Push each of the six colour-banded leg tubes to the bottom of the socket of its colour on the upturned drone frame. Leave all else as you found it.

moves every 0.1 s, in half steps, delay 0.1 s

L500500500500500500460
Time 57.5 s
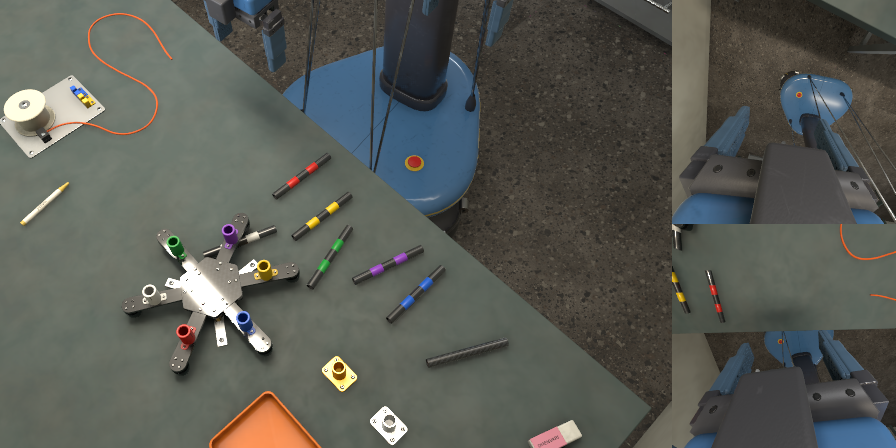C561 R464673422500600500422500562094e468627501 L540665424500600500422500562094e562631497

R498496500498500502500 L495500497498494502460
R492492502495500505500 L487502494495486505460
R484488501487500509500 L471506489492472512460
R476482501480500514500 L458510482488452521460
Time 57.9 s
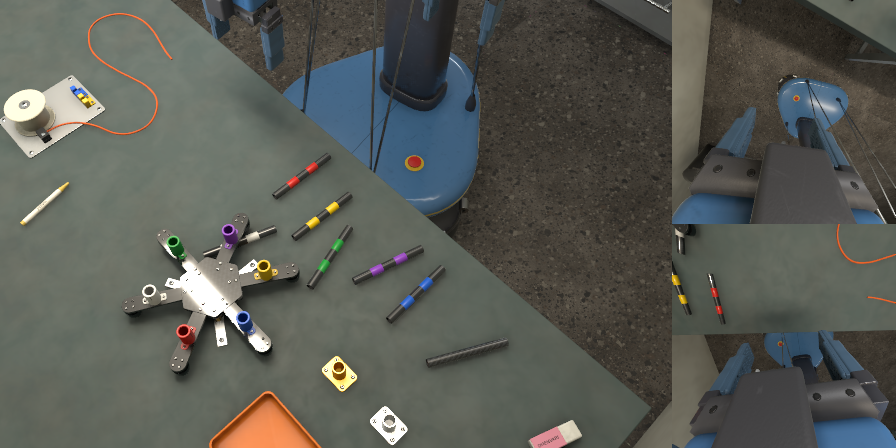C561 R462671422496600495422500562094e468628504 L537666423496600496415498553063e563631498

R470476502476500521500 L448512475485436529466
R468474502472500524500 L444512474487426537500
R466472503468500524500 L442512473492418542500
R464470501468500526500 L441510471497416545500
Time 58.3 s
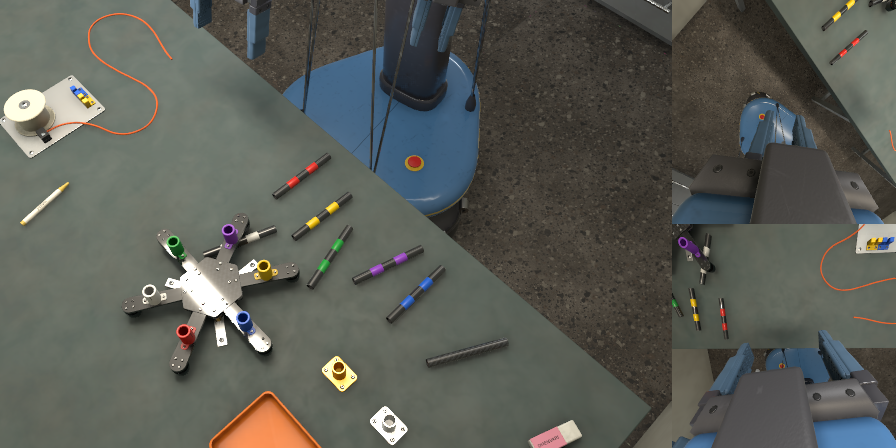C561 R455665423480595474422500562094e469632514 L525669417477595480403477502029e566629502

R461470499470500526500 L443508470503416548500
R457468500470500524500 L445508470510416551500
R453464501470500524500 L445506468514418552500
R449458502472500522500 L445504468518418553500
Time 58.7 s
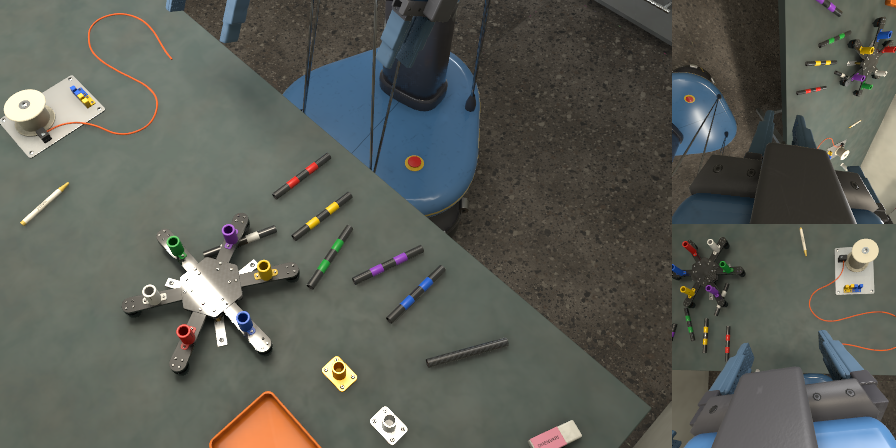C561 R446658423463581454422500562094e470635526 L513671410460585466435448445029e569628503

R447456502479500516500 L446504466525418556500
R450458504486500511500 L446504464531420557500
R458464502493500507500 L446506462535422556500
R467472500 L445508460539424556500
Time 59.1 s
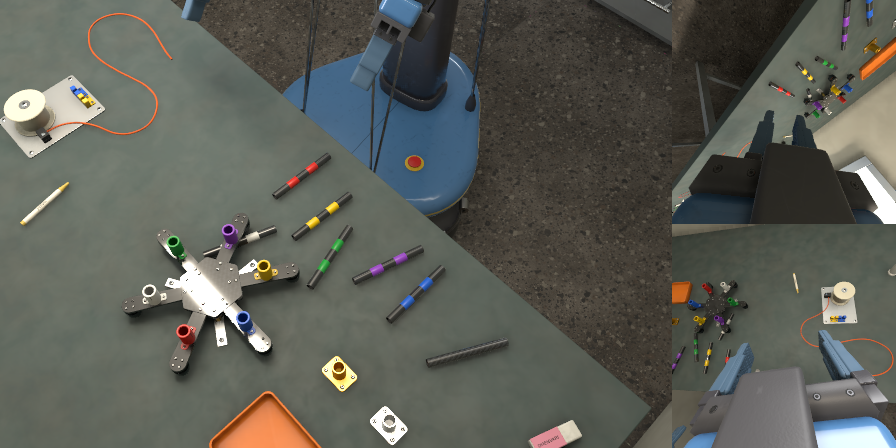C561 R435649423457571445421500562094e469635530 L501672403451575456503452413029e569630497

R478478500498500502500 L450508461540432549500
R486486501 L452506464537442544500
R494494501 L458506471531452535500
L465506476525462526500
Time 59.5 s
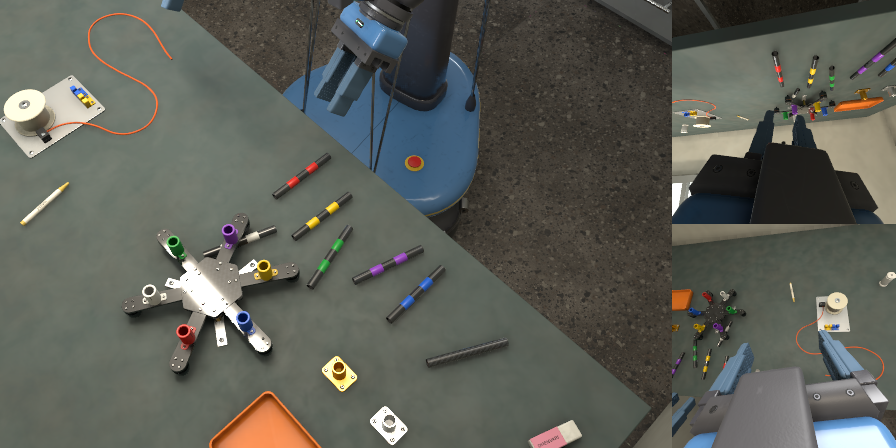C561 R432646423456571444421500562094e469635529 L490674395447571454554486417029e566633488

L474504483519474517500
L484504489512484510500
L493502493505492505500
L498500498
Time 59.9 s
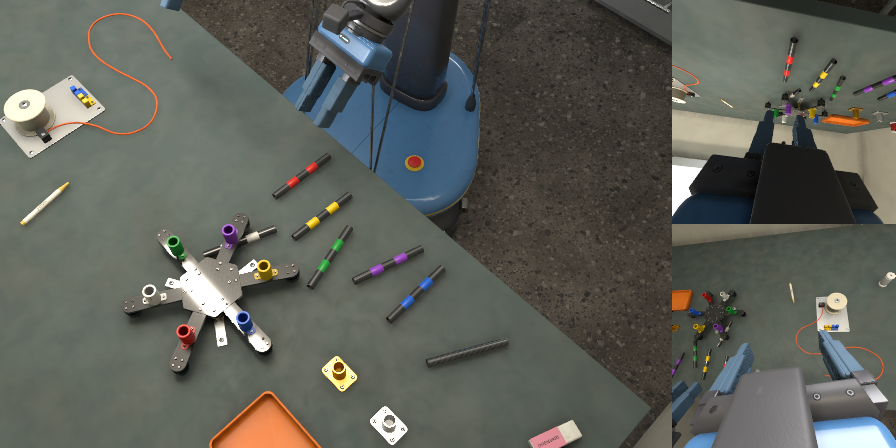C561 R432646423456571445421500562094e469635529 L486675392447571453566500425029e564634484

hold
hold
L500500500
R500504500 L500504500
R500516500e500518500 L500518500e500518500
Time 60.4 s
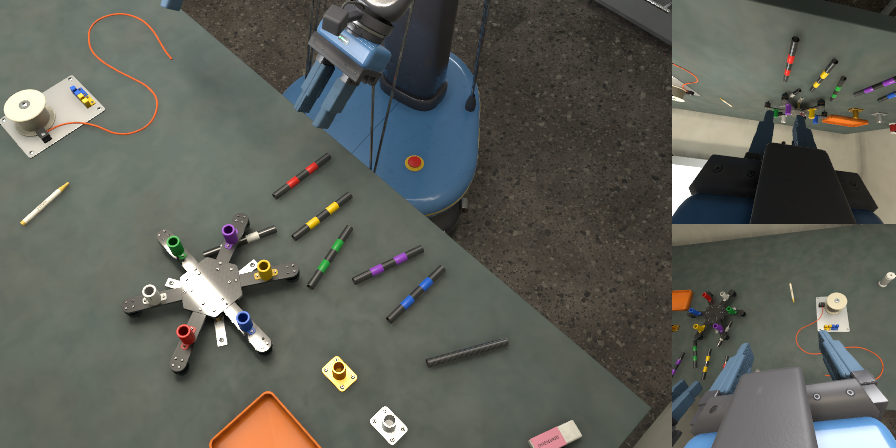C561 R432646423456571444421500562094e469635529 L486675392447571453566500425029e564634484

R500534500e500536498 L500534500e500536500
R500546500e500544500 L500546500e500544500
R500552500e501542504 L500550500e500542500
R500548500e500542502 L500548500e500540500
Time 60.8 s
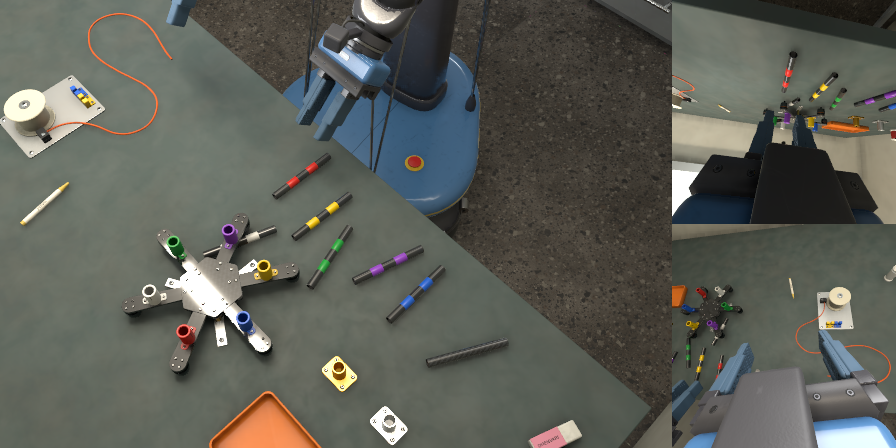C561 R432656423456571445421500562094e469643530 L486685392447571453566500425029e564642484

R500538500e500540500 L500540500e500540500
R500536500e500540498 L500536500e500540500
R500534500e500540498 L500534500e500540500
R500524500e499538494 L500524500e500538500
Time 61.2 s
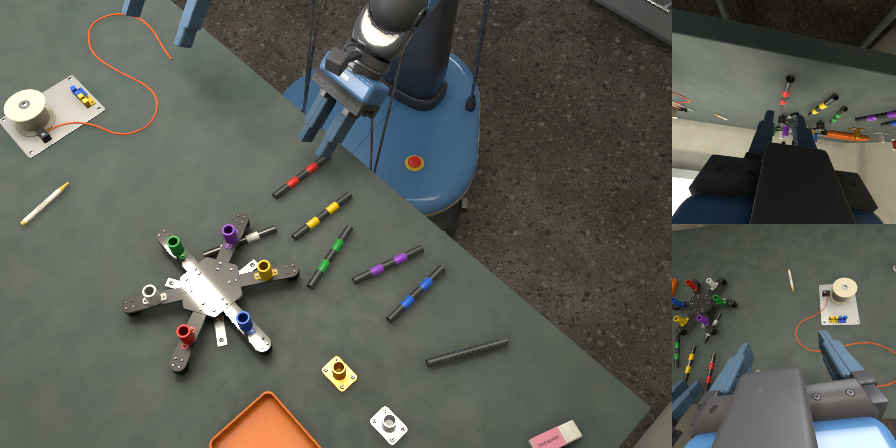C561 R432664423456571445421500562094e469652530 L486694392447571453566500425029e564651484

hold
hold
hold
R500502502
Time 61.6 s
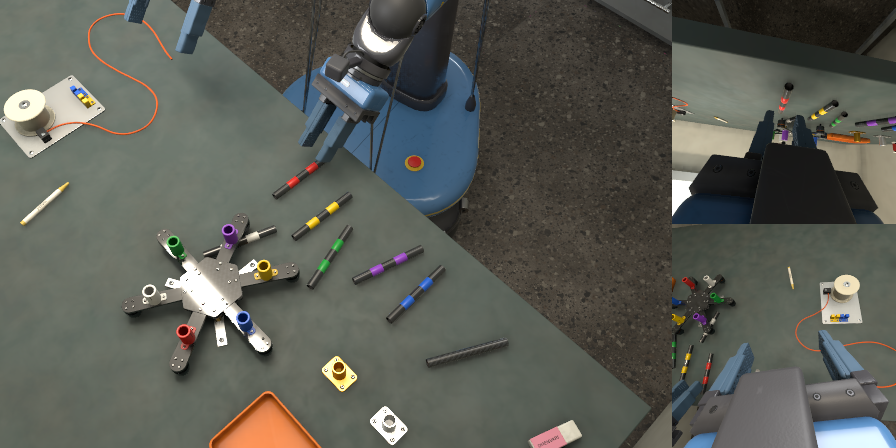C561 R432665423456571444421500562094e469655529 L486695392447571453566500425029e564654484

hold
L498504498
L490516492500500502500
L483526487
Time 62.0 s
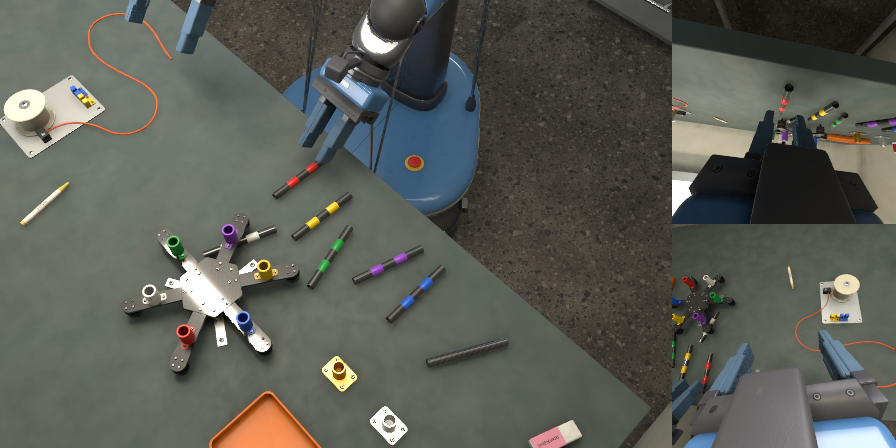C561 R432666423456571444421500562094e469655529 L485697391447571453566500425029e563654483

L483530487
L486528490
L491520496
L498512498
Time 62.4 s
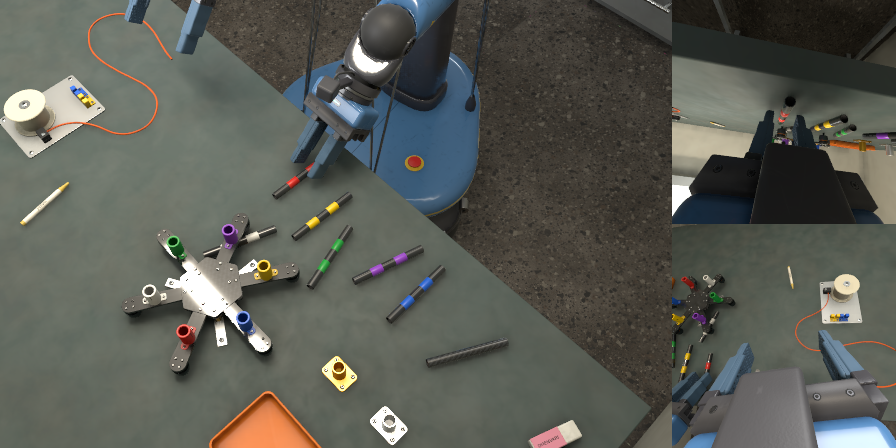C561 R432666423456571445421500562094e469655529 L482702389446570453566500425029e561655480

L500504500
hold
hold
L500500500500500500471
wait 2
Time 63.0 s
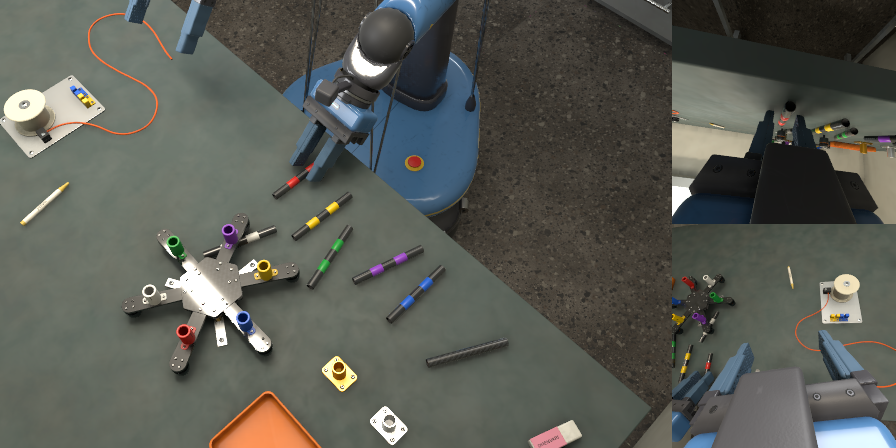C561 R432666423456571445421500562094e469655529 L482703389446570453566500425029e561655480

hold
hold
hold
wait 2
L500486500
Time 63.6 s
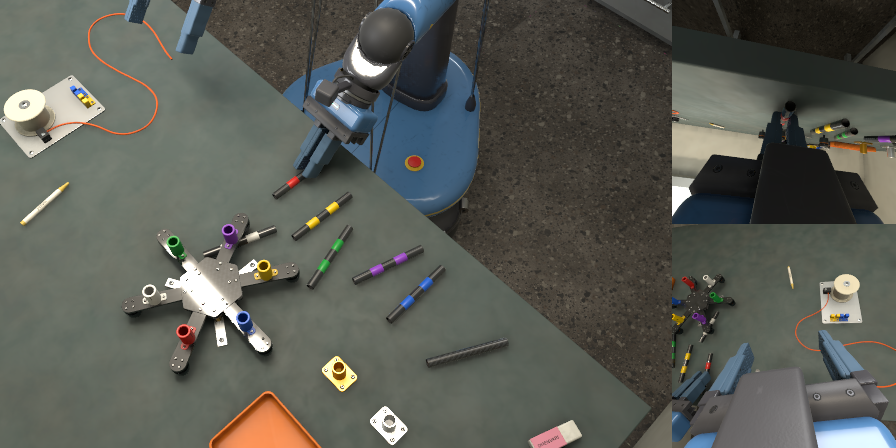C561 R432666423456571445421500562094e469655529 L482703389446570453566500425011e561655480

L500468500500502498500
L495444493490512492500
L487426484478526482500
L478418472468540470500
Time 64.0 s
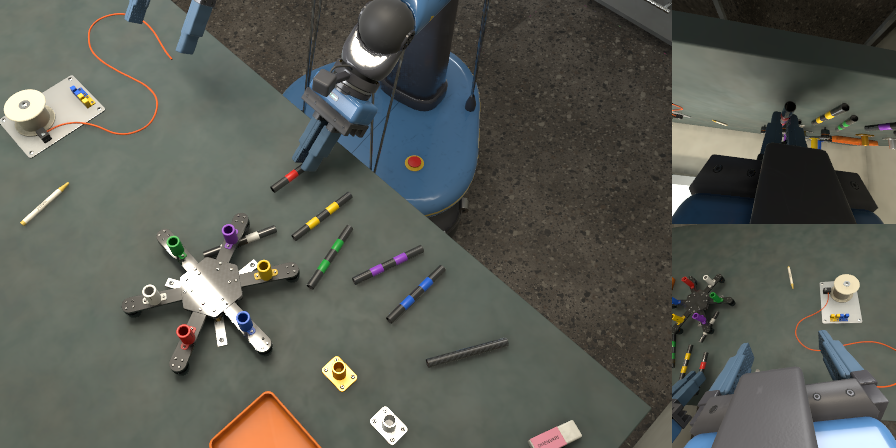C561 R432666423456571444421500562094e469655529 L481694388447570453561493421011e560655478

L472420463458552461500
L472426461453560456500
L472432459452562454500
L471442455452562454500
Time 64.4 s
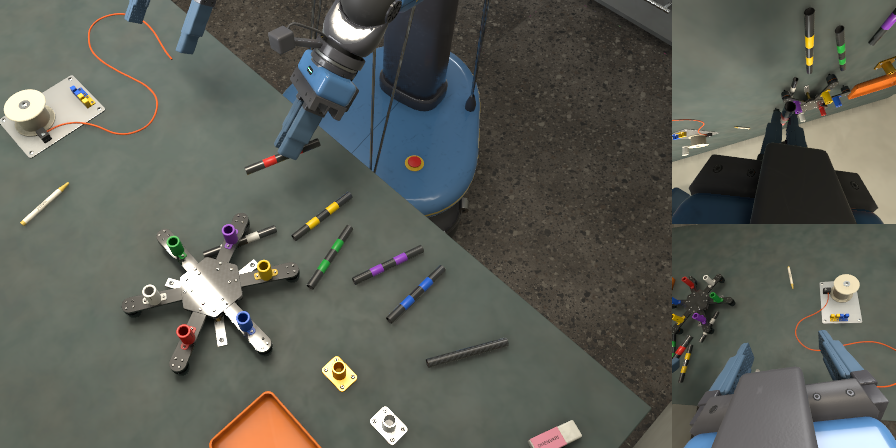C561 R432666423456571445421500562094e469655529 L475675379449571451510449415011e552655468

L470452451450562453500
L469466447452562450500
L468478441452564450500
L467490435452564450500
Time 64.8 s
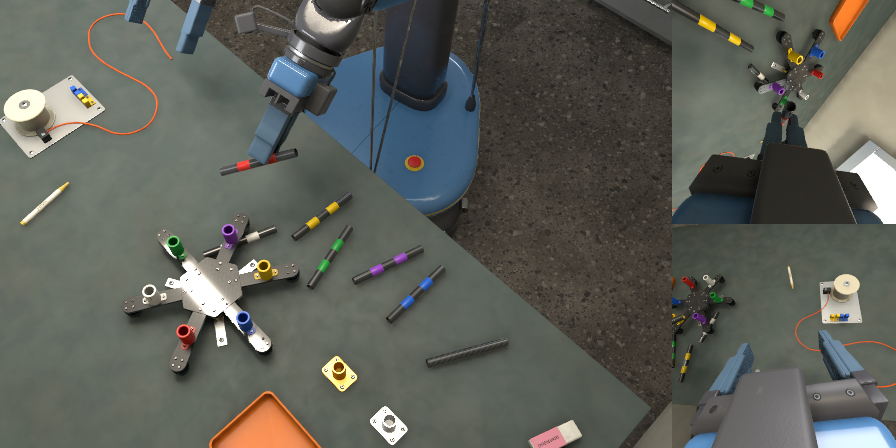C561 R432666423456571445421500562094e469655529 L468667367451571449452429448011e542653456

L467498433454562450500
L468500431454562450500
L468500429454564450500
L467500423456564449500
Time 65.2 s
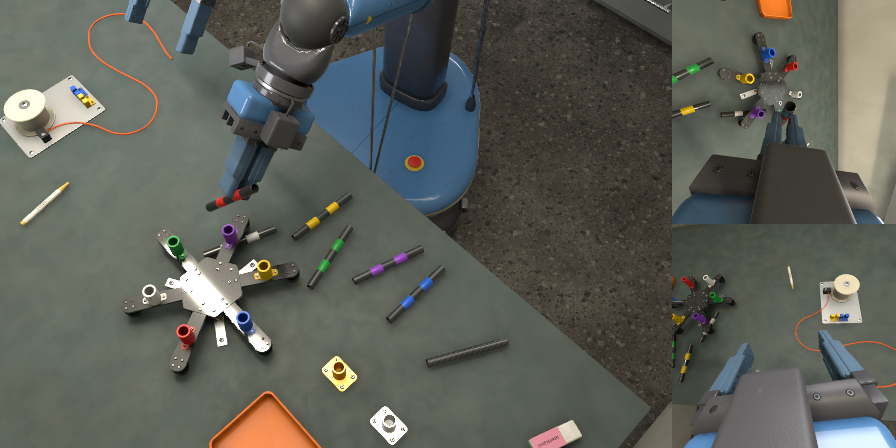C561 R432666423456571445421500562094e469655529 L461667353453571447418443497011e534648443

L466498419458560449500
L464498419460556453500
L464498421465550458500
L466500427474536468500
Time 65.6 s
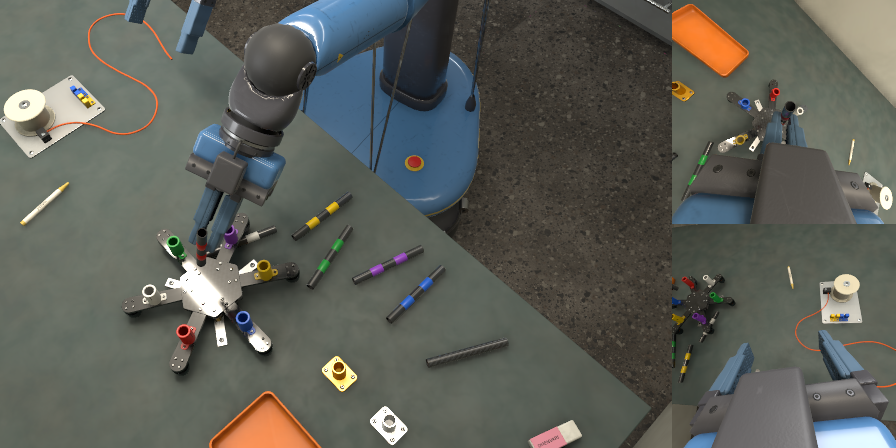C561 R432666423456571445421500562094e469655529 L453667335455571446414483548011e524639429

L469504437482524481500
L479514455492512491500
L487524474
L494524489
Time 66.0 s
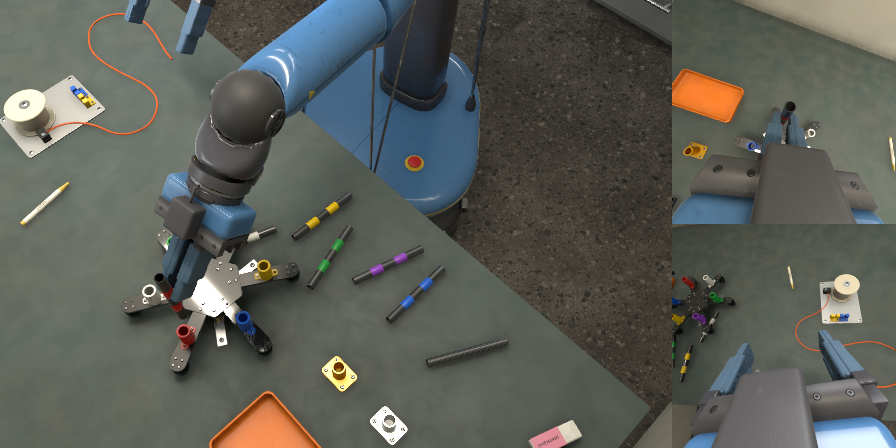C561 R432666423456571445421500562094e469655529 L447670323456571445422500562011e519631420

L499516496
L502508500
hold
L500500502
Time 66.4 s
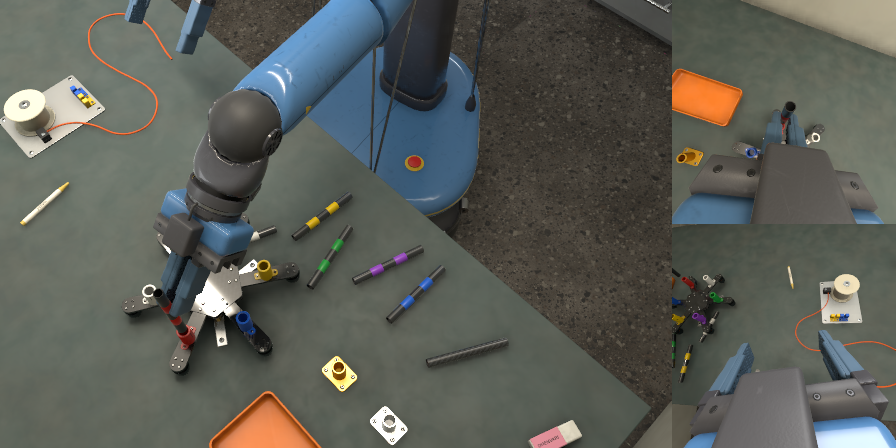C561 R432666423456571445421500562094e469655529 L447673322456571445422500562011e519630420

hold
hold
L498504502500500498500
L497510505
L496510503498500498500
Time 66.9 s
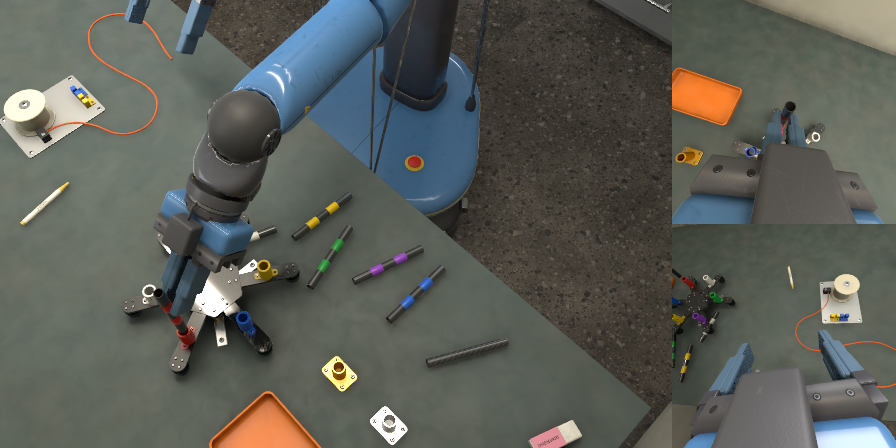C561 R432666423456571445421500562094e469655529 L446674322457571445422500562011e518630420

L498508502
L500510500500500500500
L500512500
L500512500
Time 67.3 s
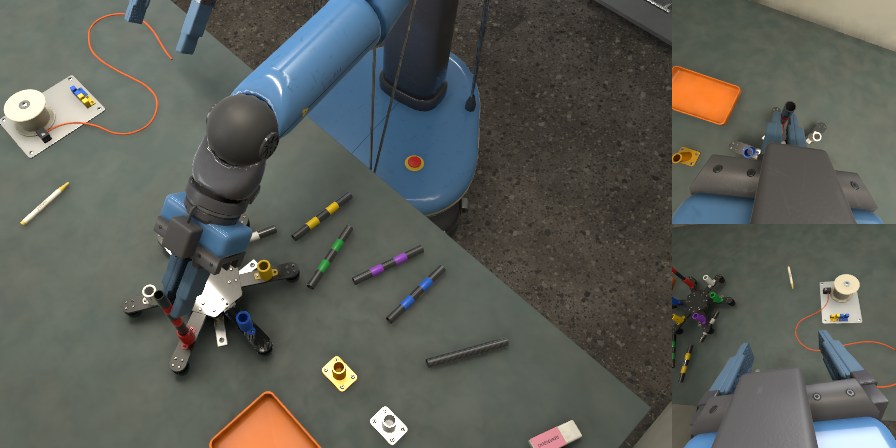C561 R432666423456571445421500562094e469655529 L446676322457571444422501562011e518630420

L500514502
hold
hold
hold
L500510500
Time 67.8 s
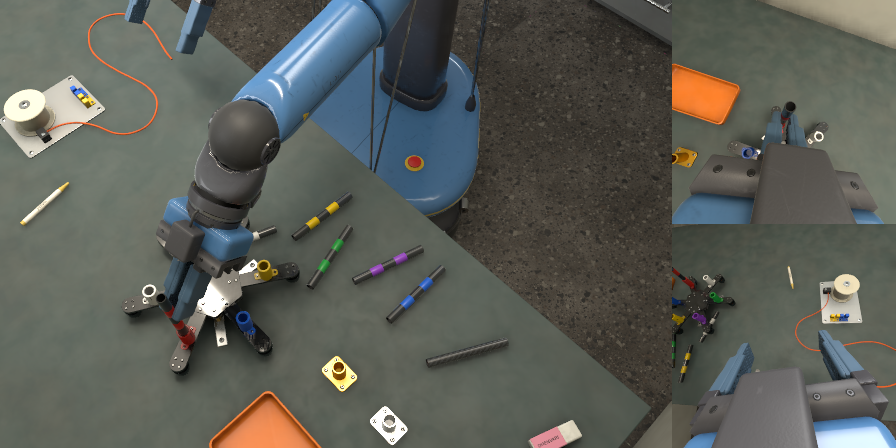C561 R432666423456571445421500562094e469655529 L446678323457571444422501562011e518630420

L500520500
L502524502
L500522502
L500526502
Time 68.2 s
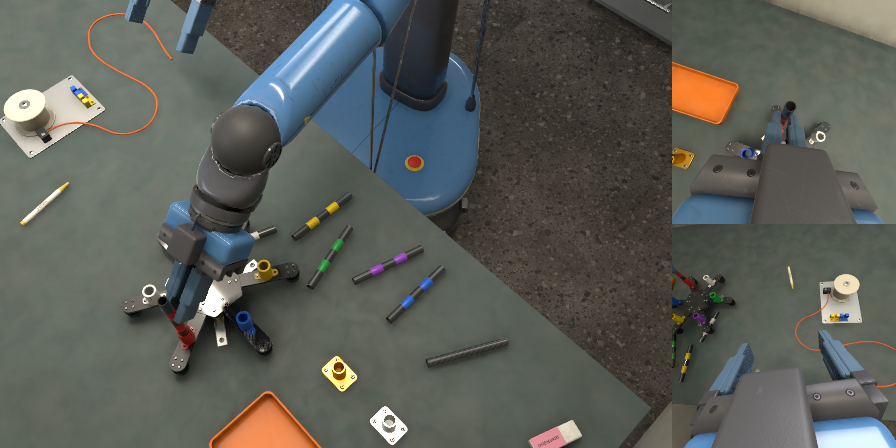C561 R432665424456570444421500562094e469655529 L446680323456570444422501562011e518630420

L500526502
L500524502
hold
hold
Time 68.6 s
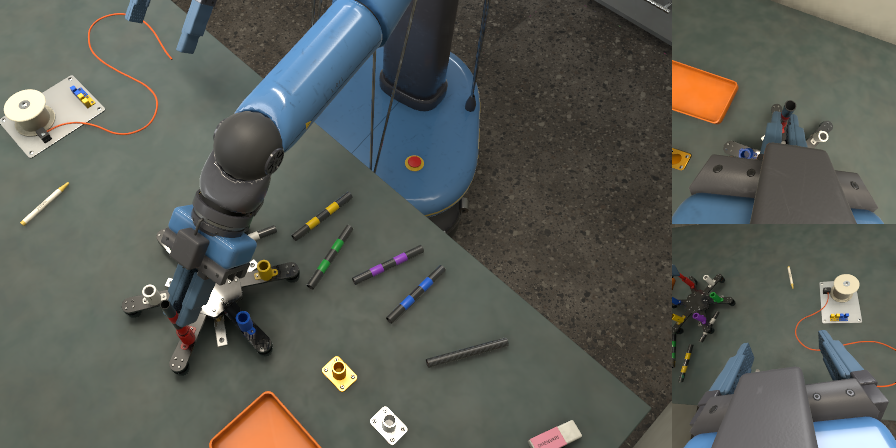C561 R432666424456570444421500562094e469655529 L446682322456570443422501562011e518630420

L500506502
L500500502
L500498502
hold
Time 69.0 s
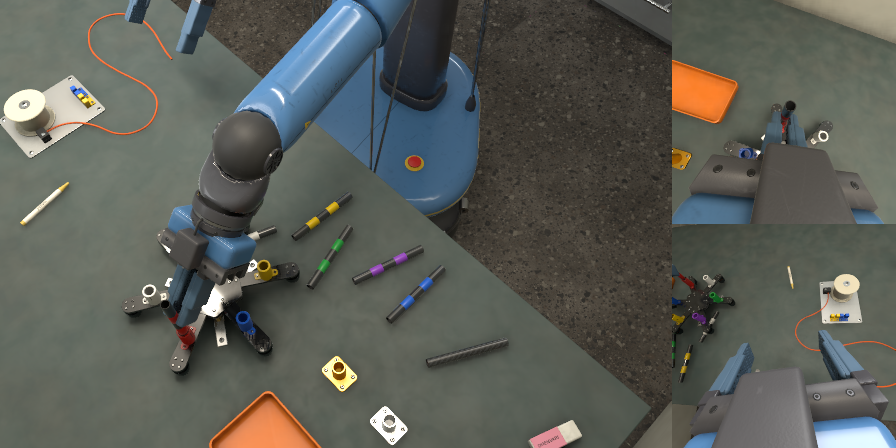C561 R432666423456571445421500562094e469655529 L446682322457571444422501562011e518630420

hold
L500498502500500500518
hold
hold
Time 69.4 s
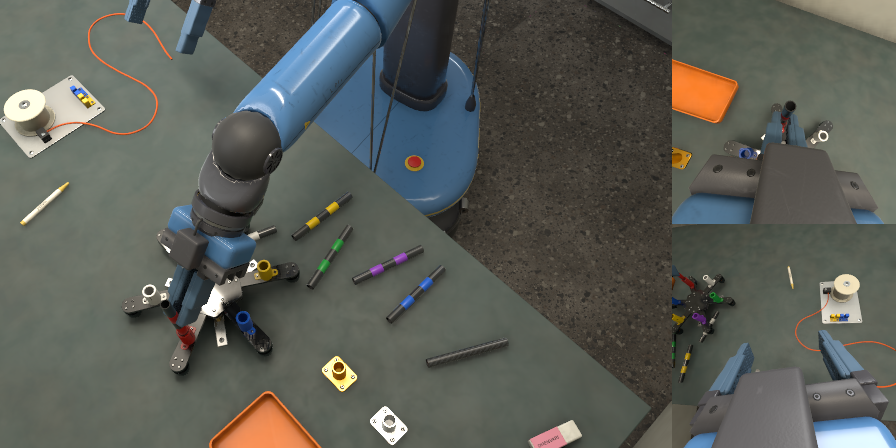C561 R432666423456571445421500562094e469655529 L446682323457571444421501562011e518630420

hold
hold
hold
hold
hold
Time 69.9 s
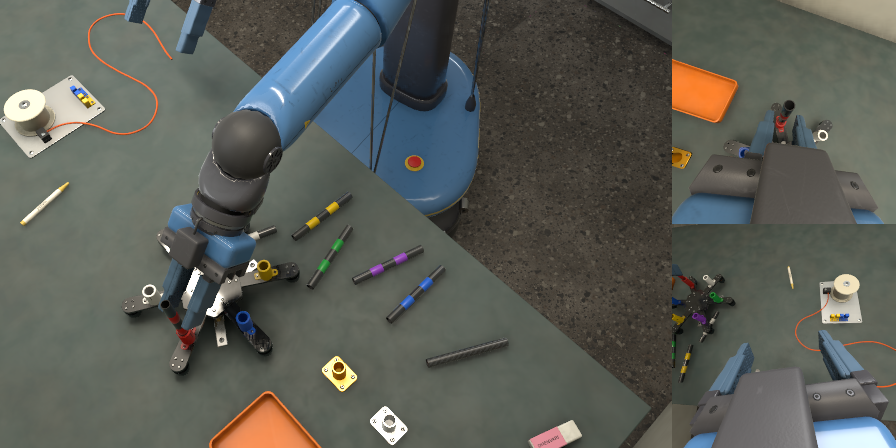C561 R432666423456571445421500562094e469655529 L446682323457571444422501562029e518630420

hold
L508496511
L519492525502498502500
L531492543508490511500
L540488558516478521500
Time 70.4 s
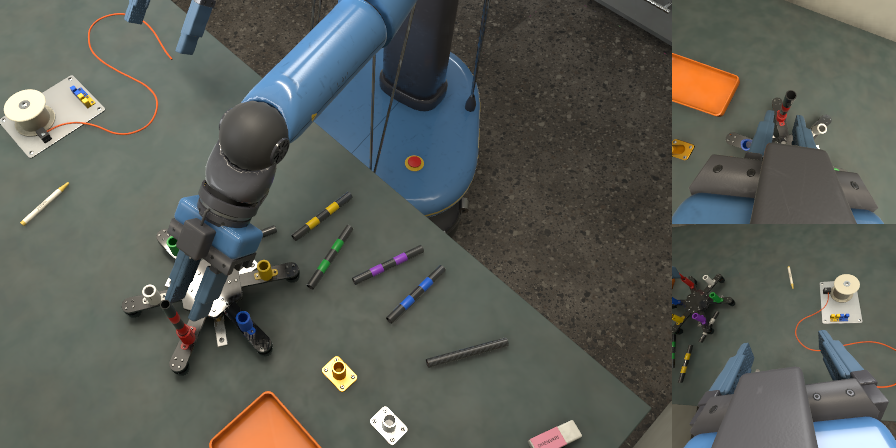C561 R432666423456571445421500562094e469655529 L450681328456571445420496559029e522636425

L541492565529464535500
L535494565542452547500
L530496561546446550500
L527496558548446550500
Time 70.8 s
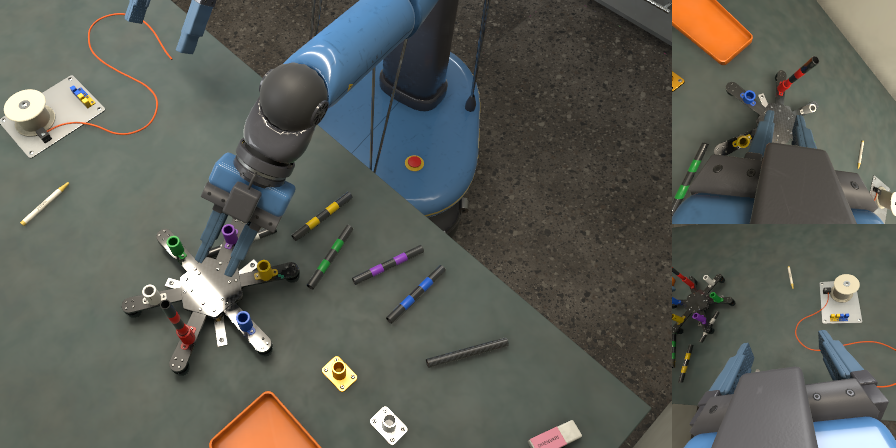C561 R432666423456571444421500562094e469655529 L458679342451571449413458524029e531646437

L527496554553446551500
L526494550552444549500
L526494548553444545500
L525494546555446544500
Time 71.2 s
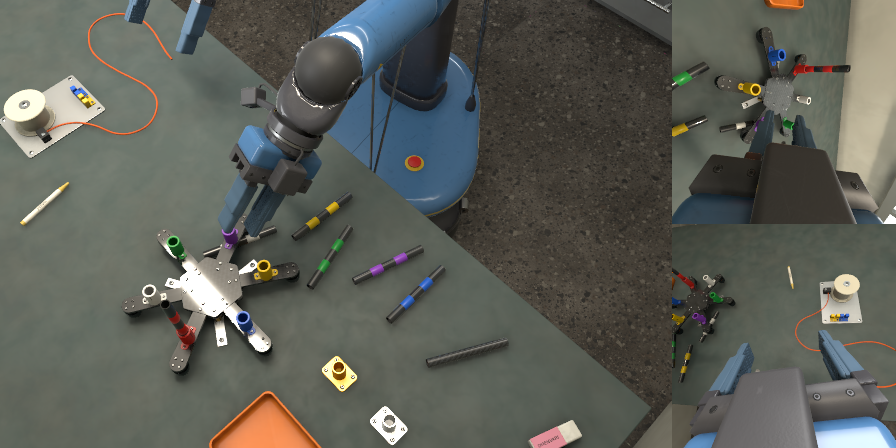C561 R432666423456571445421500562094e469655529 L464678354445571456436430467029e538650446

L527494544557446542500
L529496543559446540500
L531498545559446540500
L531504543558446538500
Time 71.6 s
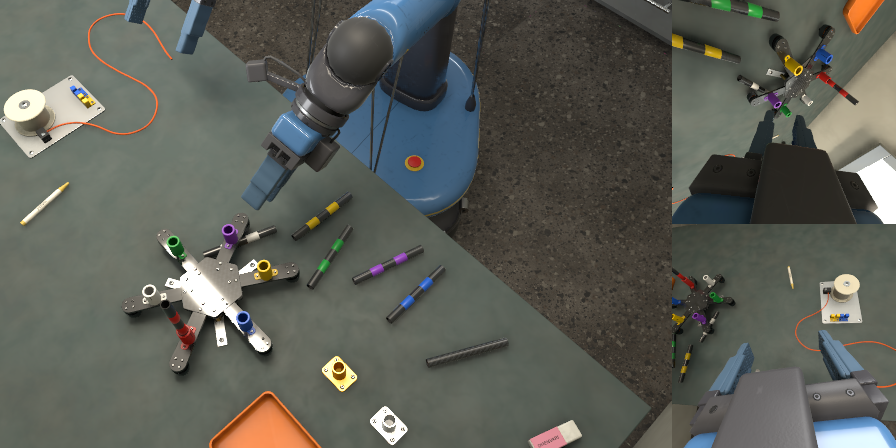C561 R432666423456571445421500562094e469655529 L470677363440571463481443420029e544653453

L525522536559448533500
L517540523559450529500
L505552503554454526500
L493552487545462520500
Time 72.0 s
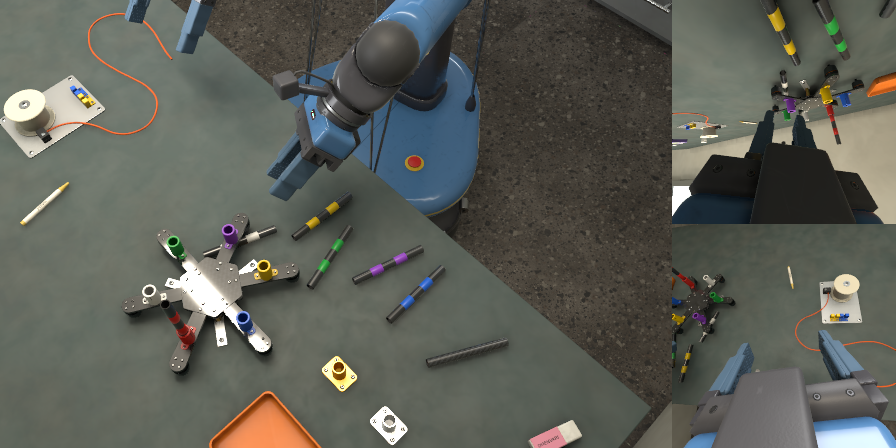C561 R432666424456570444421500562094e469655529 L474685368436571470525483405029e547654456

L491550483529474513500
L491544485516486507500
L494530491507494503500
L497516494
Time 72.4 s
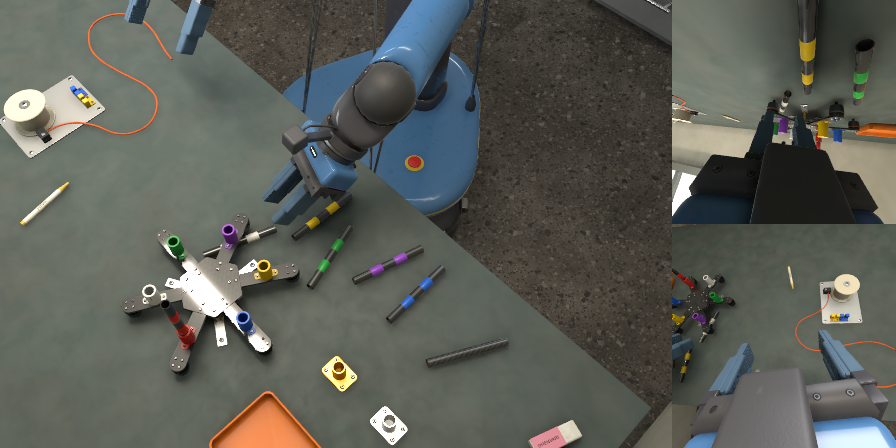C561 R432666423456571445421500562094e469655529 L472694365435571473538500408029e546653453

L498508498
hold
L500500500
hold
L500502500
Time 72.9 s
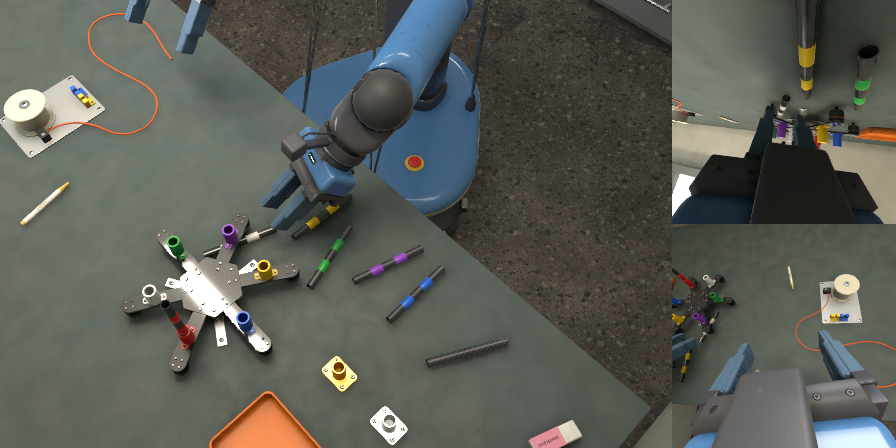C561 R432666423456571445421500562094e469655529 L472695365435571473538500408029e545653453

L491512496
L480522494
L478528494500502500500
L482526493
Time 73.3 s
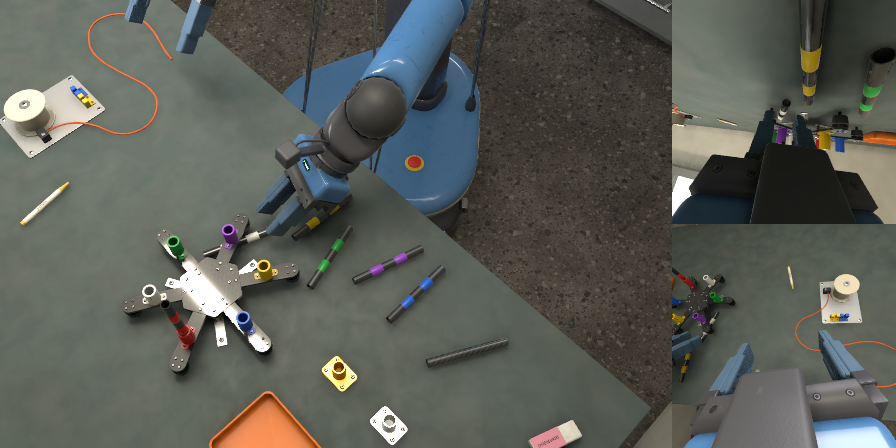C561 R432666423456571445421500562094e469655529 L469700364435571473538500407029e544652450

L489520496
L496512499
hold
L500500500
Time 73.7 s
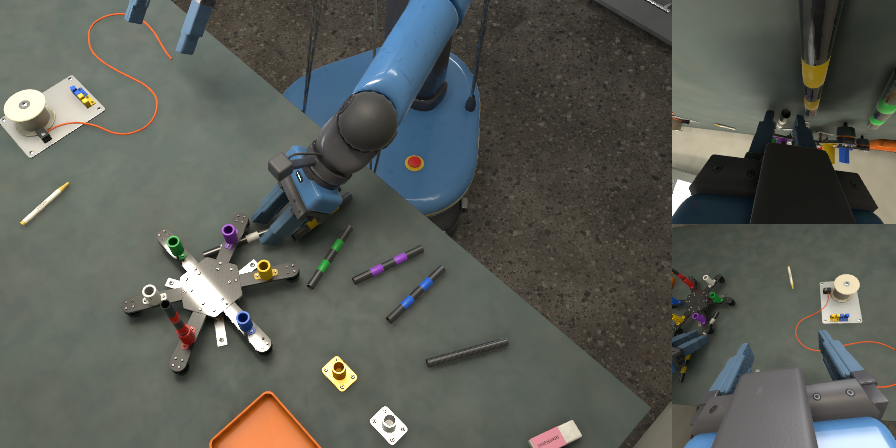C561 R432666423456571444421500562094e469655529 L467703363434571473537500407029e543652449

hold
hold
L500498500502500500471
hold
hold
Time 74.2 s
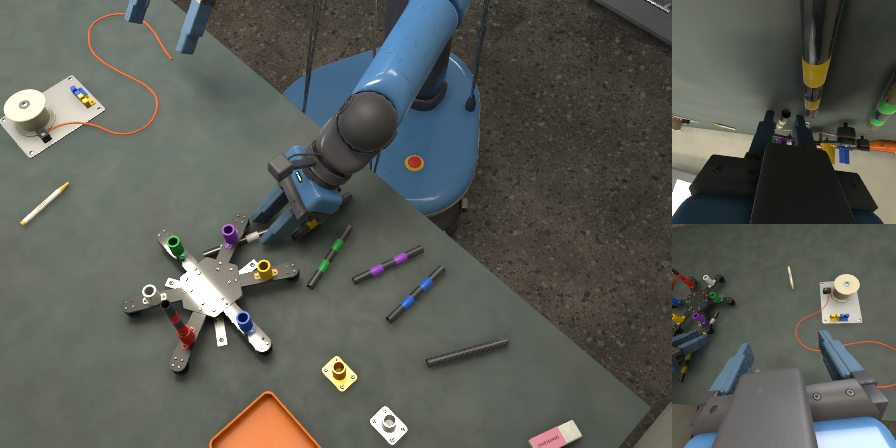C561 R432666423456571445421500562094e469655529 L467703363435571474537500407029e543652449

hold
hold
hold
hold
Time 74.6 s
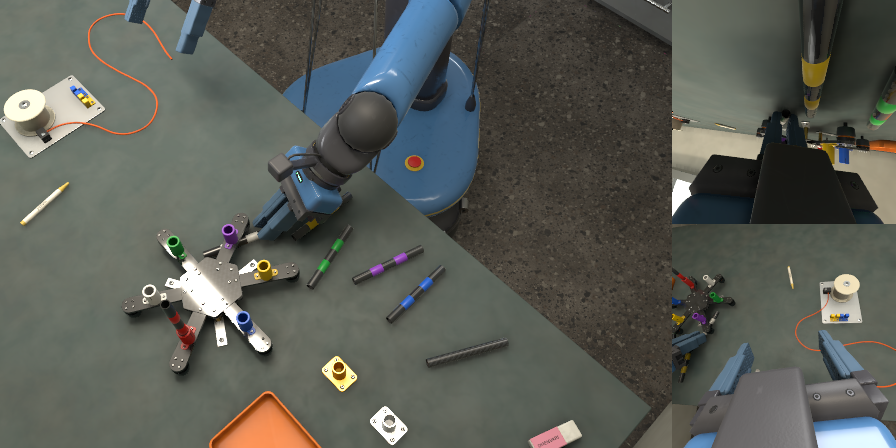C561 R432666423456571445421500562094e469655529 L467703363435571474538500407011e543652449

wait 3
L505498503500496500500
L509496504500492500500
L516494507502488498500
L523492514503482493500
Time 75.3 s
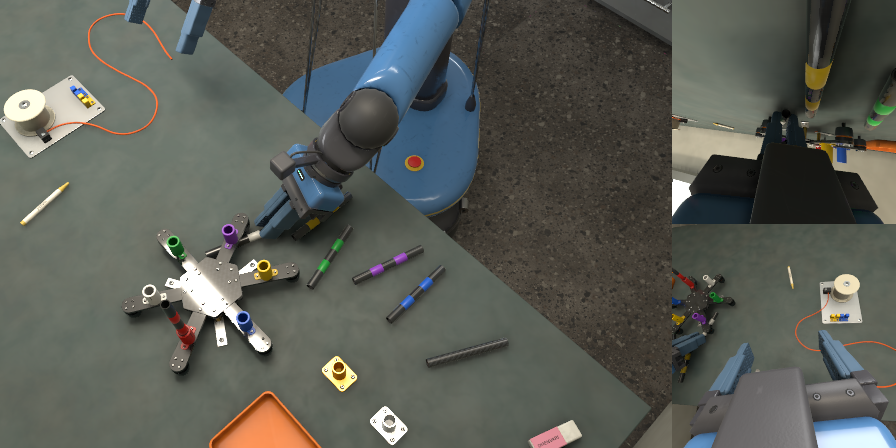C561 R432666423456571445421500562094e469655529 L469702364437572471543501410011e544653451

L530488519504476489500
L536482519508470486500
L539480521511468484500
L537476521511470484500
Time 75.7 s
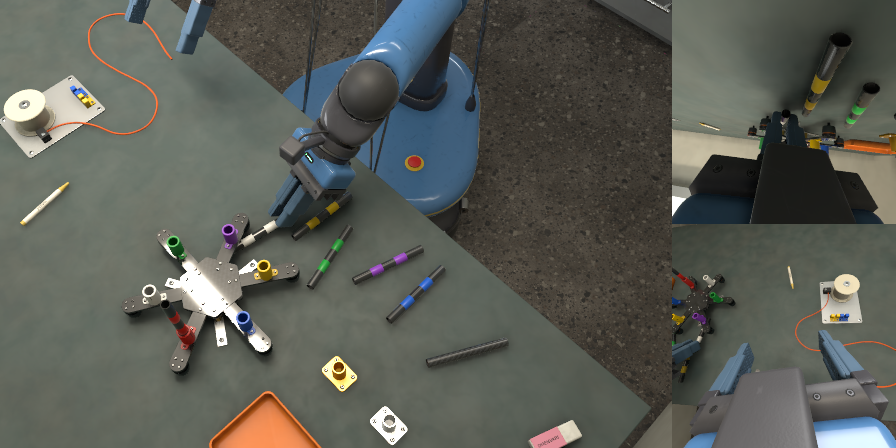C561 R432666423456571445421500562094e469655529 L476699368449578463558500419011e547654458

L528460519503488483500
L519442515493512483500
L501426506476538480500
L485418499463560475500
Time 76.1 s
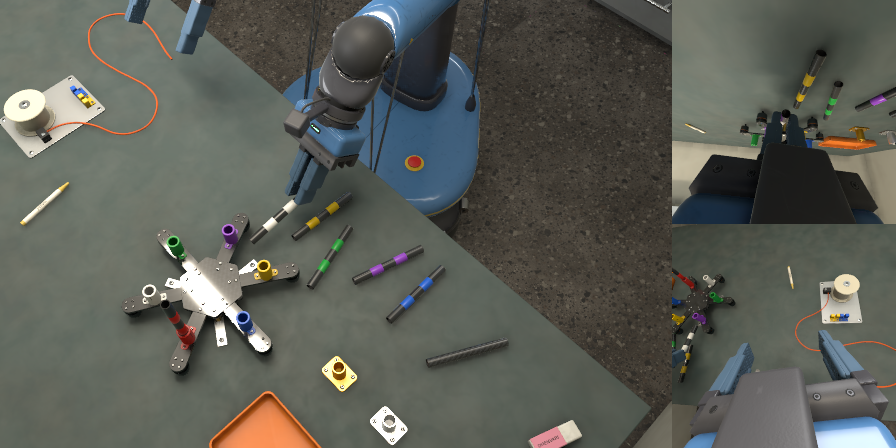C561 R432666423456571445421500562094e469655529 L481689371460583460559491420011e547654460

L478418492455570468500
L475424488453572466500
L469434486452572464500
L464446481452572462500
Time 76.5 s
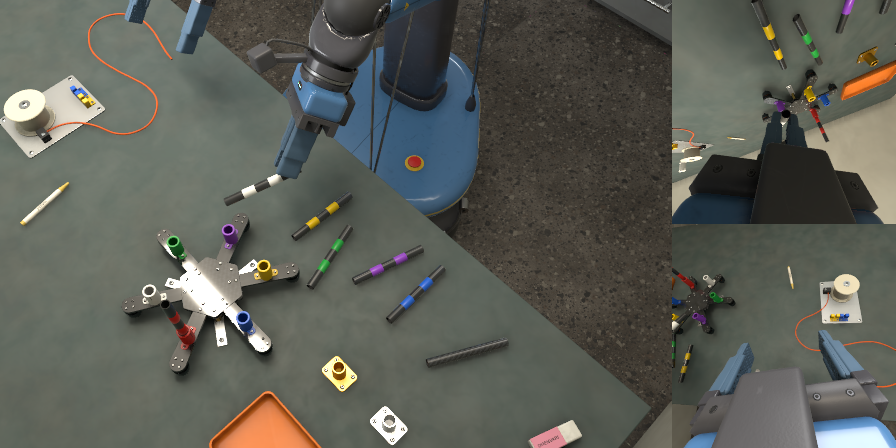C561 R432666423456571445421500562094e469655529 L476672370457578455506452412011e544654457

L456458474451572458500
L451472469451570457500
L448484463451568457500
L448492461451568457500
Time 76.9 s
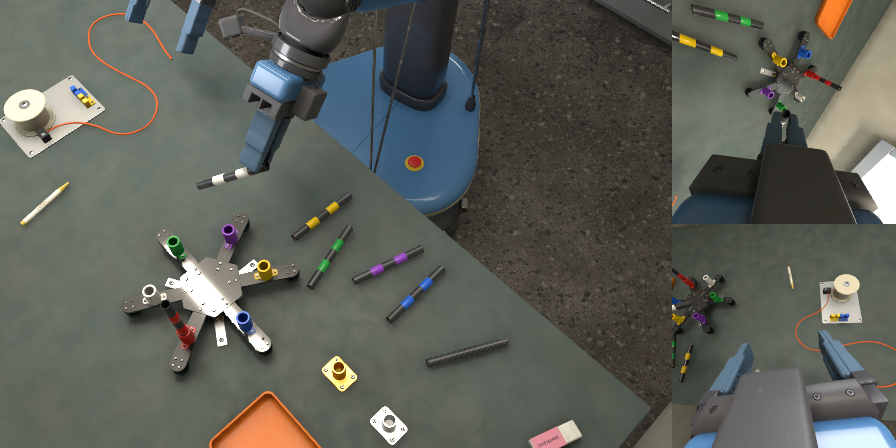C561 R432666423456571445421500562094e469655529 L466664363455574450447433448011e537651449

L447494459452568454500
L447494457452568450500
L446492453454566450500
L444492452456566449500
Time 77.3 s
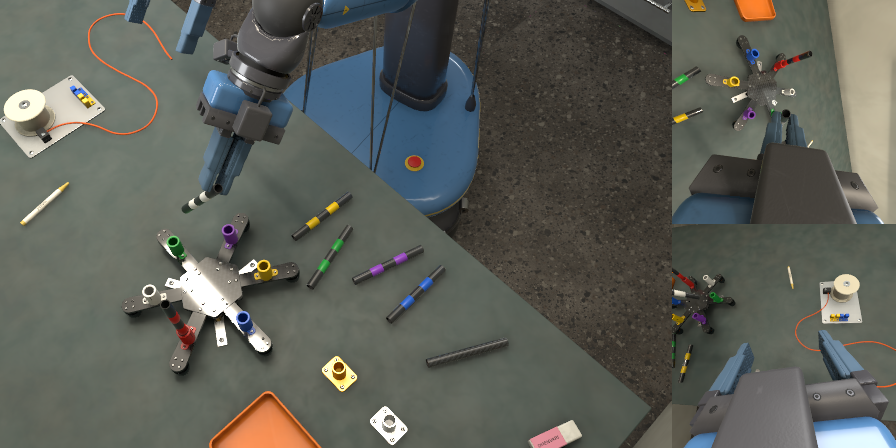C561 R432666423456571445421500562094e469655529 L454663354455572447413452508011e528646441

L442490450458560453500
L441490448463554458500
L444492452474540468500
L447498459482526479500
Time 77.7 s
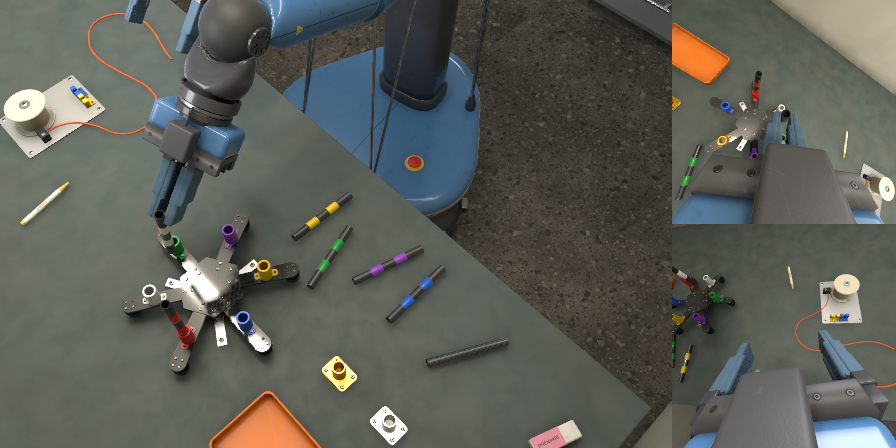C561 R432666423456571445421500562094e469655529 L441661342456571445417491555011e518637431

L462510471490512490500
L476522482
L490522492
L498514498
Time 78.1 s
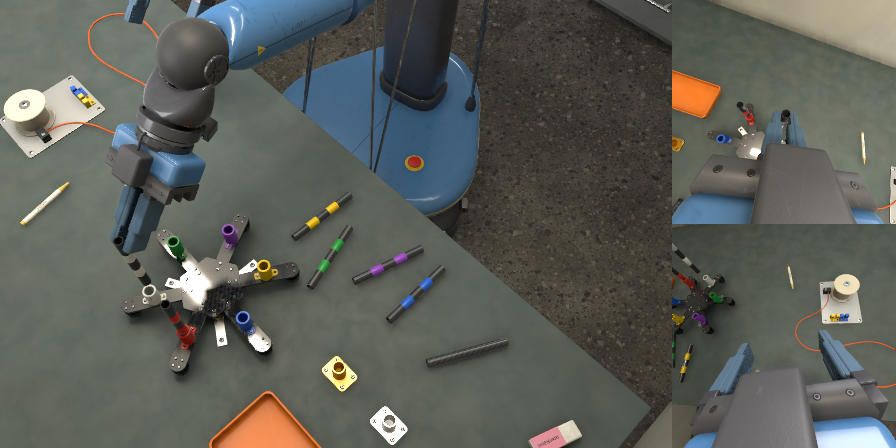C561 R432666423456571445421500562094e469655529 L433664337456571444421500562011e513633427

L502508502
L502504502
hold
hold
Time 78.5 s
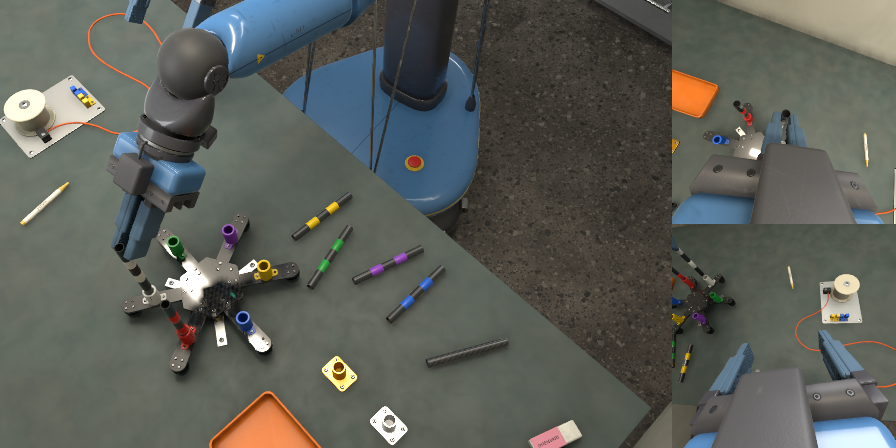C561 R432666423456571445421500562094e469655529 L434665337456570444421500562011e514633427

L500506498502500500500
L498512498
L498514500
L500514502
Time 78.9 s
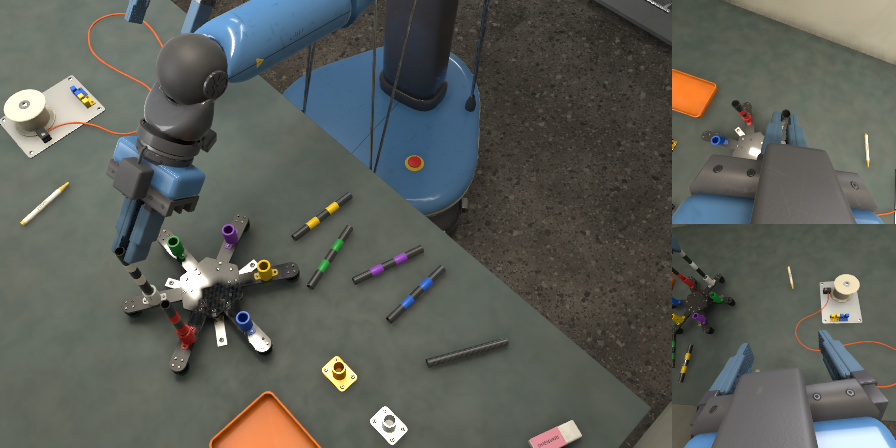C561 R432666423456571445421500562094e469655529 L433668336456571445421500562011e513632427

L500514502
L500514500
hold
hold
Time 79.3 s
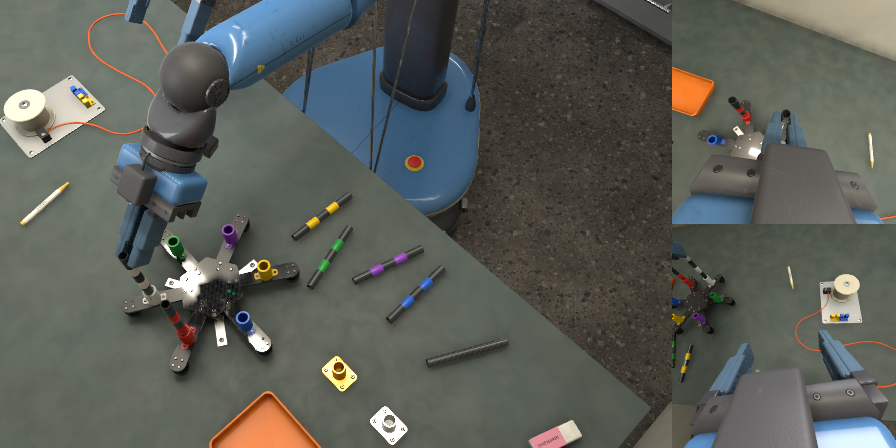C561 R432666423456571445421500562094e469655529 L433670336456571445421500562011e513633427

hold
L500510500
L500520500
L502524502
L500524500
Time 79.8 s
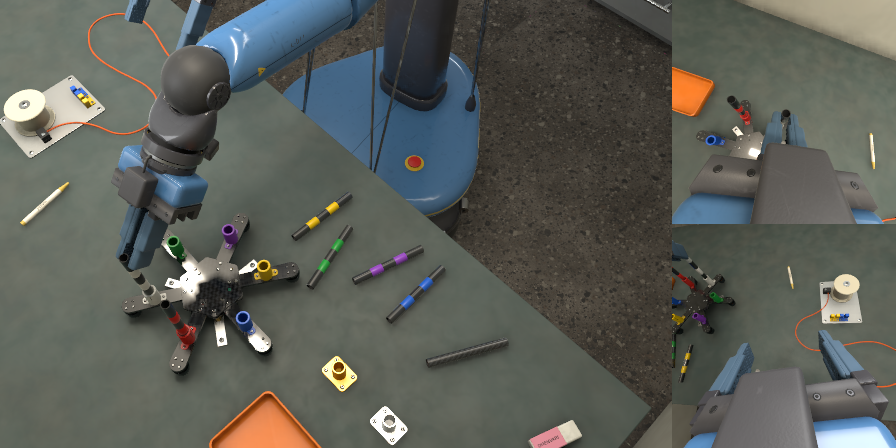C561 R432666424456570444421500562094e469655529 L433672336456570444421500562011e514633427

L500526500
L500526500
L500522500
hold
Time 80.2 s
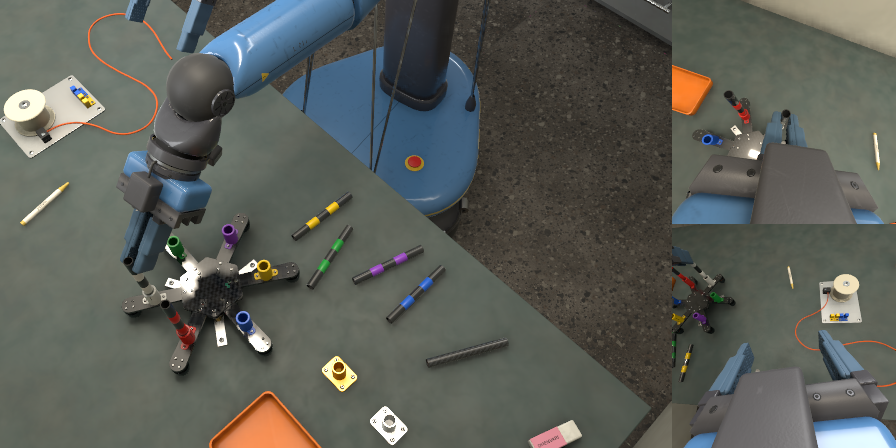C561 R432666424456570444421500562094e469655529 L433675336456570444421500562011e514633427

hold
L500506500
L500500500
L500498500
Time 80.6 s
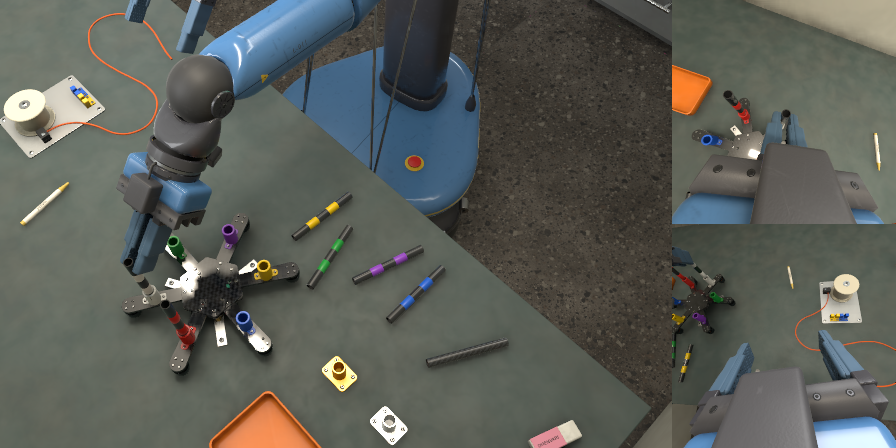C561 R432666424456571444421500562094e469655529 L433675336456570444421500562011e514633427

hold
hold
hold
hold
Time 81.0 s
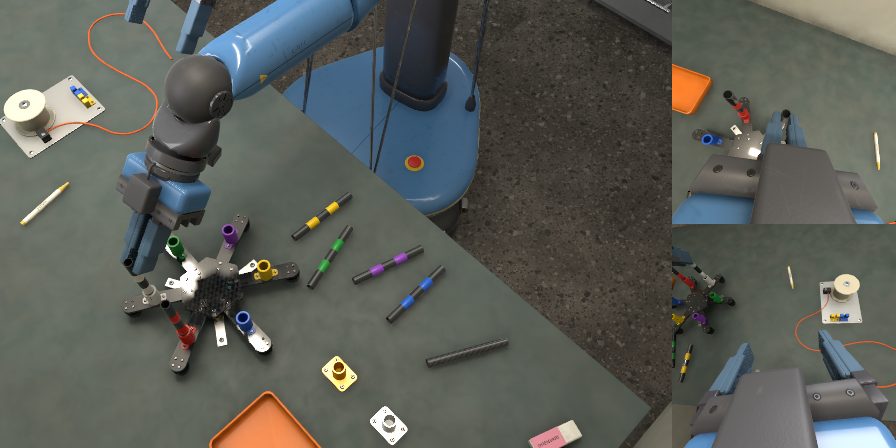C561 R432666423456571445421500562094e469655529 L433675336456571445421500562011e514633427

hold
L500496500
hold
hold
L500496500500500500518
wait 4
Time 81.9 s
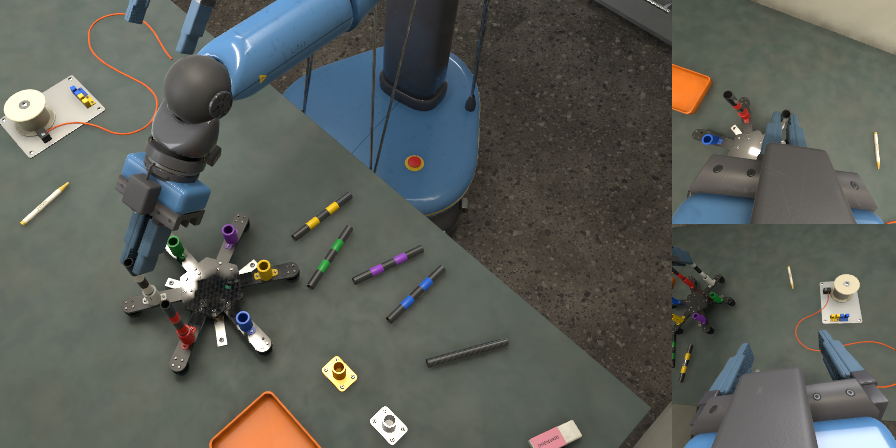C561 R432666423456571445421500562094e469655529 L433674336456571445421499562025e513632427

hold
hold
hold
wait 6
L511498512
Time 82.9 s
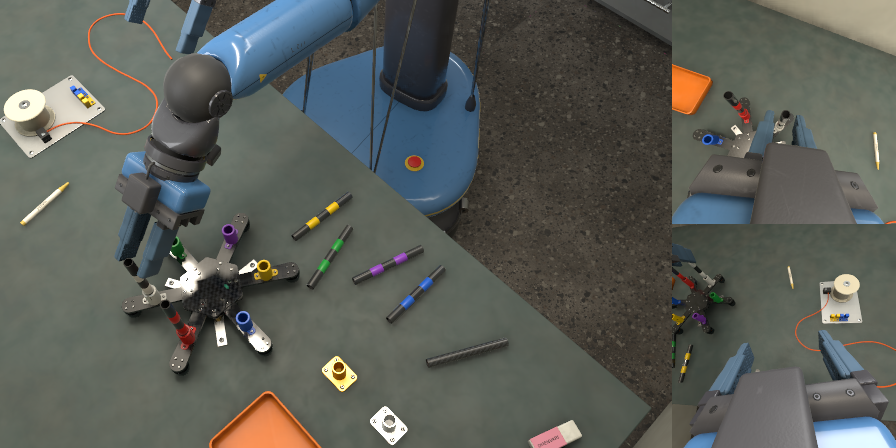C561 R432666423456571445421500562094e469655529 L433674336456571445421500562029e514633427

L523494526502498502500
L542492541511486512500
L562494545519470527500
L580502535530452539500
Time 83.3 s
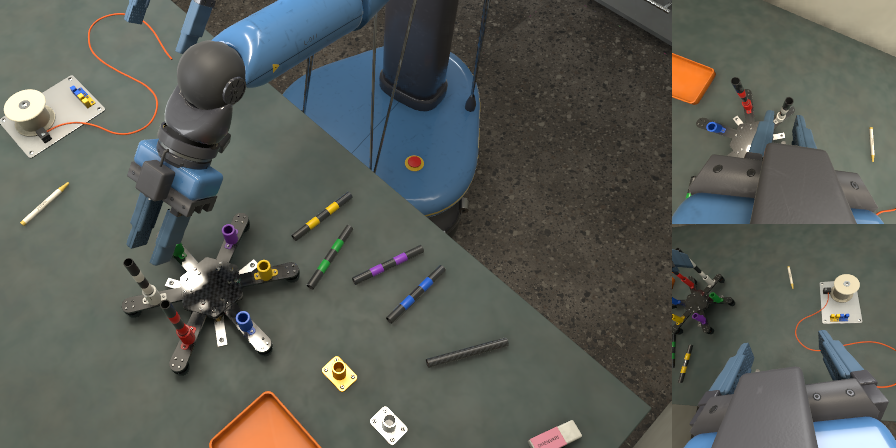C561 R432666423456571445421500562094e469655529 L440673343456571445417491555029e522641435

L593510519540442547500
L593514507544436551500
L589514499545434552500
L585512498545432554500
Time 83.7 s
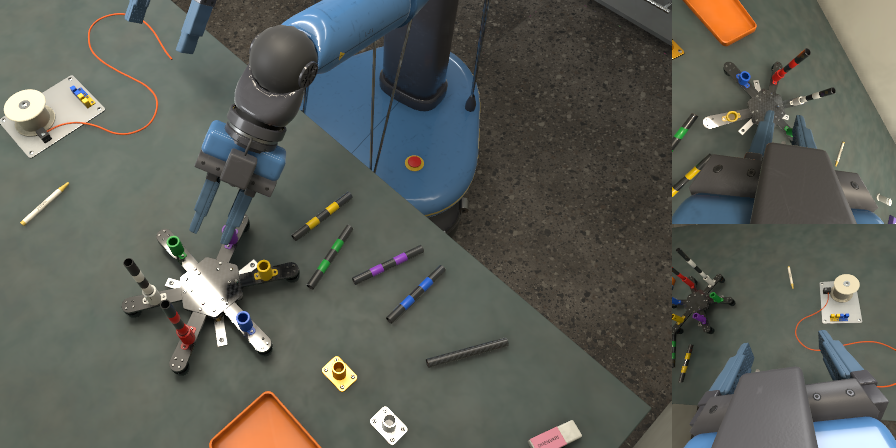C561 R432666423456571444421500562094e469655529 L460675347454571447414450507029e534648442

L583512498547432554500
L583510496547432552500
L582510494547432552500
L584510494549432552500
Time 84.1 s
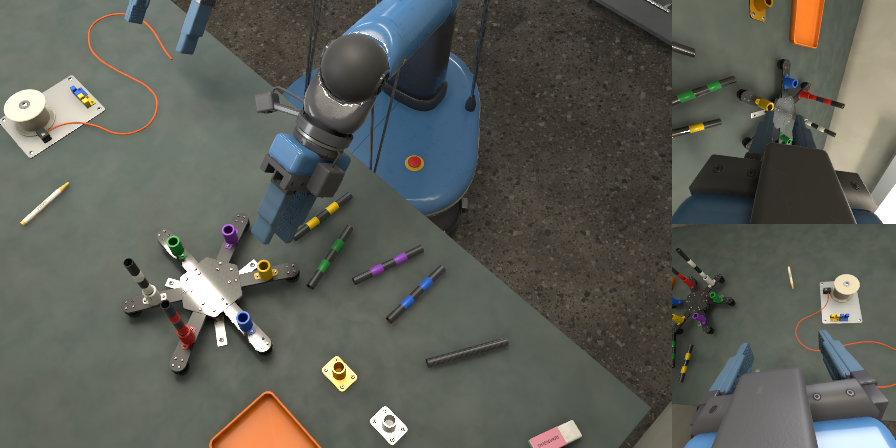C561 R432666423456571444421500562094e469655529 L478677346453571448452429448029e543651447

L586510492549434552500
L590512491549434552500
L592512490548434550500
L594520492546436548500
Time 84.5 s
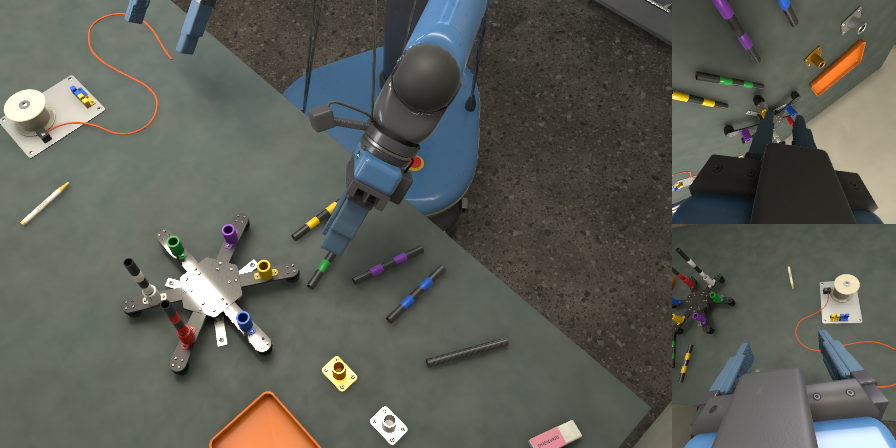C561 R432666423456571444421500562094e469655529 L498680344450571450515450415029e549653450

L592530492543440545500
L582542494540448537500
L570548495532458530500
L554546496520472521500
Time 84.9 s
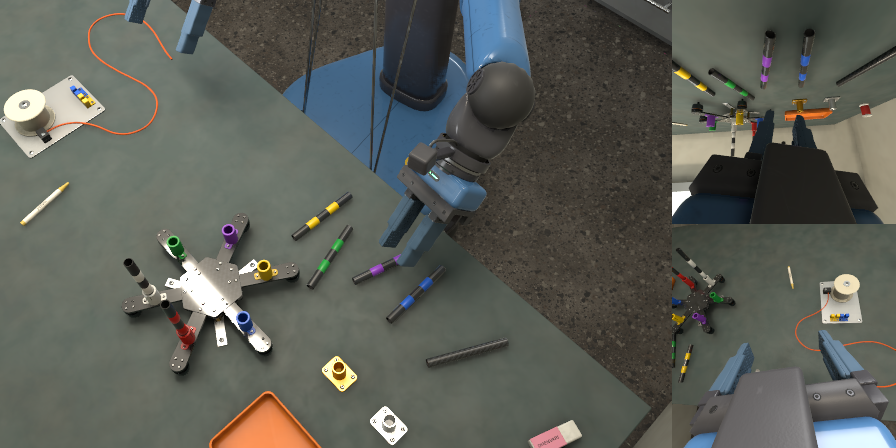C561 R432666423456571444421500562094e469655529 L519689342449570451564493423029e553653451

L540538498512484510500
L527526501
L516516499500498500500
hold
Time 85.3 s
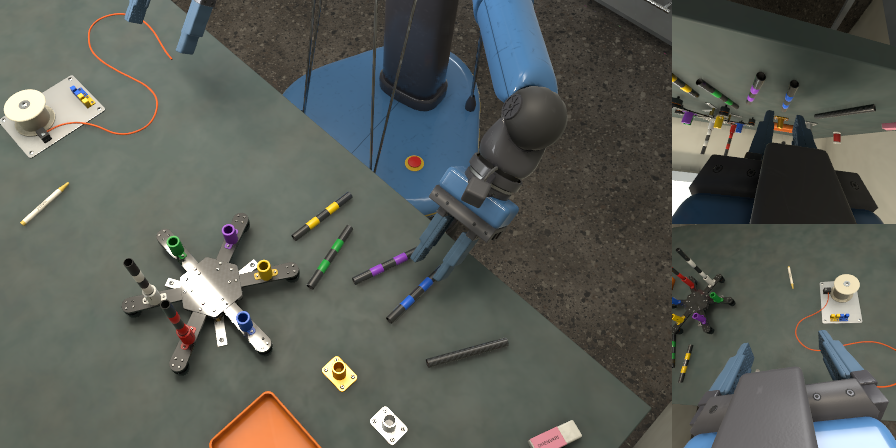C561 R432666423456571445421500562094e469655529 L525695342449571451569500428029e555653451

hold
hold
L500500502
L500502500
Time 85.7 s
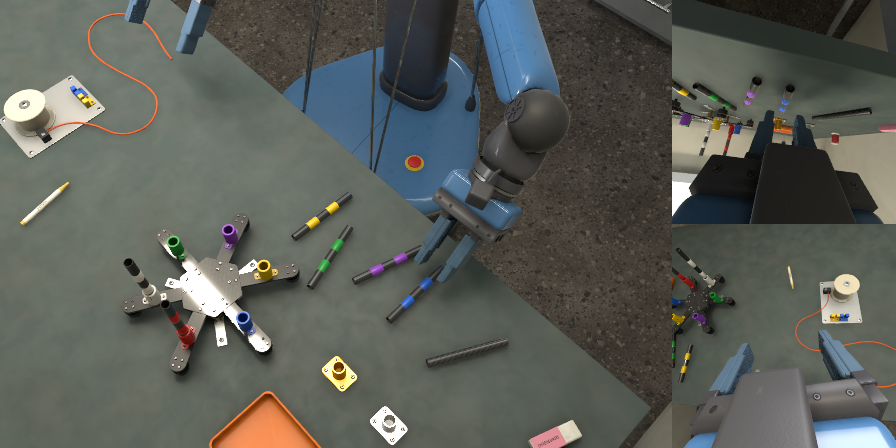C561 R432666423456571445421500562094e469655529 L526695342449571451569500428029e555653451

L493512493
L485522487
L483528485
L485526487
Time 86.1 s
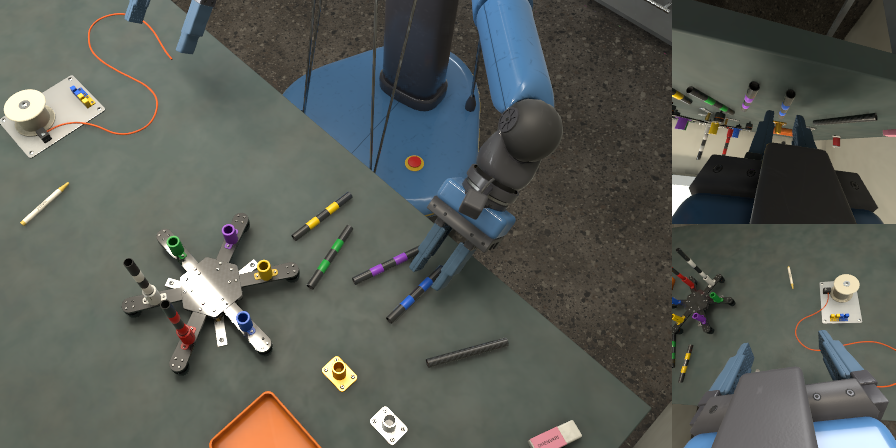C561 R432666423456571445421500562094e469655529 L523700340449571451569500428029e554652448

L491520494
L498514498
hold
hold
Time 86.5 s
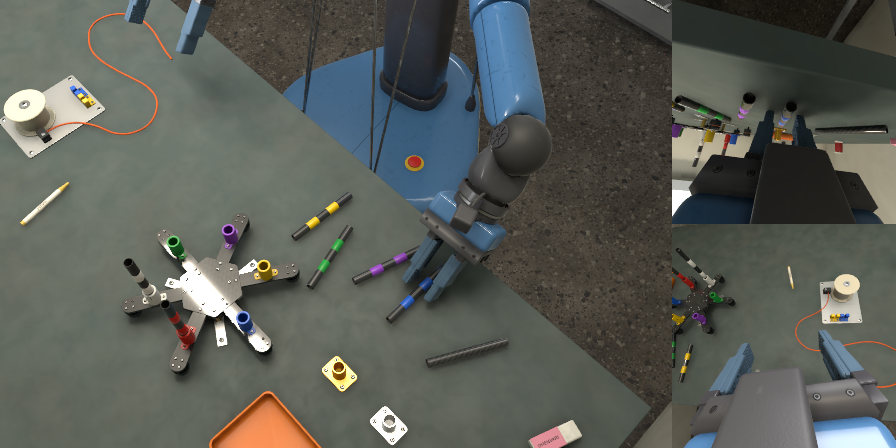C561 R432666423456571445421500562094e469655529 L522703339449570451569500428029e554652447

hold
L500500500502502500471
hold
L500498500500500500500
hold
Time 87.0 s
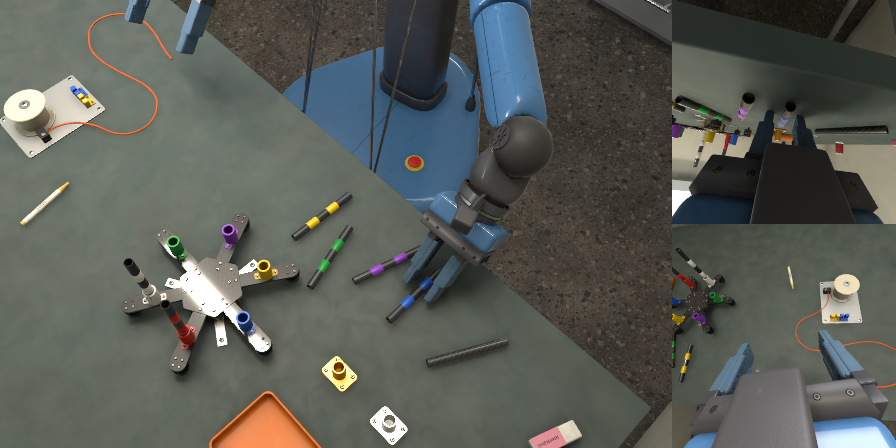C561 R432666423456571445421500562094e469655529 L522703339449571452569500427021e554652447

hold
L500500500
hold
hold
L500484500
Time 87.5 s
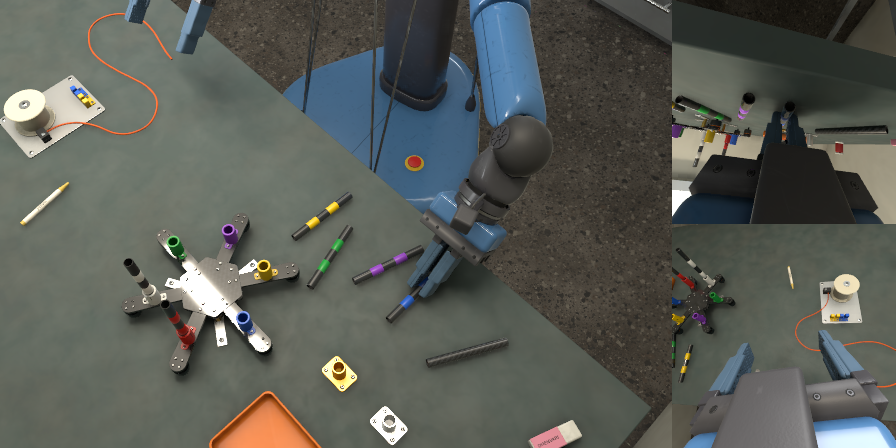C561 R432666423456571445421500562094e469655529 L522703339449571451569500428011e554652447

L498466500498502498500
L490444500488516488500
L480426500475534476500
L469420500462550462500
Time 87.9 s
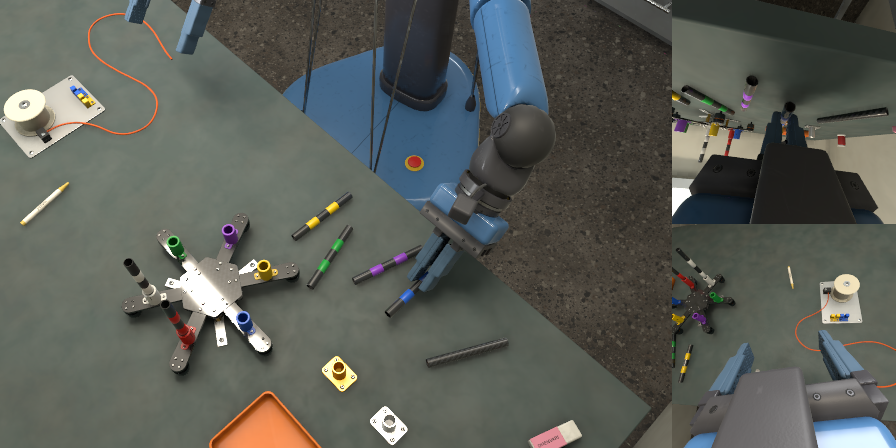C561 R432666423456571445421500562094e469655529 L520694339449571451562491422011e553652447

L461422499452562454500
L459428498449568449500
L458436496449570447500
L456446494449572447500
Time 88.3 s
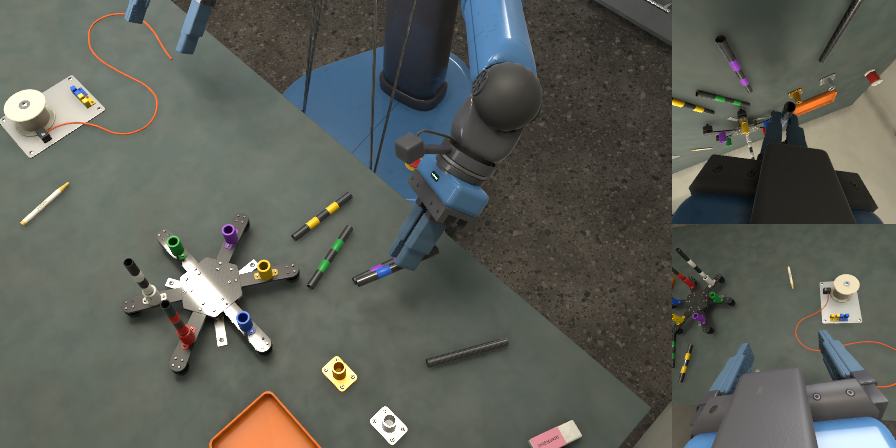C561 R432666423456571445421500562094e469655529 L512677338451571449510447416011e551652445

L452454495449572447500
L446466492449570447500
L441476489449570447500
L439488487451570444500
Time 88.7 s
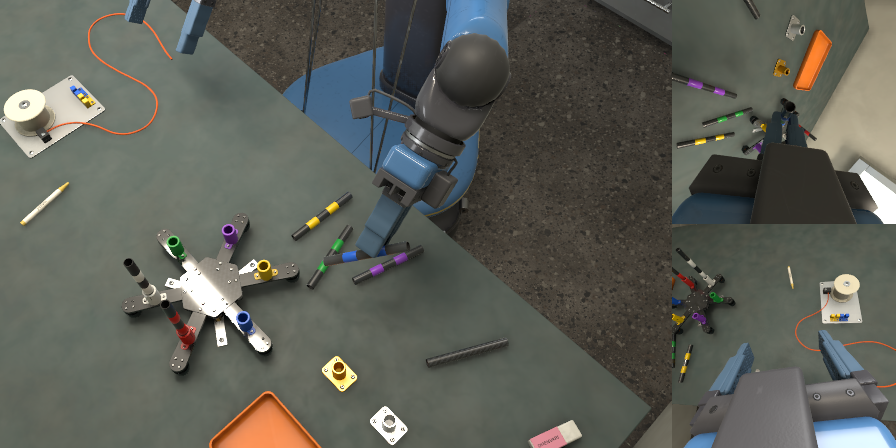C561 R432666423456571445421500562094e469655529 L501668337453571447446430454011e547650441

L436496484450570442500
L433500482453570444500
L431498481453570444500
L429496479455566448500
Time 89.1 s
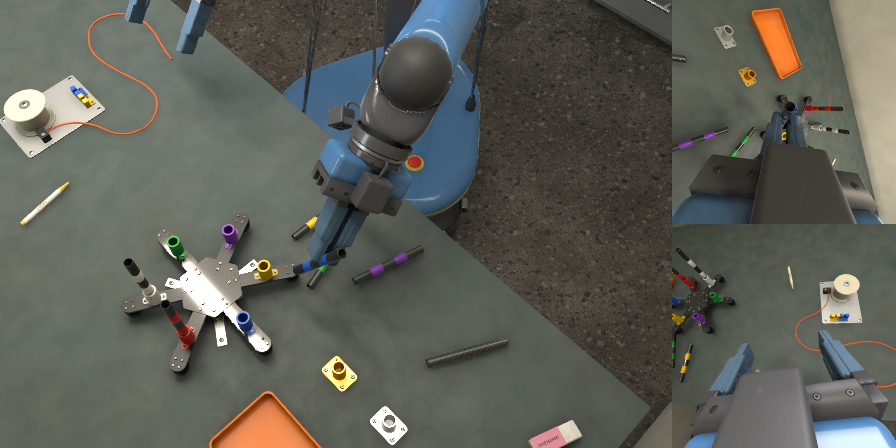C561 R432666423456571445421500562094e469655529 L486667333455571446412456517011e540647436

L429498479460558453500
L431498479468546463500
L435502482479532476500
L451514487489516486500
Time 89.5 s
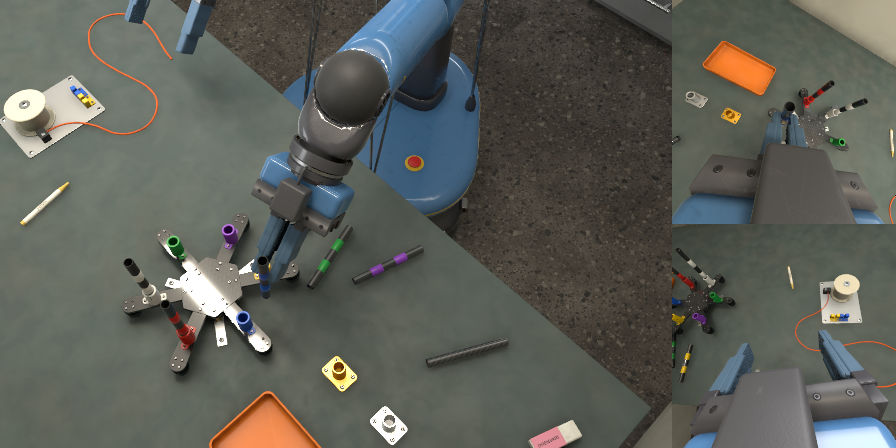C561 R432666423456571445421500562094e469655529 L471667328456571445419495559011e532642429

L470524492
L485522497
L496516501
L502510502
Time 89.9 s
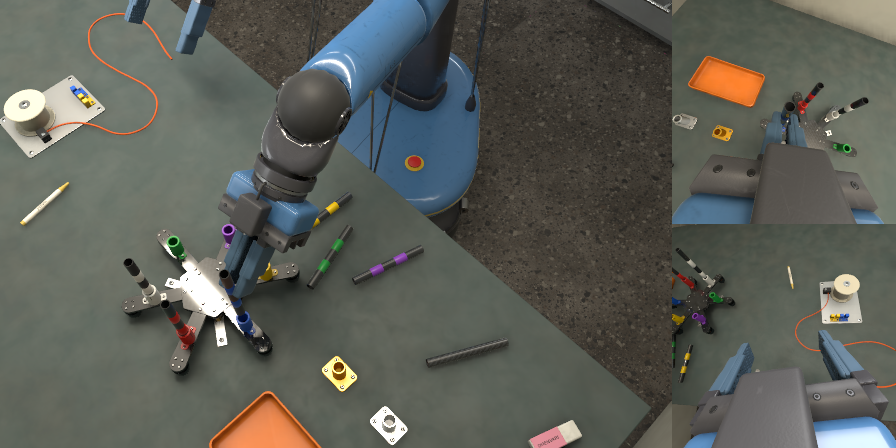C561 R432666423456571445421500562094e469655529 L464672326456571445422500562011e530640428

hold
hold
hold
L500506498
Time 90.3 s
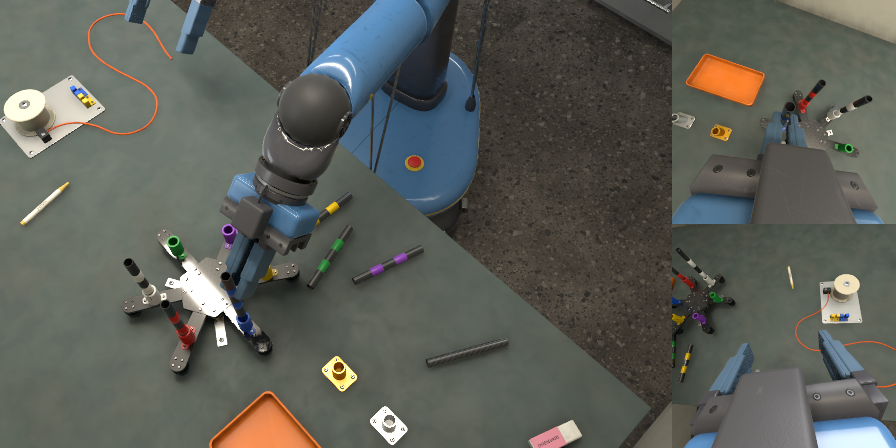C561 R432666423456571445421500562094e469655529 L465673327456571445422500562011e530641428

L500514498500500498500
L500514498
L500512500
L500512500
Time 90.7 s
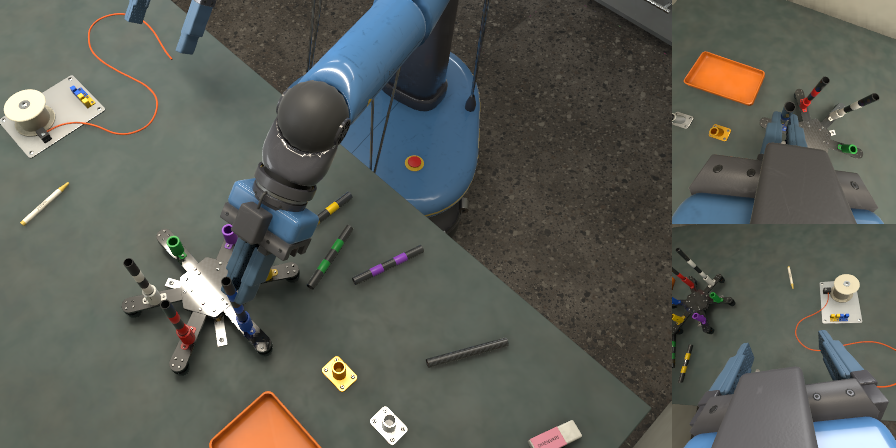C561 R432666423456571445421500562094e469655529 L465676326457571444422501562011e530640428

L500514502
L500510502
hold
hold
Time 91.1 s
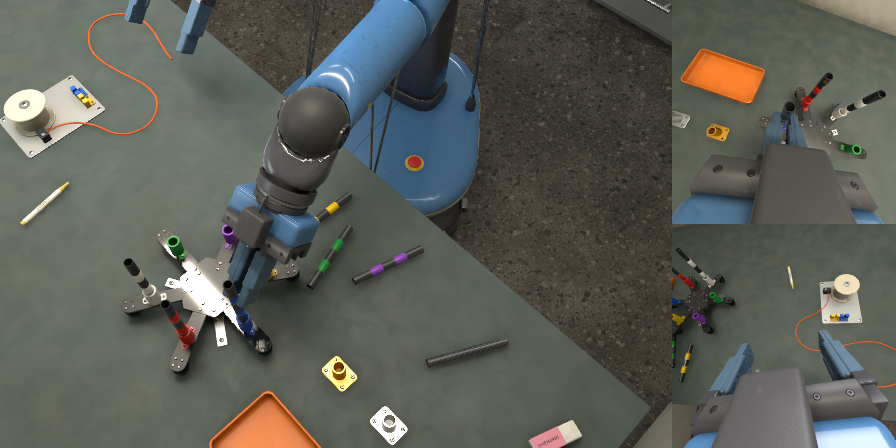C561 R432666423456571445421500562094e469655529 L465678326457571444422501562011e530641428

L500500500500500500500
L500502500
L500510500
L500518500
L500522500
L500522500
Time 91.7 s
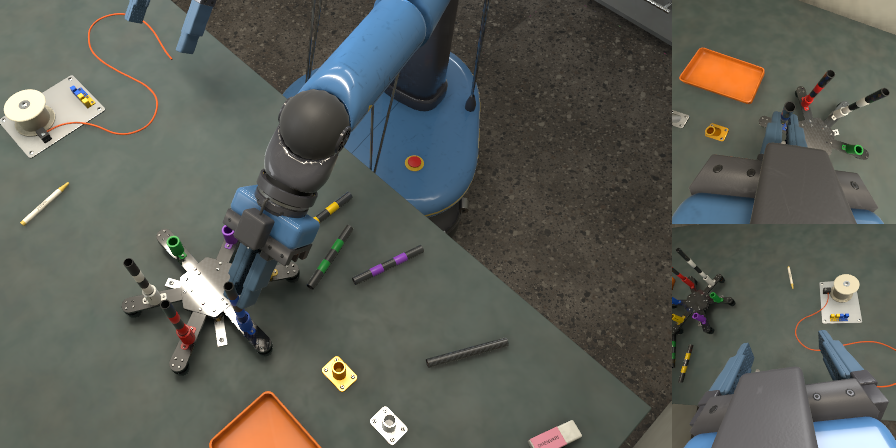C561 R432666424456570444421500562094e469655529 L464680326456570444422501562011e530641428

L500526502
L500528500
hold
hold
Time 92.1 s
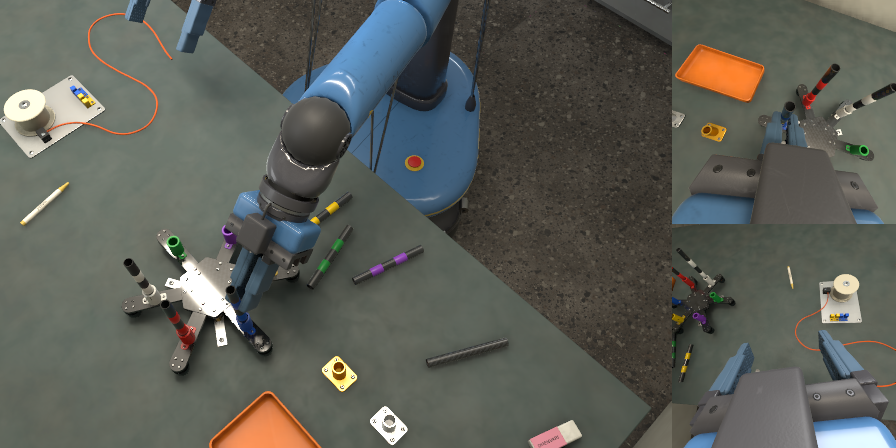C561 R432666424456570444421500562094e469655529 L464682326456570443422501562011e530641428

L500506500
L500500500
L500498500
hold
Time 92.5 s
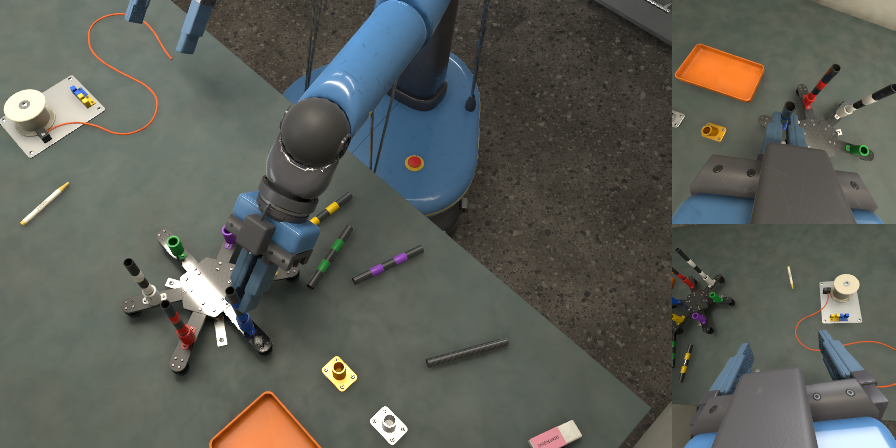C561 R432666423456571445421500562094e469655529 L465682326456571444422501562011e530641428

hold
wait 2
L500498500500500500518
hold
hold
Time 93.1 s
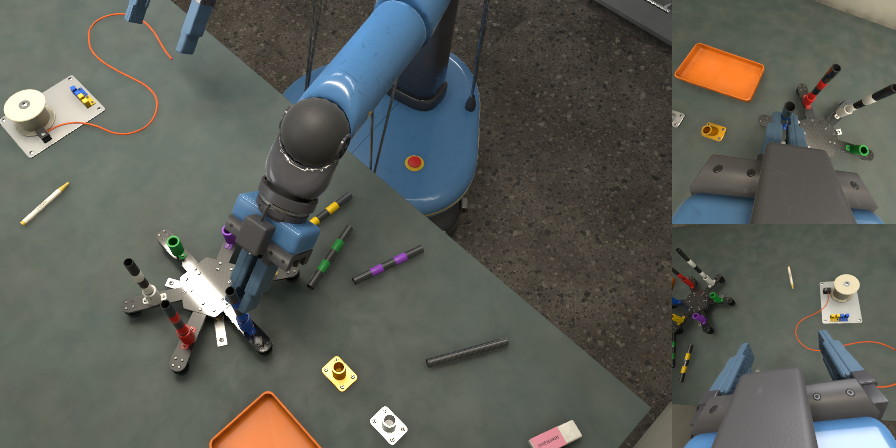C561 R432666423456571445421500562094e469655529 L465682326456571444422501562011e530641428

hold
hold
hold
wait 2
L509496513
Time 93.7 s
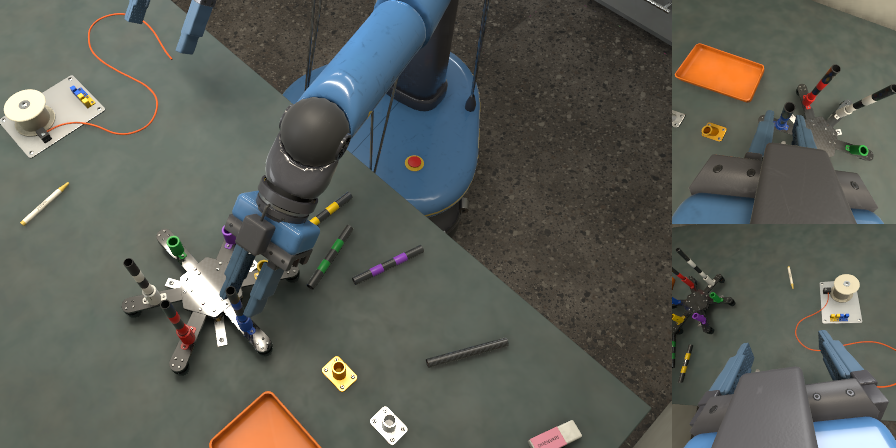C561 R432666423456571445421500562094e469655529 L464682326457571444422501562029e530641428

L517494523502496502500
L525492534511482514500
L529490543522464530500
L529494545533446543500
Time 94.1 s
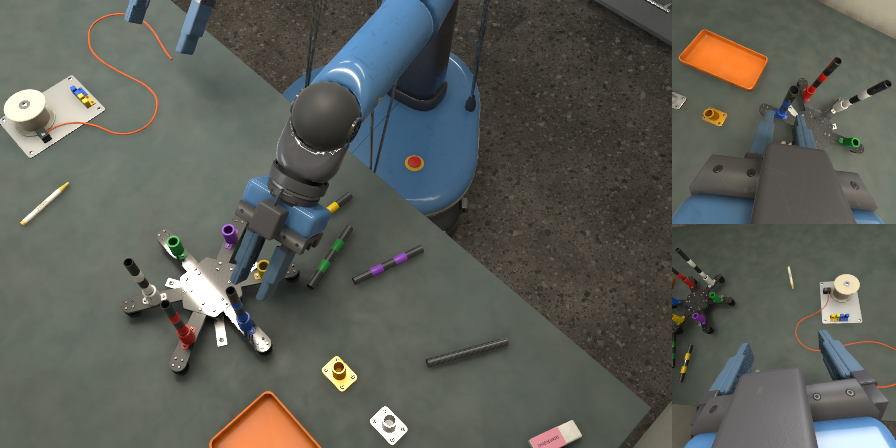C561 R432666423456571445421500562094e469655529 L470680333456571444414486550029e534646435

L527498544538436550500
L526502538541432553500
L523502534543430555500
L522502530543430555500
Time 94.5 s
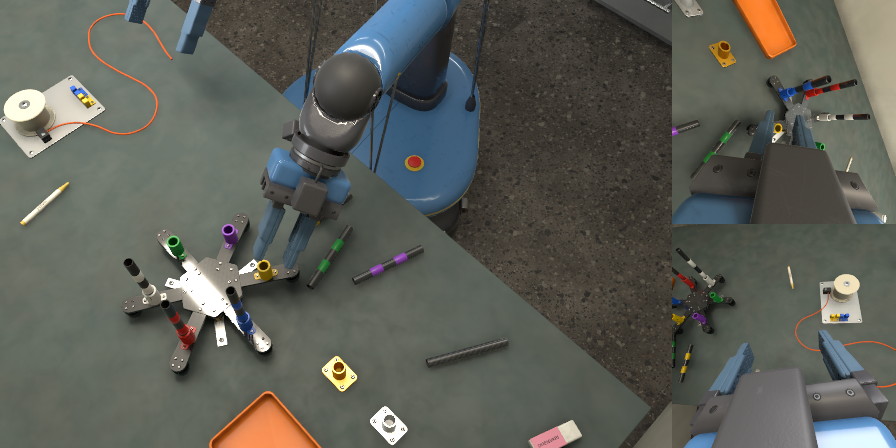C561 R432666423456571445421500562094e469655529 L475680342457571444417444494029e539650444

L524502528541430555500
L523502526541430555500
L523502524541432555500
L525504524541432555500
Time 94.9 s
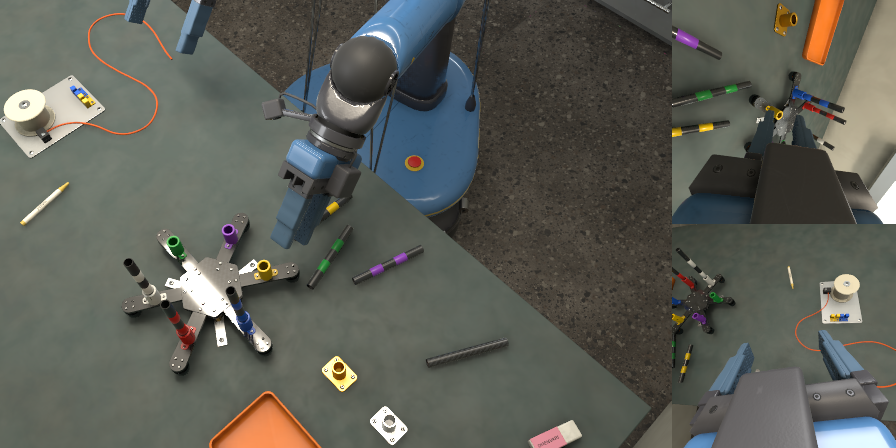C561 R432666423456571445421500562094e469655529 L480681348457571444464429439029e543652450

L527504523541430555500
L529506523543430555500
L531512523541432553500
L530518521541432553500
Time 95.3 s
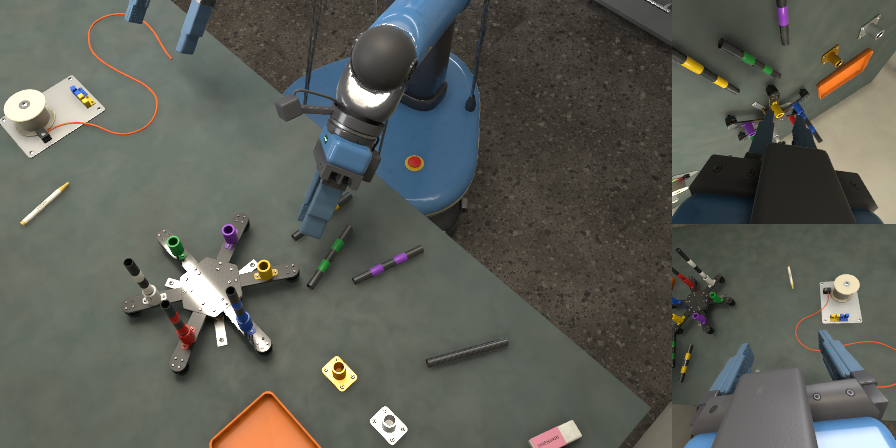C561 R432666423456571445421500562094e469655529 L487682353457571444529452417029e547654457

L530524519538434552500
L528530517535440546500
L521534514530450539500
L516538511519466527500
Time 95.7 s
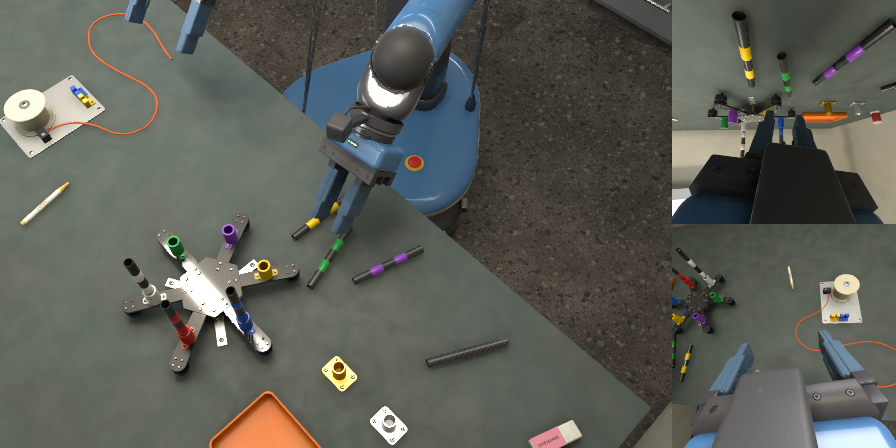C561 R432666423456571445421500562094e469655529 L493689357458571444575492434029e550655462

L512538510509482515500
L510528508503494506500
L505518505
L502508502500500500500
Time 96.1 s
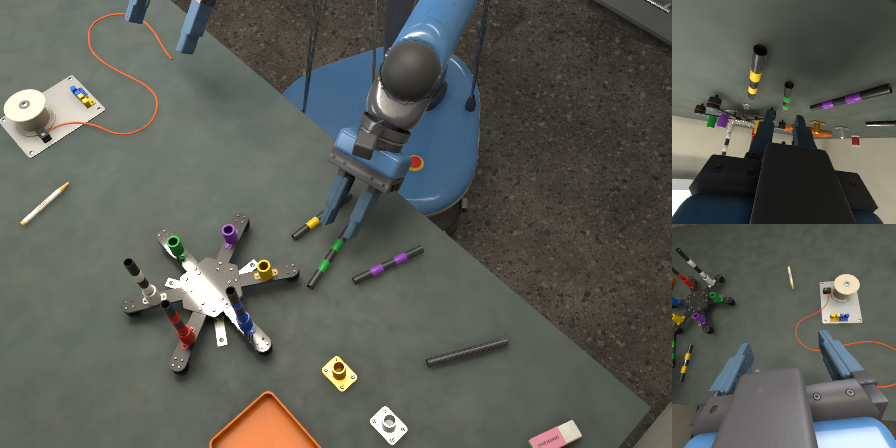C561 R432666423456571445421500562094e469655529 L495695358458571443580500440029e552655465

hold
hold
hold
L493512493
L487524484
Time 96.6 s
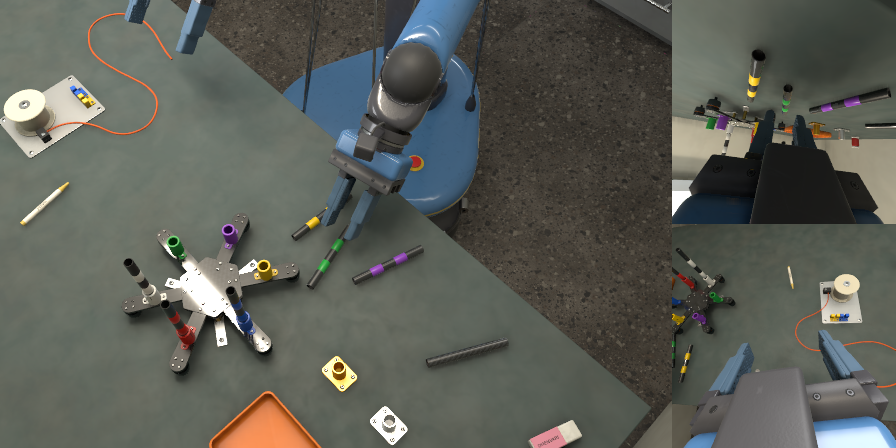C561 R432666423456571444421500562094e469655529 L494697357458571443580500440029e551655464

L486528480
L489526484
L494520491
L497512496
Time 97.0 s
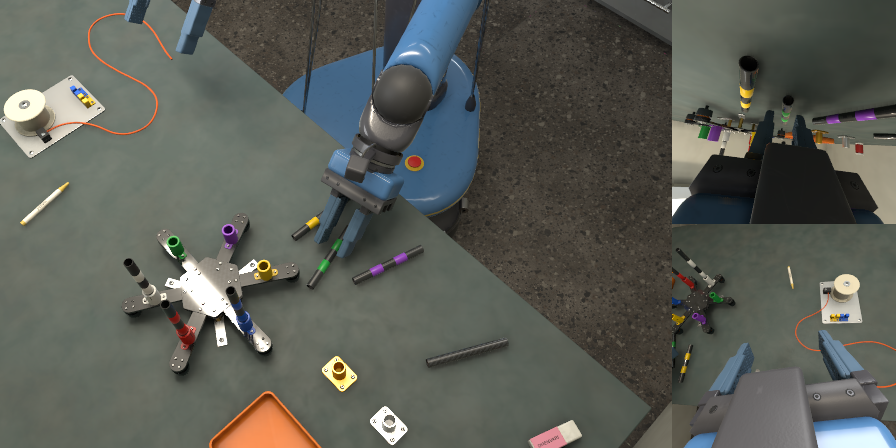C561 R432666423456571445421500562094e469655529 L492702354458571443580500440029e550655460

L500506500
hold
hold
L502500500502500500471
hold
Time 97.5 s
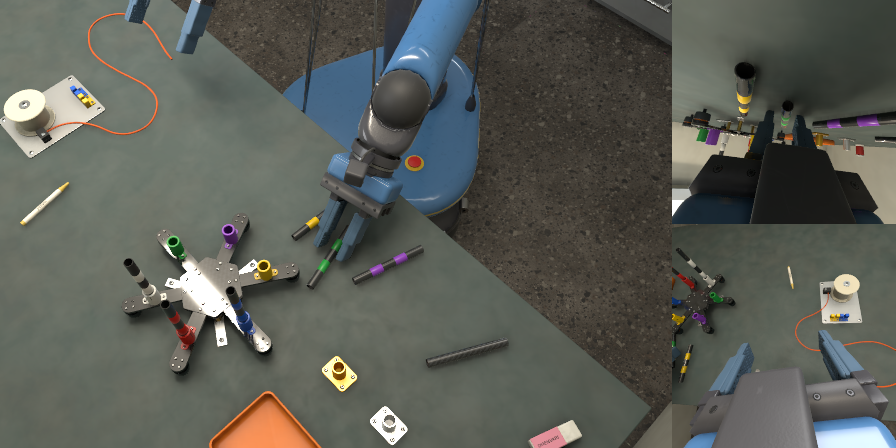C561 R432666423456571445421500562094e469655529 L492703354458571443580500440029e549655460

L500498500
hold
hold
hold
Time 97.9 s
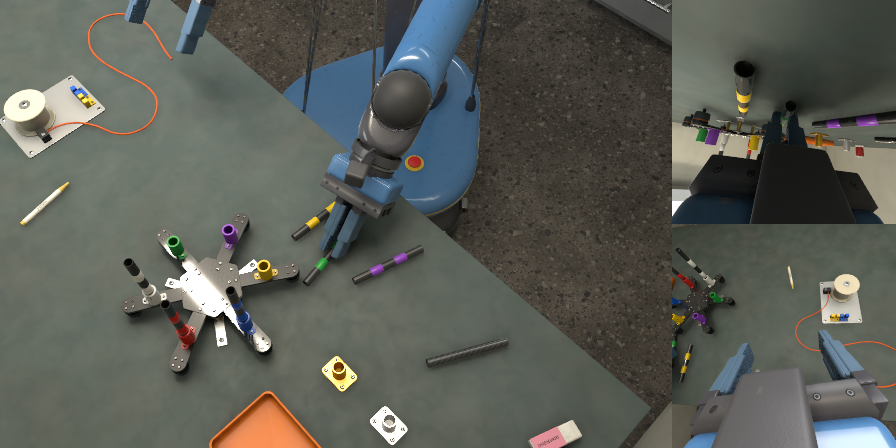C561 R432666423456571445421500562094e469655529 L492703354458571444580500440011e549655460

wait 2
L509498502
L520492506
L524472508
L517450505497504496500
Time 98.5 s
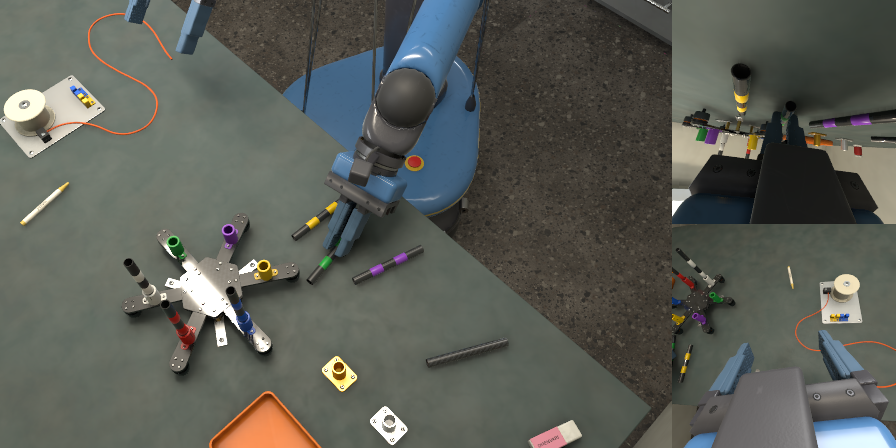C561 R432666423456571445421500562094e469655529 L495702355458571444580500440011e551655462

L499434504486522482500
L478424504475542466500
L464424503465558454500
L458428504459570447500
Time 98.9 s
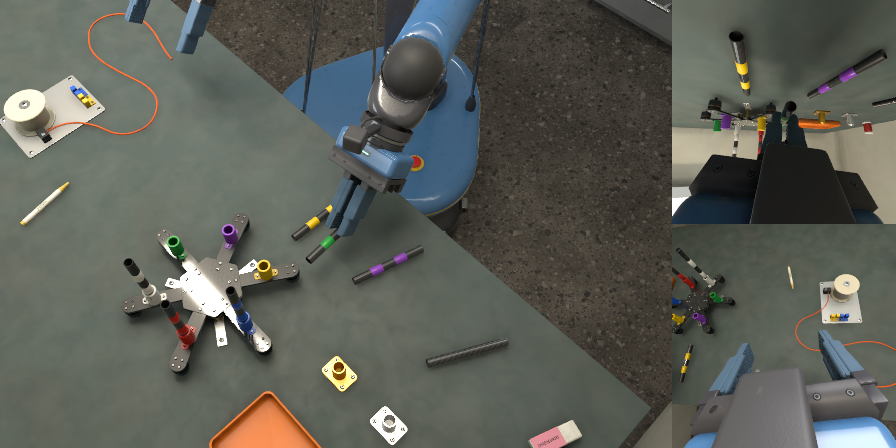C561 R432666423456571445421500562094e469655529 L492685356458571443556471422011e550655461

L458436504456574443500
L458442504456574443500
L454452503456574443500
L450462504456574441500
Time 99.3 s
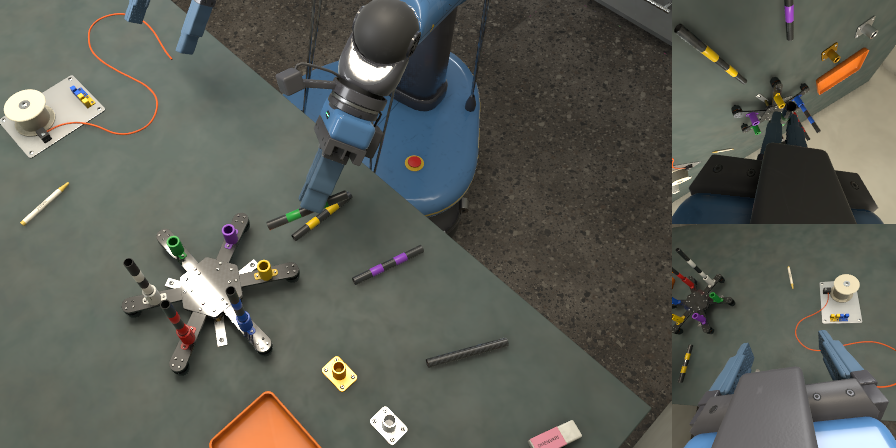C561 R432666423456571445421500562094e469655529 L483673357457571444498437422011e546654456

L445472502456576441500
L443482501456576441500
L439492500454574444500
L436496498454574444500
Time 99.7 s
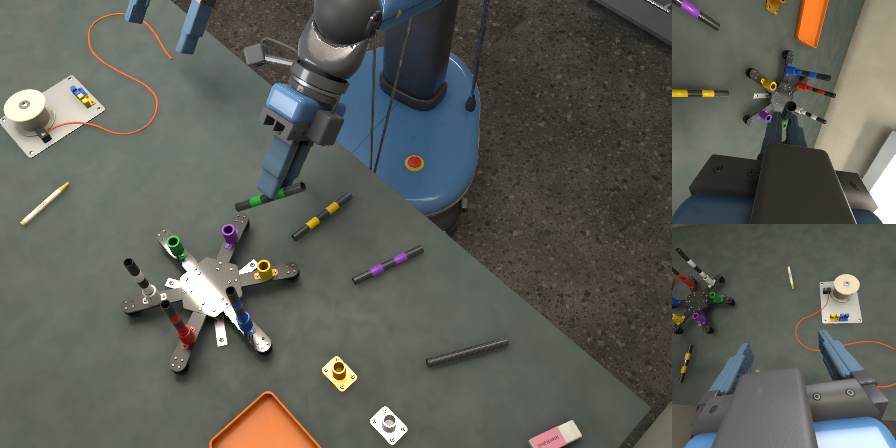C561 R432666423456571445421500562094e469655529 L471668357457571444433433467011e540652451

L436498496454574442500
L436500494456574443500
L433498492459570447500
L431496493462562452500
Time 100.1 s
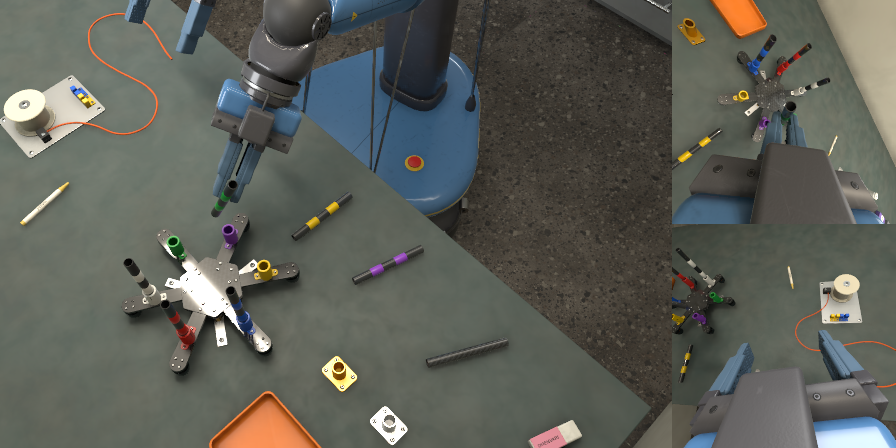C561 R432666423456571445421500562094e469655529 L457668356456571445410469531011e532649445

L431498493470548463500
L436504494481532475500
L451514497489516488500
L467524500
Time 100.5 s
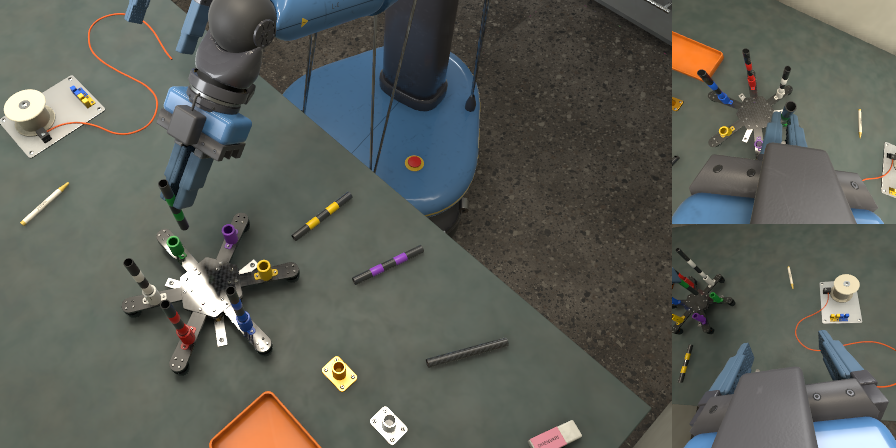C561 R432666423456571445421500562094e469655529 L442668354456571445421499561011e523644441

L485522499
L498516498
hold
L500502502
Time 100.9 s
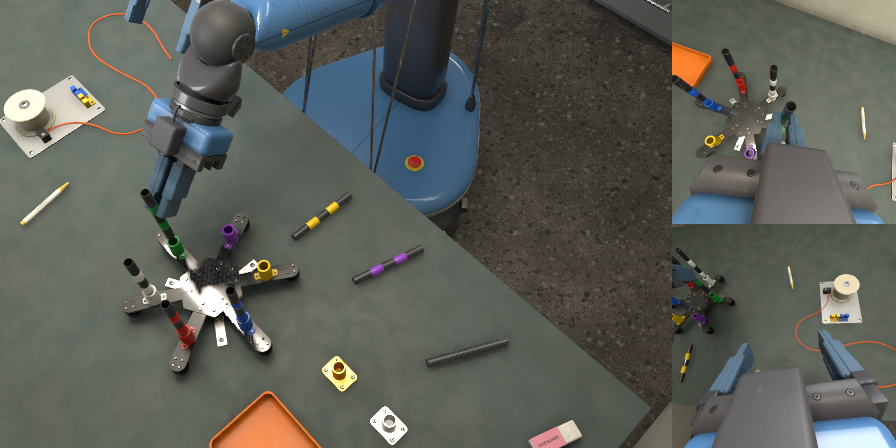C561 R432666423456571445421500562094e469655529 L439673354456571445422500562011e522644441

L500500502
hold
hold
hold
L500500500496500503500
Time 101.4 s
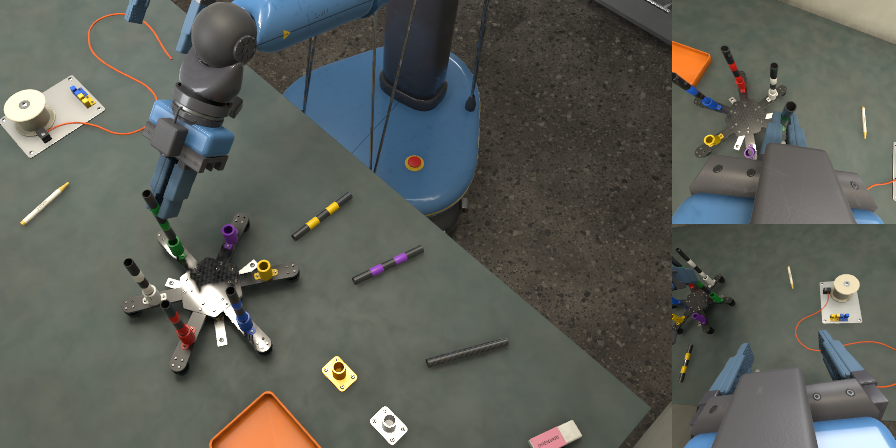C561 R432666423456571445421500562094e469655529 L439673355456571445421500562011e523644441

L500500500495500505500
L500500500495500505500
hold
L500500500496500503500
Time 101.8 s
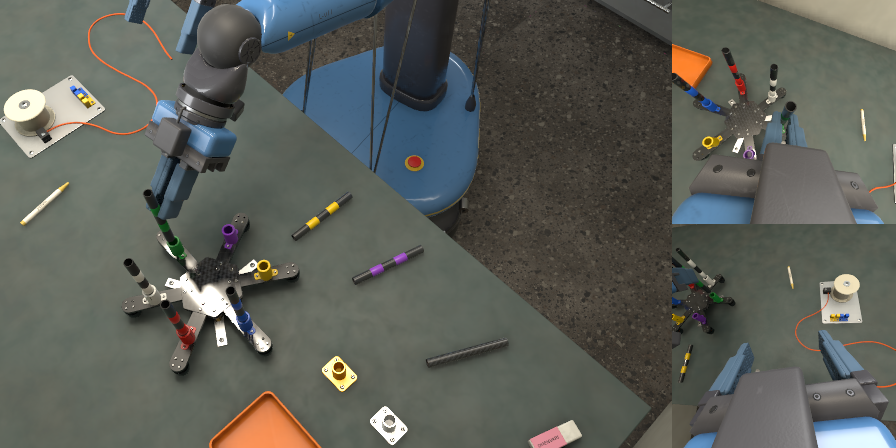C561 R432666423456571445421500562094e469655529 L439673354454568442421499562011e524645442

hold
hold
hold
L500506502500500502500
L500514502499500504500
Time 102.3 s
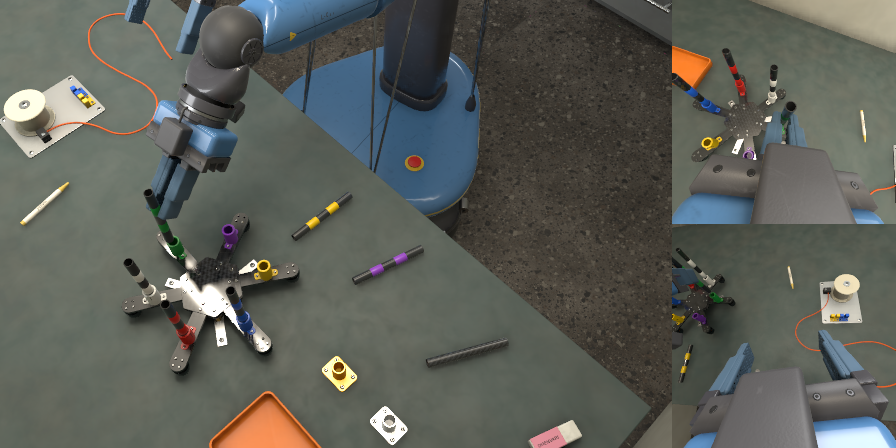C561 R432666423456571445421500562094e469655529 L439673354453566441421499562011e524645443

L502516502
L502512502
L500512500
L500516500
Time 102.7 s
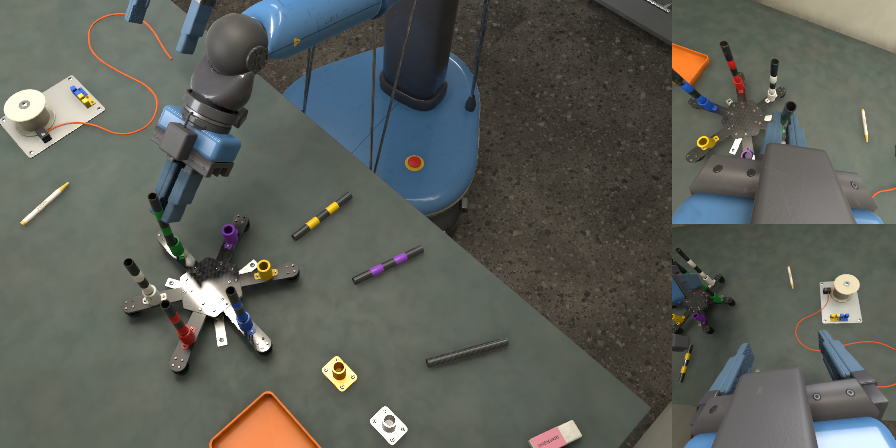C561 R432666423456571445421500562094e469655529 L439676355452565441421498562011e525646444

hold
hold
hold
L500504500
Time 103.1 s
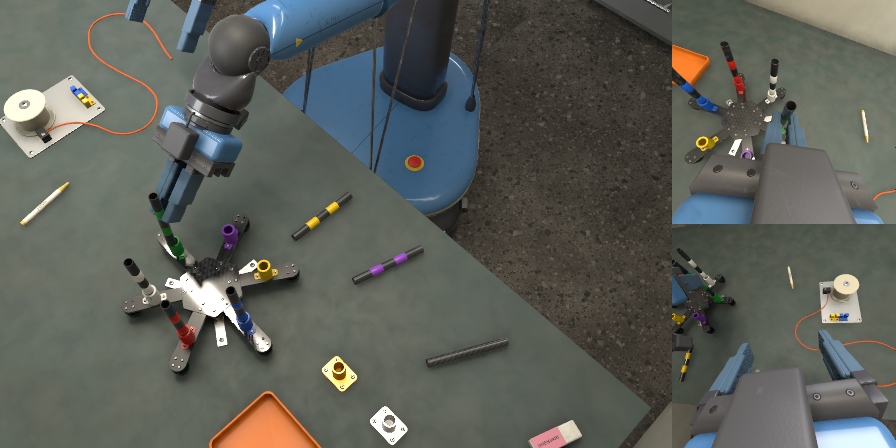C561 R432665424456570444421500562094e469655529 L439676355452564440421498562011e526646444

L500494500
L500486500
L500482498
L500486500
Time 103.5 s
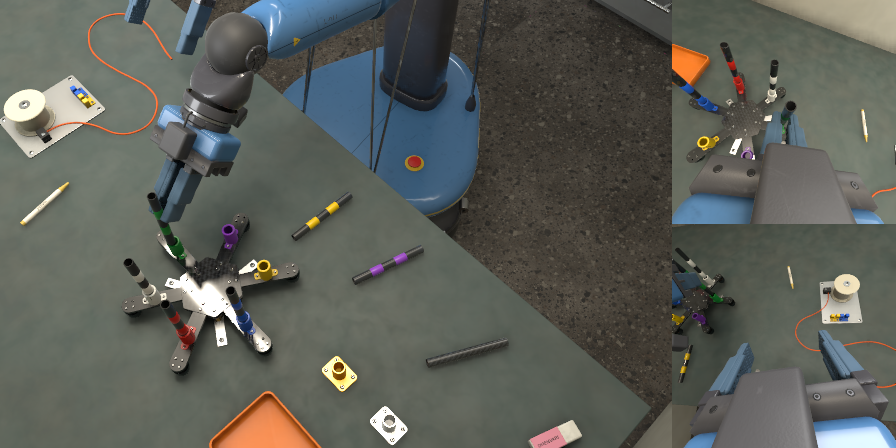C561 R432666423456571445421500562094e469655529 L439675354452565441422498562011e525646443

hold
hold
hold
hold
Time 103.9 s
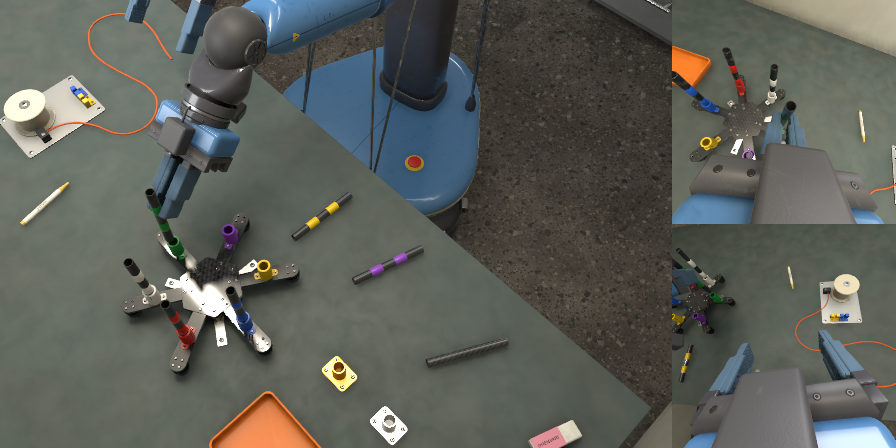C561 R432666423456571444421500562094e469655529 L439673355452565441421498562011e525646443

hold
L500498500504500497500
L500500500507500495500
L500500500507500495500
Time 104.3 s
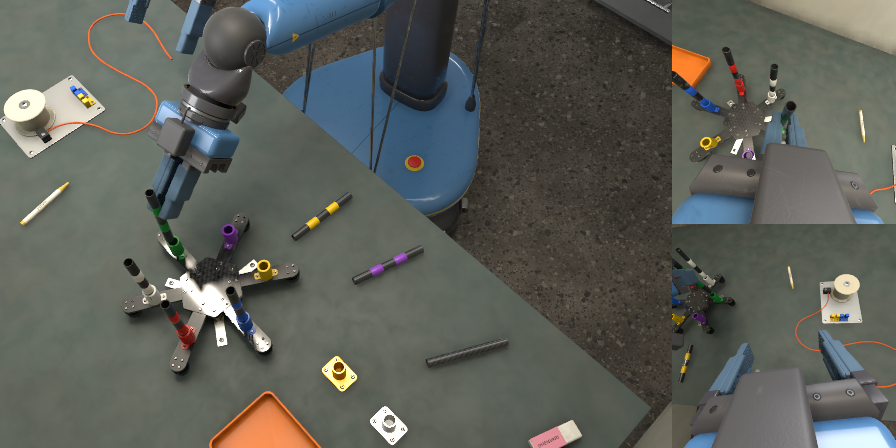C561 R432666423456571445421500562094e469655529 L439673354453567442421498562011e524645442

L500502500505500495500
hold
hold
hold
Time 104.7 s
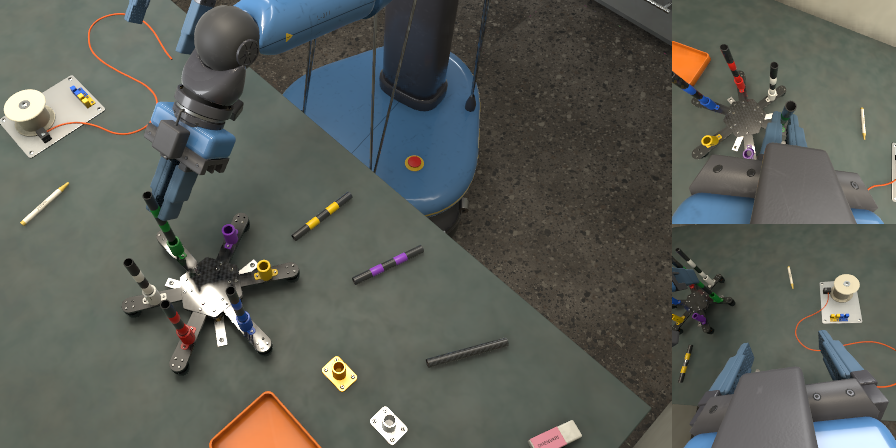C561 R432666423456571445421500562094e469655529 L439674354455570445421499562011e523644441

L500504502
L500508502502500498500
L500512502
L500512500
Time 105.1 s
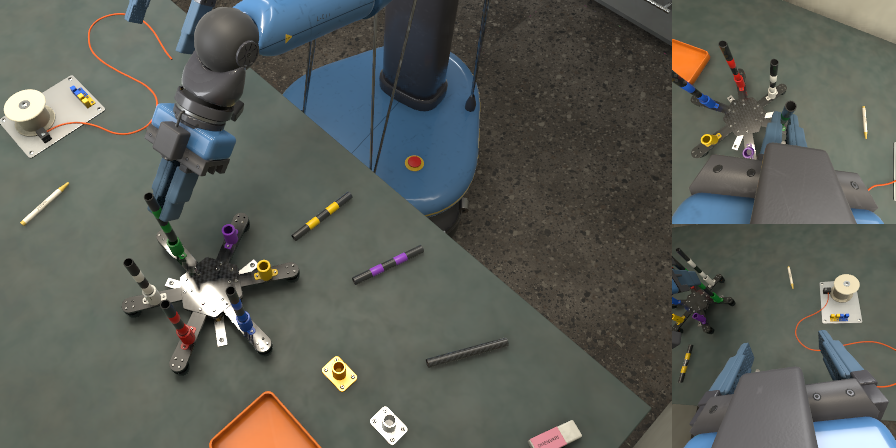C561 R432666423456571445421500562094e469655529 L439675355456571445421499562011e523644441

L500514500
L502514502
L502516502
hold
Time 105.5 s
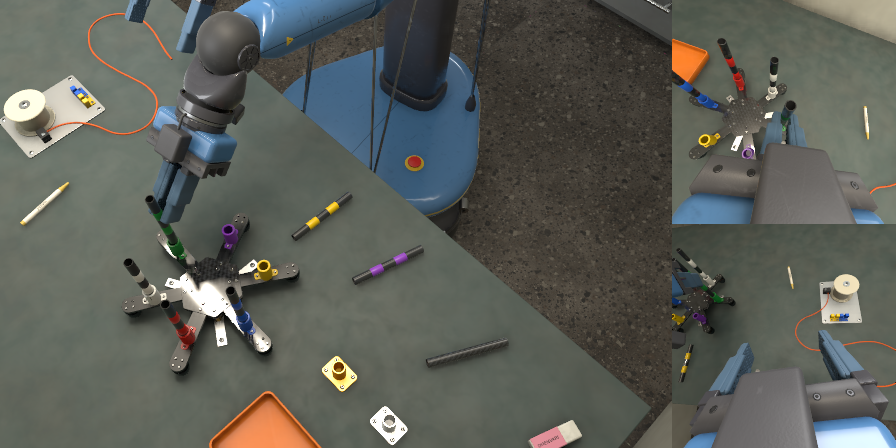C561 R432665424456570444421500562094e469655529 L439676355455569444421499562011e523644442

hold
L500504502
L500494502
L500486498
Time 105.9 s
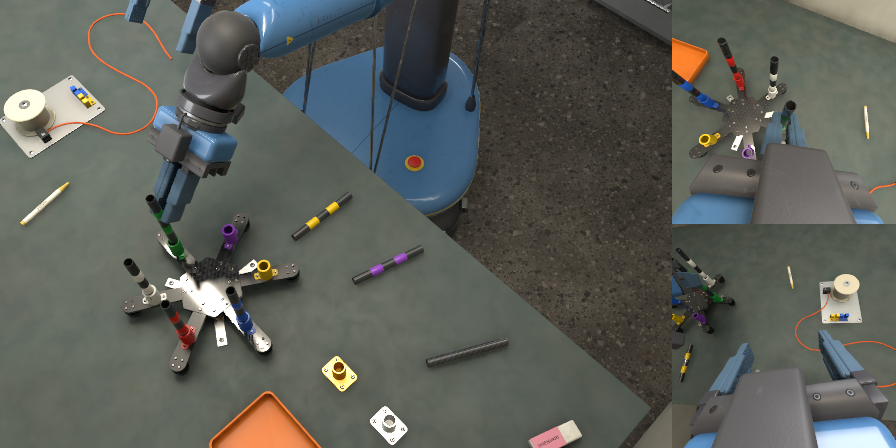C561 R432666423456571445421500562094e469655529 L439676355456571445421499562011e523644441

L497480496
L500486498
hold
hold
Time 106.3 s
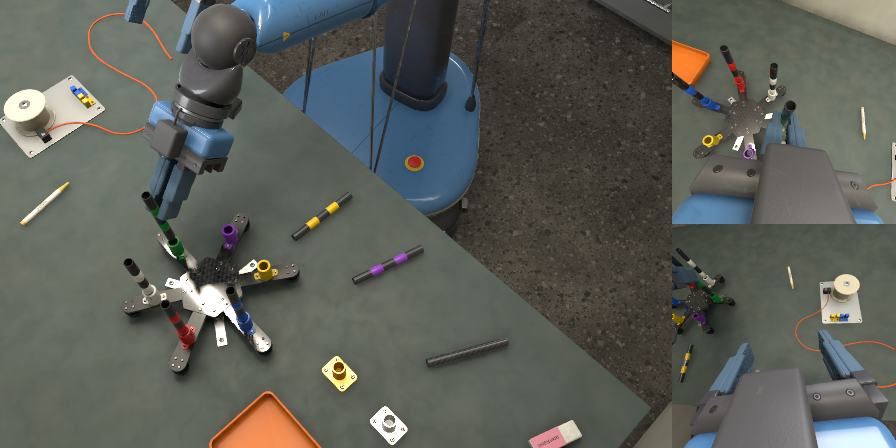C561 R432666423456571444421500562094e469655529 L439673354456571445421499562011e522644441

L500500500
hold
hold
L500506502498500500500
L500512500
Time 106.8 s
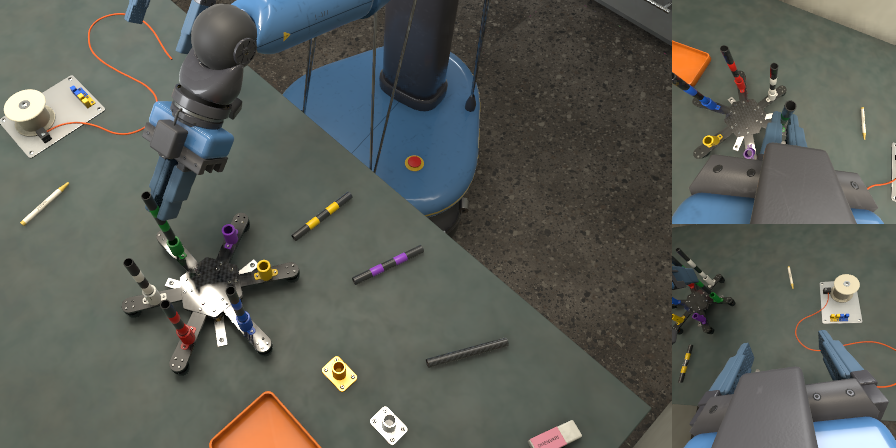C561 R432666423456571445421500562094e469655529 L439673354456571445421499562011e523644441

L500514500
L500512500
L500514500
L500514500
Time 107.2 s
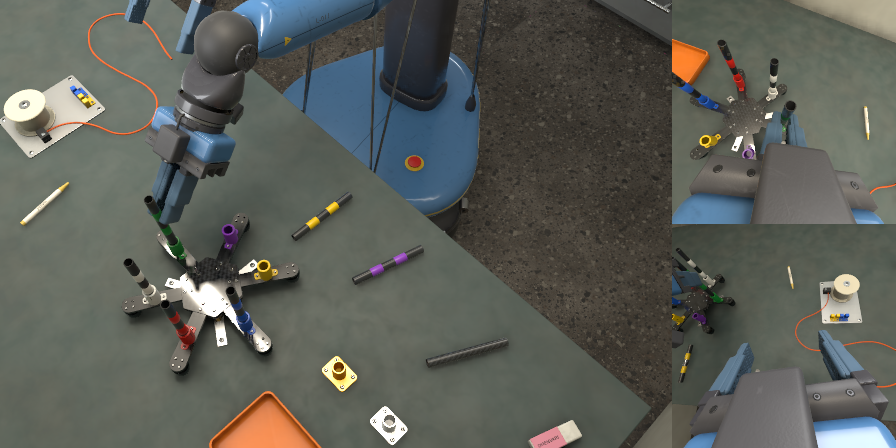C561 R432666423456571445421500562094e469655529 L439677354456570444421499562011e523644441

hold
L500502502
hold
hold
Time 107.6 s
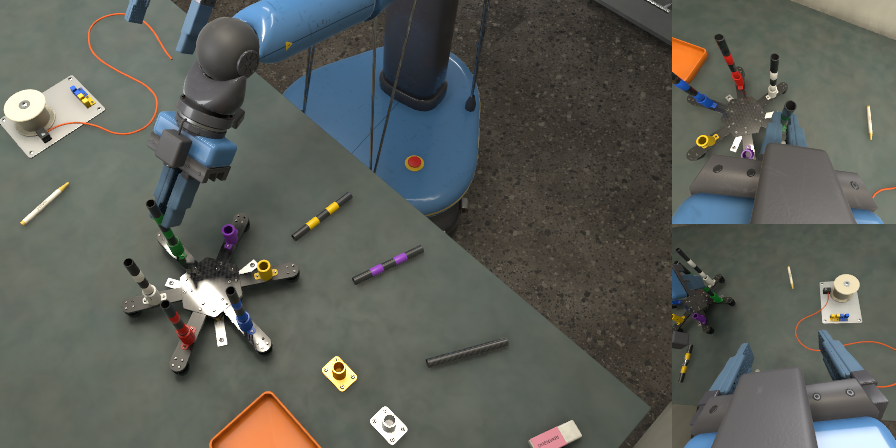C561 R432666423456571445421500562094e469655529 L439678354456570444421499562011e523644441

L500510500
L500518500
L502524502
L500524500
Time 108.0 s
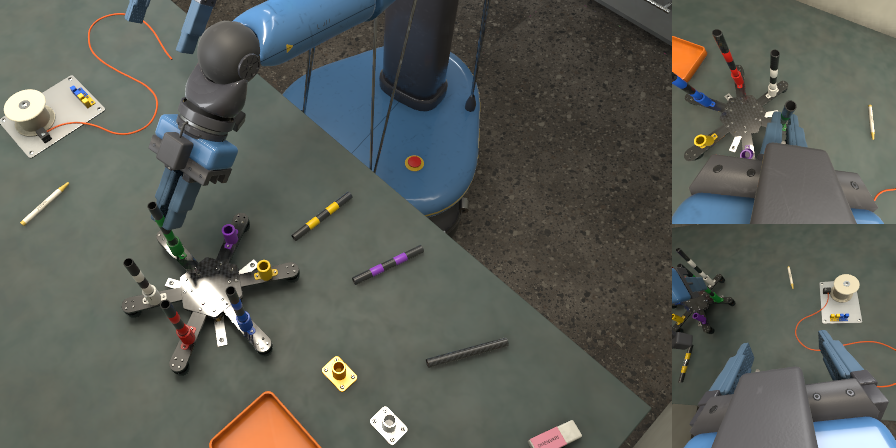C561 R432666424456570444421500562094e469655529 L439680354455569444421499562011e523645442

L500526500
L500526500
L500520498
hold
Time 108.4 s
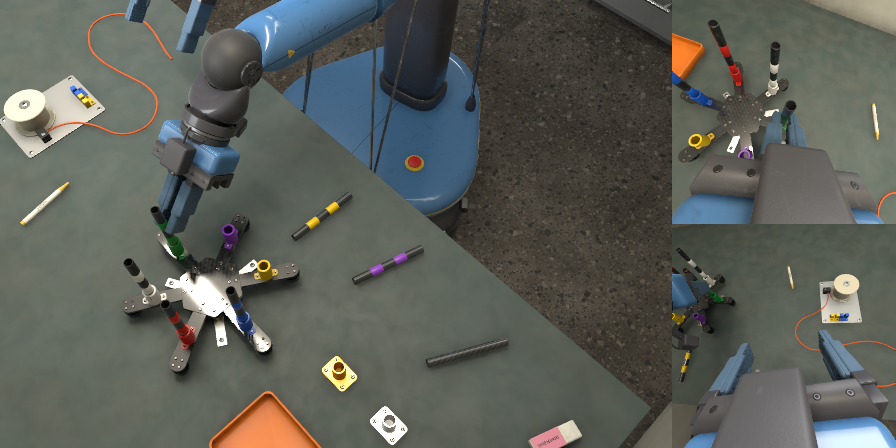C561 R432666424456570444421500562094e469655529 L439682354455569444421499562011e523645442

hold
L500506500
L500500500
L500498500
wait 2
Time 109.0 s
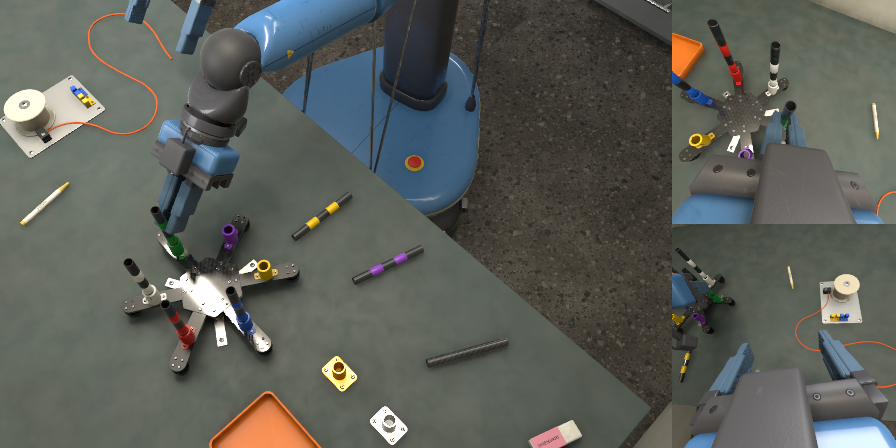C561 R432666423456571445421500562094e469655529 L439682354456570444421499562011e523645442

L500498500500500500518
hold
hold
hold
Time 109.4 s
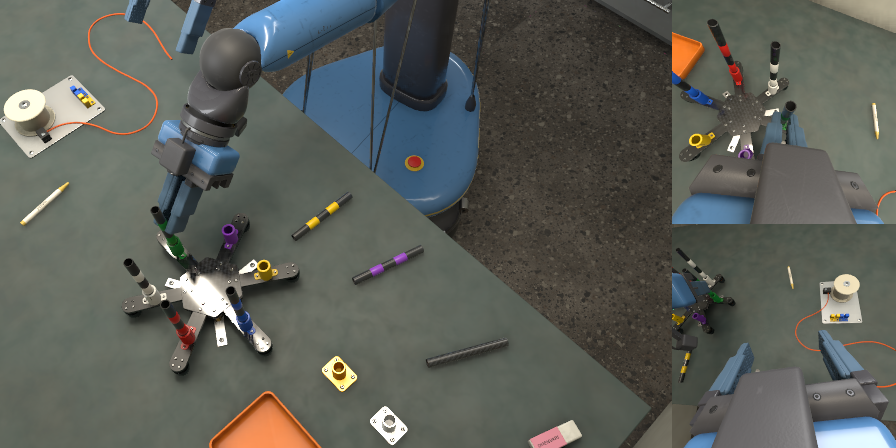C561 R432666423456571445421500562094e469655529 L439682354456570444421499562023e523645442

hold
hold
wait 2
L508496511
L519494523500498502500
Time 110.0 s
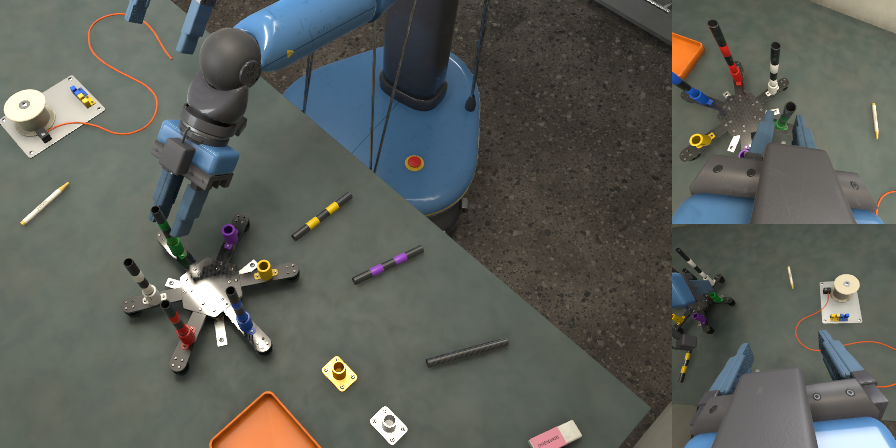C561 R432666423456571445421500562094e469655529 L439682354456570444421499562029e524645442

L532492537511484514500
L539490545524468528500
L547494542534454540500
L553498533540442547500
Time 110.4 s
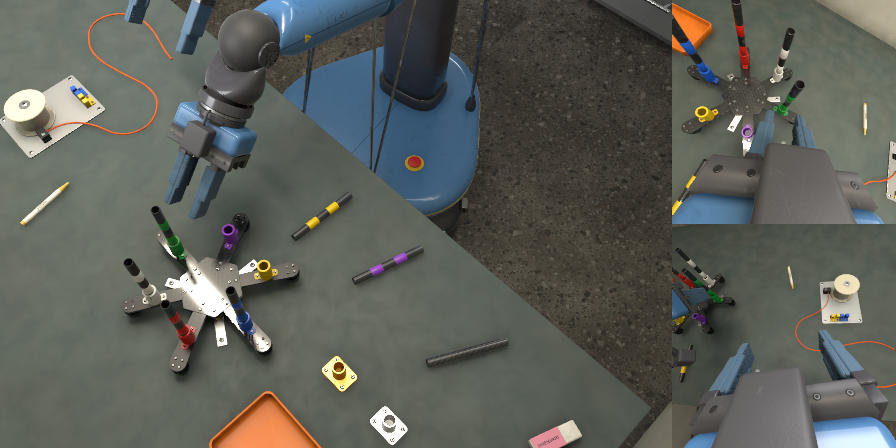C561 R432666423456571444421500562094e469655529 L446680363454570445414480547029e532650450

L554502524544438551500
L550504519547438552500
L548502515547438552500
L547502513546436550500
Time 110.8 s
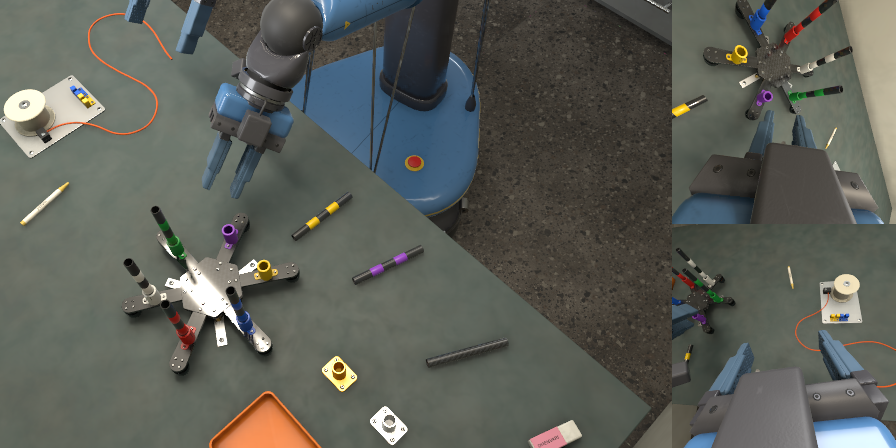C561 R432666423456571444421500562094e469655529 L458681368452571448421440491029e541653457

L547502511546436550500
L547502509548438550500
L549500509548438550500
L551502509548436548500
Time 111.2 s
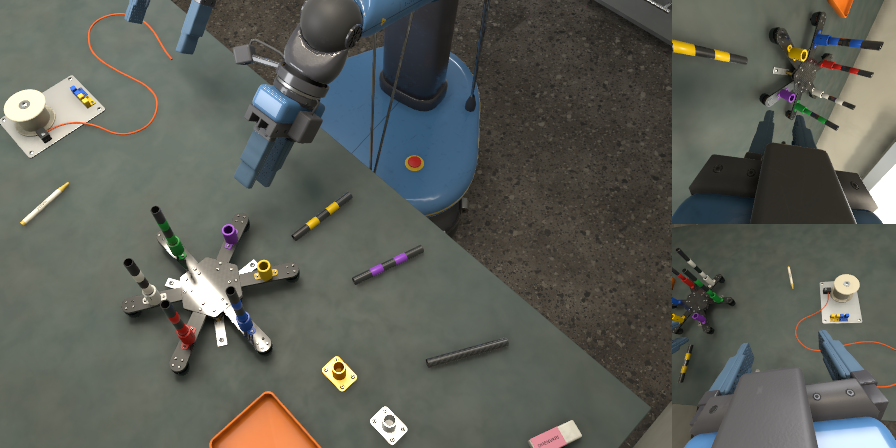C561 R432666423456571444421500562094e469655529 L469681370450571450464430438029e548655462

L553506508550436545500
L554508506550438547500
L556514505548440546500
L556524507547440542500
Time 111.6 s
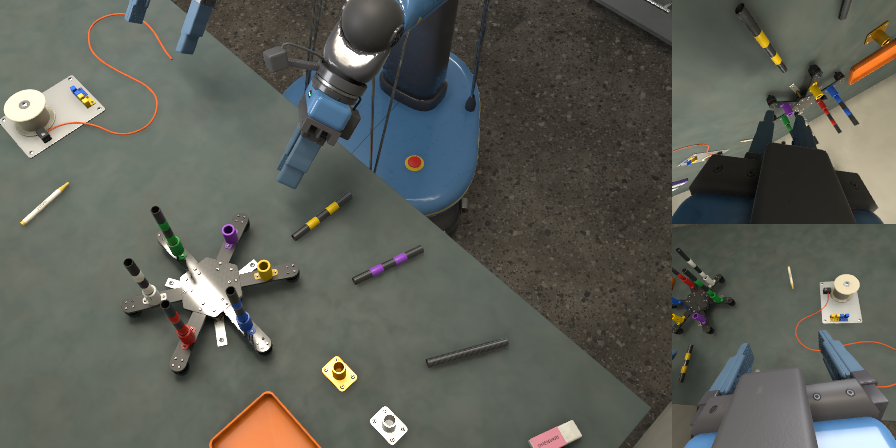C561 R432666423456571444421500562094e469655529 L481682372448571452523458412029e553655468

L548532505542446537500
L538538505535456532500
L529542505525472522500
L523538504512486512500
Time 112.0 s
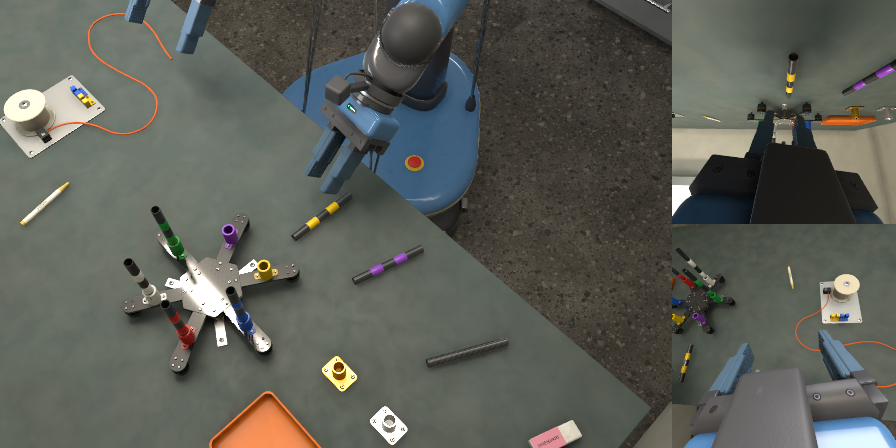C561 R432666423456571444421500562094e469655529 L490690373446570454561495421029e555655473

L517528505505494503500
L511518504502498500500
L504508501
hold
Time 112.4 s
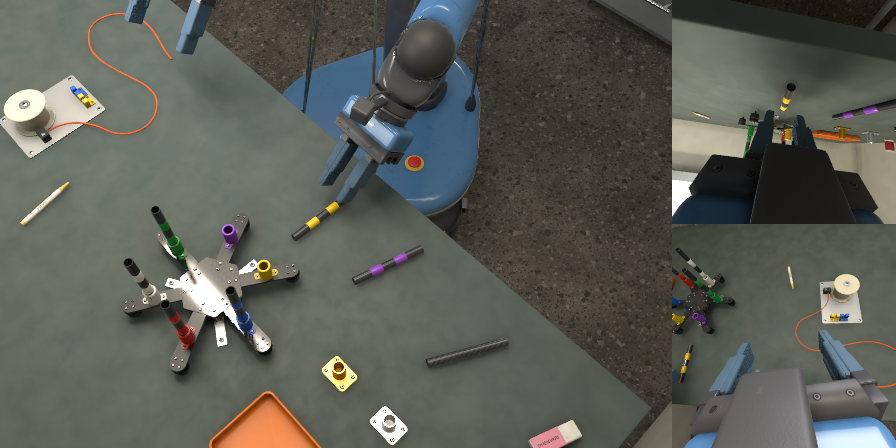C561 R432666423456571445421500562094e469655529 L494695374446571454565500424029e556655475

hold
hold
L492512491
L483524485
L481526485
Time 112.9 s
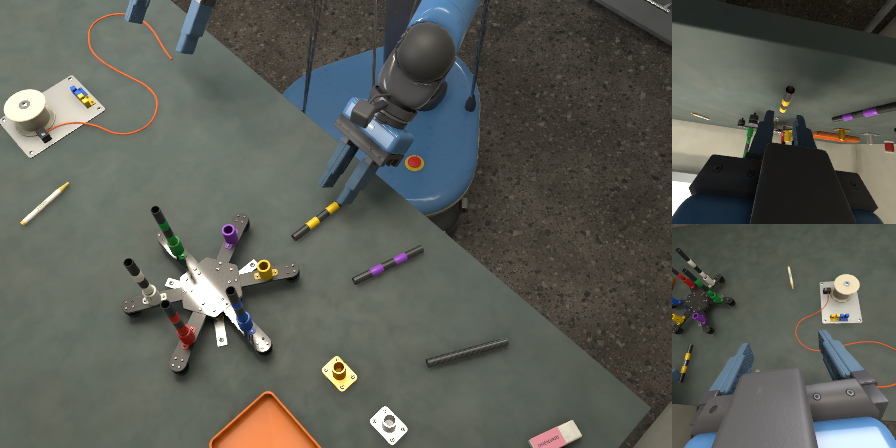C561 R432666424456571444421500562094e469655529 L492698372446571454565500424029e555655472

L486526489
L492520491498500500500
L497512496
hold
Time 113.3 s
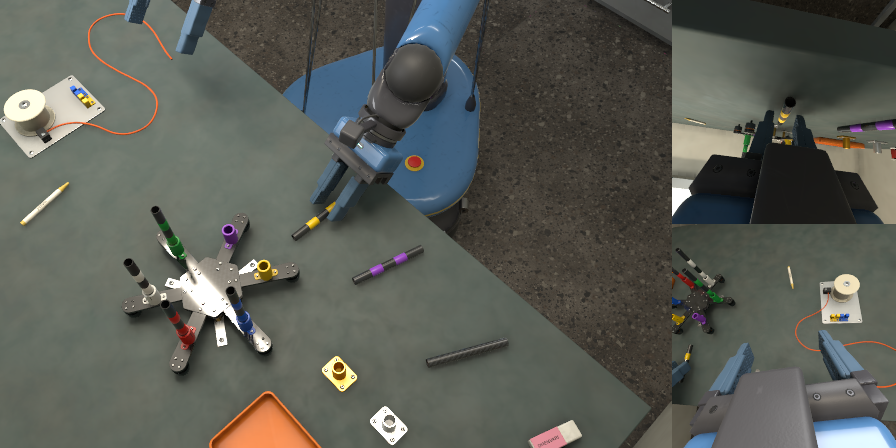C561 R432666423456571445421500562094e469655529 L490703370446571454565500424029e554655470

hold
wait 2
L500500500500500500471
hold
hold
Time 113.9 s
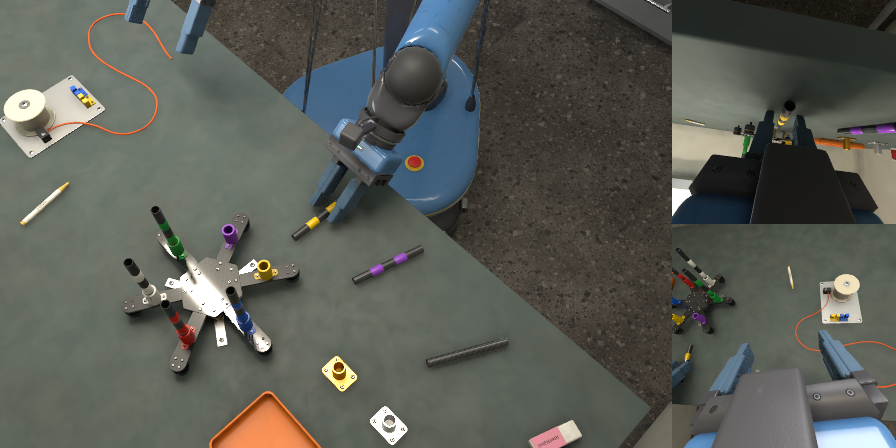C561 R432666423456571445421500562094e469655529 L490703370446570454565500424029e554655470

hold
hold
hold
hold
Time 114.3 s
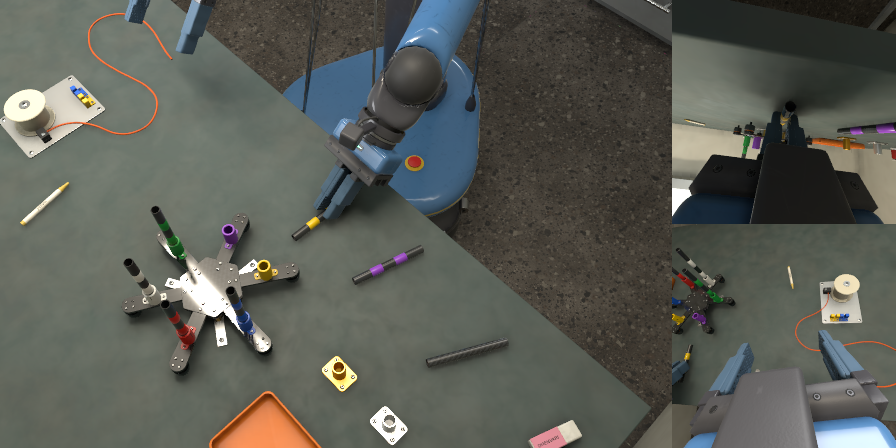C561 R432666423456571445421500562094e469655529 L490703370446570454565500424011e554655470

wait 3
L500486500
L500468500498502498500
L496450501488516488500
L492438500473534477500
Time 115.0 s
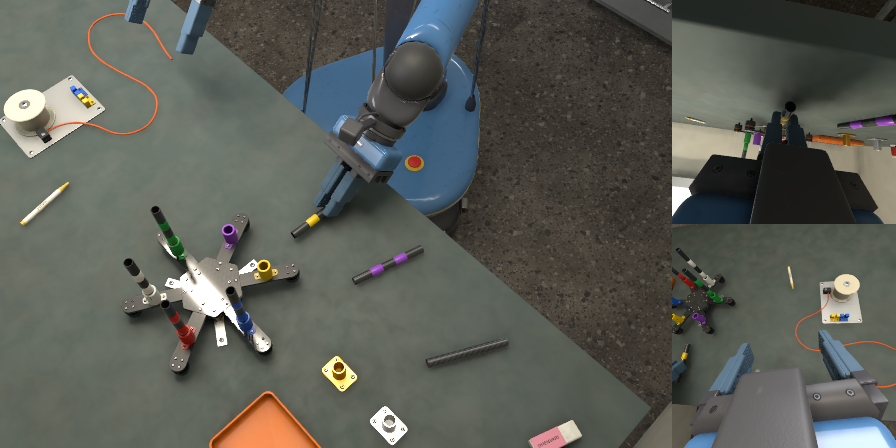C561 R432666423456571445421500562094e469655529 L490698370446570453563497423011e554655470

L489436496460550463500
L489442494450562455500
L487448494448566451500
L489452494447566449500
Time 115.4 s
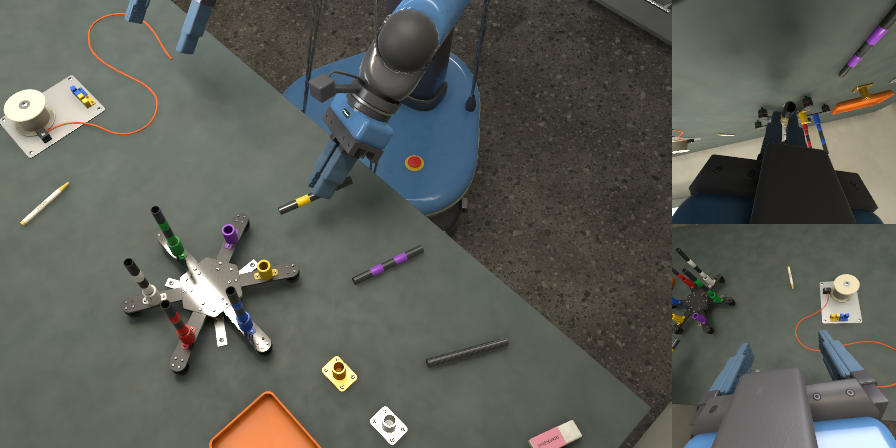C561 R432666423456571445421500562094e469655529 L487685370448571452522456413011e553655468

L491456494447568449500
L490458492447570449500
L489462486447568449500
L488468482449566447500
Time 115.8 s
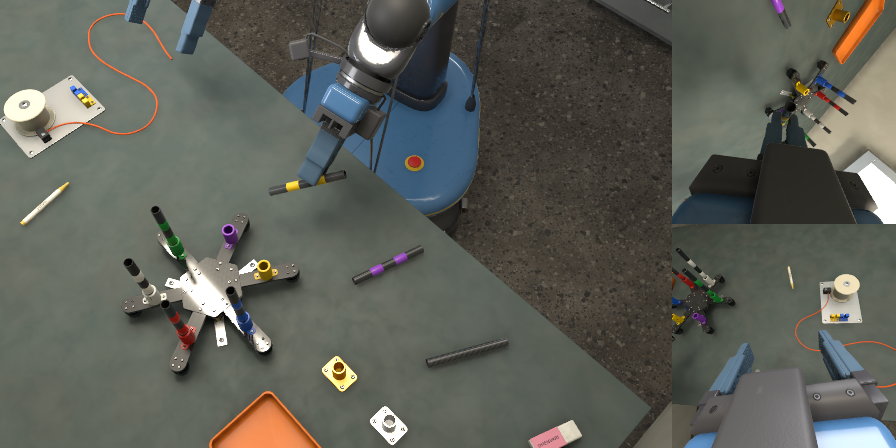C561 R432666423456571445421500562094e469655529 L485675368450571449459430442011e551655464

L485470476451568444500
L482474471451568444500
L479482463451568446500
L478488457453566446500
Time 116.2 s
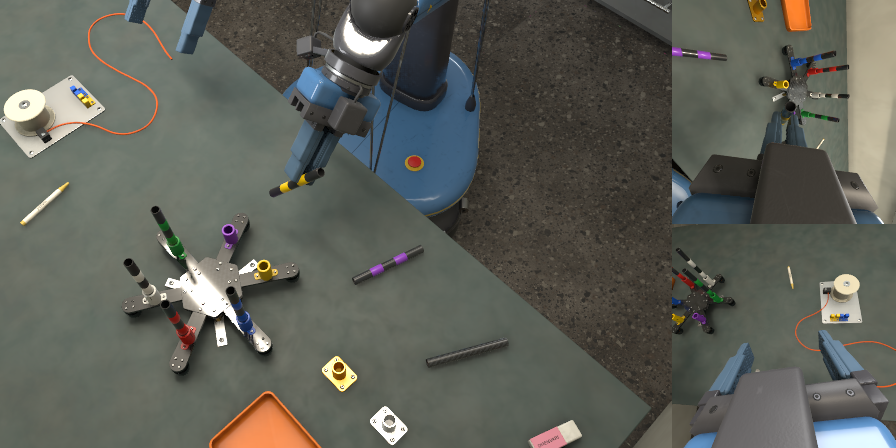C561 R432666423456571445421500562094e469655529 L481669362453571447416446502011e546654457

L475490454455564448500
L473494454460558451500
L471498453468544461500
L469502453479530474500
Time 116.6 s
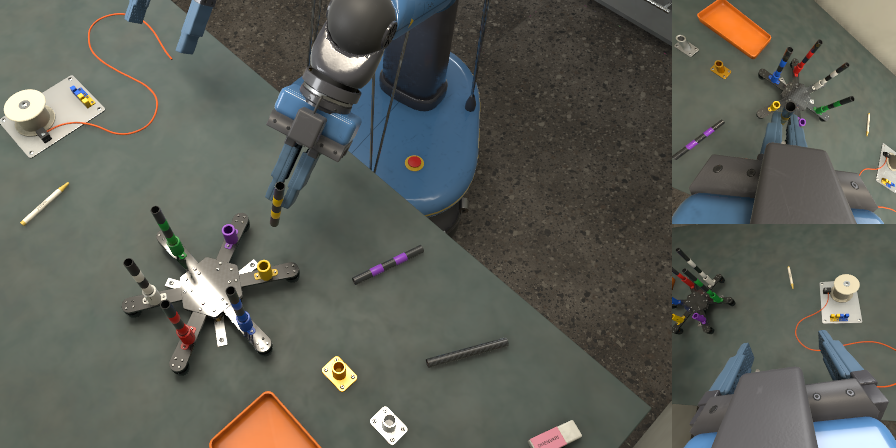C561 R432666423456571445421500562094e469655529 L476668352456571445416488553011e540651447

L475512464489516486500
L483524477
L492524489
L497514496
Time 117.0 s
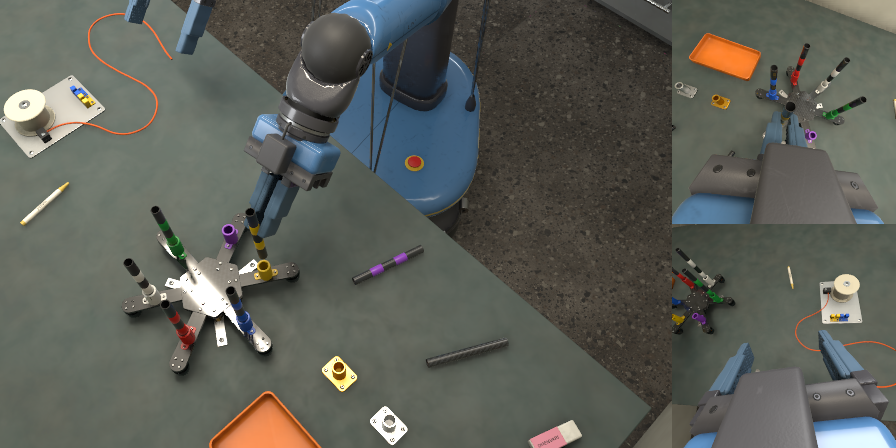C561 R432666423456571445421500562094e469655529 L470672345457571445421500562011e537649443

L500508500
L502502502
hold
hold
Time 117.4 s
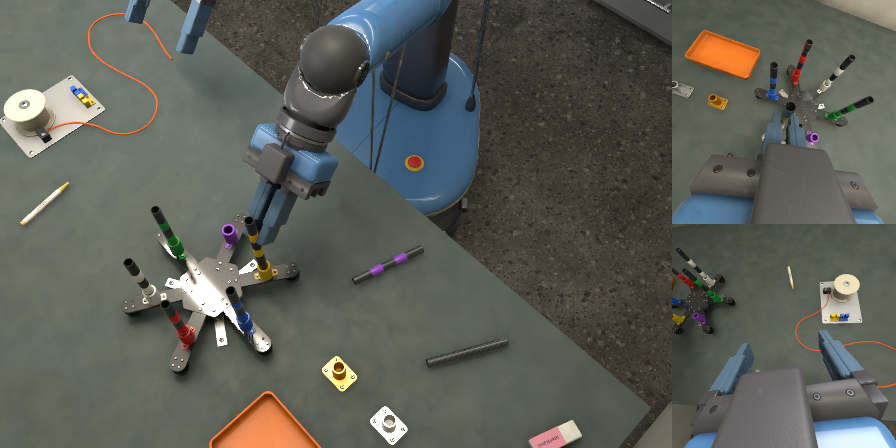C561 R432666423456571445421500562094e469655529 L470673344456571445421500562011e537649443

hold
L500506498
L498512498
L498512500498502500500
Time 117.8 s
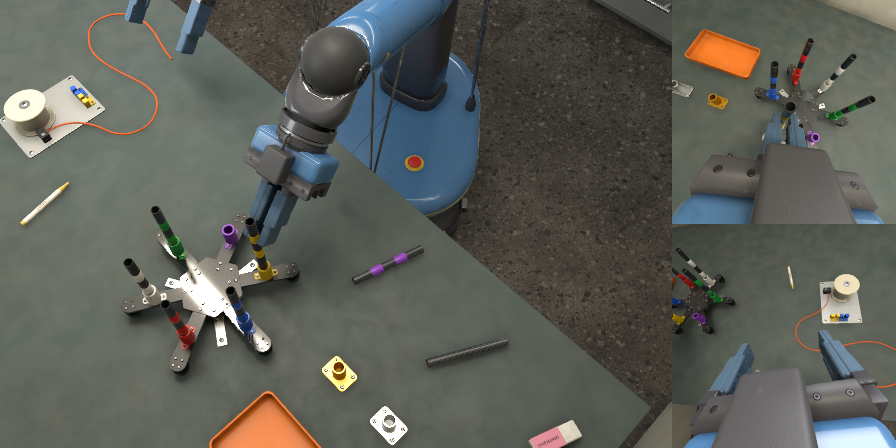C561 R432666423456571445421500562094e469655529 L470675344456571445421500562011e537649443

L500512502
L502514500500500500500
L500516500
hold
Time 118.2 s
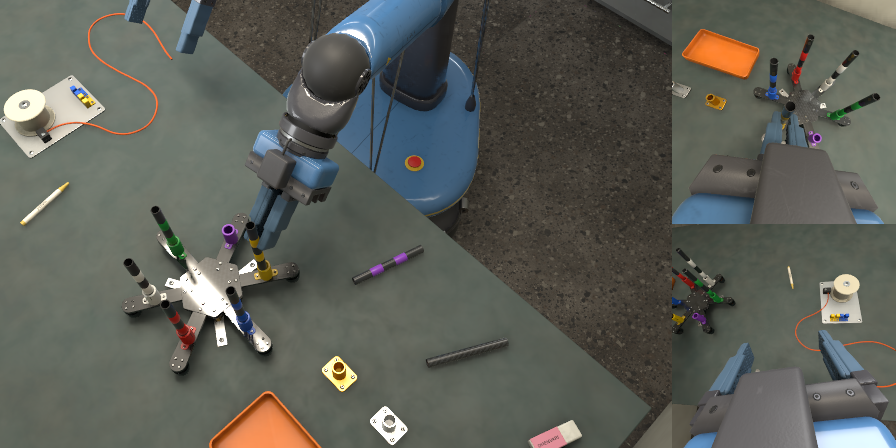C561 R432665424456570444421500562094e469655529 L470676344455570444422500562011e538649444

hold
hold
L500506500
L500494502
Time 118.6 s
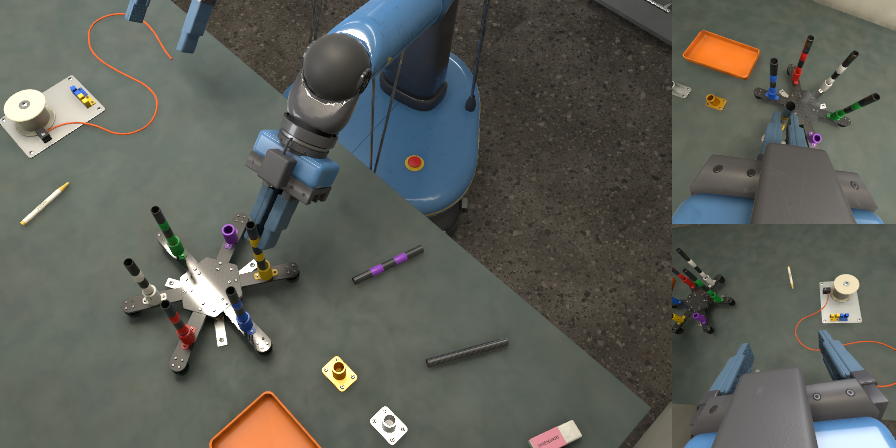C561 R432666424456570444421500562094e469655529 L470676344456570444422500562011e538649444

L502486502
L502482500
L500488502
L500492502
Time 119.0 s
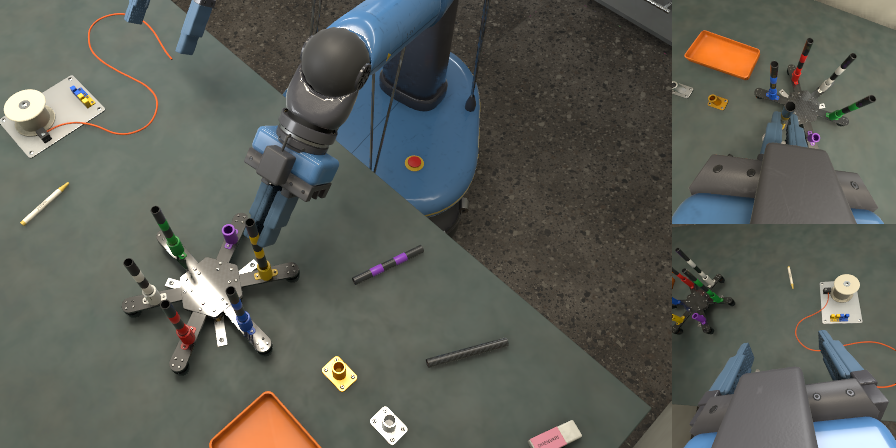C561 R432666423456571445421500562094e469655529 L470674344456571445422500562011e537649443

hold
hold
hold
hold
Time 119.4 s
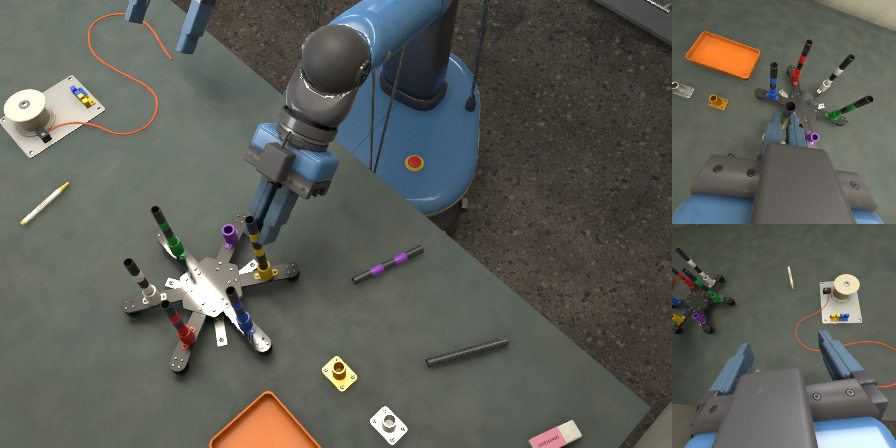C561 R432666423456571445421500562094e469655529 L471673344456571445422500562011e537649443

L500506500
L500514500
L500516500
L500514500
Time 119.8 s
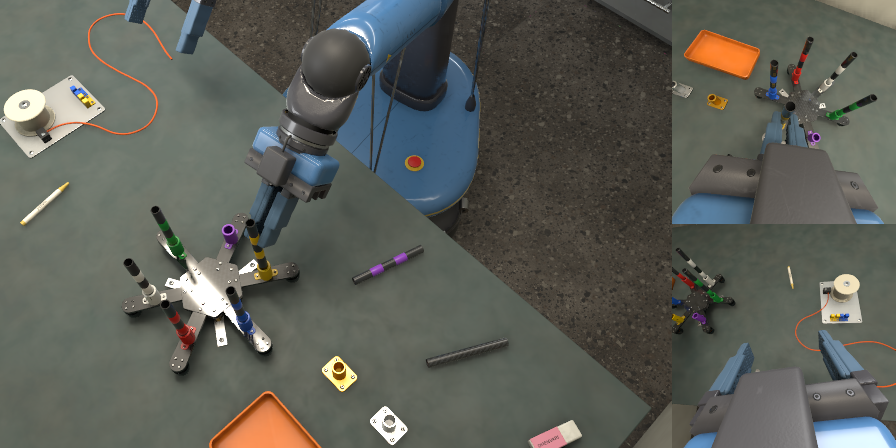C561 R432666423456571445421500562094e469655529 L470676344456571445422500562011e537649443

L500514502
L500514502
L500510500
hold
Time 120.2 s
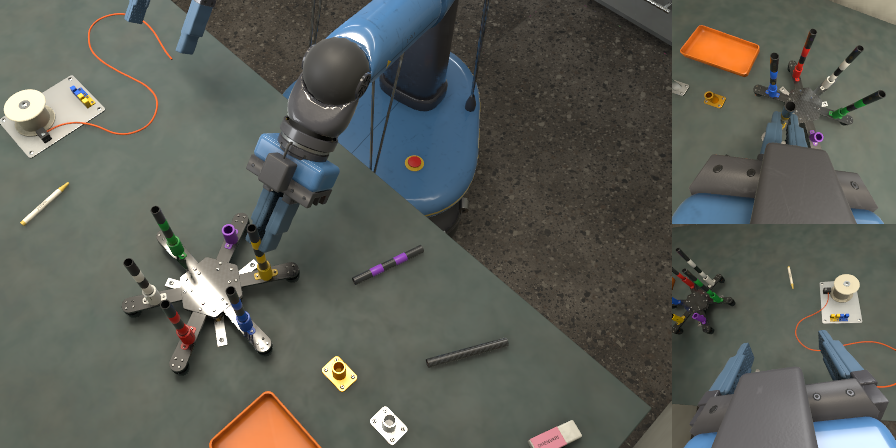C561 R432666423456571445421500562094e469655529 L470678344456571444422500562011e538650444

hold
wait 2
L500510500
L500518500
L500524502
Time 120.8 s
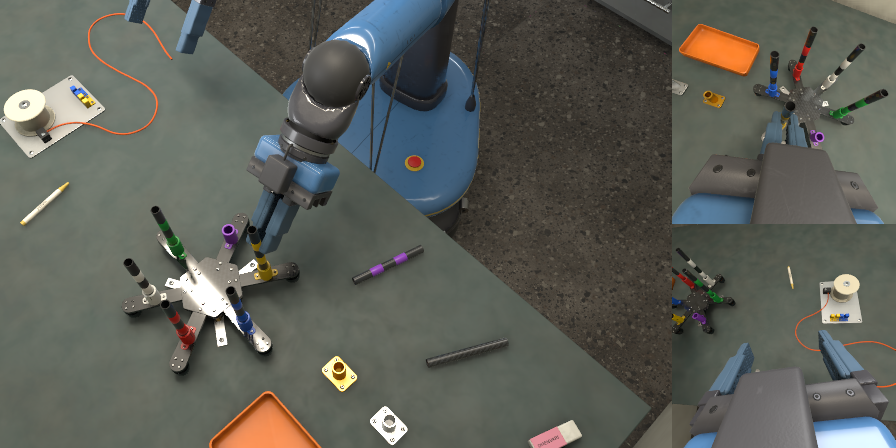C561 R432666424456571444421500562094e469655529 L470680344456570444422500562011e538650444

L500522502
L500526502
L500524500
hold
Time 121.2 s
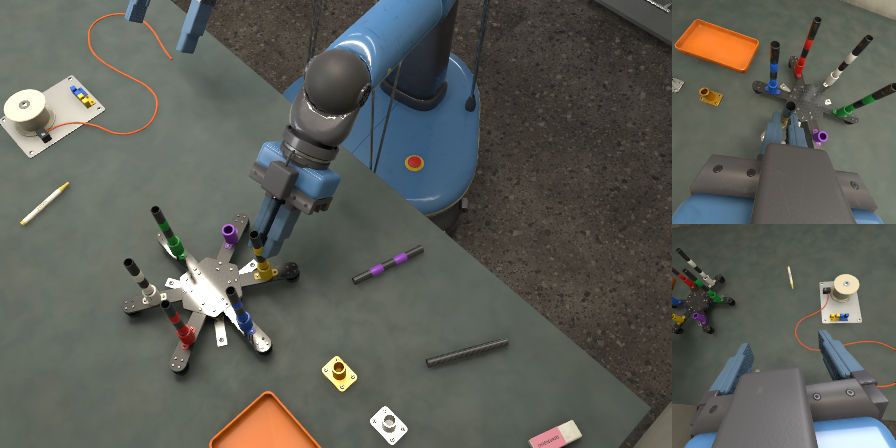C561 R432666424456570444421500562094e469655529 L470682344455570444422500562011e538650445

hold
L500506500
L500500500
L500498500
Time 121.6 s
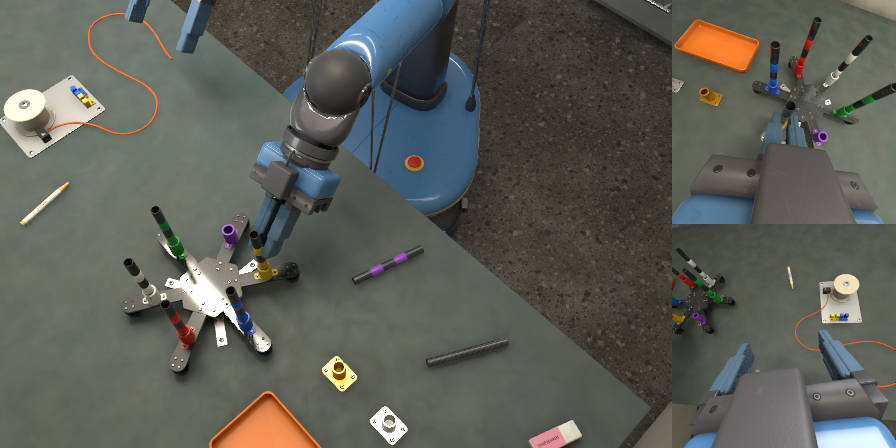C561 R432666424456571445421500562094e469655529 L470682344456570444422500562011e538650445

hold
hold
L500498500500500500518
hold
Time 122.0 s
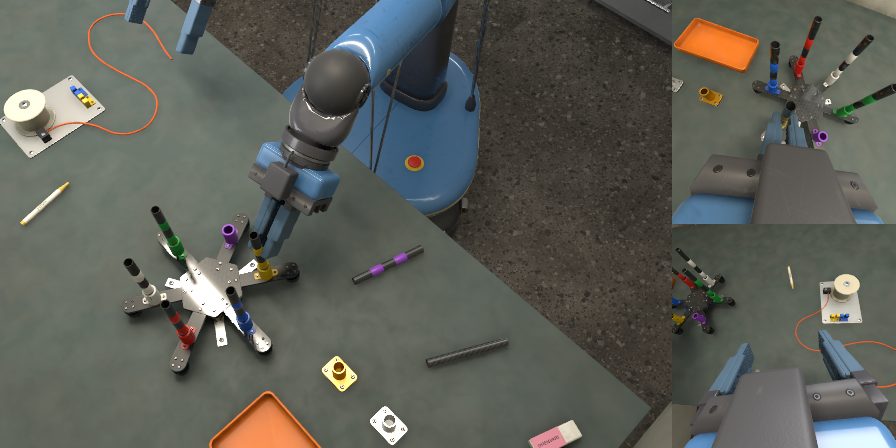C561 R432666423456571445421500562094e469655529 L470682344456571444422500562011e538650444

hold
hold
hold
hold
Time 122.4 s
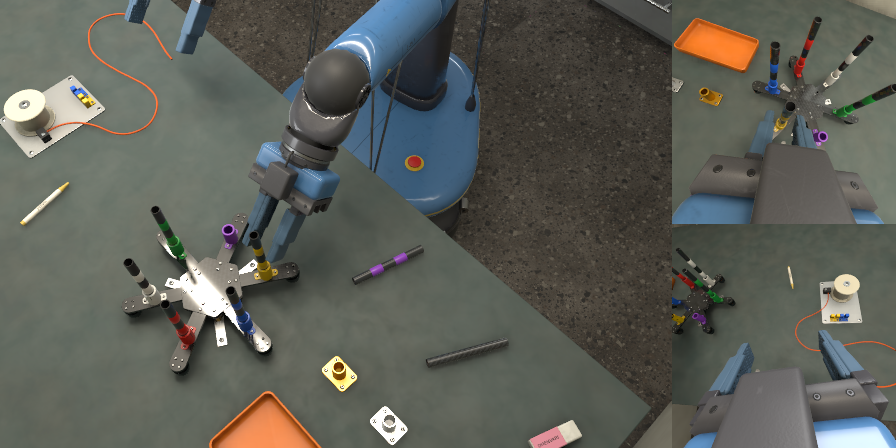C561 R432666423456571445421500562094e469655529 L470682344456571444422500562029e538650444

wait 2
L508498511
L519494523502498502500
L529492535513486514500
L536490540524470528500
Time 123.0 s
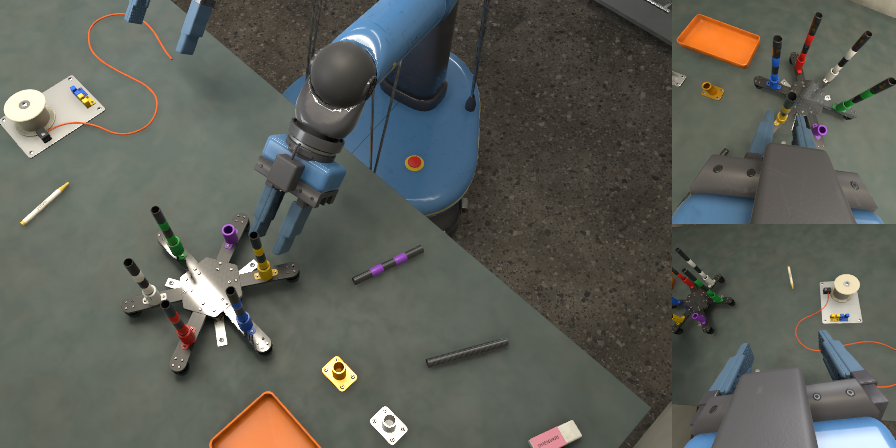C561 R432666423456571445421500562094e469655529 L475681350455571446417490555029e541651449

L543494534534456538500
L547500523542450547500
L545502514544446551500
L544502508546446548500
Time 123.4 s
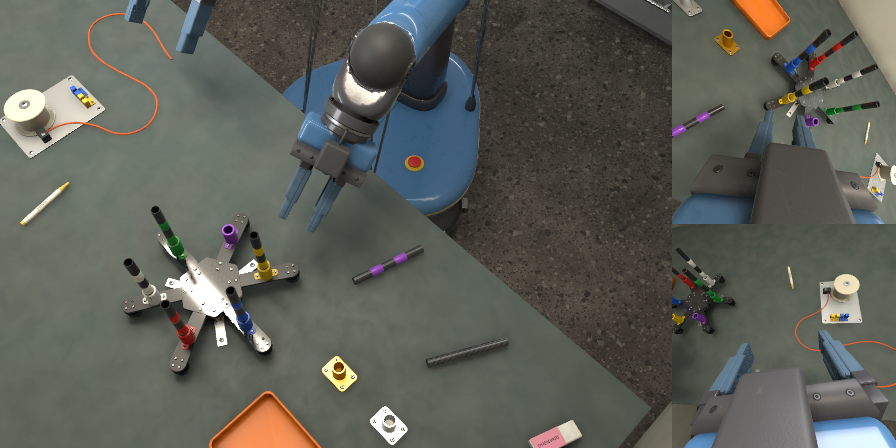C561 R432666423456571444421500562094e469655529 L484680355451571449414453518029e547654455

L541502502550446547500
L541502500552444547500
L540500498551444543500
L542500498551446543500
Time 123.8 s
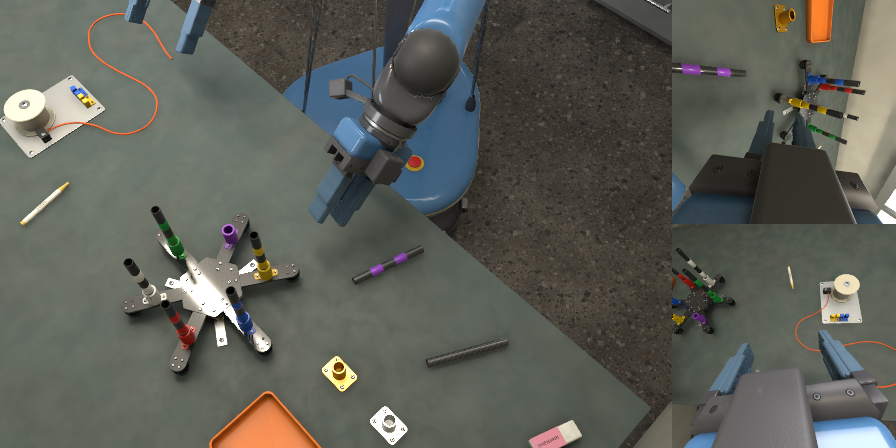C561 R432666423456571444421500562094e469655529 L494681355445571456444429456029e550654456

L542502496553446543500
L542504496555444540500
L544506494556446538500
L548510493556446538500
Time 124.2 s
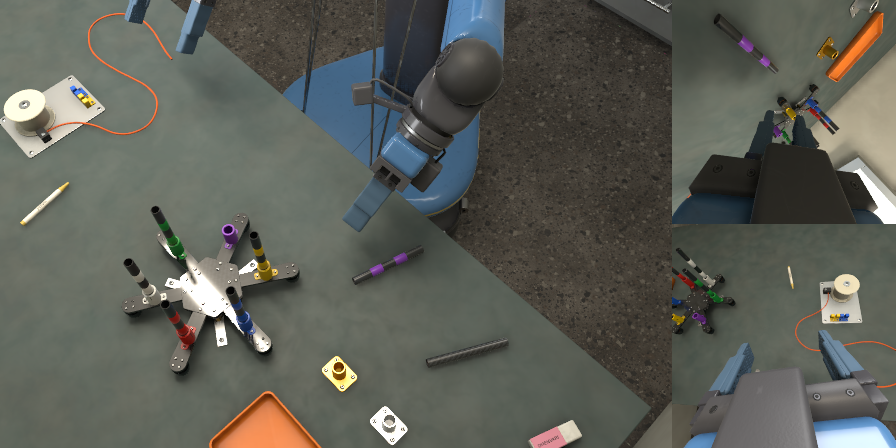C561 R432666423456571444421500562094e469655529 L503682354441571461486444419029e552654454

L548516493557446534500
L546524493557448532500
L540530494550454527500
L532534496541462523500
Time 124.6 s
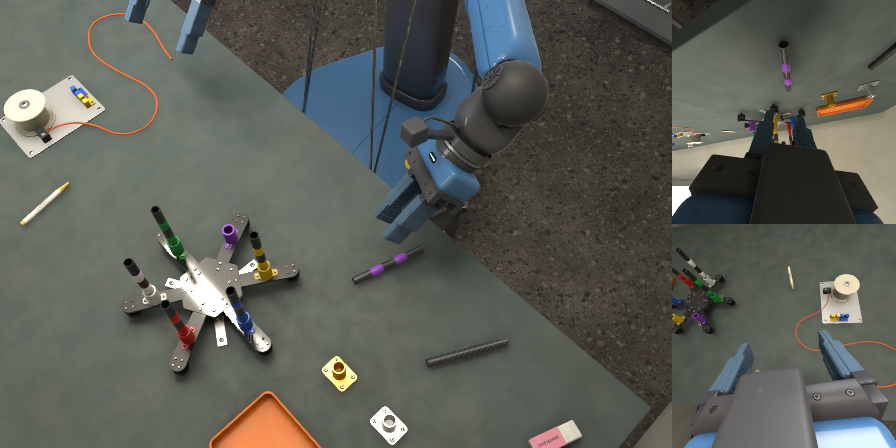C561 R432666423456571444421500562094e469655529 L513687352437571467531484406029e554653451

L524538497527474515500
L520538498516486507500
L514528499507494503500
L508518500
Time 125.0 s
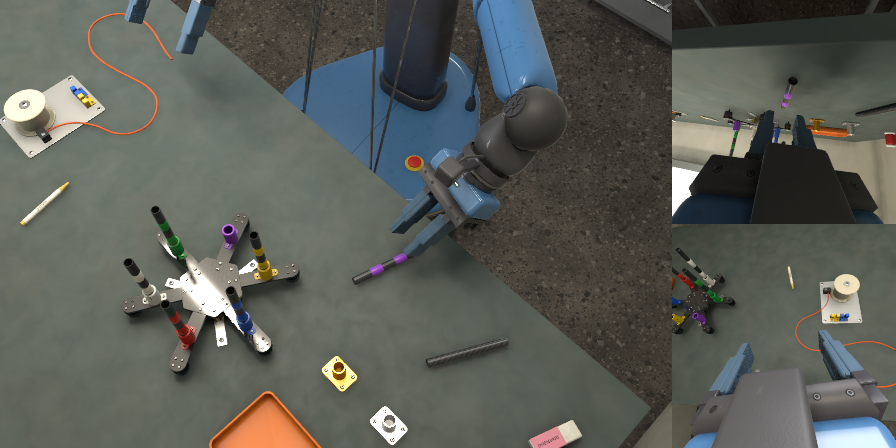C561 R432666423456571445421500562094e469655529 L517694352436570469544500410029e555653450

L504508501
hold
hold
L500500500
L498502500
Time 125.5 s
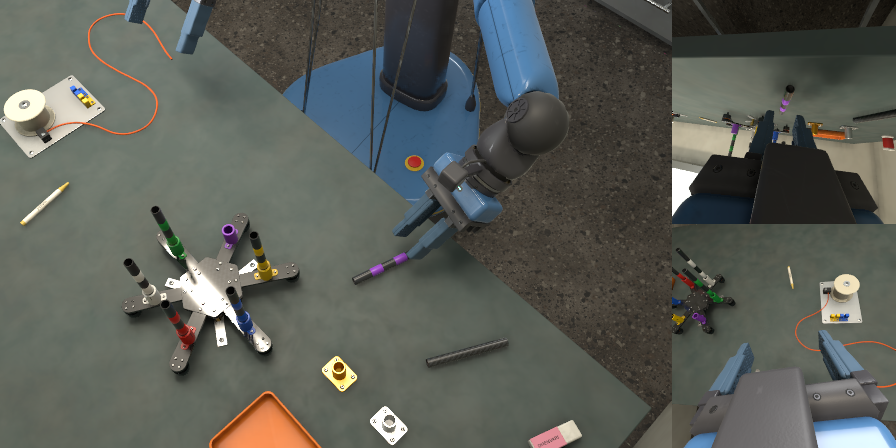C561 R432666423456571445421500562094e469655529 L518696352436570469544500410029e555653450

L491512496
L482524491
L480528490500500498500
L482526491
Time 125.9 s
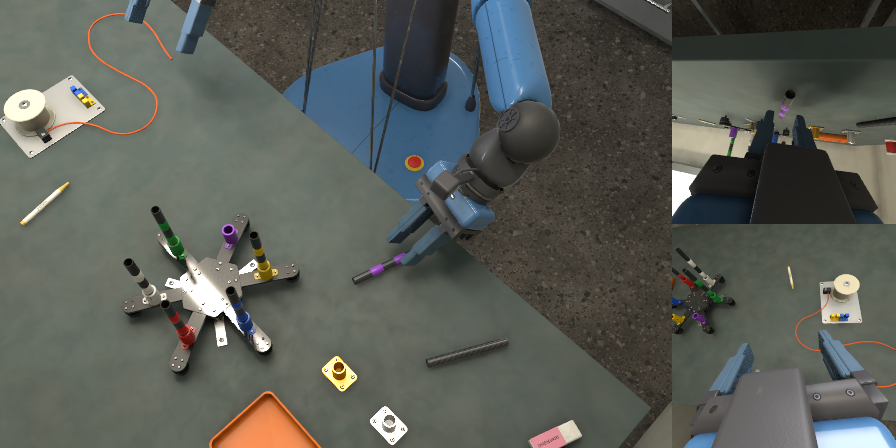C561 R432666423456571445421500562094e469655529 L515700350436571469544500410029e554652448

L489520496
L496512499500498500500
L498506500
hold
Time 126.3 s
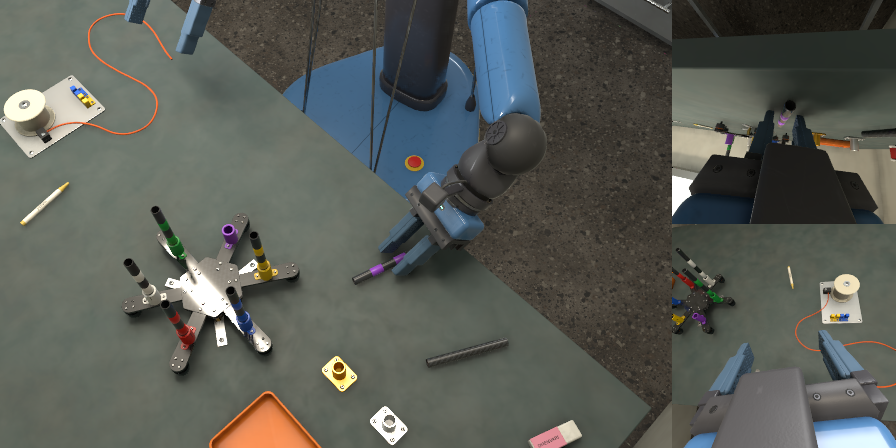C561 R432666423456571445421500562094e469655529 L513703350437571469544500410029e554652447

hold
hold
L500498500500500500471
hold
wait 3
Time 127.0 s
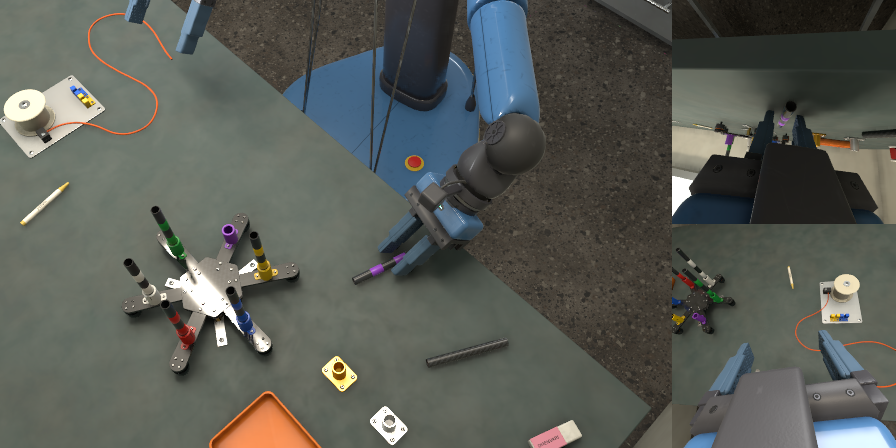C561 R432666423456571445421500562094e469655529 L513703350437571469544500410021e554652447

hold
hold
hold
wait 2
L502486500
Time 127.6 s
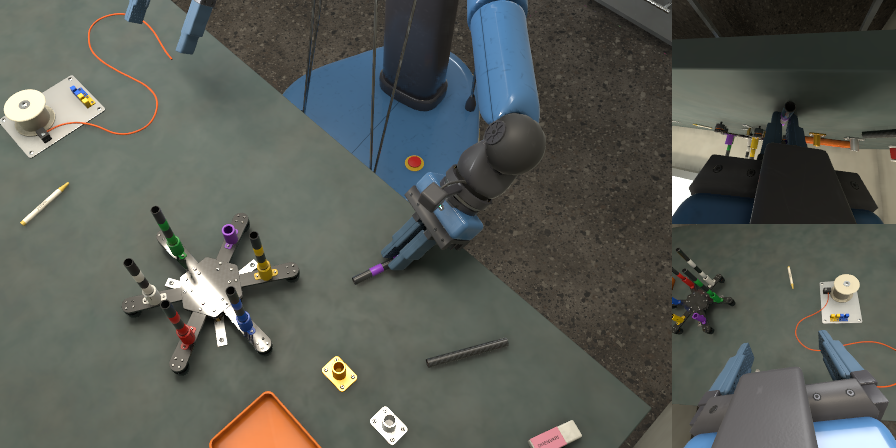C561 R432666423456571445421500562094e469655529 L513703350437571469544500410011e554652447

L500466500498502498500
L491444504484514493500
L481428508470530483500
L471422510454544474500
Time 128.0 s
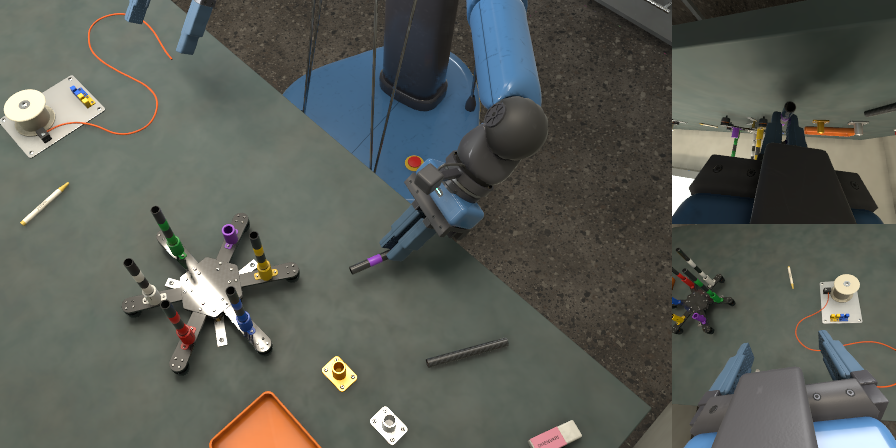C561 R432666423456571445421500562094e469655529 L511692350438571467534486407011e553653449

L463424511443554468500
L463432511438558465500
L463438511438560461500
L459446510439560459500
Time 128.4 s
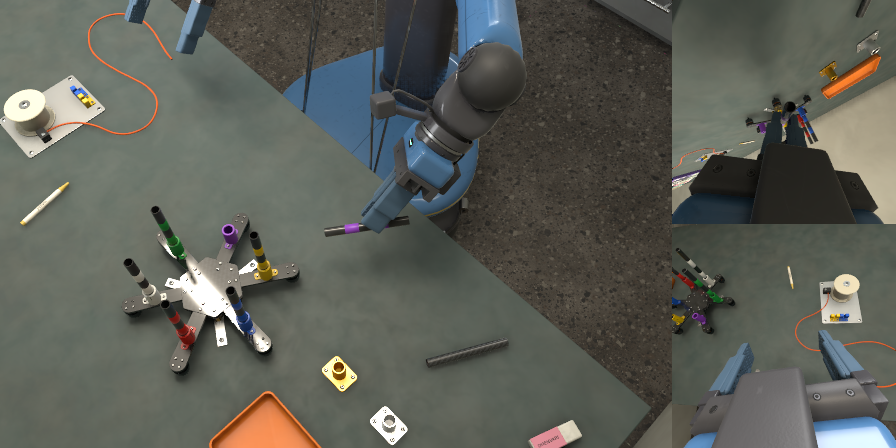C561 R432666423456571445421500562094e469655529 L503676353442571460484442420011e551653453

L455454509441560458500
L449466510443560456500
L445476511442560454500
L441486509444560452500
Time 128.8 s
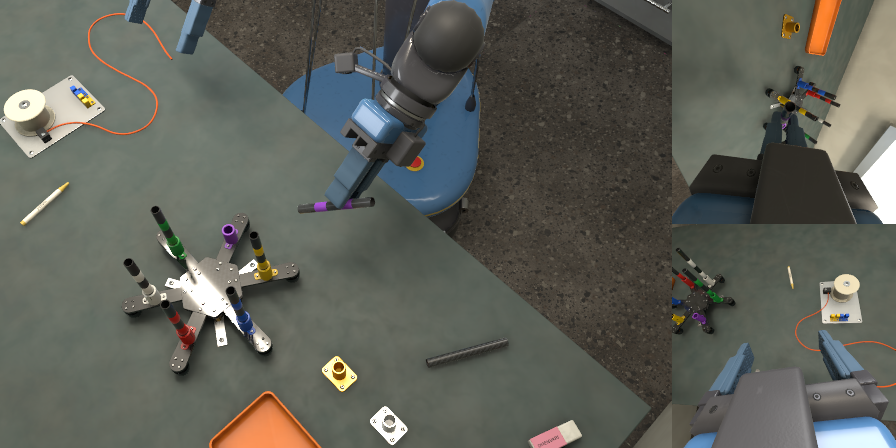C561 R432666423456571445421500562094e469655529 L492669355447571454435431470011e548653453

L436494508445560449500
L434498507447560449500
L432498507449560449500
L430498507454556450500
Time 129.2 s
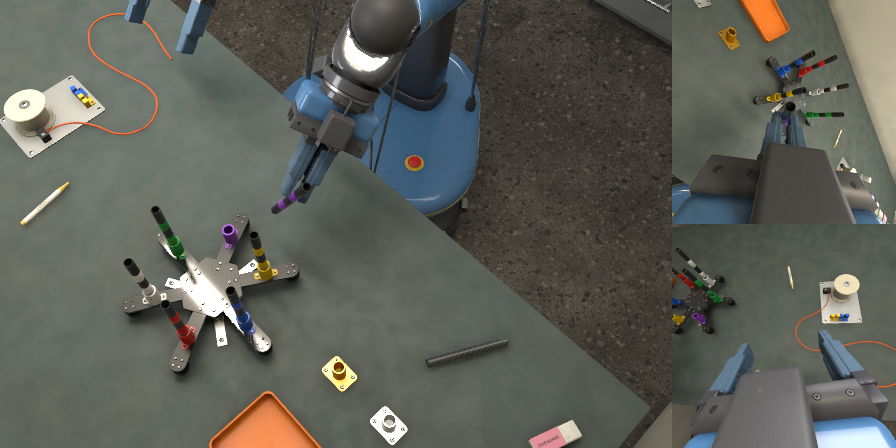C561 R432666423456571445421500562094e469655529 L477668357452571448412462530011e544653452

L428498508458550453500
L430500507468538463500
L434502507479526476500
L450514506489514488500
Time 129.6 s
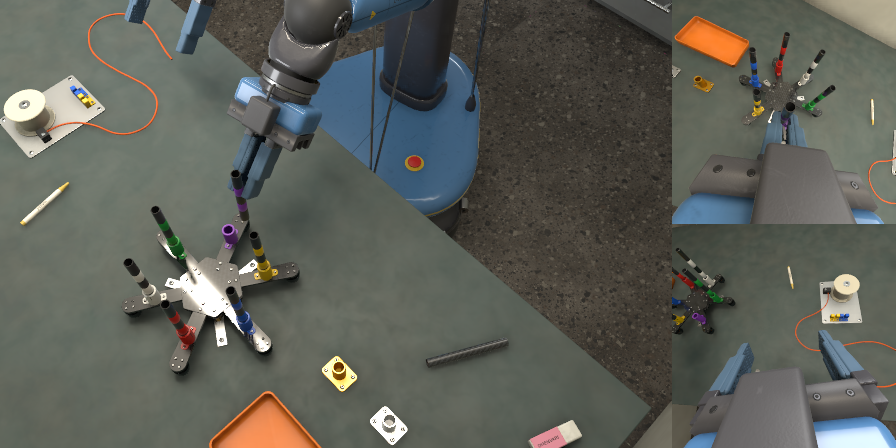C561 R432666423456571445421500562094e469655529 L462668358456571444420498560011e536651449

L468524504
L486524503
L498516500
L500508500
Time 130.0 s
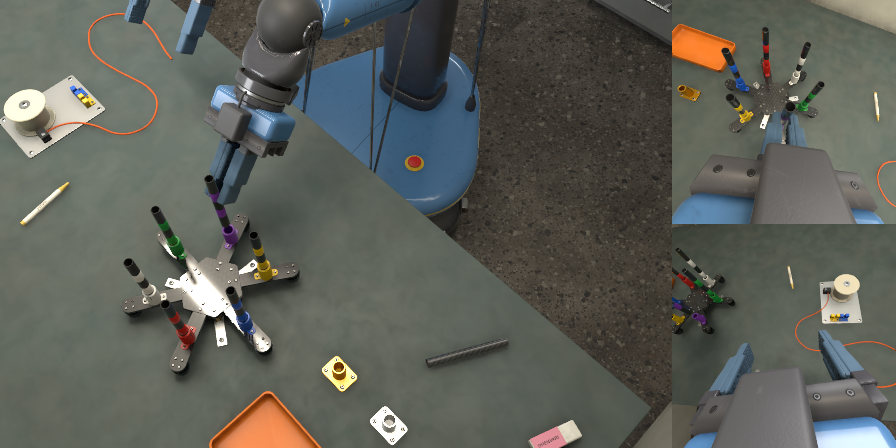C561 R432666423456571445421500562094e469655529 L458673358456570444421500562011e535650449

hold
hold
L502506502
L502514502500500498500
L502514500
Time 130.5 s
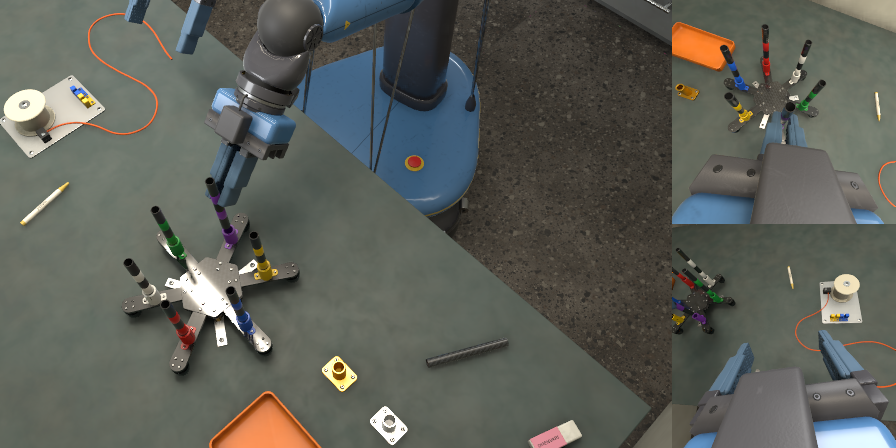C561 R432666423456571445421500562094e469655529 L458674359456571444421500562011e535651449

L500512500
L500514500
L500516500
hold
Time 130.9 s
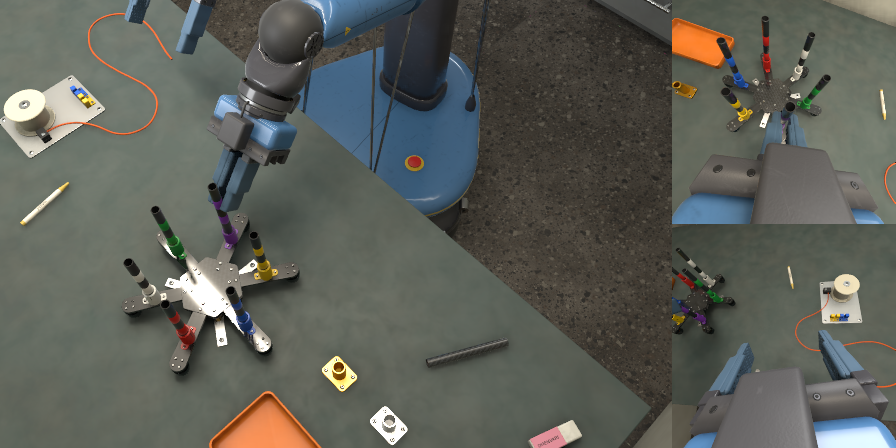C561 R432666423456571445421500562094e469655529 L458677358457571444421501562011e536651450

hold
hold
hold
L500510502
L500518502
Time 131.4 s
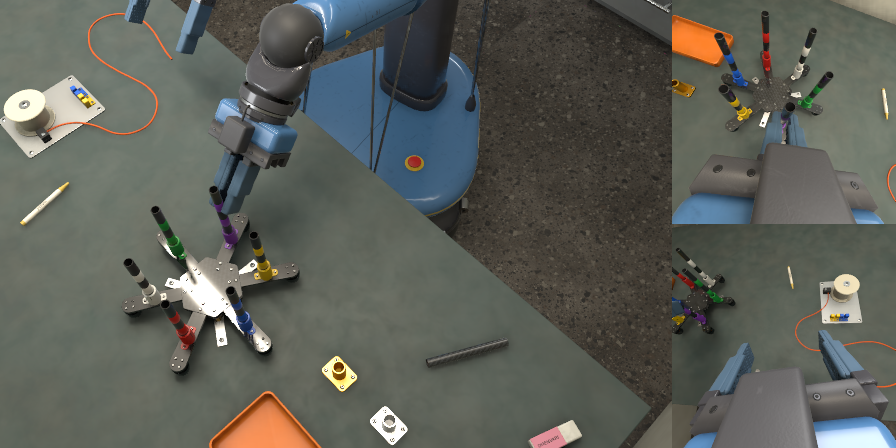C561 R432666423456571445421500562094e469655529 L458678358456571444421500562011e536651450

L500524500
L500522500
L500524500
L500522500
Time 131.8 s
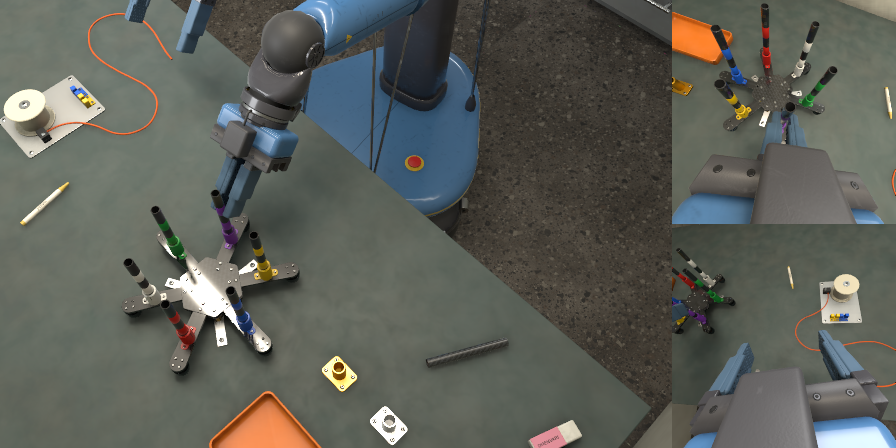C561 R432665424456570444421500562094e469655529 L458682359456570443421501562011e536651451

L500514500
hold
hold
hold
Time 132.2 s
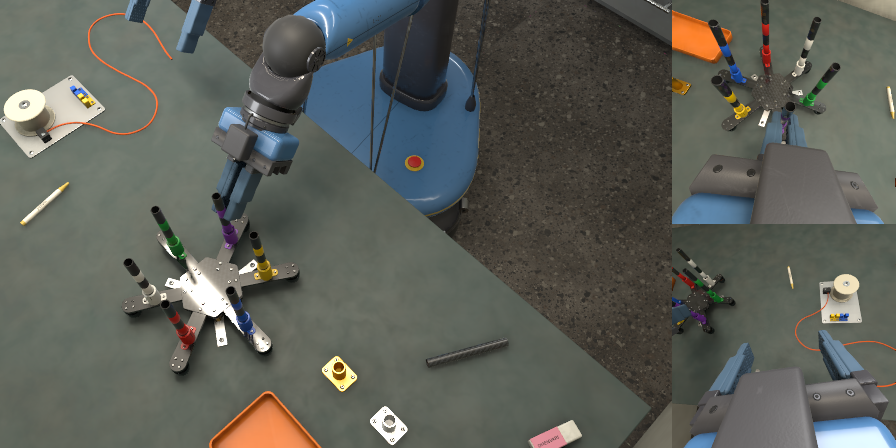C561 R432666424456570444421500562094e469655529 L458682358456570443421501562011e536651451

L500506500
L500500500
L500498500
hold
hold
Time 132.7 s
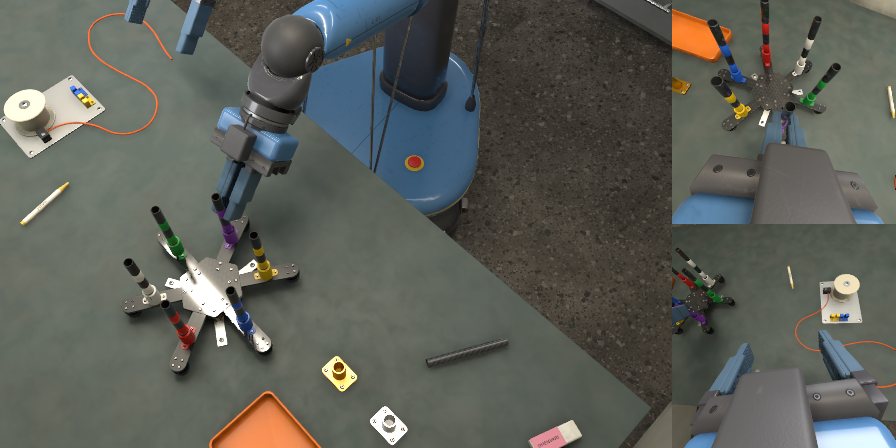C561 R432666423456571445421500562094e469655529 L458682358457571444421501562011e536651450

L500498502500500500518
hold
hold
hold
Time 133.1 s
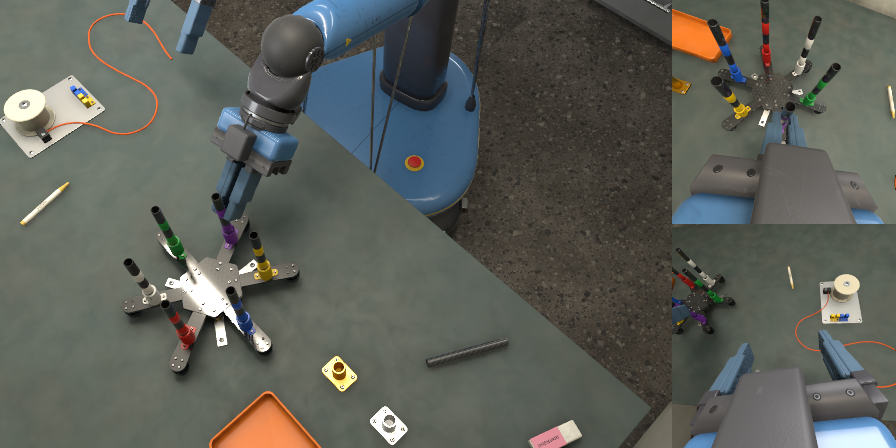C561 R432666423456571445421500562094e469655529 L458682359457571444421501562026e536651450

hold
hold
hold
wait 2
L513500516
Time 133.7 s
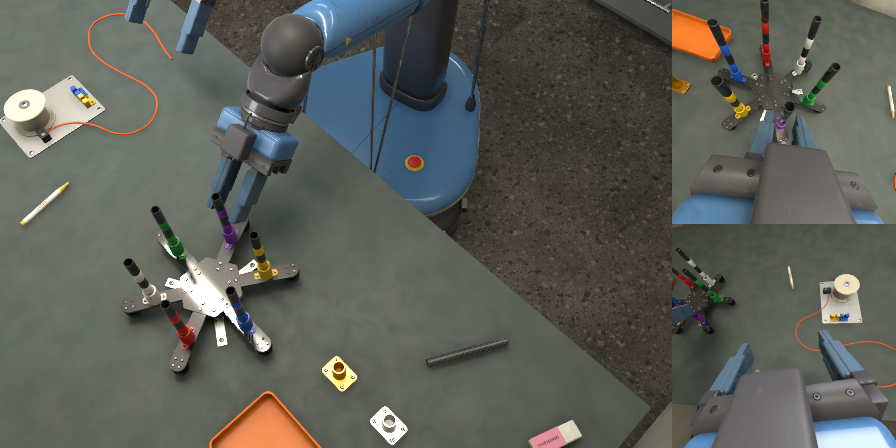C561 R432666423456571445421500562094e469655529 L458682359457571444421500562029e536651450

L527496534
L546478556
L557456575
L557444573
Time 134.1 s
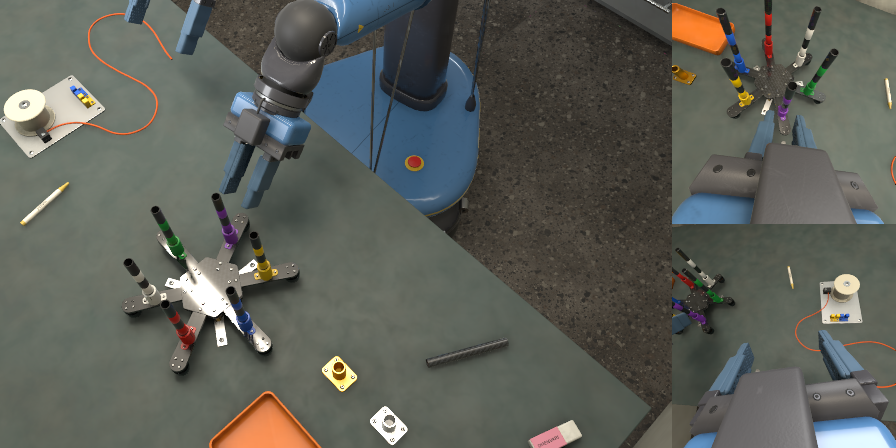C561 R432666423456571445421500562094e469655529 L465679368457571444421500562029e545654460

L548442560
L532456541
L519474523
L508490509
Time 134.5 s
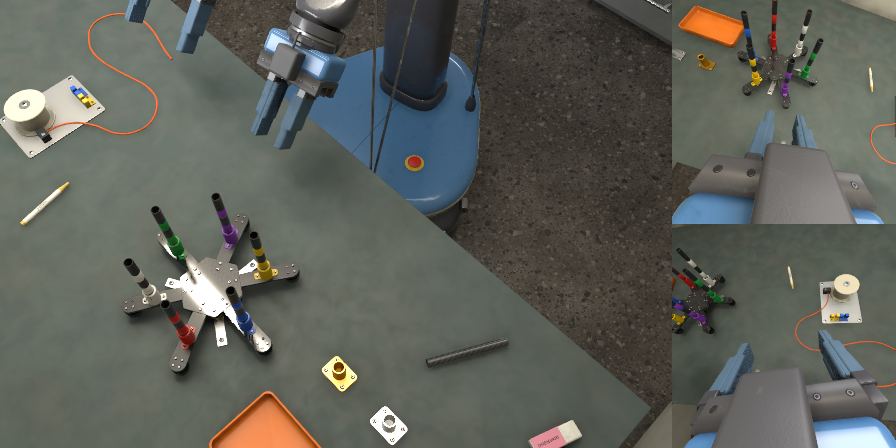C561 R432666424456570444421500562094e469655529 L474668380456570444421500562029e551655467

hold
hold
hold
hold
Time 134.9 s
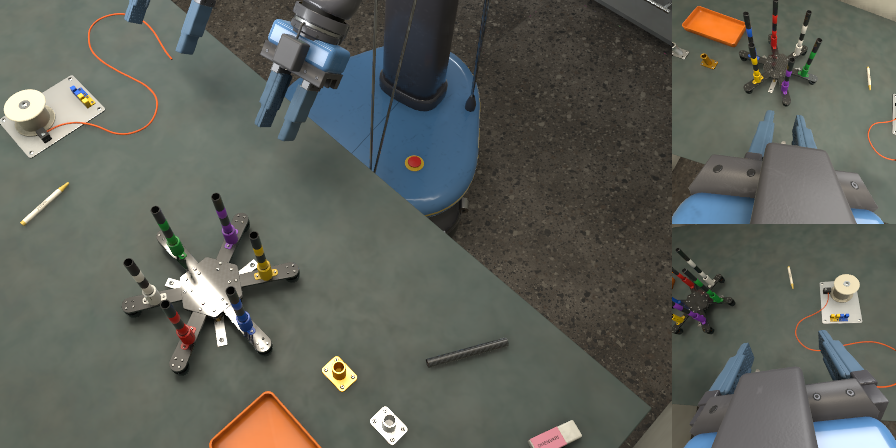C561 R432666423456571445421500562094e469655529 L475667380457571444421500562029e551655467

hold
hold
hold
hold
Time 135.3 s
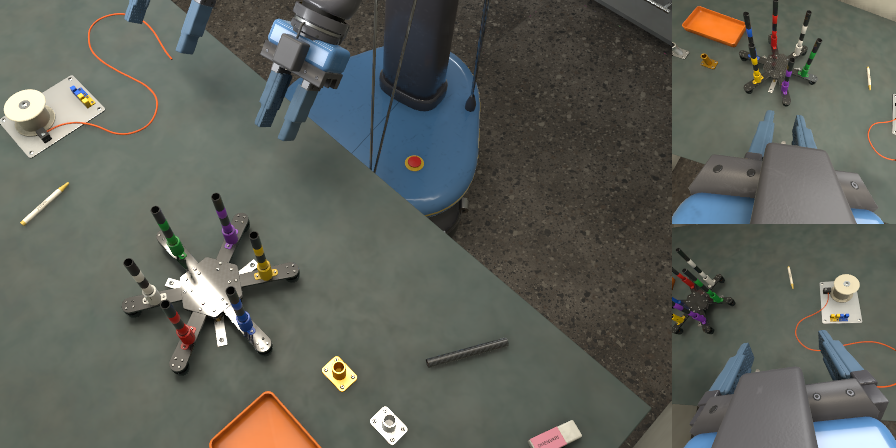C561 R432666423456571445421500562094e469655529 L475667380457571444421501562029e551655467

hold
hold
hold
hold
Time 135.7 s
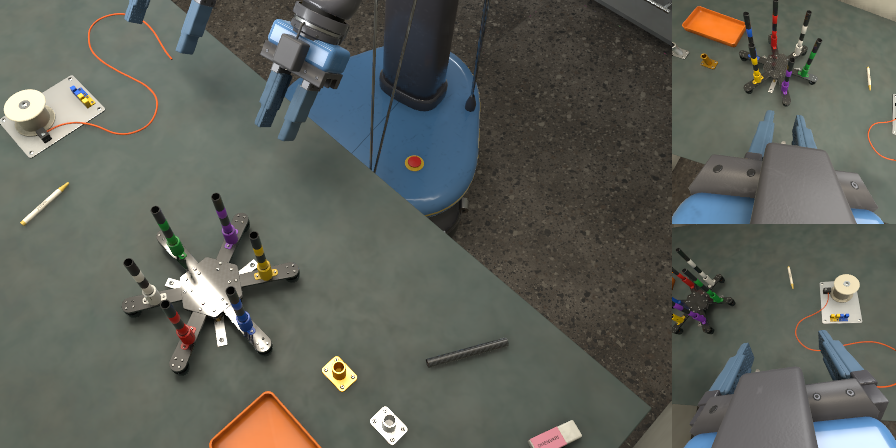C561 R432666423456571445421500562094e469655529 L475667380457571444421501562029e551655467

done
